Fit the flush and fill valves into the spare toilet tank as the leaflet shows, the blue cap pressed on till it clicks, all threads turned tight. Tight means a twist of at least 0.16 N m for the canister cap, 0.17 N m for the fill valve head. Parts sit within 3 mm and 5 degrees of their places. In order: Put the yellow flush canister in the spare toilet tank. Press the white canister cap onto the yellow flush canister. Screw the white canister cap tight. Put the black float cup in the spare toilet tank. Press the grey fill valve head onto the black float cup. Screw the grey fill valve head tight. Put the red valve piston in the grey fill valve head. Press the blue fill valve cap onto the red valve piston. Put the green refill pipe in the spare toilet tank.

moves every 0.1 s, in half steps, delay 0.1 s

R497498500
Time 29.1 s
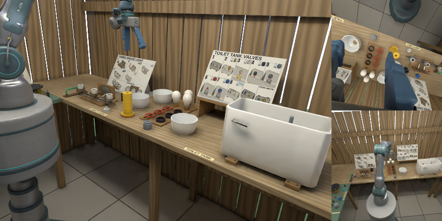C521 R454541559500600499420500560090e379451506

E510504
E535513
E565523
E585530
E582529
E557520
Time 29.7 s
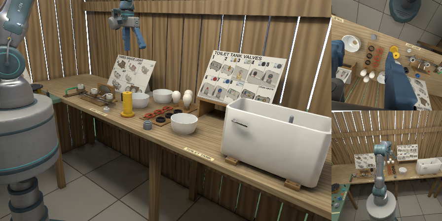C521 R454542559500600499420500560090e380451506

hold
hold
hold
hold
hold
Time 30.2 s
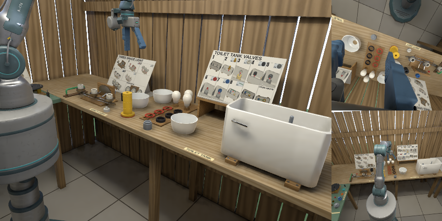C521 R454541559500600499420500560090e379451506

hold
R485500504502498499500
R468504511502496496500
R442512526508492487500
R420520536515488479488
R398524547525488470500
R387528554532492465500
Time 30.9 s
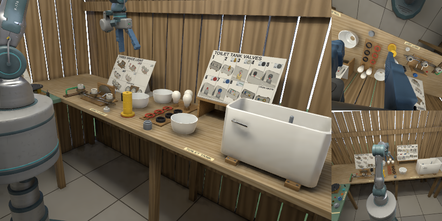C521 R444544564507600504417504555090e371448502

R380530557533494470500
R377530556527496479500
R379532555518500492500
R376532553510502501500
R376534553506502506500
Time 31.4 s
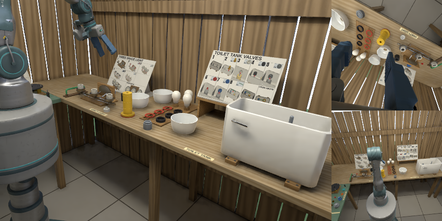C521 R415552578528592527416510553078e353443492

R375534551504502507500
R374534551504502507500
R374532552504502507500
R376534550504500507500
R376536551
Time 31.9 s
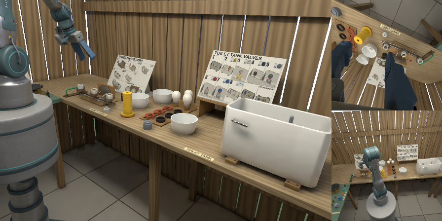C521 R384561591526592529417506556078e350444497

R375534550502496506500
R376532552503492505500
R379532549505488504500
R386530548507486503500
R406524538505486504500
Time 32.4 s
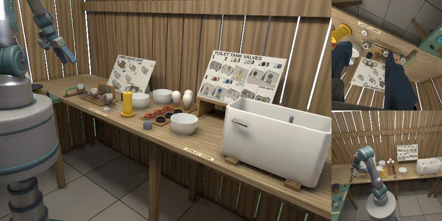C521 R353570604523592533415503552078e344447511

R433516527504488502500
R464508513501492502500
R485502506501496502500
R496500500
hold
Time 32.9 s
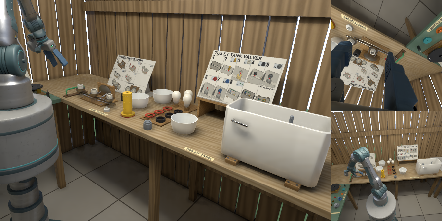C521 R338574610519591536411501545078e339450518

hold
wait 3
R502494495
hold
hold
hold
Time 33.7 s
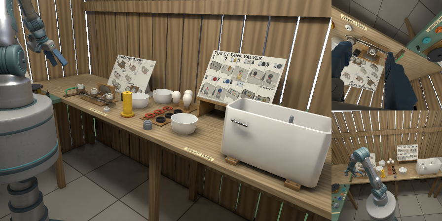C521 R337574610518591536411500545078e339450518

hold
B501498500
B504492500
B509483500
B514474500
B518466499
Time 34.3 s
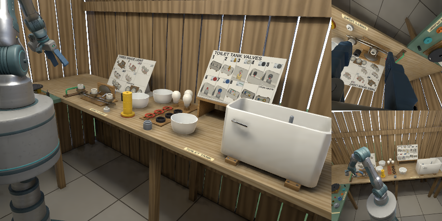C521 R340574609519591536411501545078e343450517

B522458499
B526451499
B530445499
B532440499
B533437499
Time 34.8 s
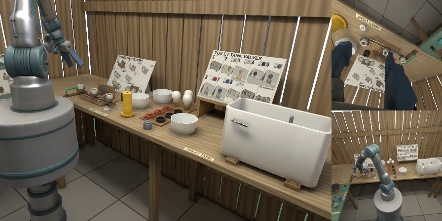C521 R366574606519591536411500545078e368450514

B534435499
B535435499
B534435499
B533438499
B531441499
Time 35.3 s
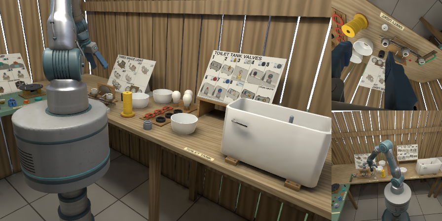C521 R403574600519591536411500546078e404450508

B529447499
B525453499
B521460499
B517467500
B513476500
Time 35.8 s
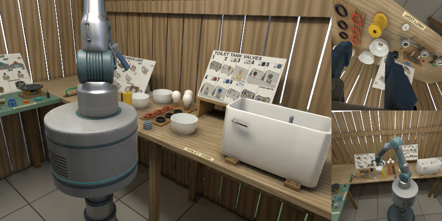C521 R432574595519591536411500546078e433450503

R499498498 B508486500
hold
hold
hold
hold
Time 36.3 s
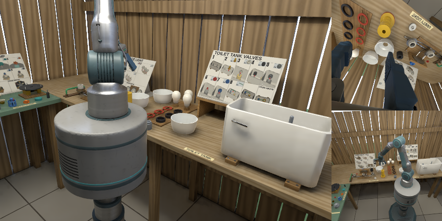C521 R439574594519591536411500546078e441450502

hold
hold
hold
hold
R501502497
R501516497e499518503
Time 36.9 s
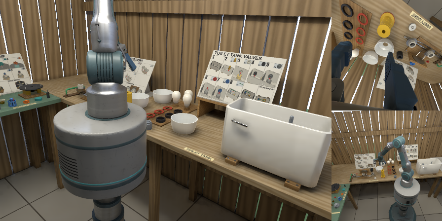C521 R439574594519591536411500546078e440450502

R501532497e499536503
R500548496e500548504
R501552497e499548507
R500548496e498548505
R501542497e499546503
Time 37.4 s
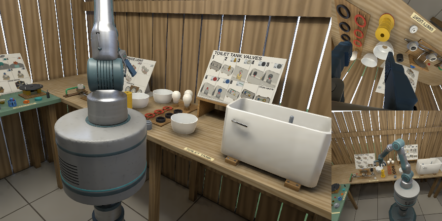C521 R439583594519591536411500546078e440458504

R500540496e500544500
R501540497e501544502
R501540497e501544502
R501536497e500544500
R501530497e502542495
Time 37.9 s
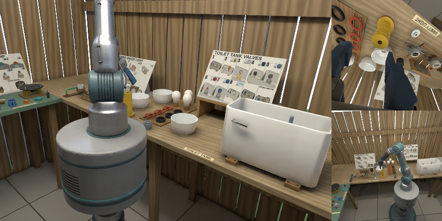C521 R439595594519591536411500546078e440469504

Re501528493
hold
R499496498
hold
hold
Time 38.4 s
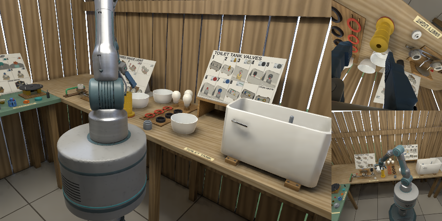C521 R439598594519591536411500546078e440475502

hold
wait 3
R501506502
R501516506
R504532512500498500500
R504540512
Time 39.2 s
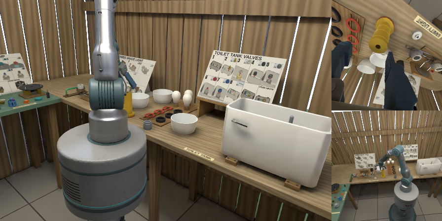C521 R439600595519591536411500546078e440475504

R505544506
R504542500
R504538496
R504534494
R503520496
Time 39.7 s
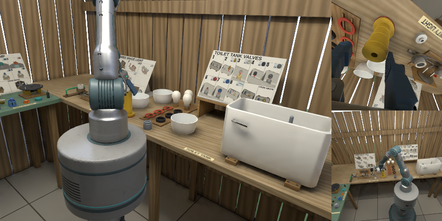C521 R441612597519591536411500545078e439479513

R503508496
R501500497
hold
hold
R501496497500498500460
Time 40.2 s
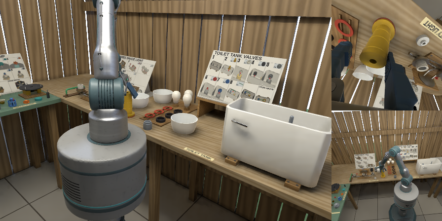C521 R441615597518591536411500545078e439481515

R501496497500498500460
R501498497501500502460
R499498498501500502460
R499498498500500500490
R499498498500500500490
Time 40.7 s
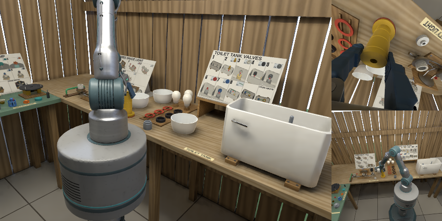C521 R441615597518591536410500544056e439481515

R501498497501500502490
hold
hold
hold
hold
hold
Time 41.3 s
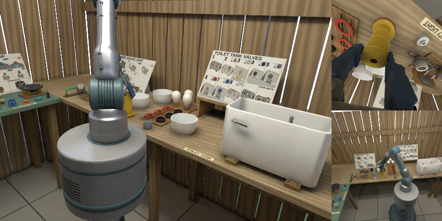C521 R441615597518591536410500544056e439481515

R501484497
R504468494500502500500
R521440483500504500500
R540422468499508498500
R565412451500516500500
R582416438497522499500
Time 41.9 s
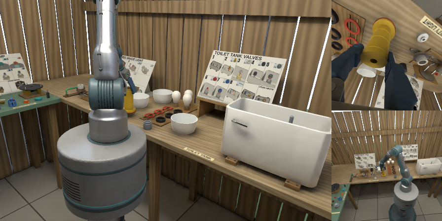C521 R445605594519592536412500547056e442476506

R596424431497526499500
R602432426494528499500
R605440424497530500500
R607444423497534500500
R610446422499536498500
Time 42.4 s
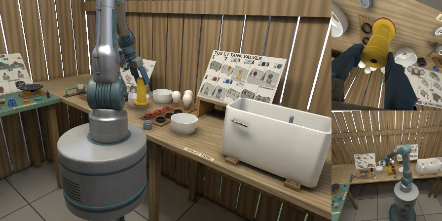C521 R468587578525592529424500565056e448469483

R609448420497538497500
R609452418497538497500
R609454418497540497500
R611454419497540498500
R612456420497542498500
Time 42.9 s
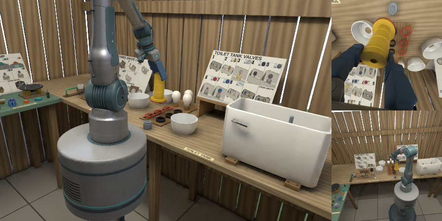C521 R496574559532593519448500585056e447468468

R611456420499542497500
R611456419499542497500
R611454418499542497500
R611456418497540497500
R610456417497538495500
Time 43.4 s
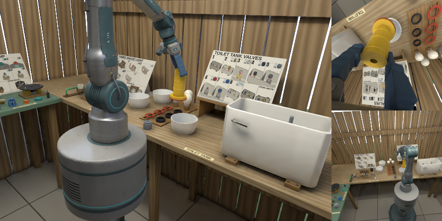C521 R523564539536593507481500598056e446468465

R609456419499538496500
R609454419498536496500
R610456420498536496500
R609456419498534496500
R609454420500532496500
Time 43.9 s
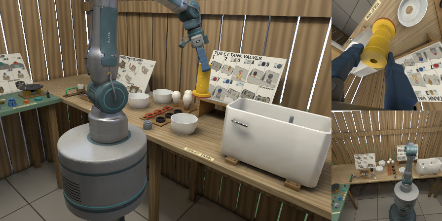C521 R551553519537593495512500599056e452468470

R609454419499528494500
R608454419499528494500
R608456419498526494500
R610458420498524494500
R610462420498524494500
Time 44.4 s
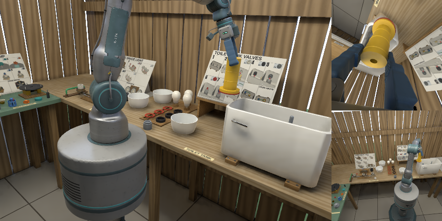C521 R578543500537592486536499593056e467470474

R610466418499522494500
R611472418499520494500
R611478419499520494500
R610492419498518497500
R610508420497516499500
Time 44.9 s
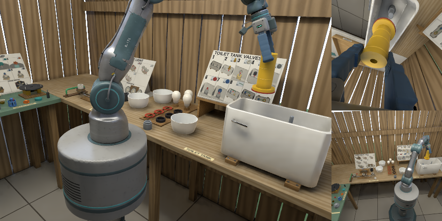C521 R606535480536591480553498585056e490478474

R602534426497514502500
R587552435498512504500
R556560455498508501500
R527554476499506498500
R505532493
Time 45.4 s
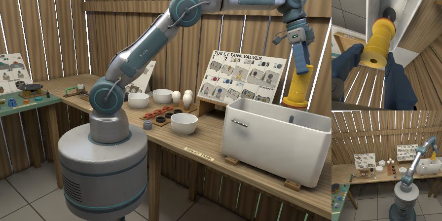C521 R630545463531592476562500578056e515494471

R497514500
R497502500
hold
hold
hold
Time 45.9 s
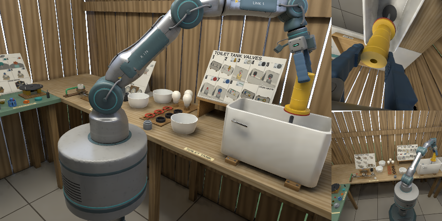C521 R632550463531591475563500578056e516495471

hold
hold
R496496501
R491496502
hold
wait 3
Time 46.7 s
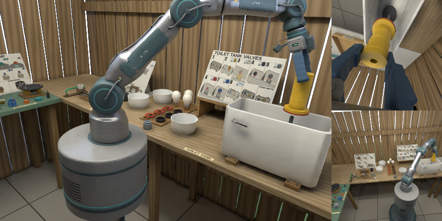C521 R631550463532591475563500578056e515494471

hold
hold
R496498501
R494502502
R493506504
R493506504
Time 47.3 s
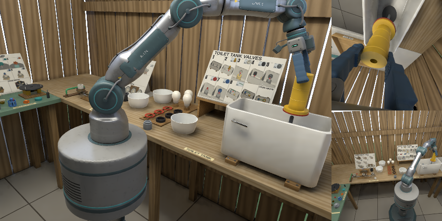C521 R631550463531591475563500578056e515494471

R493506504
R491506502
R491506502
R491504502
R494506502
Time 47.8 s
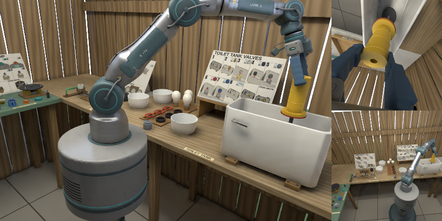C521 R630553464531591475563500578056e514493471

R496508501
R496508501
R496506501
R494506499
R496508498
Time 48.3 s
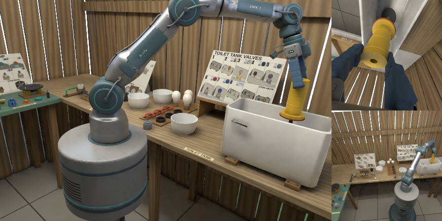C521 R629556464532591475563500578056e514493472

R496506498
R497502500
hold
hold
R497502500
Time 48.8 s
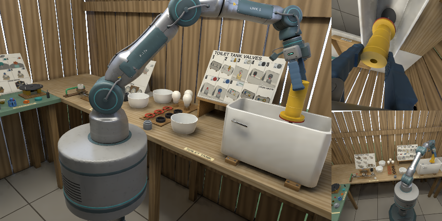C521 R629557464531591475563500578056e514493472

R496514498
R496532498
R496548501
R496560501
R497564500
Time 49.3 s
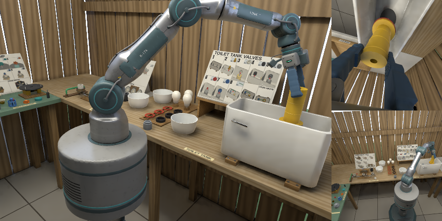C521 R629565464531591475563500578056e514494472

R497562500
R496562498
R496562501
R497562500
R497562500
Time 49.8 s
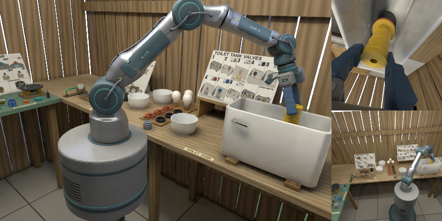C521 R629582464531591475563500578056e517496472

R496564498
R494562499
R497556500
R497546500
R497530500
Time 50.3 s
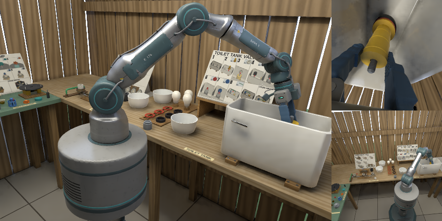C521 R629599464531591475563500578056e521500472

R496516501
R496506501
R497500500
hold
hold
R497496500500500500500
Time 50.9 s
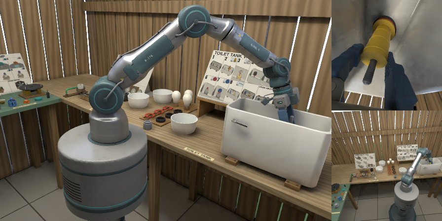C521 R629602465531591474563500578056e523502473

hold
hold
hold
R497496500500500500510
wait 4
R500494503502500499500
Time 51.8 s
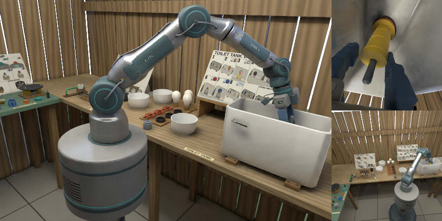C521 R629602465531591474563500578066e523502473

R501492504
hold
hold
hold
R497482500
R496464498
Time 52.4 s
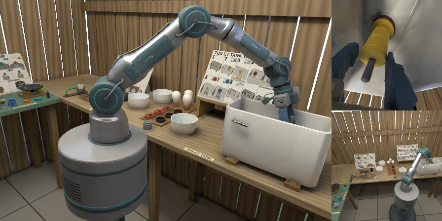C521 R630602465532592475563500578066e523502473

R496430498
R494404499
R485386507502498499500
R467388519502496499500
R436406539500492497500
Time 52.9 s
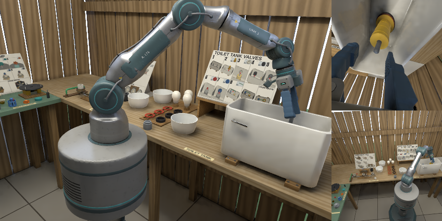C521 R628581466532591476562499578066e517496472

R408432558500488497494
R387458570500486497500
R382472573502484499500
R381488574503482500500
R382496576501480502500
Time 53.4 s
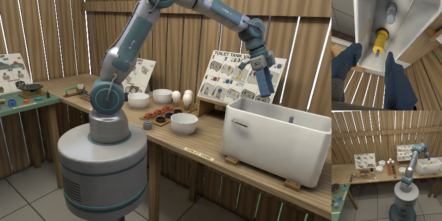C521 R604568481538590480552497585060e494480475

R380504577502478503500
R379508579503476505500
R380514576503476505500
R382518578503474505500
R381522578503470503500
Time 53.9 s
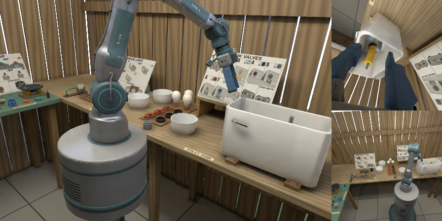C521 R575570500539591489535497594060e471471475

R379522578503468503500
R379524577503466503500
R381524579505464505500
R382526577505462505500
R381524579505462505500
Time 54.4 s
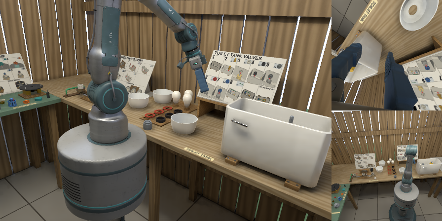C521 R545576520539592502507495600060e454468471

R381526579504458504500
R380526580504456504500
R380526577504454504500
R381524579503454505500
R379524579505452505500
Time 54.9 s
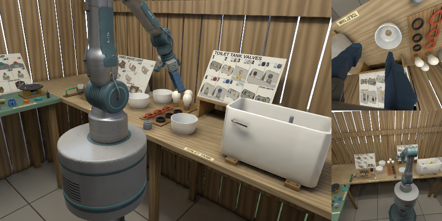C521 R515582539534592517471493595060e446468466

R379524579505452506500
R378524578504452506500
R377526577504452504500
R376526577504452505500
R377524576504452505500
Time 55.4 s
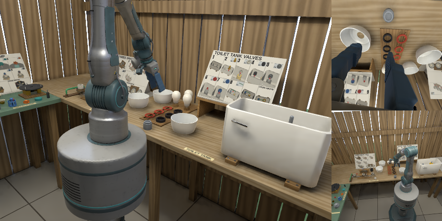C521 R485589558523592531436490576060e447468468

R377524577503456505500
R377526576503458506500
R377530576502460506500
R379530575504460505500
R378532574503464505500
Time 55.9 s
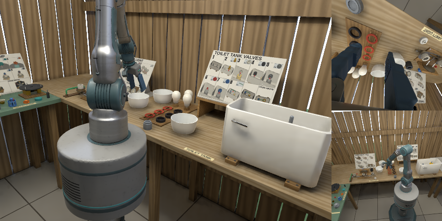C521 R455596577508592537413488548060e448469482

R378534573503466505500
R379538572497468504500
R382542569490470502500
R383550565472474500500
R389558560459478496500
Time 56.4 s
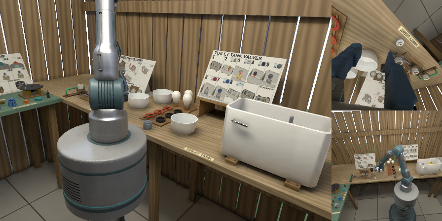C521 R426605594497594534403489523060e441475504

R399568556455480493500
R414574547460482494500
R440572531473488497500
R468560515486494498500
R488536503
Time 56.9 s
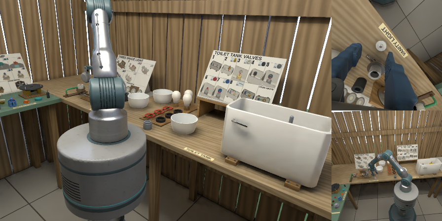C521 R405623606501600501401501512060e427496533

R498516500
hold
hold
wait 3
R502498496
R504498496
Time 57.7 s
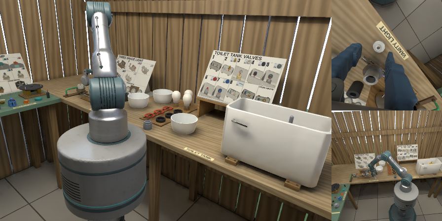C521 R404627607500600500401500511060e426500537

hold
hold
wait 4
R502506496
R501518494
R503534494
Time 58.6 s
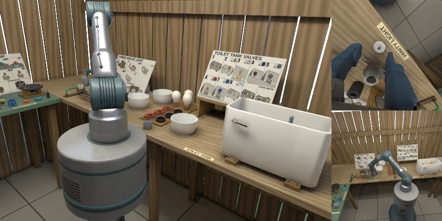C521 R404627606500600500401500511060e426500537

R504542496
R506546495
R506542497
R506538497
R506532497
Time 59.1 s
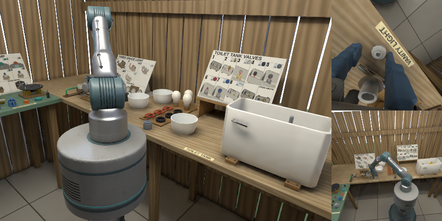C521 R405638606501600500401500511060e425505542

R504520498
R502508498
hold
hold
R500496498500500500460
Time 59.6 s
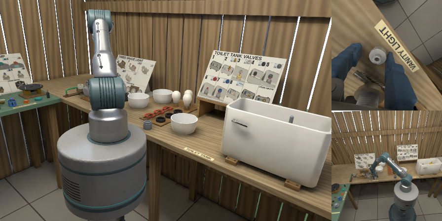C521 R406643606500600500401500511060e425507544

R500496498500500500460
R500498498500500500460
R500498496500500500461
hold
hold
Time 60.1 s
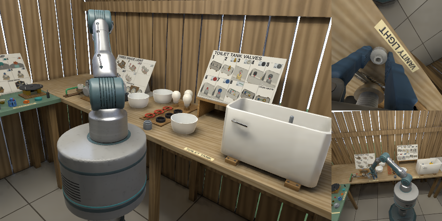C521 R406643605500600500401500511037e425508544

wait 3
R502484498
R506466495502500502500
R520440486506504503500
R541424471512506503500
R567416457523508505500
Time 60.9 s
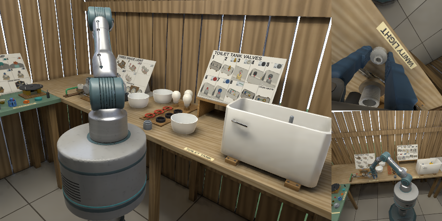C521 R407638605499600502401499512038e426503540

R585420446533508506500
R598428439535510505500
R601434436531512501500
R603440433518512499500
R606446432509512496500
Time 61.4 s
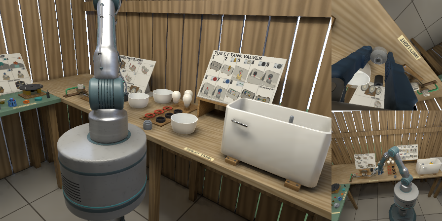C521 R428619592496596527402490518037e440481516

R608450428503512495500
R611454427502512493500
R612456426502514491500
R613460426503516491500
R614462425503516491500
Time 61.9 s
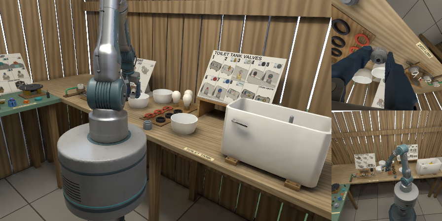C521 R455606575502594534404492528037e449471493

R616462425503518490500
R616462424500518489500
R616464424497518488500
R617466422495520489500
R617466421493522490500
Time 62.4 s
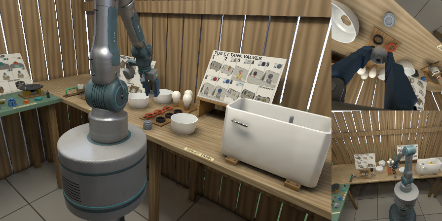C521 R484597556513593535409497541037e450468473

R617464421493520490500
R617464423493520490500
R616464422491520492500
R616464422490520492500
R614462422490518492500
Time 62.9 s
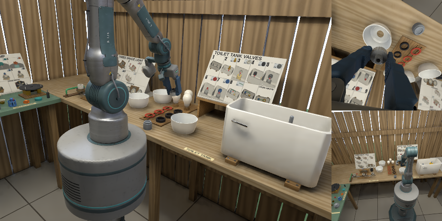C521 R512589537524593529417504556037e447468466

R613460420492516491500
R613458421491514491500
R614458422491514492500
R613458423490512493500
R613458423489510493500
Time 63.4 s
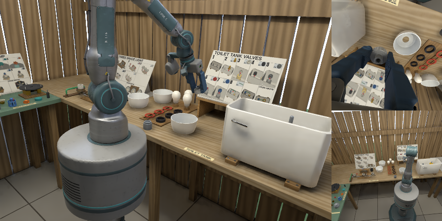C521 R541580518532592520425512565037e449468468

R612456422489510493500
R612458422492508494500
R611460424492508494500
R612464422492508494500
R613470423492508494500
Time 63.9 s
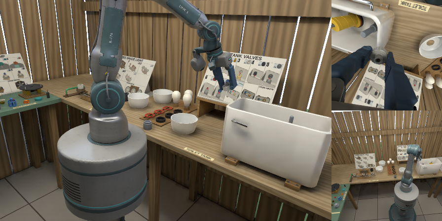C521 R569570500537592512431519570037e461469470

R612474422492506497500
R613482423491506502500
R611490423492508512500
R605502425495508527500
R598512428494506539500
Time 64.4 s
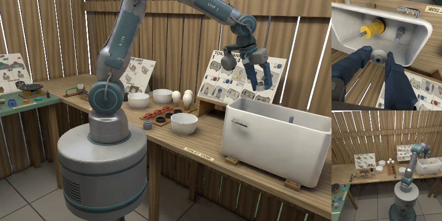C521 R597565480536593504434522572037e484475469

R587528435496506544500
R579544440497506541500
R558554455498504528500
R531556474499502516500
R508542491
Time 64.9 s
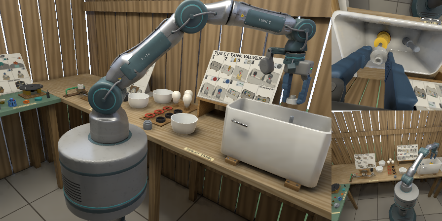C521 R619573465503600501434502575037e522500465

R500522497
hold
hold
R497498500
hold
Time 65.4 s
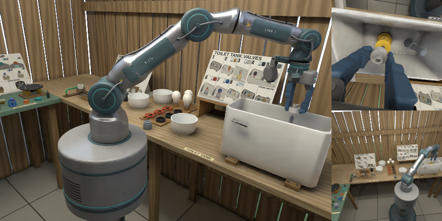C521 R621580464501600501434500575037e525505464

hold
hold
hold
R494496500
R493496502
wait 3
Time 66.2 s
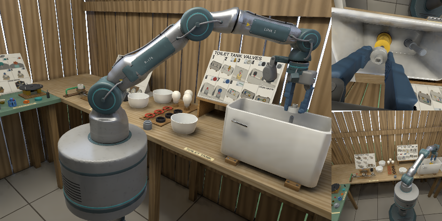C521 R620579464501600501434500575037e525504464

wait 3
R497500500503500500500
R496504502507500498500
R496508502511500496500
R496506502512502495500
R497506500511502496500
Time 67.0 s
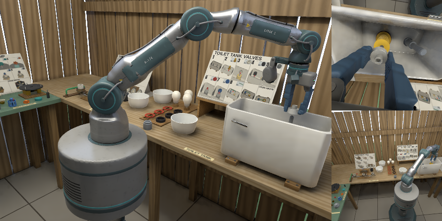C521 R620581464502600505434498575037e524504463

R497508500
R497508500
R497508500
R497506500
R497508500
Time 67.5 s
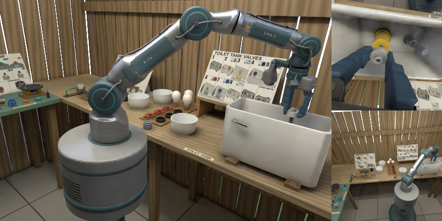C521 R621583464503599509435495576037e524503462

R497508500
R497506497
R496496499
hold
hold
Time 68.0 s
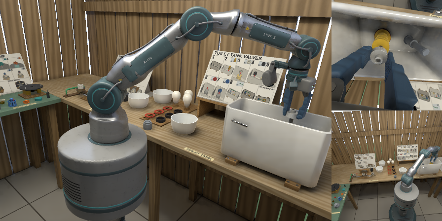C521 R620585465503599510435495576037e524504462

hold
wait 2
R498496499500510500500
R500496500500522500500
R503498503498538499500
R503498502498548499500
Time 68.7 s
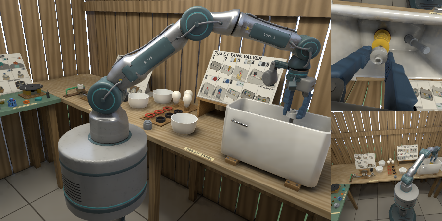C521 R621585465504599509440495580037e524503462

R505496503500554500500
R506498501498554499500
R506498500498556499500
R504498499498554499500
R504498499498554500500
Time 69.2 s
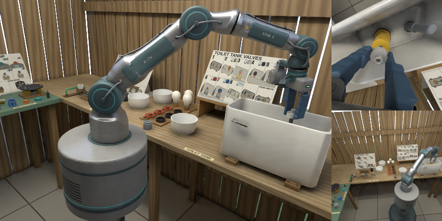C521 R623585466507600506481495598037e524503463

R504498498498554500500
R504498496498554500500
R504498496498554500500
R503498495498554500500
R503498495498554501500
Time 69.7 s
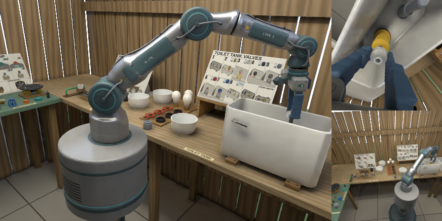C521 R625585465510600502529496596037e525504465

R502498495497554499500
R502498492497554499500
R502498492498556501500
R501498492498556501500
R500498492497554500500
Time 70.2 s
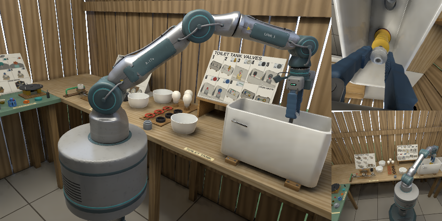C521 R627585464510599496570496571037e526506465

R499498492497554500500
R498498492497554501500
R496498491499554502500
R495498491499548502500
R496498492497540501500
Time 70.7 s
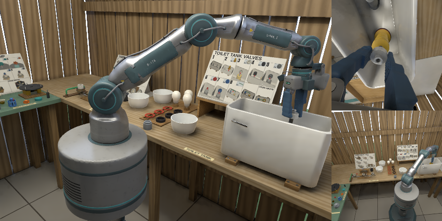C521 R628585462507599492595496531037e529509466

R495498495498532501500
R495498495498524502500
R494498497500514502500
hold
hold
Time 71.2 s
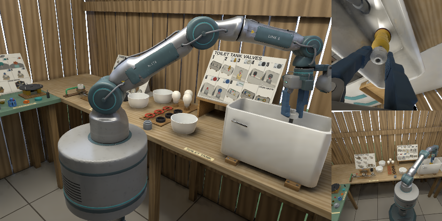C521 R628585460505599490600496506037e530511466

R494498500500500502510
R494498500500500502509
hold
hold
R494498502500494502500
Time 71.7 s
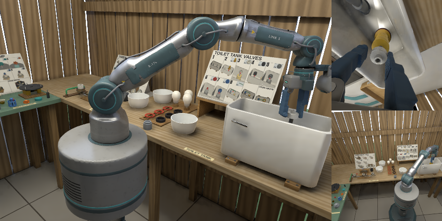C521 R629585460504599490600496505046e530511466

R496498504502476502500
R499498510504452502500
R496498516506422505500
R492498521505398505500
R486498520504386506500
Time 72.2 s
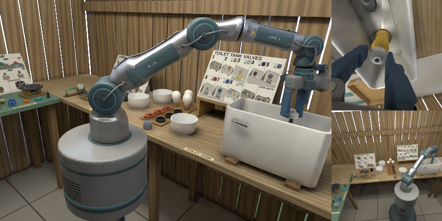C521 R629585462505600493594498535046e530511466

R481496516504382505500
R478496512503382506500
R476496507500384507500
R473498503499384507500
R473498499499384506500
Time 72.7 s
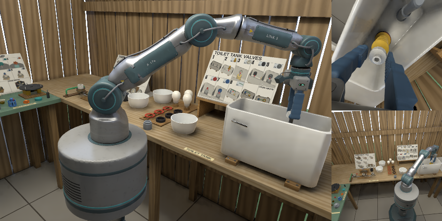C521 R625585466502600500519500598046e528509466

R474496494500384504500
R476496489500384502500
R479496484500384500500
R483496483500384500500
R488496481500384500500
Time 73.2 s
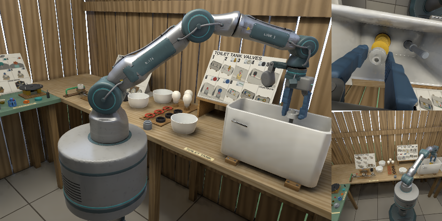C521 R619585464499600500426500568046e525505465

R490498480500384500500
R494498477500384500500
R499496476500384500500
R504496478500384500500
R509498482500386500500
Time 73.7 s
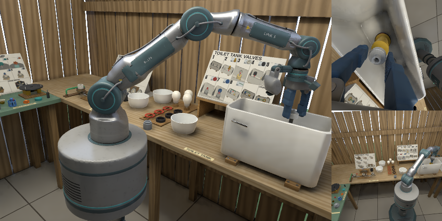C521 R618585459499600500404499472046e525504462

R511498488500398500500
R512496492500414500500
R506496498499442498500
R503496501499468498460
R498496501499488498460
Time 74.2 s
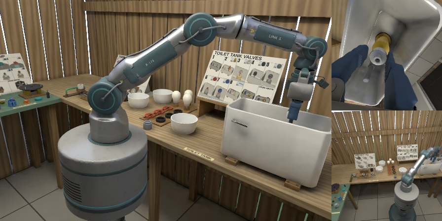C521 R621585456498600499454499411046e528508461

R498496501500496500460
R498496501500500500461
R498496501500504500500
R495496502500524500500
R491496504499548498500
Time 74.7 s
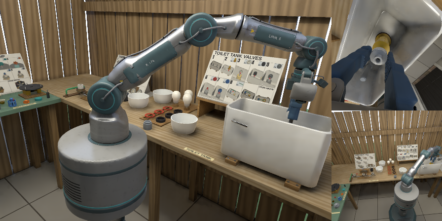C521 R621585456498600499459498409038e528508461

R488498508499580498500
R486498511500602500500
R488498516500614500500
R489498517500616500500
R494498517500616500500
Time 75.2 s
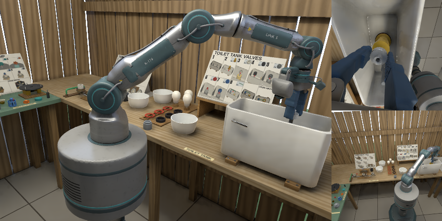C521 R619585459499600499410498456038e526505462

R498498518500616500500
R501498518500616500500
R504498515500616500500
R509498514499616498500
R512498511499616498500
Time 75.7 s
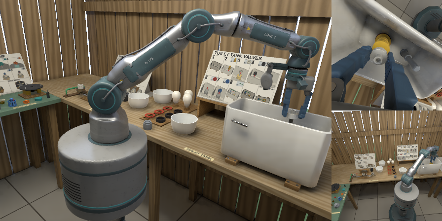C521 R619585463498600499416499554038e526505464

R514498509499616499500
R514498505498616499500
R515498500498616499500
R515498497498616500500
R514498494498616498500
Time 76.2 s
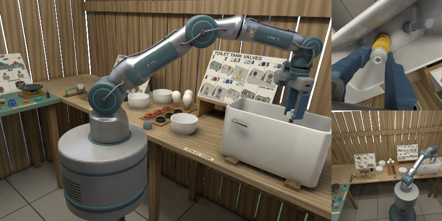C521 R623585466498600500502500600038e530510465

R512498489498614498500
R509498487497614499500
R508498484497616500500
R503498481497616500500
R501498479497616501500
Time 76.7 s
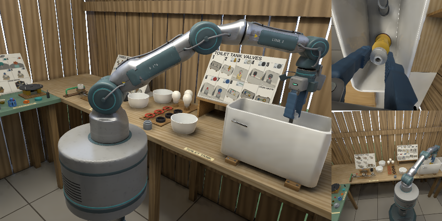C521 R628586463499600501586500551038e533515464

R496498480497616503500
R492498481496616501500
R489498483496614502500
R487498483499612502500
R485498488499602503500
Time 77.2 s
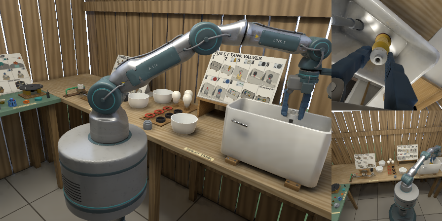C521 R628586458500600500588500453038e532515462

R485498491500588503500
R487498494500568503500
R488498497501552503500
R492496498499530502500
hold
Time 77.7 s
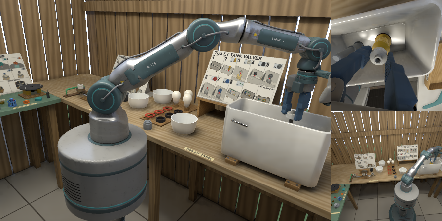C521 R625586456500600499537499407038e531512461

hold
hold
R496498501502500501510
R496498501502500501508
hold
hold
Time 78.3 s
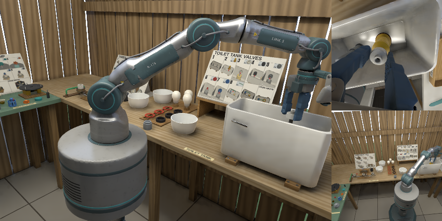C521 R625586456499600499532500405049e531512461

R500496500500486500500
R504496501500464500500
R509496503500436500500
R511498505500408500500
R511498512500390500500
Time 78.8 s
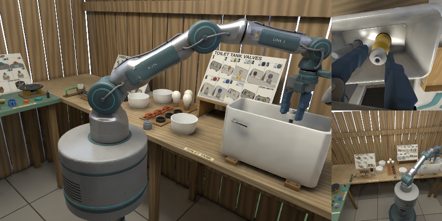C521 R626586456499600499553500415046e532514461

R509498517501384499500
R505496521502384499500
R498496521502382499500
R495496522500382500500
R490498520500384500500
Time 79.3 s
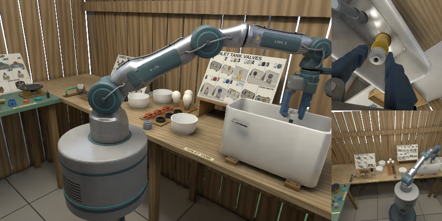C521 R629586461499600499600501499046e534517463

R486498520502384500500
R481496518502382501500
R480496515502382501500
R477496511500384500500
R475498506500384500500
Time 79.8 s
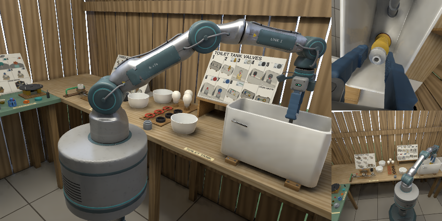C521 R626586465499600499552501585046e532513465

R475494501502384499500
R473496496502384502500
R477496490502384500500
R478498488500382500500
R480496485500382500500
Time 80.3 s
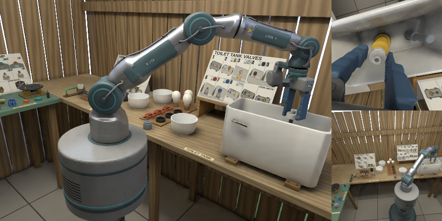C521 R621586465499600500454500589046e527507465

R483496483500382500500
R487496480500384500500
R491496478500384500500
R496498476500384500500
R503498476500382500500
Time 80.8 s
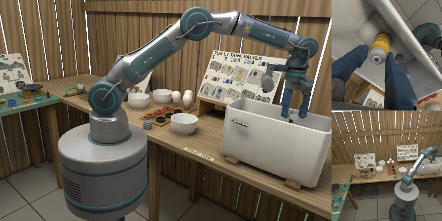C521 R618586461499600500400499506046e524504463

R507498479500382500500
R510496484500390500500
R509496489500404500500
R508496494500428500500
R504498499500456500500
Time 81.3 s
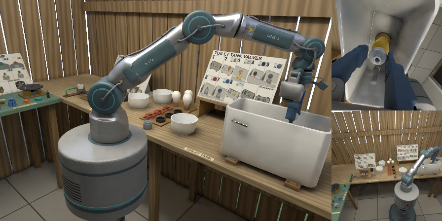C521 R620586456499600500439499421046e527507461

R503496501499480498460
R498496501499494498460
R498496501499498498460
R498496501500500500460
hold
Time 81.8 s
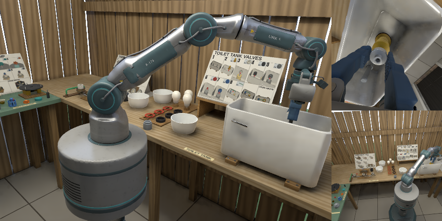C521 R621586456499600499457499410039e528508461

hold
R496496502500512500500
R493496503500534500500
R488498506499564498500
R486498511499592498500
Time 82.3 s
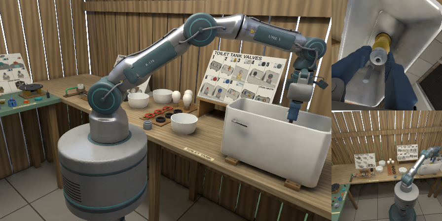C521 R621586456498600499449498414038e528508461

R486498514500610500500
R488498516500614500500
R492498518500616500500
R496498518500616500500
R500498518500616500500
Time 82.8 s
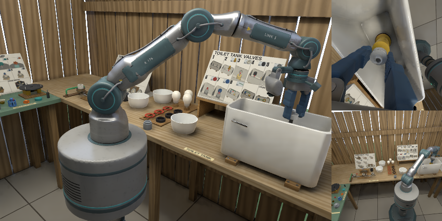C521 R619586460499600499401499489038e525505463

R504498518500614500500
R508498514500616500500
R511498512499616498500
R513498510499616498500
R515498507500614497500
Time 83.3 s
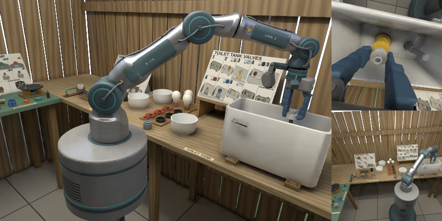C521 R620586464498600499438500579038e527507465

R516498504499614497500
R517498498499616498500
R516498495498616498500
R515498490498614498500
R512498487497614499500
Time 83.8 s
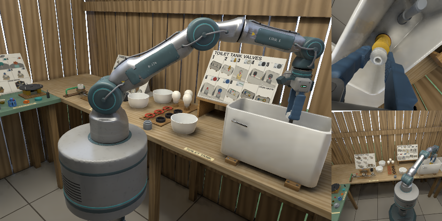C521 R625586465498600500535500594038e531512465

R509498485497616499500
R505498482496616501500
R502498480496614502500
R498498480497614501500
R494498480496616501500
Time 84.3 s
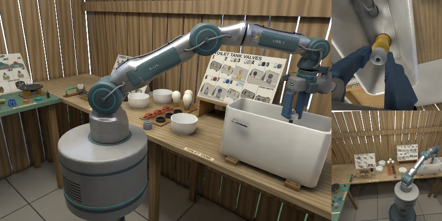C521 R628586462499600501598500520038e533516463

R490498480496616502500
R486498482498616502500
R485498485499608503500
R485498489500594503500
R484498493500576503500
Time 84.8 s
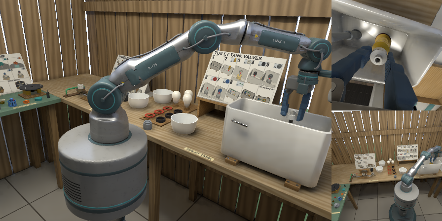C521 R627586457500600500569500428038e532513461

R486498495500560503500
R490498497501540503500
R492498499501520503500
hold
hold
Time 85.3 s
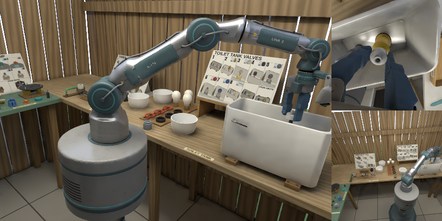C521 R625586456499600499530499404038e530512461

R496496501500500500510
R496496501500500500508
hold
hold
R498496501502496501500
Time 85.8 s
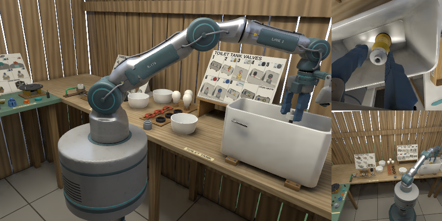C521 R625586456499600499529499404047e530512461

R500496500502476501500
R506496500500450500500
R511498504500420500500
R513498509500396500500
R511498515500384500500
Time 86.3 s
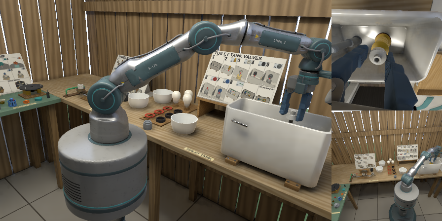C521 R627586457499600499565500424047e532514461

R508496520501382499500
R502498522502382499500
R497498520502382499500
R493496521500380500500
R488496521500380500500
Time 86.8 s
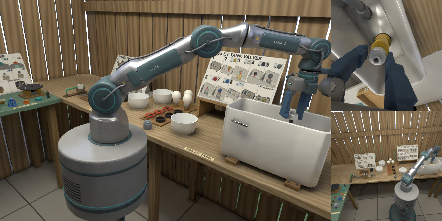C521 R629587462499600499598501518047e534517463

R486496521502382501500
R481498514502382501500
R478496510502382501500
R473496508500382500500
R476496505502382499500
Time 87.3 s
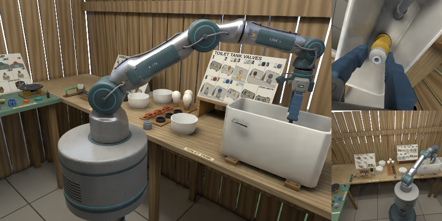C521 R625587466498600499533501594047e531513465

R473496500502382500500
R476496493502382500500
R475496489500382500500
R480496485500382500500
R481498482499382502500
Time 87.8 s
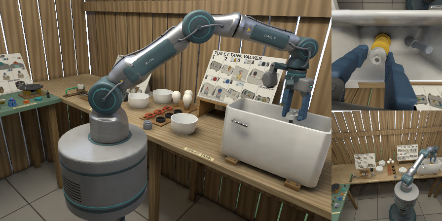C521 R620586465499600500435500576047e526506465

R486496480500380500500
R491496478500380500500
R494496477500382500500
R499498476500382502500
R506498478500382500500
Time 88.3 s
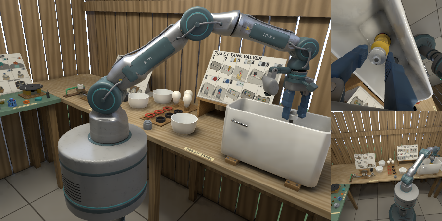C521 R618586459499600500402499482047e524504463

R509498482500384500500
R509496487500396500500
R509496492500412500500
R509498498500440500500
R504496500499468498460
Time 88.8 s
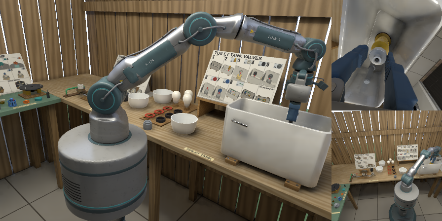C521 R621586456498600499453499412047e527507461

R498496501499488498460
R498496501499496498460
R496496502500500500490
R496496502502504499490
R493498503502524499490
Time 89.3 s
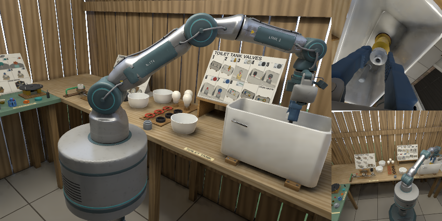C521 R622586456499600499461498408039e528508461

R489496505500548500500
R487496509500578500500
R484498512500600500500
R487498516500614500500
R491498518500616500500
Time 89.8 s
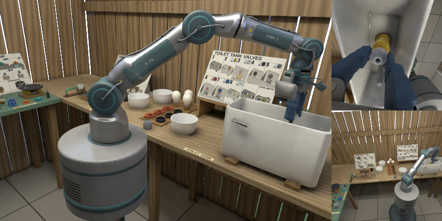C521 R619586458499600499416498446038e526506462

R493498519500616500500
R497498520500614500500
R501498518500614498500
R507498517500616498500
R510498516500616500500
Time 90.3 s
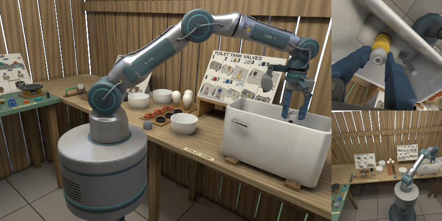C521 R619587463498600499410499543038e526505464

R512498511499616498500
R514498509499614499500
R515498506498614499500
R517498501499614497500
R517498497498616498500
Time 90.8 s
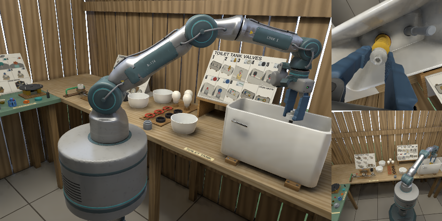C521 R623587465498600500490500599038e529509465

R516498494498616498500
R514498489496616499500
R511498486496614500500
R508498484496614501500
R505498480496616502500
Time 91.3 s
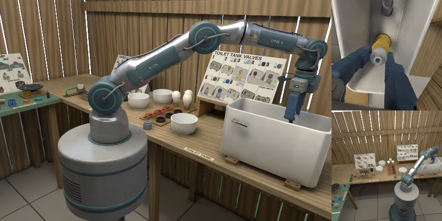C521 R627587464499600501579500561039e532514464

R501498479496616502500
R497498480495614502500
R493498479495614503500
R489498481498616502500
R485498483499614502500
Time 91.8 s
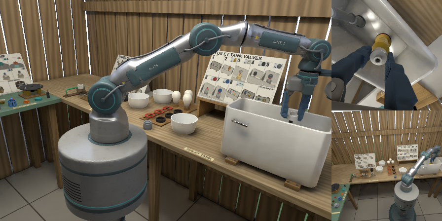C521 R628587459500600500593500464039e533515462

R484498486499602503500
R484498490500586503500
R485498492500568503500
R488498497501552503500
R490498497501530503500
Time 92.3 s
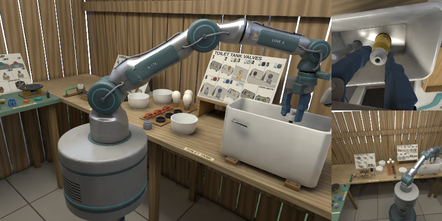C521 R626587456500600499542499409039e531513461

hold
hold
R496496500500502500511
hold
hold
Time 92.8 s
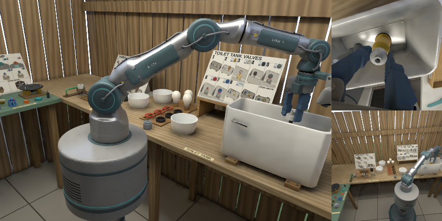C521 R625587456499600499534499406038e531512461

hold
R496496501
R497494497
R498492495
R499492496
R499496497
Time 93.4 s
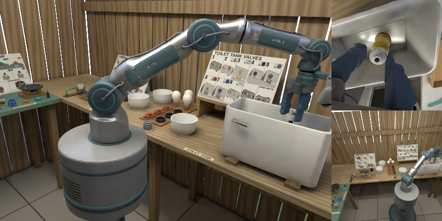C521 R625587456499600499534499406050e531512461

hold
hold
R496496499
R496488499
R496476499
R492450504501498498500
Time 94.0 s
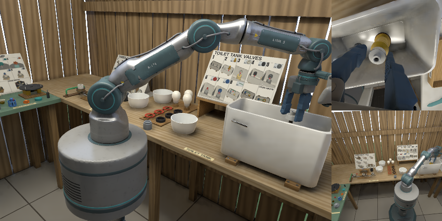C521 R626586455499600499534499406050e531513461

R488424510501496496500
R476416525500492487500
R461430543498486476500
R446446556496482466530
R436456569496476459500
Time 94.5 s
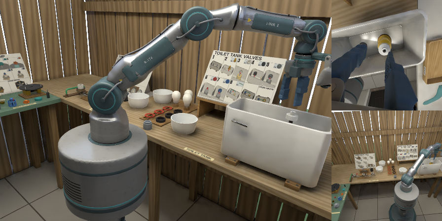C521 R622571460508600499539496408050e521500463

R429466577495468454500
R417474587495458459500
R407484595491450473500
R405494601487444487500
R403500601483438495500
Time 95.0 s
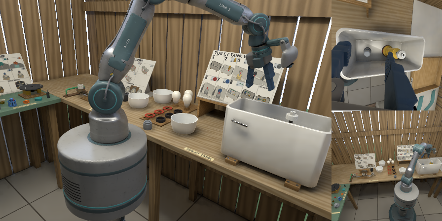C521 R603563480540592503561475425080e486476470

R400504599482432500500
R402508595481430500500
R406510592479430499500
R413512588480430498500
R417514584479428498500
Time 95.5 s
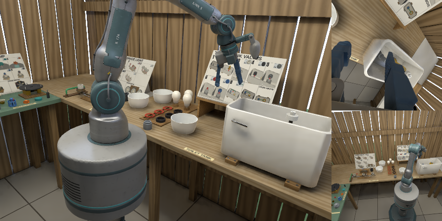C521 R579565505540591510590463475080e468470473

R420514580480428497500
R422514578482428495500
R423514575483428493500
R426514573483430493500
R427514572482430492500
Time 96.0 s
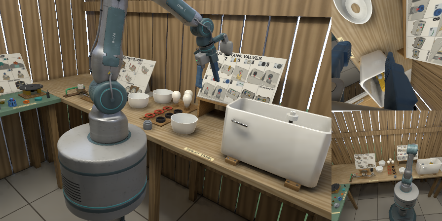C521 R559569525536592518583460538080e460469473

R428514571482428491500
R429514569483428492500
R432514568485428490500
R434514569484428489500
R433512568484428488500
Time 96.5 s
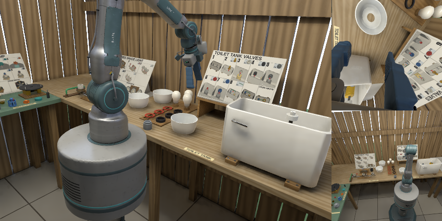C521 R542573542532592524540464584080e456469474

R433512568485430489500
R433512567486430487500
R432514567488428485500
R432514568488428486500
R432514569488428486500
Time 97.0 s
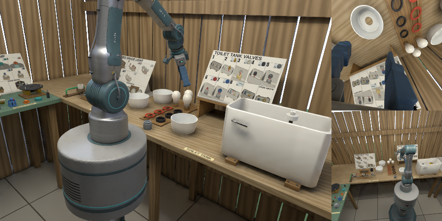C521 R525576559526592530478475594080e455469476

R433512570488428484500
R431512568489428484500
R429512569492430483500
R429514571491430482500
R428516572491430481500
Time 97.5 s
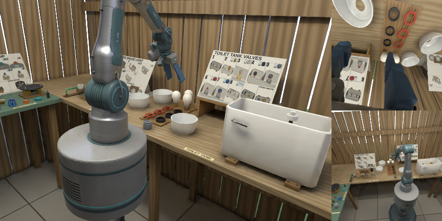C521 R507580576520592535424492565080e456470483

R428514575492428481500
R427514577493428481500
R423516578494428481500
R419518580496430480500
R417520583497430480500
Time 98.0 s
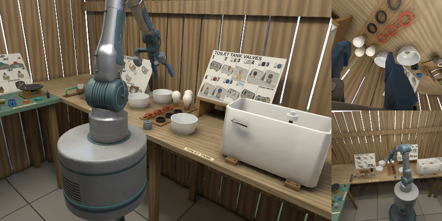C521 R489584595513591538401511508080e456472495

R415520586498430480500
R410524591497430479500
R407526594500430478500
R404530598500434479500
R404532598499438482500
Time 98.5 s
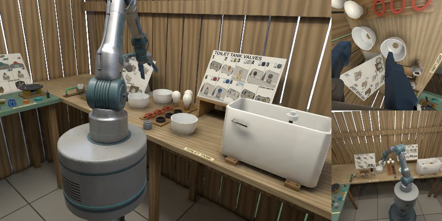C521 R467590617506591542418528450080e453478511

R403536595495444485500
R406540591485450489500
R413546583468458492500
R421550572458464494500
R433552559458472496500
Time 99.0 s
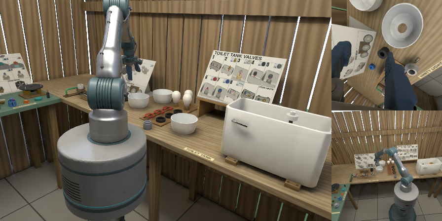C521 R443600640499595532454528416080e446494535

R444552548464480498500
R456554536471486498500
R470556523480490498500
R481552512489494499500
R495532504
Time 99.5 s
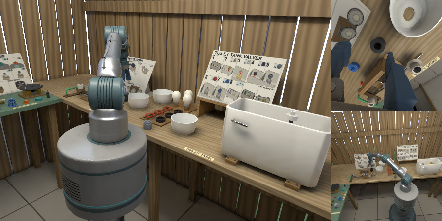C521 R429614652500600501471501404080e439527559

R500512500
hold
hold
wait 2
R501498496
R504498493
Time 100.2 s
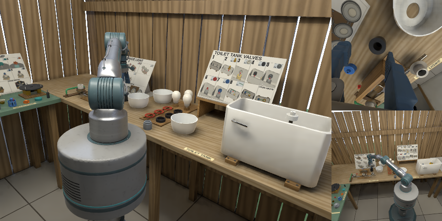C521 R428619653499600500472500404080e439532561

hold
hold
hold
hold
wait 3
R501504496
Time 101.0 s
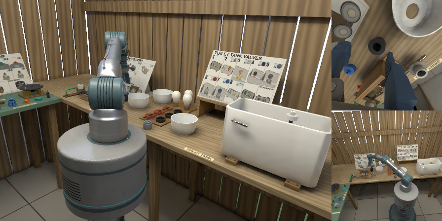C521 R429619653499600500472500404080e439531560

R501516496
R501536498
R501550498
R502552499501500498500
R504544499
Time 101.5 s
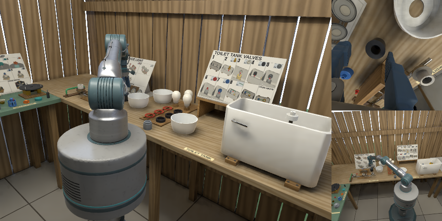C521 R429627653499600500472500404080e439535562

R502536501
R502532501
R500520500
R500506500
hold
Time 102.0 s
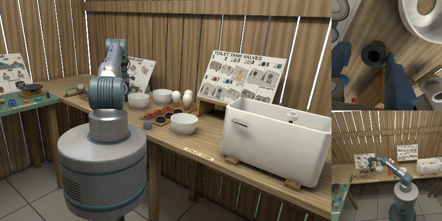C521 R429636654501600500472500404080e439540564

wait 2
R501496496500500500460
R501496496500500500460
R501496496500500500460
R501498496500500500460
R501498498500500500460
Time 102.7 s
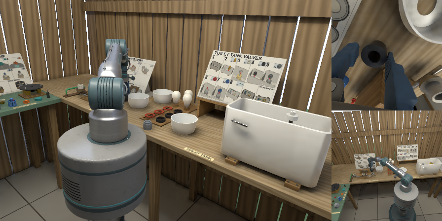C521 R429636654501600500472500404057e439541564

R501498498500500500490
R501498496500500500490
R501498496501500502490
hold
hold
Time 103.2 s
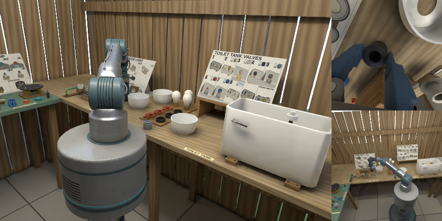C521 R429636654500600500472500404056e439540564

R499498496
hold
R499498496500500500500
hold
hold
R501482496
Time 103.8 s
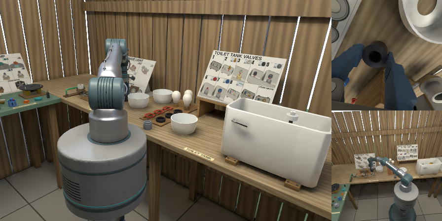C521 R429636654500600500472501404056e439540564

R503464495
R507432489511502501500
R515410481521504502500
R528400469534506502500
R540410459540508502500
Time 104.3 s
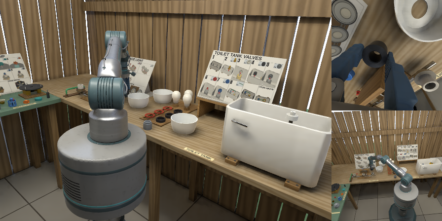C521 R431625653499600507471507405056e440526558

R548418447543510503500
R562420431541512503500
R578426419534516501500
R586434408517520500500
R588446405503522501500
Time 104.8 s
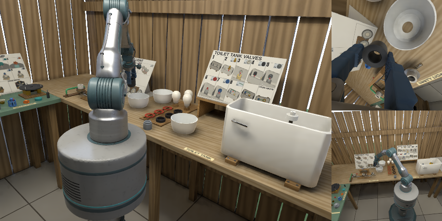C521 R445604639499591542461539416056e447492532

R590454404497524503500
R593460402495526504500
R596462399495528503500
R596466398495530503500
R597468399495532503500
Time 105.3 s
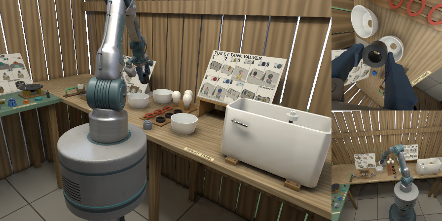C521 R468593615506590543443538427056e454478510

R598468399495534504500
R598470399497536503500
R599470398497536503500
R599470398497538503500
R598470399499540504500
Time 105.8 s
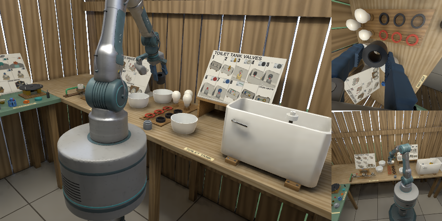C521 R492585590514591539423535446056e456471491

R599470399499542504500
R599470399498542503500
R599468398498542504500
R599468399499542502500
R597468399499544502500
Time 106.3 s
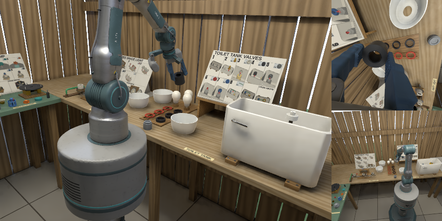C521 R517578565523592533408531476056e455469478

R598468400499544502500
R597468398500544502500
R598470398500544500500
R598470397500542500500
R598474396500542500500
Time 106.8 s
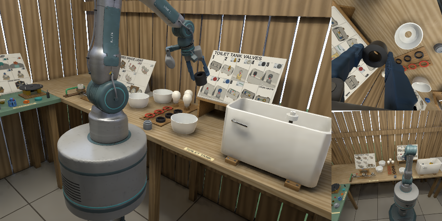C521 R541570540531592525405529512056e454468472

R599476396500540500500
R597482397498540502500
R597488395498538507500
R596498394493536517500
R593510395488532533500
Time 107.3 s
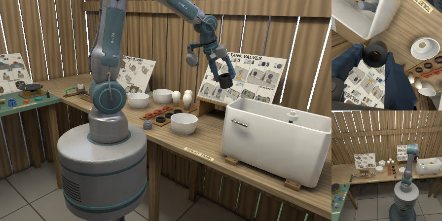C521 R566566515535592515414526544056e462469472

R586524399486530545500
R579544408488526546500
R563558425489520538500
R539562451492512523500
R515552478496506511500
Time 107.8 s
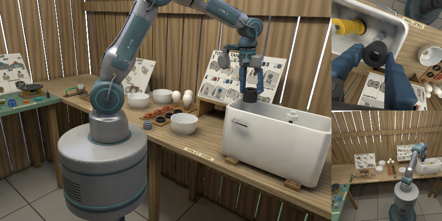C521 R587574492504600501422503562056e494480474

R501528492
R497512497
hold
hold
hold
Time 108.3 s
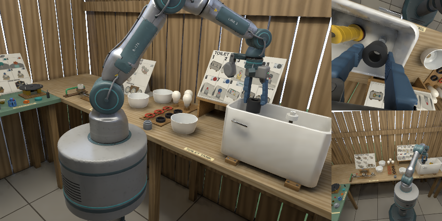C521 R589581489499600499423500564056e501484474

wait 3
R494496502
hold
R494496502
hold
hold
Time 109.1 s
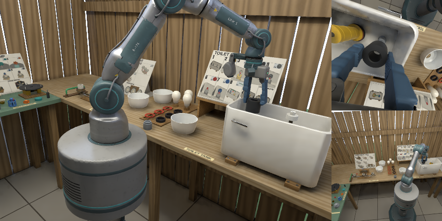C521 R589581489499600499423500564056e501484475

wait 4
R497500500
R496502498
R496506498500500497500
R497506497
R497506497
R496508495
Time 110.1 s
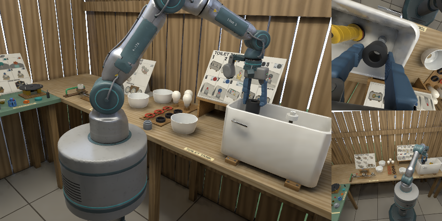C521 R589583489501600499423501564056e500483475

R495508497
R496508498
R497506500
R497508500
R497508500
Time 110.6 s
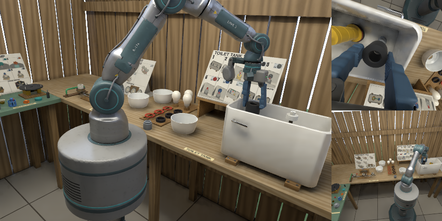C521 R588586488500600499423501564056e501484474

R497508500
R497506500
hold
hold
hold
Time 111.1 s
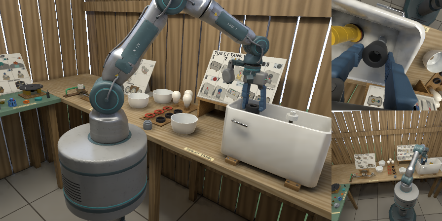C521 R588588488500600499423501564056e502484475

R497504500
R499518498
R499538498
R497556500
R497564500
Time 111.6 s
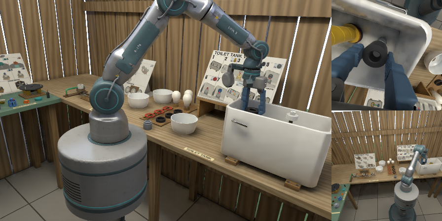C521 R589594488500600499423501564056e504486475

R497564500
R497554500
R497538500
R497520500
R497508500
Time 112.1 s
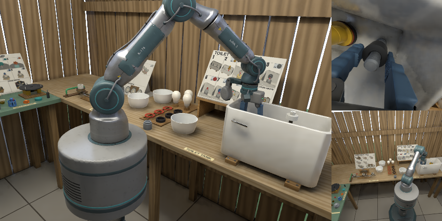C521 R589608488500600499423501564056e509490476

hold
hold
R496500498500500500512
hold
hold
hold
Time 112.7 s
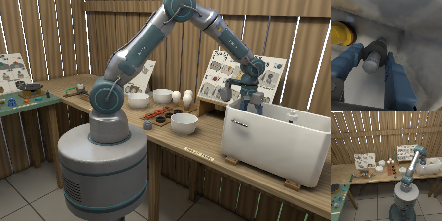C521 R588608488501600499423501564063e510490476

R496494501
R495490504
R494490505
hold
hold
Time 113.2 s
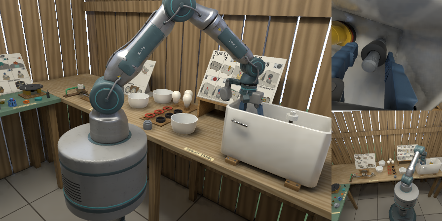C521 R588608489501600499423501564068e509490476

hold
R497482500
R497464500
R497432500
R494408500500500497500
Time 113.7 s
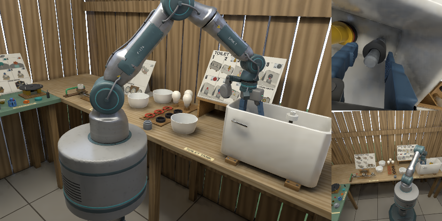C521 R588603489501600499423501564068e508489476

R484388506502502490500
R468382514505504481500
R441398532508506467500
R418424546512506458500
R400460558515508460500
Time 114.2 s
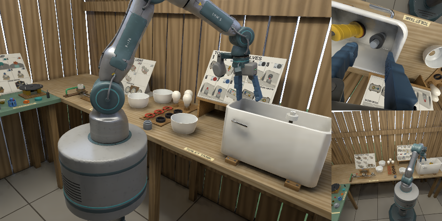C521 R580578493518598503426512567068e487476474

R391486564519508467500
R386510567518510484500
R382524567517510498500
R383534569515510508500
R383538569516510510500
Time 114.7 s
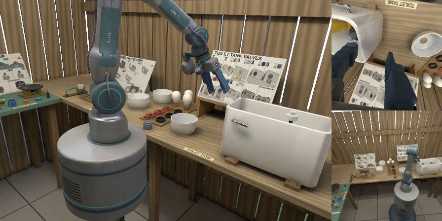C521 R552578509537592514435515575068e456468470

R383540568514508511500
R384544568515508513500
R384546567513506516500
R382548567509504520500
R384548568503500522500
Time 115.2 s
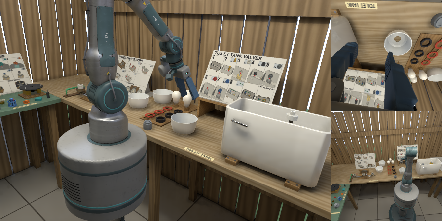C521 R523589526530593521441501580068e447468467

R383548566497498525500
R383552564493496524500
R383556562490492525500
R387564559483490524500
R393570555476486522500
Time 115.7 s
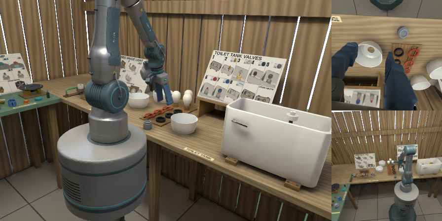C521 R495602542512598516439495579068e453468475

R405580549477484517500
R419586540482486513500
R445580527489490509500
R471564514495494506500
R489538503
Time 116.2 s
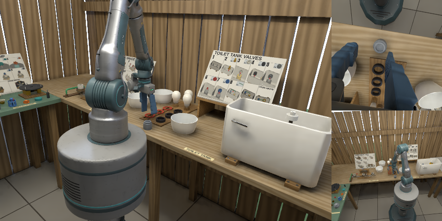C521 R475622552501600500432501573068e459475502

R497518500
hold
hold
hold
hold
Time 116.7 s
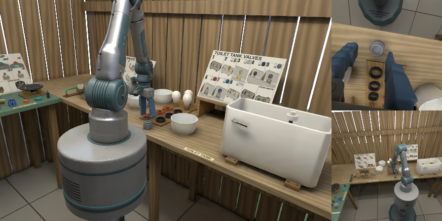C521 R474626552500600500431500573068e461478508

hold
R503498497
hold
R501500496
hold
R500498497
hold
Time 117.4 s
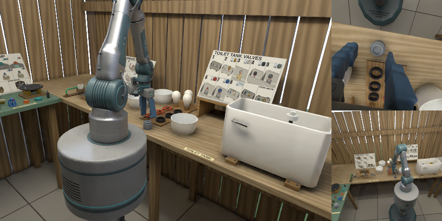C521 R475626552500600500431500573068e461478508

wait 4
R500508497
R500518497
R501532496
R503538494
R503542494
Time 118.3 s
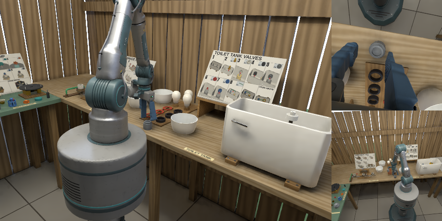C521 R475631552500600500431500573068e462480512

R503540494501498499500
R503538494
R503534494
R503522497
R501508499
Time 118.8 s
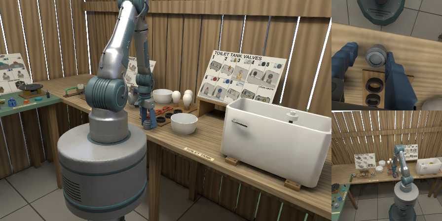C521 R476641551500600500431500572068e466486521

hold
hold
R500498497500500500460
R500498497500500500460
R500498497500500500460
hold
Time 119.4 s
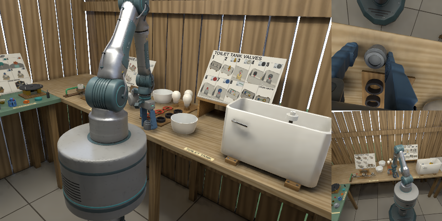C521 R476642551500600500431500572067e466487522

R499498499500500500460
R499498499500500500490
R500498500500500500490
R501498499500500500490
hold
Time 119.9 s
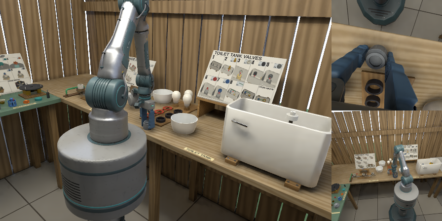C521 R476642551500600500431500572046e466487522

hold
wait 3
R500484497
R501468496500502500500
R514444488501506501500
R531424482503510500500
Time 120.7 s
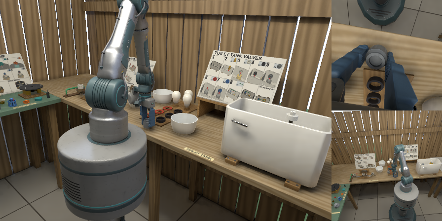C521 R476638551500600500431500573046e466485519

R555408472508514497500
R573406463512520492500
R587410455517522489500
R595416452519524485500
R599422450516524484500
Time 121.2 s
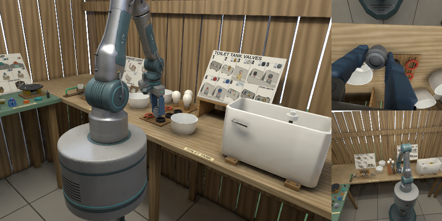C521 R493616543505599511443494582046e463473494

R603428448513522484500
R606432446510520483500
R609434445510520478500
R608436444509520478500
R609436444505518478500
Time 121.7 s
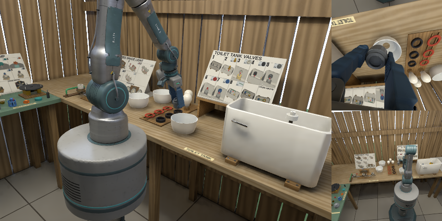C521 R519599530522596520458491590046e456469475

R609438441501516483500
R608438440496514488500
R608440441494512492500
R608442441494510494500
R607444440494510494500
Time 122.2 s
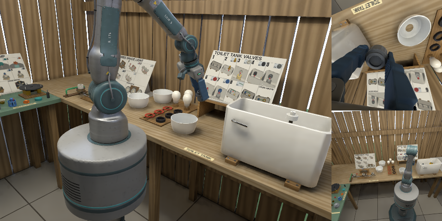C521 R546584516533593518468494594046e454468470

R609448437493510496500
R610456436491510504500
R610468435488510513500
R608488436486510529500
R605508436486510540500
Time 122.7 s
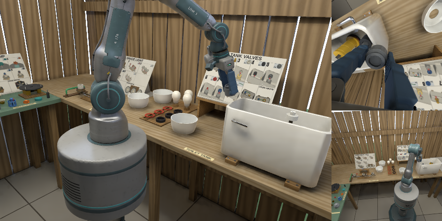C521 R573573501529595508476499597046e468470472

R596538443488510542500
R578558452490508537500
R547564469493504523500
R521554486496502509500
R503532496
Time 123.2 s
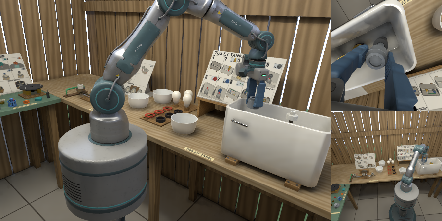C521 R593585490500600499482501598046e503485475

R498514500
hold
hold
R498498500
hold
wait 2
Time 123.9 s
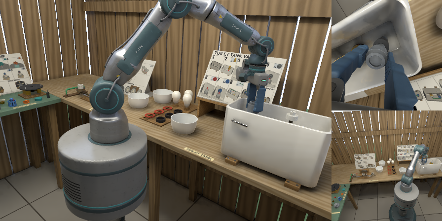C521 R593588489500600499482501598046e506487475

hold
R496496501
hold
hold
R496496499
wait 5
R498498500
R498502500
R496506499
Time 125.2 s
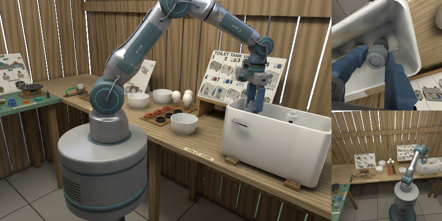C521 R593588490500600499482501598046e506487475

R496506499
R496506499
R498506500
R496506499502500500500
R496506499
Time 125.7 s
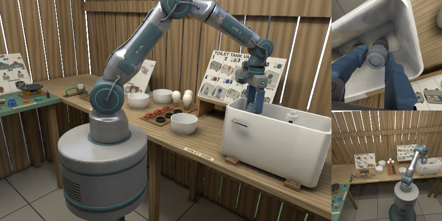C521 R593591490500600499482501598046e507488476

R496508499
R498508500
R498508500
R496506499
R498506498
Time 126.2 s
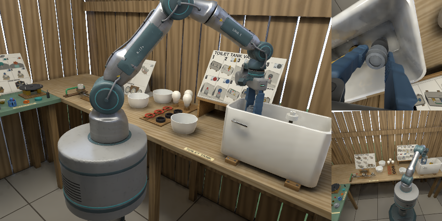C521 R593593490500600499482501598046e508488476

R498508498
R498498500
hold
hold
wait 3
R502498498500524498500
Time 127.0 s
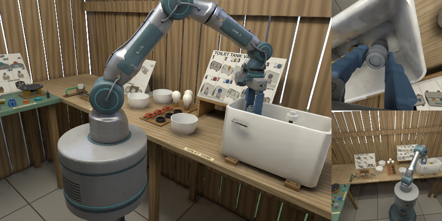C521 R593593490500600499482501598046e508488476

R508498499500550498500
R514498498500582500500
R518498494500606500500
R519498489502620498500
R518498485501620497500
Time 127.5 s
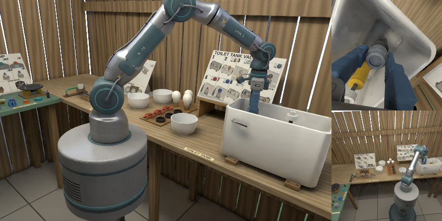C521 R597593489500600499544501590046e510490476

R514498482502620499500
R510498479501620499500
R504498476501620498500
R499498474501620498500
R494498475500620498500
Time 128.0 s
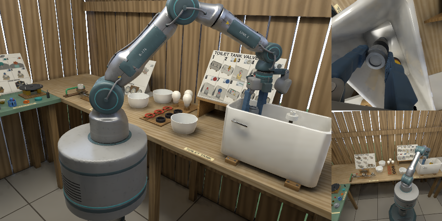C521 R600593485500600499600501506046e512492474

R491496476500618498500
R486496481501606498500
R486496485501590497500
R486496488500570497500
R489496492500554500500
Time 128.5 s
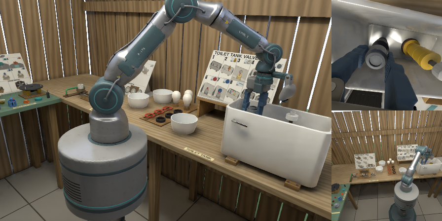C521 R598593480500600500565500424046e511491472

R491496496500530500500
hold
hold
R497496498500500500510
R497496498500500500509
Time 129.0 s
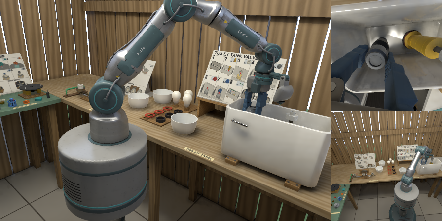C521 R597594479500600500549500413046e510490471

hold
hold
R499498502500494500500
R503498502498474499500
R509498505498450499500
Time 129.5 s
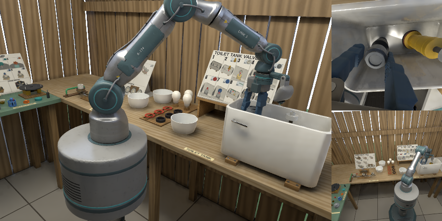C521 R597593479500600500551500414055e510490471

R512498510500418500500
R513498516500394500500
R510498520500382500500
R505496525499380498500
R499496528500380500500
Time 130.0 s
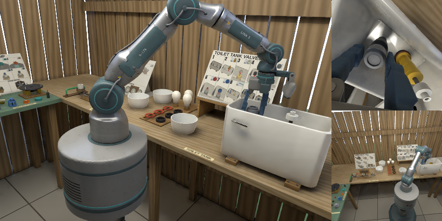C521 R601594483500600499598500479055e513492473

R491496529500378500500
R487498525500378500500
R482498522500378500500
R477498519500380500500
R474496514500380500500
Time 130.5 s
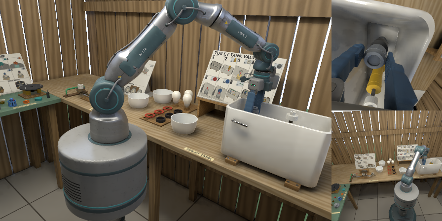C521 R598594489500600499565501576055e512492475

R471496508500380500500
R470496502500380500500
R469496498500378500500
R470496491500378500500
R472498487498380500500
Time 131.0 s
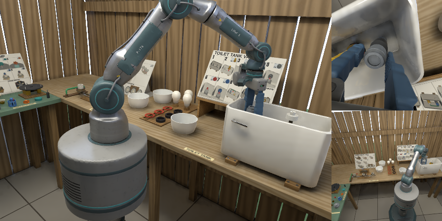C521 R592593490501600500465501594055e507488476

R478498482497380501500
R480496477499380502500
R487496472498378501500
R492496471498378501500
R497498474498378501500
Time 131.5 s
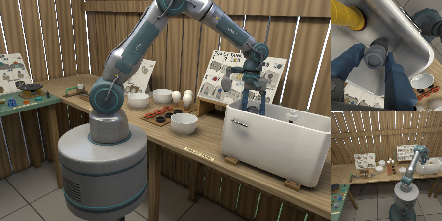C521 R588593485500600500401500515055e503485473

R503498474498380500500
R508498475498382500500
R512496481498394499500
R513496487500410500500
R510496496500440500500
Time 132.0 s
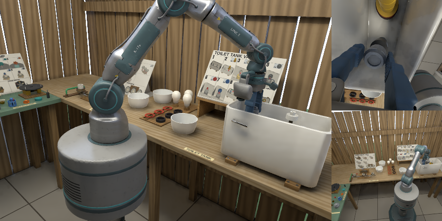C521 R590593479500600499434500425055e504486471

R504498499499468498460
R501498502499488498460
R498496501500496500460
R498496501500500500490
R497496499500504500490
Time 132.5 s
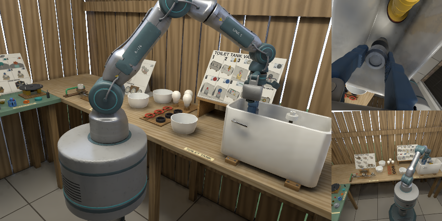C521 R591594479500600499452499412046e506487471

R494498501502524499490
R489498506502550499500
R486498511502582499500
R485498517502606499500
R487498520501618499500
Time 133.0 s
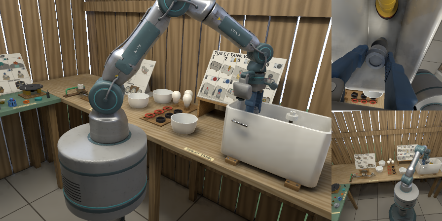C521 R590594480500600499421499439046e505486472

R491498523503620499500
R496498524503620499500
R501498522502620498500
R506498522502620498500
R510498520501620497500
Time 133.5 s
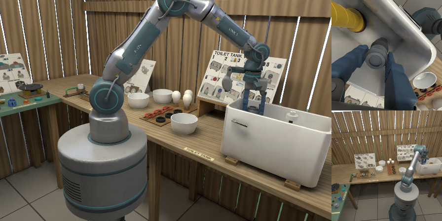C521 R589594486499600499408500539046e504486474

R514498517503620496500
R519498512502620496500
R521498508502620497500
R521498503502620496500
R521498498501620496500
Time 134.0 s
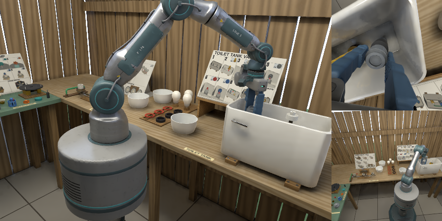C521 R593594490499600499490501599046e508489476

R520498492500620496500
R520498488500620498500
R517498484501620497500
R513496480500620497500
R508496478500620497500
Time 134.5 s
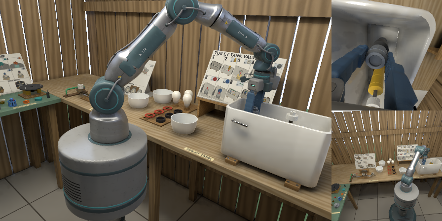C521 R599594488499600500582501558046e512492475

R504496477499620497500
R497496474499620498500
R494496475498620498500
R489496477500618498500
R487496481499606498500
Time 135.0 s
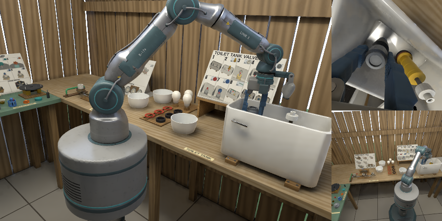C521 R599594482500600500590500457046e512492472

R484496486499590498500
R486496491499570499500
R488496493500554500500
R492496497500530500500
hold
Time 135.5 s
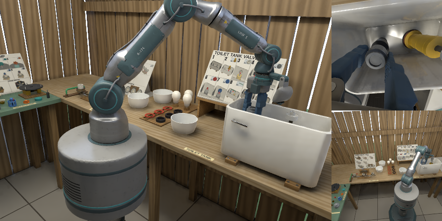C521 R597594479500600500544500410046e510490471

hold
R498496499498500499510
R498496499498500499509
hold
hold
R497498501500496500500
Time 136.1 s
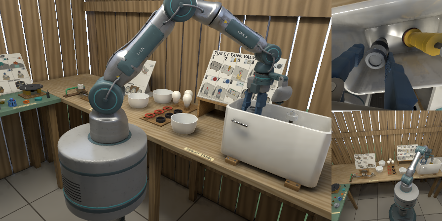C521 R597594479500600499543499410055e510490471

R502498501500476500500
R508498502500450500500
R514498508500418500500
R514498515500394500500
R512496522499380499500
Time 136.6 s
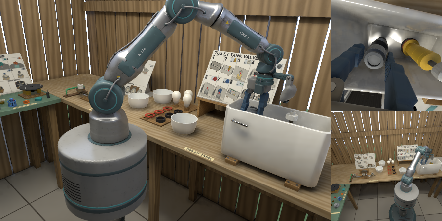C521 R599594480500600500576500435055e512491471

R505496525499376498500
R500496526500378500500
R492498528500378500500
R489498527500378500500
R483498524500378500500
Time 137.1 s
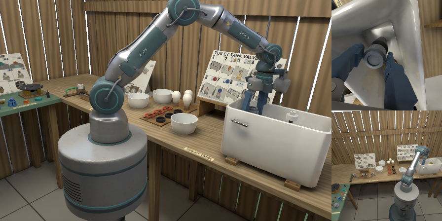C521 R600594487500600499593500536055e513493474

R478498520500378500500
R474496515500378500500
R470496511500376500500
R469496504500376500500
R469498497500378500500
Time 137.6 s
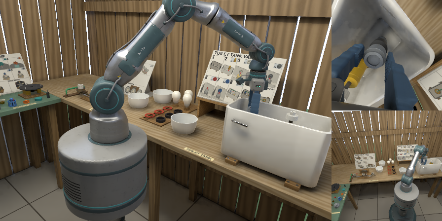C521 R595594491500600499511501599055e509490476

R470496490500378500500
R472498486498378500500
R477496483498378499500
R481496478499378502500
R485496473498378501500
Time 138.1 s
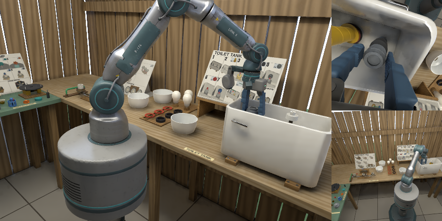C521 R589594488501600500418501557055e504486475

R491498471498378501500
R496496472498378501500
R504496472498378500500
R510498475498380500500
R512498481498390499500
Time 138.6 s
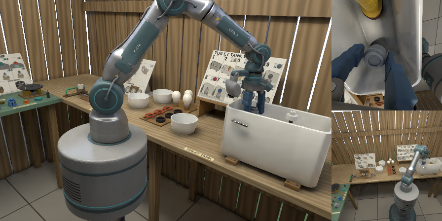C521 R588594481500600500411500455055e504485472

R513498487498408499500
R508496494500440500500
R504496499500468500460
R500498500500486500460
R498498501499496498460
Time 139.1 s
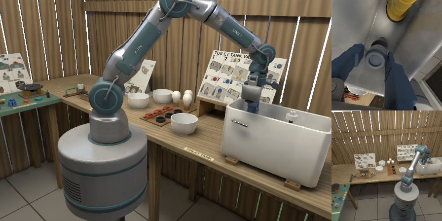C521 R591594479500600500451499413055e506487471

R498498501499500498460
R497496499500502500490
R497496499500500500490
R497496499499504498490
R494496501500524500500
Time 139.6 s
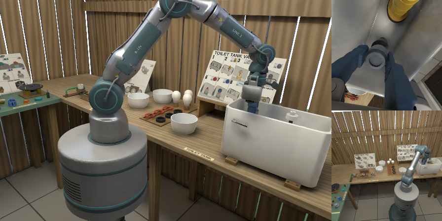C521 R591594479500600499452499412046e506487471

R490496506500550500500
R485498510502582499500
R484498515502606499500
R487498520501618499500
R491498523501620498500
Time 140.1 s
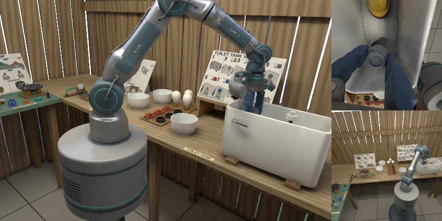C521 R589594482500600499409500458046e505486472

R496498524503620499500
R501498522502620498500
R506498522502620498500
R510498520501620497500
R514498517501620497500
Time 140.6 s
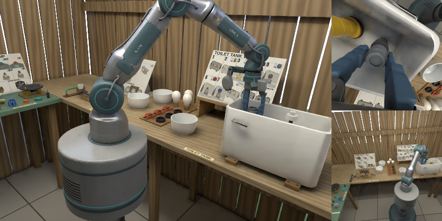C521 R589594487499600499419500558046e505486474

R516498512501620499500
R519498509502620497500
R521498503502620496500
R521498498500620498500
R520498494500620498500
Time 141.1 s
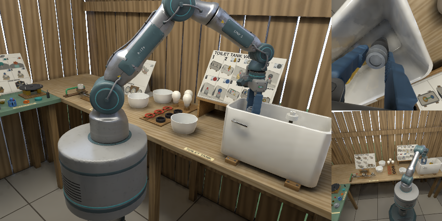C521 R595594490499600499511501599046e509489476

R518498490502620498500
R515498484501620497500
R513498480500620497500
R508498478500620497500
R504496477499620497500
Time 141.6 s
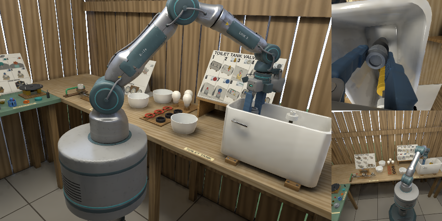C521 R599595486499600500592501539046e512492475

R499496477499620498500
R494498475500620498500
R489496477500618498500
R487496481499606498500
R484496486499592498500
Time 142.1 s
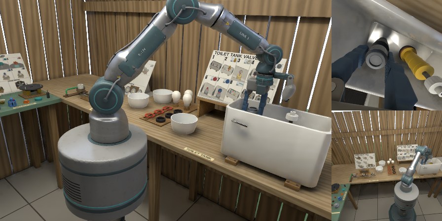C521 R599595481500600500580500440046e512492472

R486496491499572499500
R489496494498554499500
R493496496498530499500
hold
R498496499
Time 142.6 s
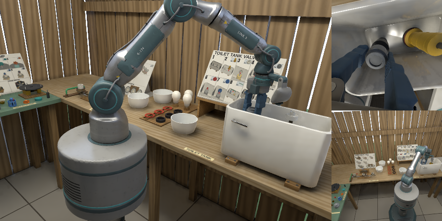C521 R597595479500600500542500409046e510490471

hold
hold
R498496499498500499510
R498496499498500499509
hold
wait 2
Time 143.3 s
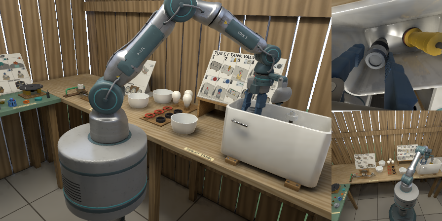C521 R597595479500600499542499409055e510490471

R496498500500500500500
R498498499500488500500
R504498500500466500500
R511498505500434500500
R514498511500406500500
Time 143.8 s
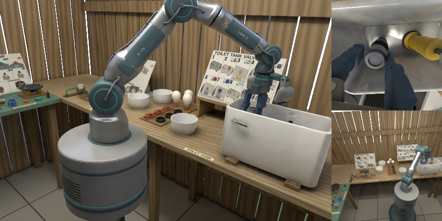C521 R598595479500600499555499417055e511490471

R514496518500388500500
R510496523499382499500
R503496526499382498500
R498498526500382500500
R492498525500382500500
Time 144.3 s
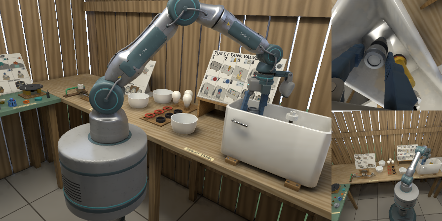C521 R601595484500600499600500500055e513493473

R487498525500382500500
R482496522500382500500
R477496519500380500500
R474496514500380500500
R471496508500382500500
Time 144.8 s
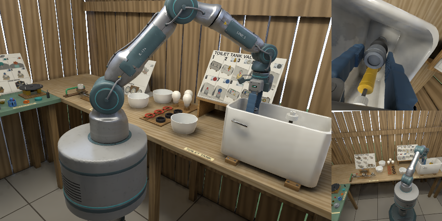C521 R597595490500600499549501587055e511491476

R471496504500382500500
R471498498500382500500
R472498492498382500500
R474498486498382500500
R477496483499382502500
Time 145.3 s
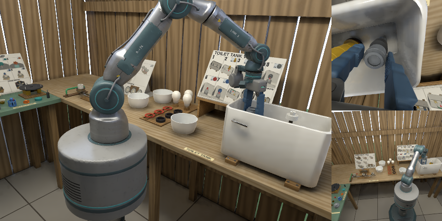C521 R591595490501600499450501586055e506488476

R479496477499382502500
R486496475499382501500
R489498474498380501500
R496496474498380501500
R501498474498382498500
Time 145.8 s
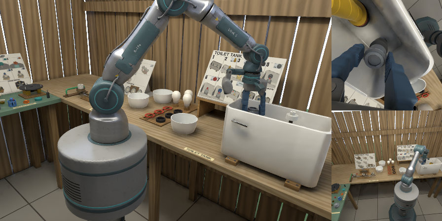C521 R587595484500600499400500499055e504486473

R507496473500382498500
R512496477500382500500
R515496481497388501500
R516498491497402500500
R512498496499426498500
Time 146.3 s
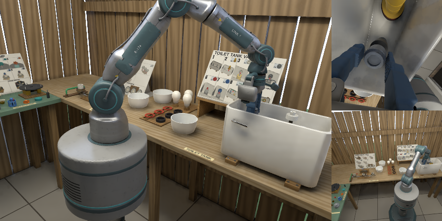C521 R591595478500600499447499415055e505487471

R506498499499456498500
R503496501499480498460
R501496502500492500460
R498496501500498500460
hold
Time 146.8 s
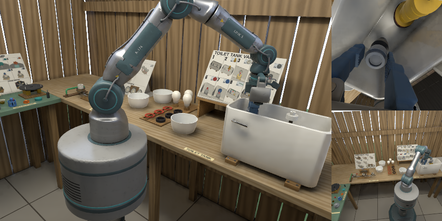C521 R593595478500600499475499403048e507488471

R498496501500502500490
R498496501500502500490
R496496501499514498490
R490498503500536500500
R485498505502566499500
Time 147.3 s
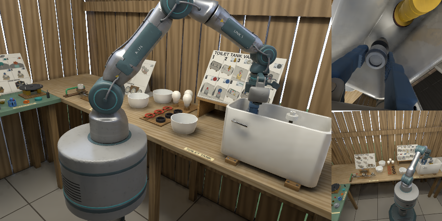C521 R592595479500600499468499405046e507488471

R482498509502594499500
R481498515502612499500
R484498518502620499500
R488498521501620498500
R493498523503620499500
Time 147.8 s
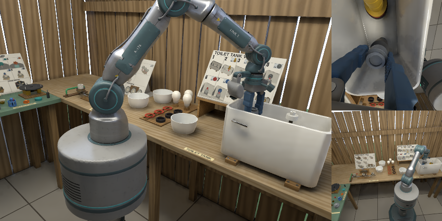C521 R589595482500600499406499465046e505486472

R498498524502620499500
R503498522502620498500
R508498521502620498500
R512498519501620497500
R516498516502620496500
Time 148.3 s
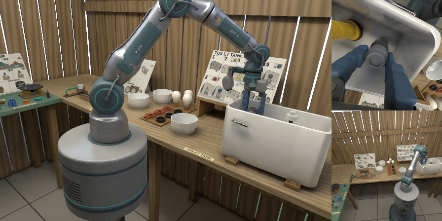C521 R590595488499600499423500564046e506487475

R519498512501620496500
R520498505502620497500
R521498501501620496500
R521498497501620496500
R521498490500622496500
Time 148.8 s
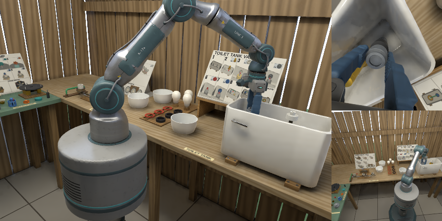C521 R595595490499600499518501598046e510490476

R519498486499622498500
R515498482501620497500
R511498479500618497500
R507498478500620497500
R502498477499620497500
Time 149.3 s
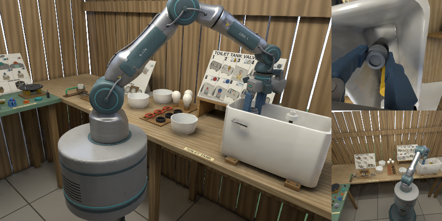C521 R600595486499600500595501532046e513492474

R497498477498620498500
R492498478498612498500
R490498482500600498500
R489496485499582498500
R489496490499564498500
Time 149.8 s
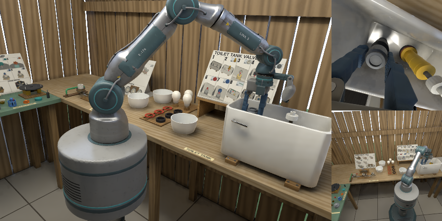C521 R599595481500600500580500440046e512492472

R492496494499542498500
R494496497499522499500
hold
hold
R497496500498502499512
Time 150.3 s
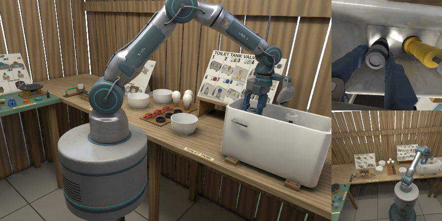C521 R598595480500600500563500422046e511491471

hold
hold
hold
R497498500500500500500
hold
hold
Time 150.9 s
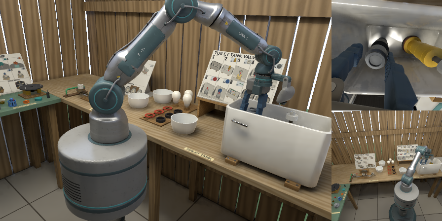C521 R598595480500600499562499422058e511491472

R500494497
R501492496
R499492494
hold
hold
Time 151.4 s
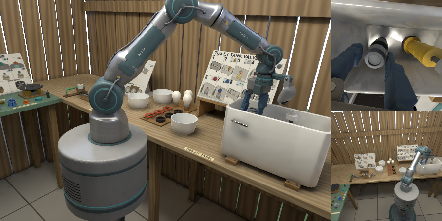C521 R598595479500600500562500422058e511491471

hold
R497482500
R497464500
R496436502500500497500
R491418508499498494500
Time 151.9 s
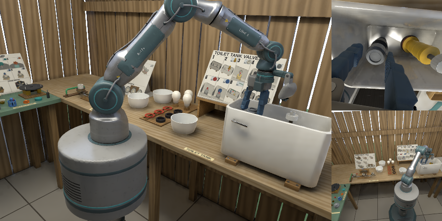C521 R598590479500600500562500422058e510490471

R474406530501492480500
R453414555505484465462
R429440579507476454500
R416472591506470452500
R408502598504466462500
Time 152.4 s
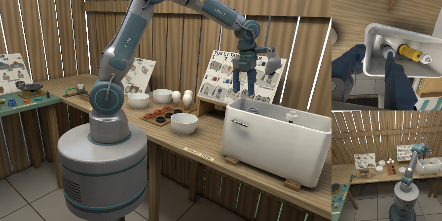C521 R588572491526597504570485430042e488477472

R407520597503464476500
R406536595500462490500
R405544592498460497500
R402548592496458500500
R404550592496456502500
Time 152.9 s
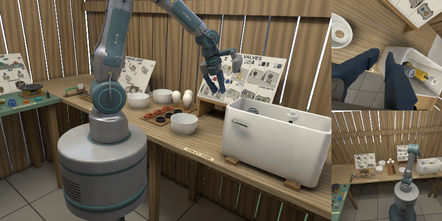C521 R565579515538591515585472456020e466470474

R406554592496456501500
R407556591496456501500
R406556590496456501500
R404556590496456502500
R404558590496456504500
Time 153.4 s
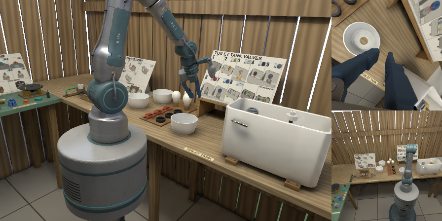C521 R541593538531592524595470492020e464470479

R405556591494458506500
R406556589495460506500
R412550584497464504500
R428542567500472502500
R447528551501480502500
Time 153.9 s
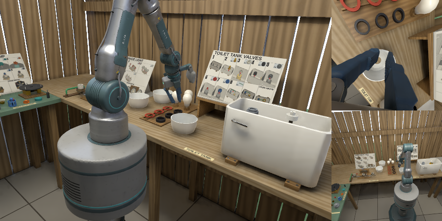C521 R519607559520594528593472525020e468473491

R468516529
R486506514501496503500
hold
hold
R498498499
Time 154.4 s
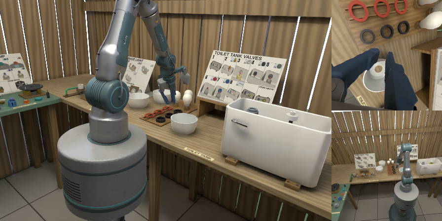C521 R513610565517594530591473531020e468475497

hold
hold
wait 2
R502498496
hold
hold
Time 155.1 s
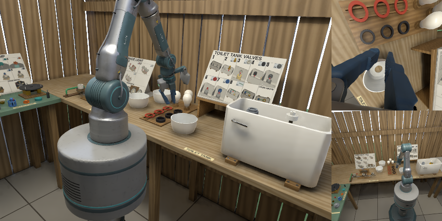C521 R513611565517594530591473531020e468475497

hold
hold
B500506500
B501517500
B502531500
B503543500
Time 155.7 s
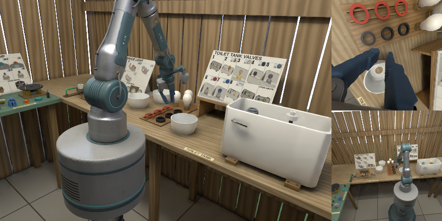C521 R510610567517594530591474531020e466475498

B503553500
B503560500
B503566500
B504569500
B504570501
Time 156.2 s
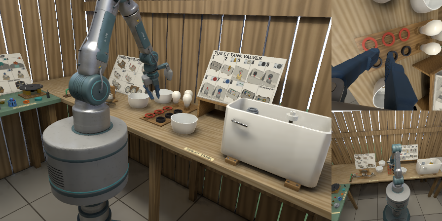C521 R488611586517594530591474531020e446475516

B504567501
B503561500
B503553500
B503544500
R502498496 B502533500
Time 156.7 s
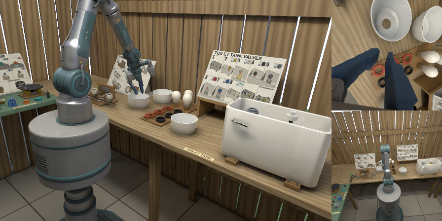C521 R464611606517594530591473531020e421475537

B501519500
hold
hold
hold
hold
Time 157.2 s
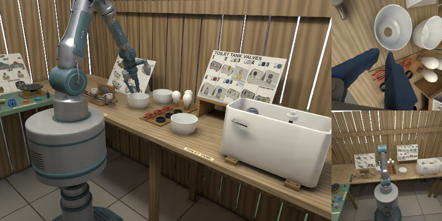C521 R459611610517594530591473531020e415475543

R488496508500496500500
R477494519500492500500
R458492539500486500500
R439490558501478498500
R419486577501472498500
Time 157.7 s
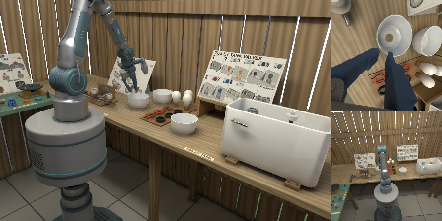C521 R453610616515594531589473538020e413475544

R407482587504466497500
R402482593505462496500
R402484593508462496500
R403484594508462496500
R402484592508462497500
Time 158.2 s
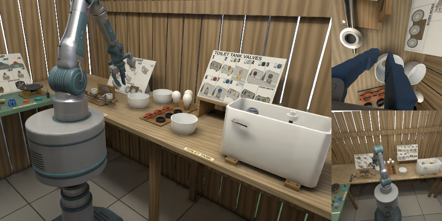C521 R431607638509593537572468561020e407477551

R400484593506462494500
R402482592505462496500
R401482592505464496500
R404484591505464497500
R402488592504466495500
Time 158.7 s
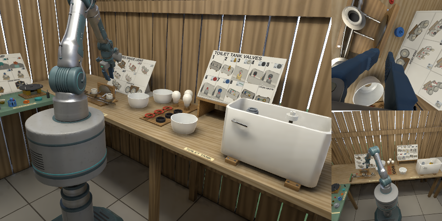C521 R406603662501591541548463580020e400481562

R403494591503468497500
R404504589501470497500
R409516587499472498500
R418536579498476499500
R431554569496482499500
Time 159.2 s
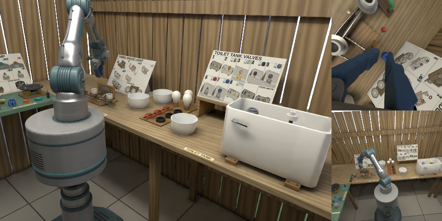C521 R382605684493591540524463590020e391491577

R448572550496486499500
R467578534496490499500
R484572516
R495558507
R500534500
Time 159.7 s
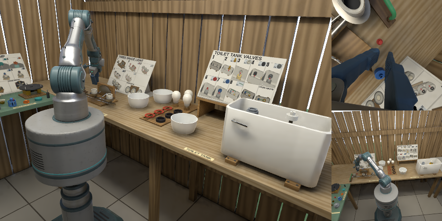C521 R372623695491593535515466593020e386507593

R500516498
hold
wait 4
R502496498
R502494498
hold
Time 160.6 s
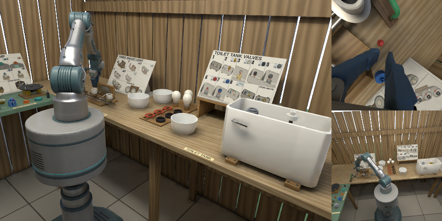C521 R372627695491593536515466593020e386510595

hold
hold
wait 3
R496504498
R490514499500502500500
R478530503500506500500
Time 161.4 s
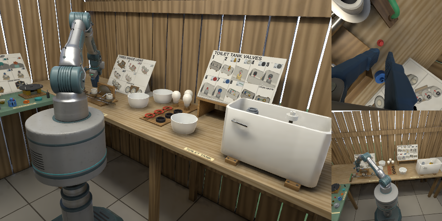C521 R371627695491593536516466593020e386510595

R468540504500508500500
R467546507500508500500
R473544506500506500500
R483538505
R491530504
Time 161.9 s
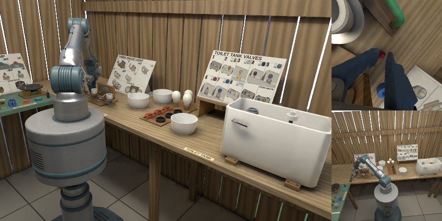C521 R365639697493593535521467592020e381518599

R496518503
hold
R500498498
R500498498500502500490
R500498498500502500490
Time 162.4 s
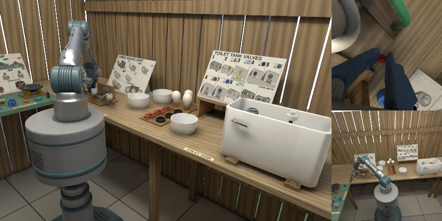C521 R364642697493593536521466592020e380521601

R500498498500500500480
hold
hold
hold
R502500498
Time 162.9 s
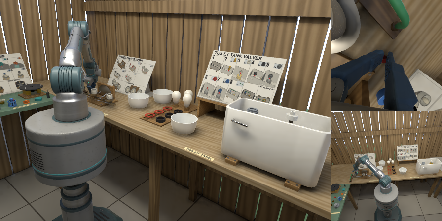C521 R364642697494593535521467592009e380521601

hold
hold
R502486498
R501468496
R503434495504500501500
R508408488
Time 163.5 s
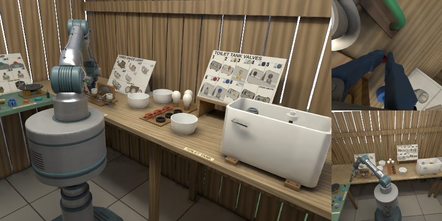C521 R364638697493593536521466592009e380520600

R522388476508502501500
R534382465508504501500
R548392452508506501500
R557408444506508501500
R572426431502510500500
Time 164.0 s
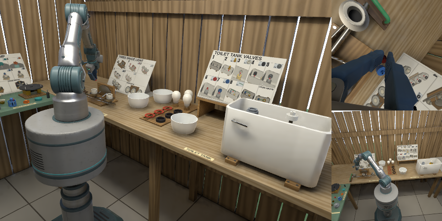C521 R372612690494590543524460588009e385500586

R581434419500510500500
R590444411498512498500
R595452408496514499500
R597462408494514500500
R600468408496516499500
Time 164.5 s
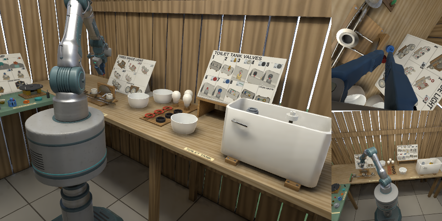C521 R393598670498590543533460585009e393484567

R601472408496518499500
R601474407495518498500
R603476406495520498500
R603476406497520497500
R603478405497522499500
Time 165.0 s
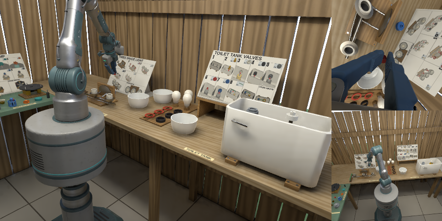C521 R418591647504591541546462580009e400475548

R603478407497522499500
R603480405497524499500
R604480406496526498500
R603478407496528498500
R604478408496528498500
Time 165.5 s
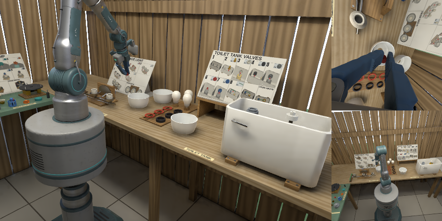C521 R444586624512592538561463570009e402470532

R603478405496528498500
R603478405499528499500
R604476406499528499500
R604478405497530497500
R604476407497530497500
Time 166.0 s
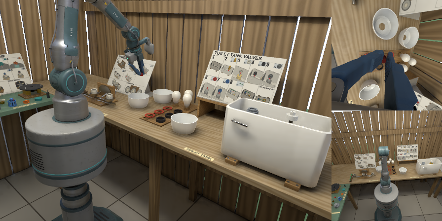C521 R470581601520592534576464554009e402469522

R603476407497530498500
R603474406497528498500
R602476405498528496500
R602474405499528497500
R601474407499528497500
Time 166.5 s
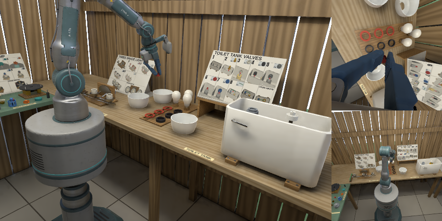C521 R495575579528592528586463534009e405469519

R601474407497526497500
R602476406497524497500
R601476405499524497500
R603478405499522496500
R602478406499522496500
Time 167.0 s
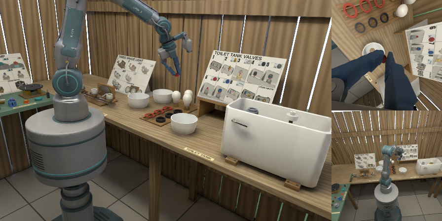C521 R521569556534592521591462515009e414470518

R599480406499520496500
R600480406499520496500
R600482405499518496500
R603484405498518496500
R602488406498516496500
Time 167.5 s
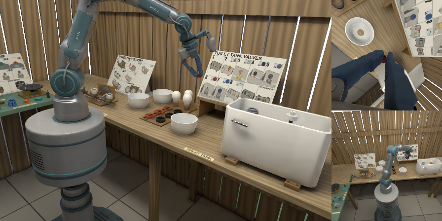C521 R547565533539591515592461501009e429475515

R601490407498516494500
R600494406498514494500
R600500406498514494500
R600506404498514496500
R598514406498512498500
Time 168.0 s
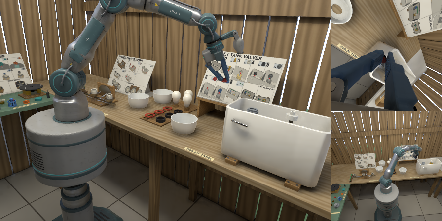C521 R572564509543590509590458490009e449485509

R596522407500512500500
R589540416500510500500
R577554427500510500500
R550560451
R525554474
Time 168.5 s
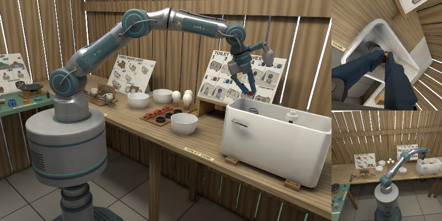C521 R595573489542591506590460481009e472506500

R507532491
R498514498
hold
hold
hold
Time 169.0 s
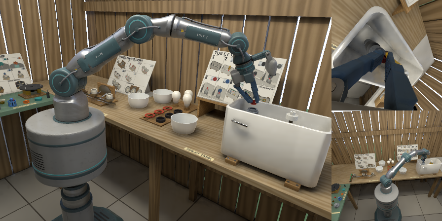C521 R597580487543590505589459481009e475511498

hold
hold
hold
R494498503
hold
R494496501
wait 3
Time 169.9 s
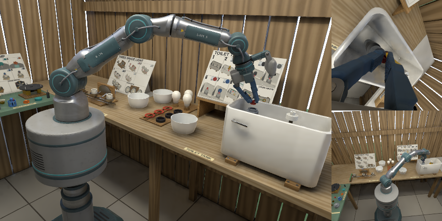C521 R597580487543590505589459481009e475511498

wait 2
R496500501
R498504500
R500506498
R502508498
R502508498502500502500
R500508498
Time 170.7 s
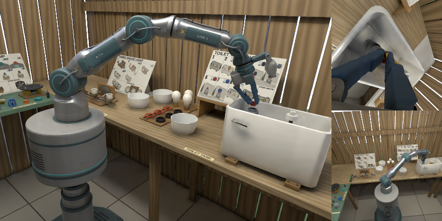C521 R597582487542590505589459481009e476512498

R500506498
R498506500
R496506501
R496506501
R496504499
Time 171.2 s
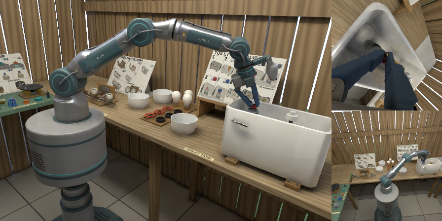C521 R598585487542591506590460481009e477514498

R496504499
R496504499
hold
R496496501500500500500
hold
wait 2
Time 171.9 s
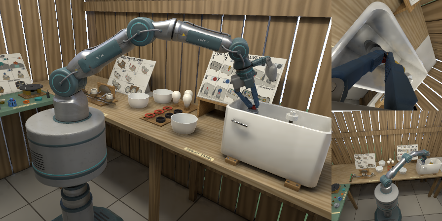C521 R598585487542590506589460481009e477513498

hold
R498500498
R498504498
R498506498
hold
R498496500
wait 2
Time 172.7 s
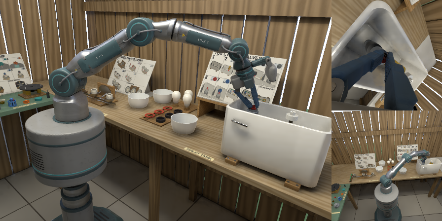C521 R598585487542591506589460481009e477514497

hold
hold
R496498501500500500510
R496498501500500500507
hold
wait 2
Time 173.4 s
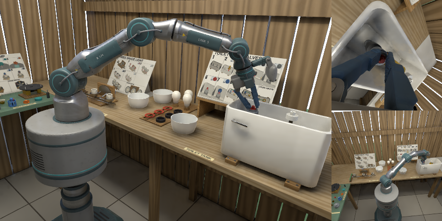C521 R598585487542591506590460481016e477514498

hold
R498494498
R500490498
R502488498
hold
hold
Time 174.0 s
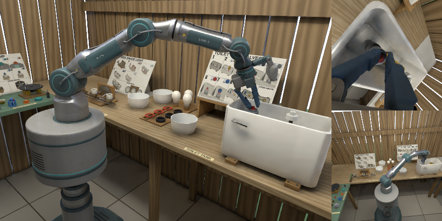C521 R598584487542591506590460481016e477514497

hold
R496482501
R493466505
R477442522500496498500
R456430543499494496540
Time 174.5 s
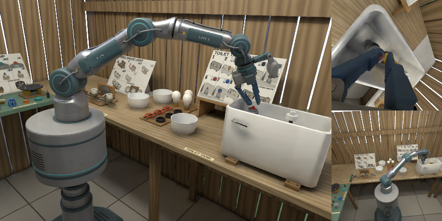C521 R598580487542591506590460481016e477514498

R433432570497490496540
R417448589498488496540
R409468601496486496540
R406478602496484498500
R404490602496482500500
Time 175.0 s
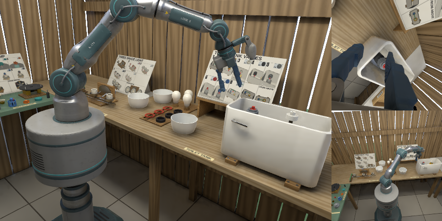C521 R580568507545589508589456491056e459493506

R405496601496482502500
R404504602494480502500
R403508603492478504500
R403512604492478503500
R405514603492476501500
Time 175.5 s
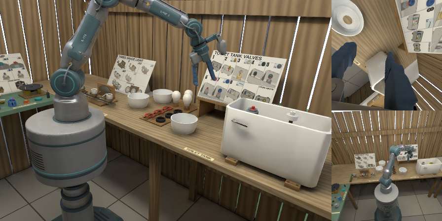C521 R556569533543590510589456509070e440479516

R405516602492476501500
R404518600491474502500
R405520601491474502500
R405522602492472500500
R406522602490472499500
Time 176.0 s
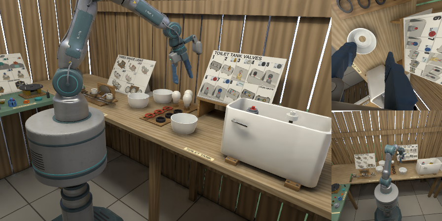C521 R532574559541591511585458532070e426474522

R406522601489470500500
R407522603489468500500
R406522602491468500500
R404520602490468497500
R404520602489468498500
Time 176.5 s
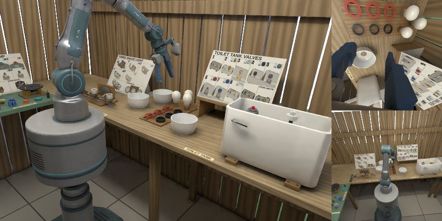C521 R509580584539591513572461557070e417472528

R404520603490466497500
R406520604491466498500
R406518603491466497500
R406518602489468497500
R406518602489468496500
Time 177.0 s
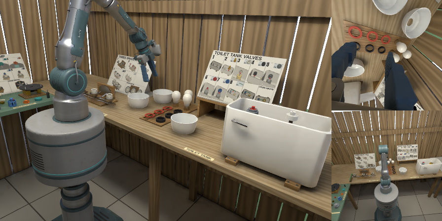C521 R485585610539591515551465579070e412473536

R406518605490468497500
R407520603491468497500
R407520604491468496500
R408520602491470495500
R408520602492472497500
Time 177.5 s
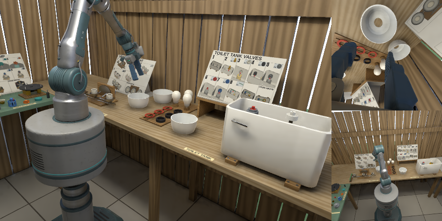C521 R461591636539591517526472593070e409477550

R409522601492472496500
R408524603493472496500
R409524600495474495500
R409526600495476495500
R411528599495478495500
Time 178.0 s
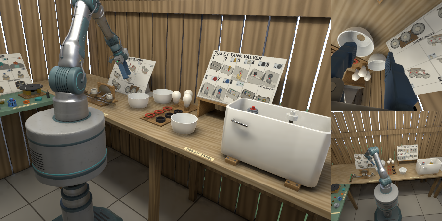C521 R438597662539590519502479598070e403485568

R411532599496478496500
R413536596496480496500
R413540595494482496500
R413546593488484498500
R416552591484486501500
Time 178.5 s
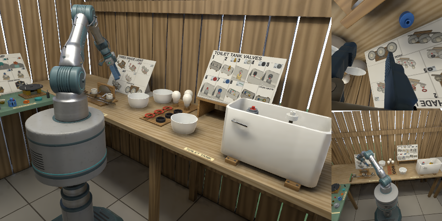C521 R415607687540590519485486598070e393501588

R423562582482488500500
R433568571484490500500
R453568548490494500500
R476558526496496501500
R492534506
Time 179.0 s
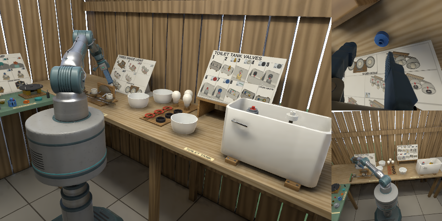C521 R398623705539592509477500597070e384534607

R500514500
R500500498
hold
R500496498500500500500
hold
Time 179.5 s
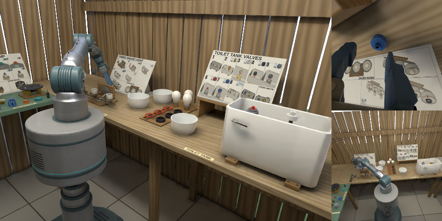C521 R397627705538592509476500597070e383539609

hold
hold
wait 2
R504496493
R504496491
R504496493
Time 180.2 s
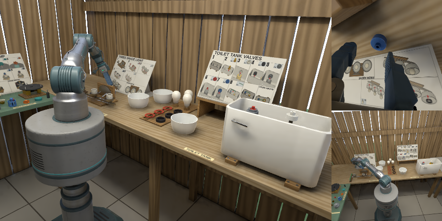C521 R398627705538592509476500597070e383539609

hold
hold
hold
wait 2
R505504497
R510514500
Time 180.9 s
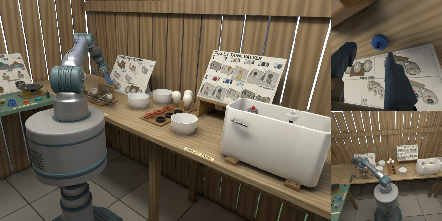C521 R398627705538592509476500597070e383538609

R516528502
R516536502
R511540497
R506538493
R502536490
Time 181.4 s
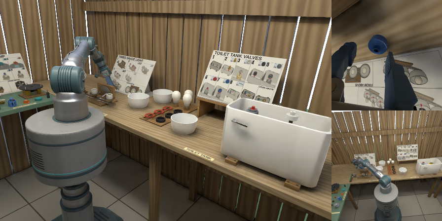C521 R401635706538592509476500597070e385543610

R502532492
R501520494
R501508496
hold
hold
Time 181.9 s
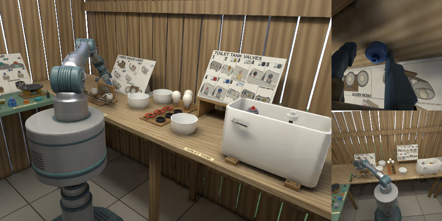C521 R401642705538592509476500597070e385546611

R501496496500500502460
R501496496500500502460
R501496496502500500460
R499496498502500500460
R499496496500500500490
R500496498500500500490
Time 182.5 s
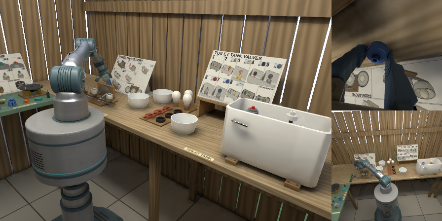C521 R401642705538592509476500597049e385545611

R501496496500500500490
hold
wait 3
R501482496
R503466495
R515438481504502499500
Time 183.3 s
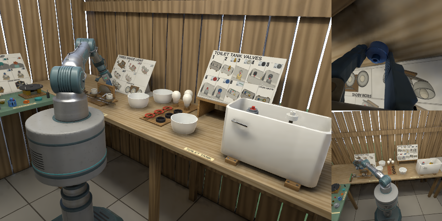C521 R401641705538592509476500597048e385545611

R531420464508502500500
R552408442515502499500
R568416423516504500500
R580428410515504499500
R583438403510504500500
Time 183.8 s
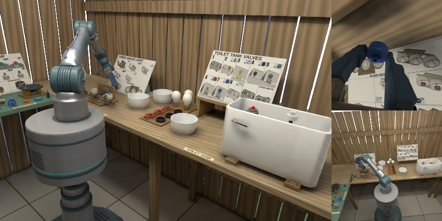C521 R411623695538591517478491597048e390518600

R585446401502504498500
R586452398498506500500
R589458398496506499500
R589462397496506501500
R590464397496504501500
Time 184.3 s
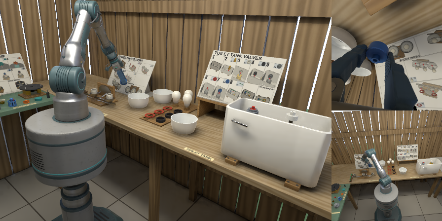C521 R432610671539590520481486597048e400495581

R591464396494504501500
R591466396
R591468396496504500500
R591470396
R591470396496504500500
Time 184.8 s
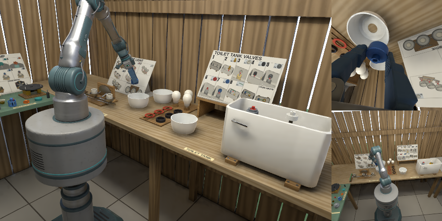C521 R455602645538591517483489598048e409483563

R592470398
R592470397496504500500
R591470397
R591468397496504498500
R591468397
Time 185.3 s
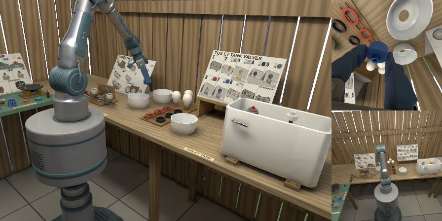C521 R478595620538591514486490598048e415476547

R590468396496504498500
R592466398496504498500
R591464400496504498500
R591464400
R591464397496502498500
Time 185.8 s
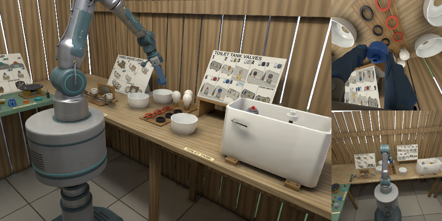C521 R502587594539591512488492599048e418474534

R591462399496502498500
R589460399496504498500
R589460399496502496500
R590460399496502496500
R590462401496502496500
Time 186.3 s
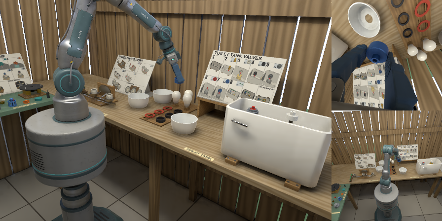C521 R525579569540591510489494599048e423474526

R590462401494502498500
R588462401
R589464399496502496500
R589468399
R591470399496504496500
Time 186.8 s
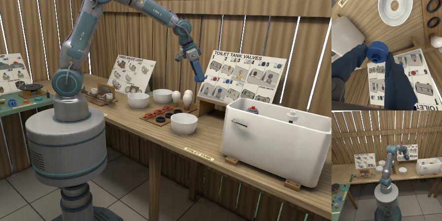C521 R548570544541591507490497599048e434477520

R590474399496504496500
R590480397496504496500
R590488396496504496500
R590494396496506498500
R589504398498506502500
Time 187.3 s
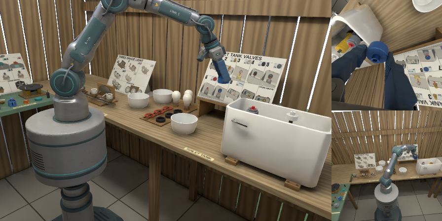C521 R572565518543590504493499600048e450486513

R586514399498506504500
R581534404500506506500
R570548417500508506500
R546558443
R522554472498504500500
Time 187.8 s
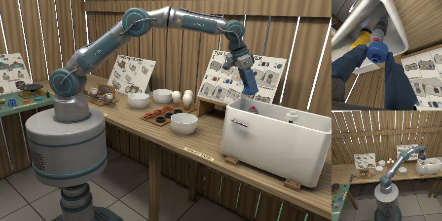C521 R594571494538592502498499600048e473508502

R504534492
R498512498
R496502500
hold
hold
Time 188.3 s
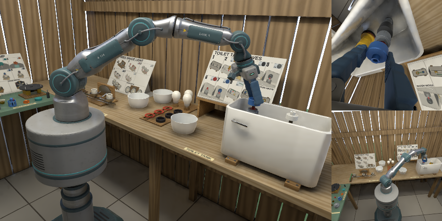C521 R597580490538592500500500600048e477513501

hold
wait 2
R494496500
R492496502
hold
R494496502
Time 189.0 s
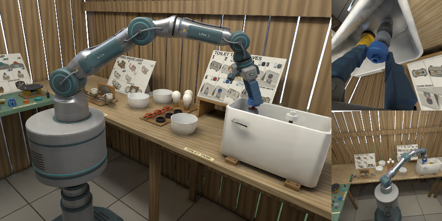C521 R596580490538592500500500600048e477513501

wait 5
R498498500
R498500502
R500502502
R500502502
R500504502
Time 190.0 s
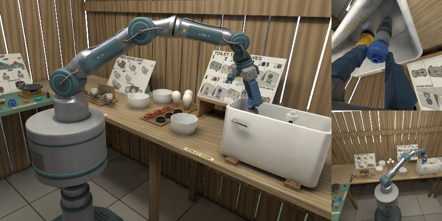C521 R597580491538592500500500600048e477513501

R498508500
R496510500
R496510500
R496508500
R496508500
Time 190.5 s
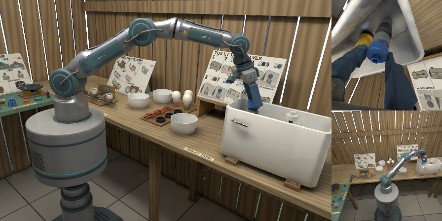C521 R597583491538592500500500600048e478514501

R496508500
R496508500
R496510500
R496510500
R496510500
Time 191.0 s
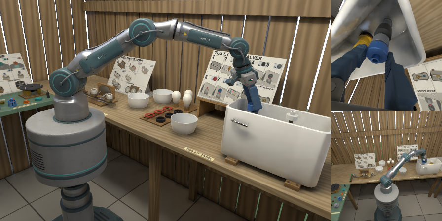C521 R597586491538592500500500600048e478514501

R498508500
R498512500
R498516500502500502500
R498518500
R498518500
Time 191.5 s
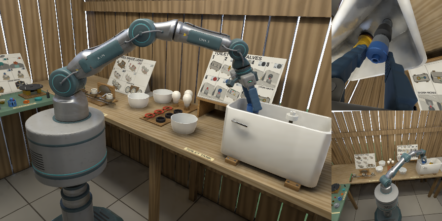C521 R597587491538592500500500600048e478515501

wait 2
R498514500
R498510500
R498506500
R498500500
R498496500
R498494500
R498492500
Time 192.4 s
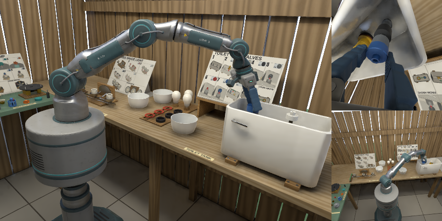C521 R597587491538593500500500600048e478515501

hold
hold
R496496500500500500500
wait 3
R496496500500500500512
hold
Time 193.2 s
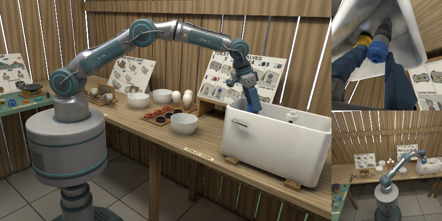C521 R597587491538593500500500600048e478515501

hold
hold
R496496500
R496494504
R496492506502500500500
hold
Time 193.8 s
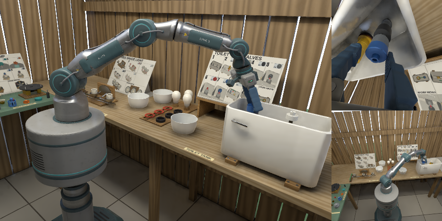C521 R597587491538593500500500600061e478515501

hold
hold
R496482500
R496466500
R490436504500498498500
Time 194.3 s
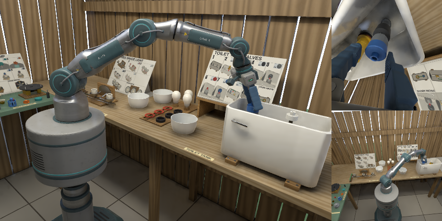C521 R597585492538593501500499600061e478514501

R480418512498496498500
R450414534498494496500
R421428555498490494466
R400444572496484492500
R392460575494480492500
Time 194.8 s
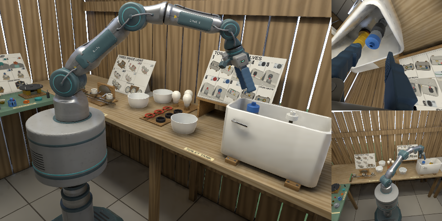C521 R586567500541591502494501600056e467500505

R389478577494478496500
R387488576494476499500
R387494578494472501500
R388498579493470503500
R388502580493466504500
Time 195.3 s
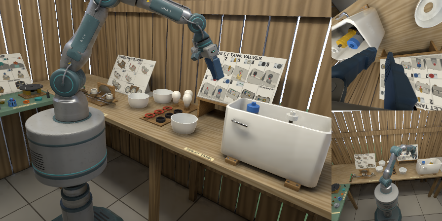C521 R558563519544590505473507596027e440480512

R387506581490464505500
R387510580489460504500
R387512579489458503500
R388514579490456501500
R386516580489454502500
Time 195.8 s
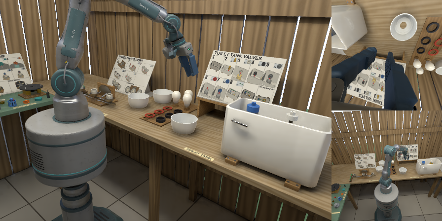C521 R530566539540591511443515581027e419471516

R386516581489450501500
R388518580489448500500
R388518581489444499500
R388518581489442498500
R389518581490440498500
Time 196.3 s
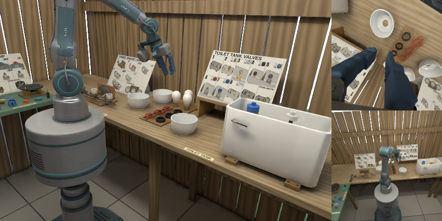C521 R502571559536592518415524546027e402468515

R387518581489438498500
R387518581489436497500
R387516583489434494500
R388516581492432492500
R388516582491430493500
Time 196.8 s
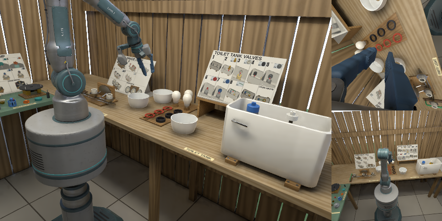C521 R474576579529592525405532493027e392468511

R386516582491430492500
R386514583493428491500
R386514582495428493500
R387514581496428492500
R386516581495430490500
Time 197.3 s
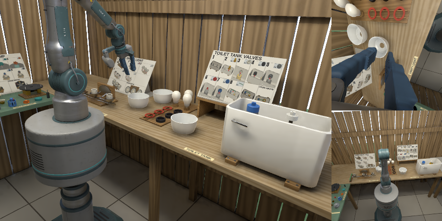C521 R445580599519593533430536438027e391468510

R385514581496432490500
R384514583497432490500
R385514582500434491500
R386516581501438491500
R386516582501440489500
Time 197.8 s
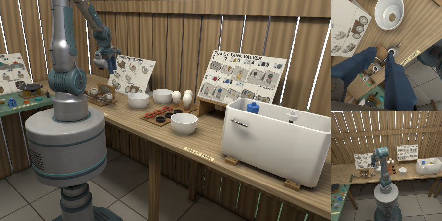C521 R417585618508592537480538410027e395468518

R386518581502442489500
R385518582503444492500
R387518581502448492500
R387520580503452492500
R386522580504454493500
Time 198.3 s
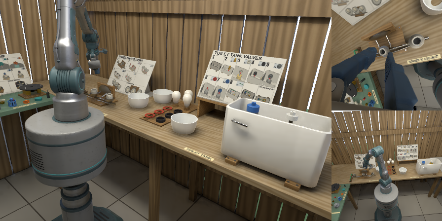C521 R389590638499592539527538412027e393471536

R386524578506456494500
R388526578507460494500
R389528578505464494500
R389532578498466495500
R392538575490470493500
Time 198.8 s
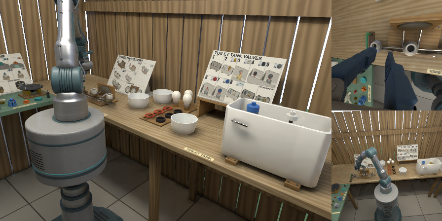C521 R361597657492591540558537428027e384478556

R395546572473474490500
R398552566459476487500
R409560558454480485500
R420566547459484487500
R446564530474490492500
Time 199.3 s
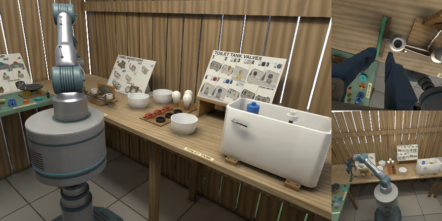C521 R336611674497600509575508435027e369501584

R470558517487494498500
R491536505497498500500
R497516500
R499502498
hold
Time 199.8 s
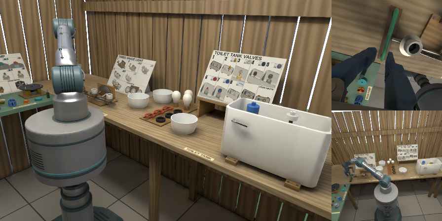C521 R330621677500600500578500437027e362519595

hold
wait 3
R502496496
R505496493
hold
hold
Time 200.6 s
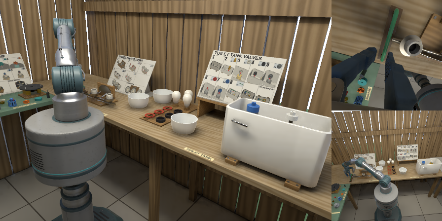C521 R330621677500600500578500437027e362519595

hold
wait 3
R502506499
R503518500
R503534500
R503544500
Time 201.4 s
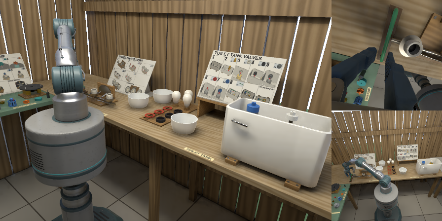C521 R331623677500600500578500437027e362520596

R501546502
R500542500500502500500
R497538500
R499532498
R499520498
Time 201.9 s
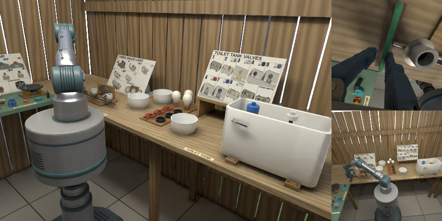C521 R331634678500600500577500437027e361526599

R499506498
R500500497
hold
hold
R500496497500500500473
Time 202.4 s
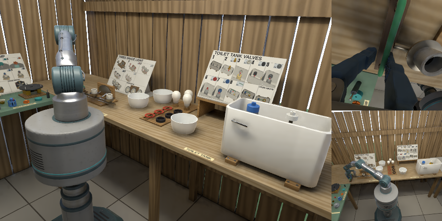C521 R330638678500600500577500437027e361528599

hold
hold
hold
hold
hold
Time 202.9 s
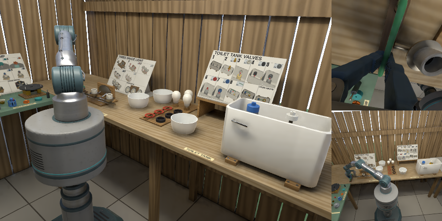C521 R330638678500600500577500437005e361528600

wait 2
R500488497
R500480497
R500470497
R502460496501500502500
R505440491505502503500
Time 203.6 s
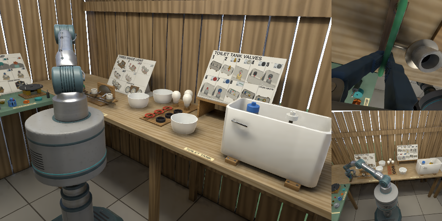C521 R330635678500600500577500437005e361527599

R513420481515504506500
R527410467527510511500
R545412451539514515500
R565424435543522518500
R581434426540530520500
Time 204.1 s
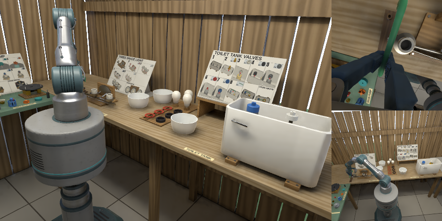C521 R335617673493598518573517434005e368503585

R593450420526538516500
R601462417510542513500
R604474419498546513500
R607480420494552513500
R610484421493556514500
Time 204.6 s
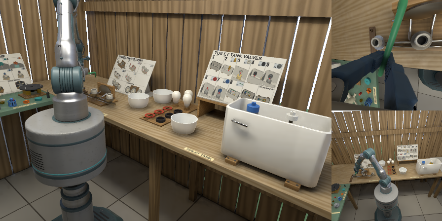C521 R359605654489591541544541420005e382480560

R612484421492560516500
R614486423491564516500
R613490425493568517500
R611492427495570518500
R607492430495570518500
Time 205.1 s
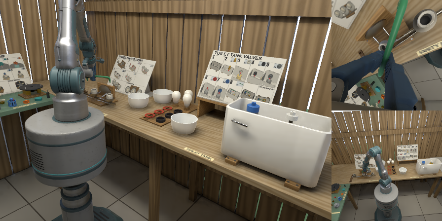C521 R387601635497592540491540409005e392473544

R605490432495568517500
R602492434497568516500
R602492434499570516500
R599492435501570516500
R597490436500570516500
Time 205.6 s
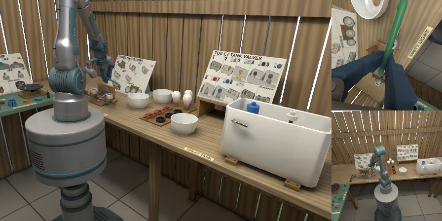C521 R412599619505592538435532431005e397470530

R597490435500570514500
R597490435502570514500
R596490434504570514500
R597488435504570512500
R598486432503570511500
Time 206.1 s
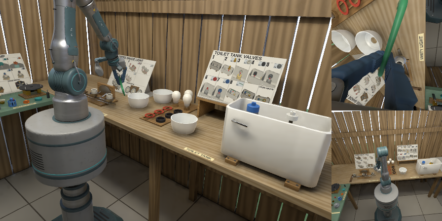C521 R436597603514593535404521483005e398468521

R599486429505570511500
R599486427506570510500
R605486425507572509500
R607484423507570509500
R612484422506568508500
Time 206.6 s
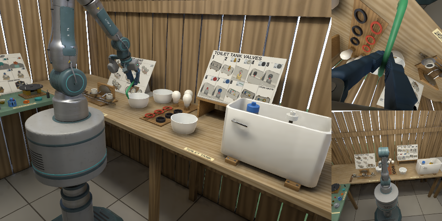C521 R461594586524593529410510542005e398468517

R615486420507566508500
R617488419506560505500
R615488420506554500500
R610486422504546498500
R602486426503540499500
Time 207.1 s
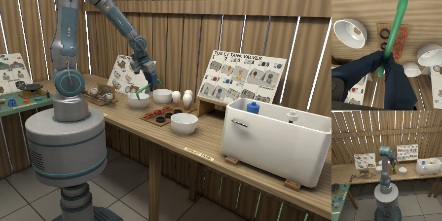C521 R489591567532592521444500583005e405469519

R582488438501530498500
R559490455498520499500
R532492474499510497500
R515496489498504499500
R503498497
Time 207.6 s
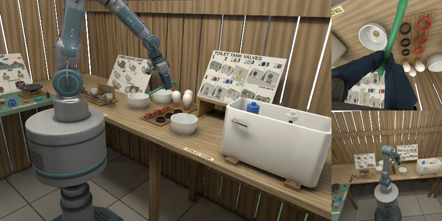C521 R508588554536592515465499594005e413470519

hold
hold
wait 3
R495498502
hold
hold
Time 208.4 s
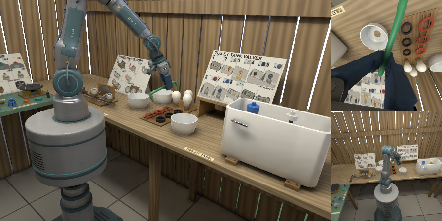C521 R508589554536592514465499594005e414470519

hold
hold
B500494500
B499483500
B499470500
R502498494502500501500 B498458500
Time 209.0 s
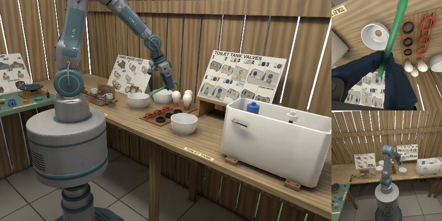C521 R511588551537592514465500594005e416470518

B498447499
R501498496 B498439499
B498434499
B497432500
B497432499
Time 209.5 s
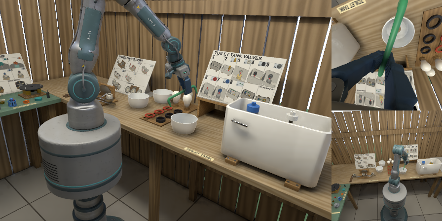C521 R534589533537592515466499594005e436470501

B498436499
B498443499
B498452500
B498463500
B499476500
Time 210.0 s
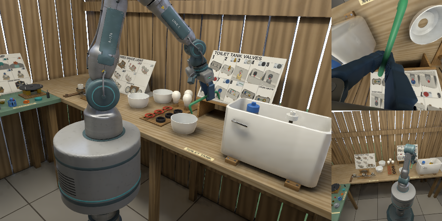C521 R556589514536592515466499594005e460470481

B500489500
hold
hold
hold
hold
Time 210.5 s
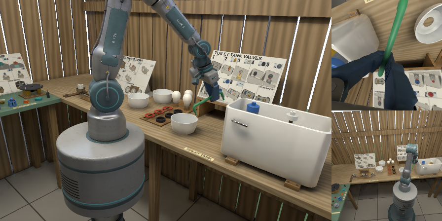C521 R559588511537592514466499594005e465470477

hold
hold
hold
R501484496500502500500
R510468491500504500500
R524442479501510503500
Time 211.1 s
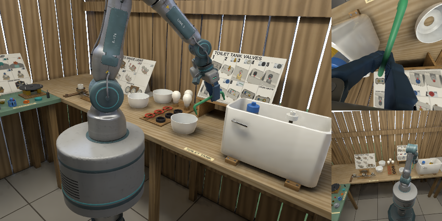C521 R560587511537592514467499594005e465470477

R540424469503520505500
R563416453507534504500
R582420441512544503500
R597430431515552499500
R601440425516556497500
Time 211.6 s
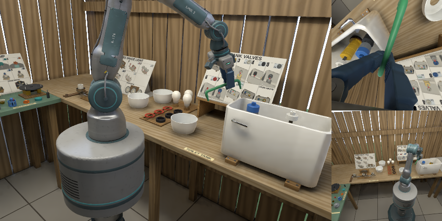C521 R575569500536592511492491599005e465470475

R603448423516560500500
R601456423515560508500
R599474426510554524500
R592492427508548538500
R583518433505540542500
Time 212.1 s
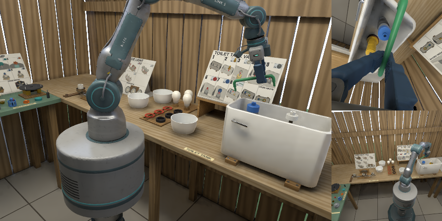C521 R601559481529595504542483589005e485476473

R572538440503532542500
R552554456502522535500
R530558473501512522500
R511546488499506508500
R500524497
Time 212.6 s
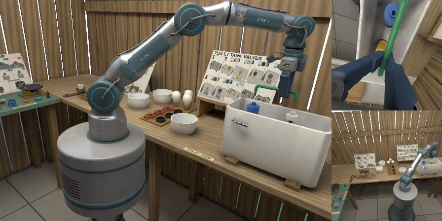C521 R616570470501600503564497577005e519500469

hold
hold
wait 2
R496498501
hold
hold
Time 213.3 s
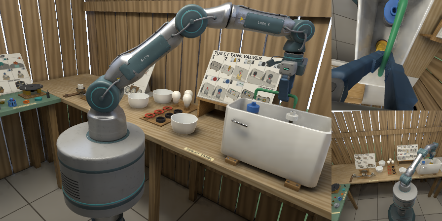C521 R617573470501600502564498577005e520502469

hold
R496498498
R495502497
R495504497500498500500
R495504497
R496504495
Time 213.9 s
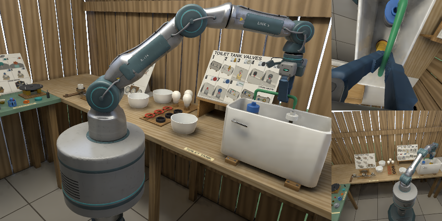C521 R616573469501600502563498577005e520502468

R495504494
R495504497
R494506499
R496508501
R497510500
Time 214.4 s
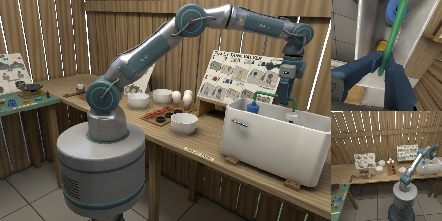C521 R616576469501600502563498577005e520502468

R497510500
R497510500
R496508498
R496508498
R497506500
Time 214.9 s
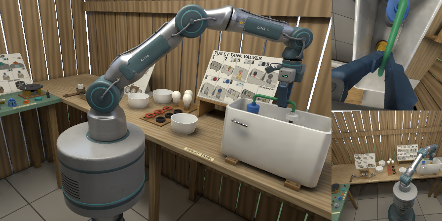C521 R616579469501600502563498577005e520502468

hold
hold
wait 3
R497498500500500500500
hold
hold
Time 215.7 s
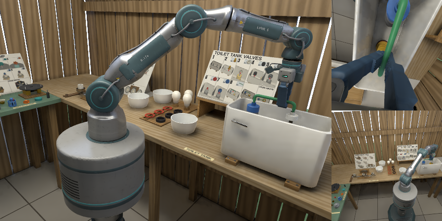C521 R616579469501600502563498577005e520502468

hold
R497496500
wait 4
R494496499500500500524
hold
hold
R497498500
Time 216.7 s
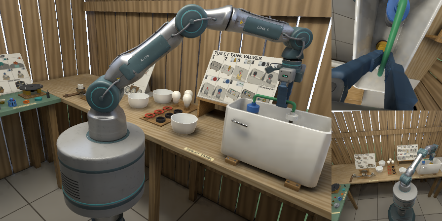C521 R616578469501600502563498577020e520502468

hold
hold
R498496501
R500494503
R501496504
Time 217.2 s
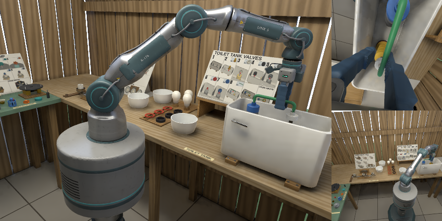C521 R616579469501600502563498577030e520502468

hold
R496496501
hold
hold
hold
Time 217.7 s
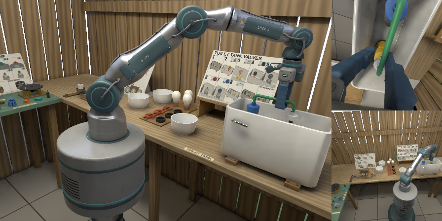C521 R616578469501600502563498577030e521502469

hold
R497486500
R497472500
R497448500
R497432500501500494540
R497422500499500480540
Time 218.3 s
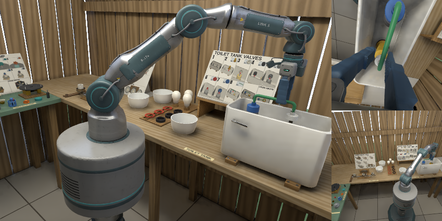C521 R617572469501600502563498577030e520502469

R494422499498500466540
R492424499497500456540
R492430499497500453523
R494442499498500457500
R496456498498500467500
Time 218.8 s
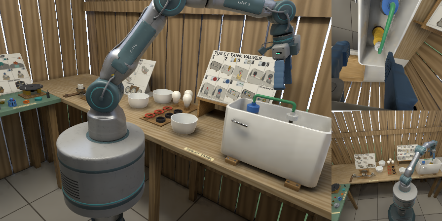C521 R616554469533594500559479578090e502486469

R499474498500502482500
R499488499499502493500
R499494499500500497500
hold
hold
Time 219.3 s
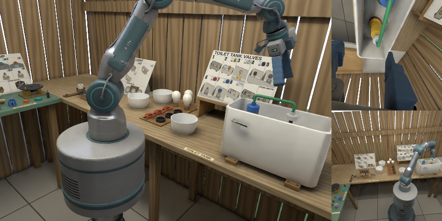C521 R616550469544590500557472578090e493480469

hold
hold
hold
hold
hold
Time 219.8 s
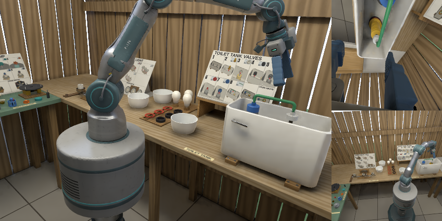C521 R616549469544590500557472578090e493480469

hold
hold
hold
hold
hold
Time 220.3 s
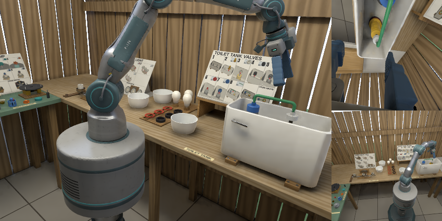C521 R616549469544590500557472578090e493480469

done
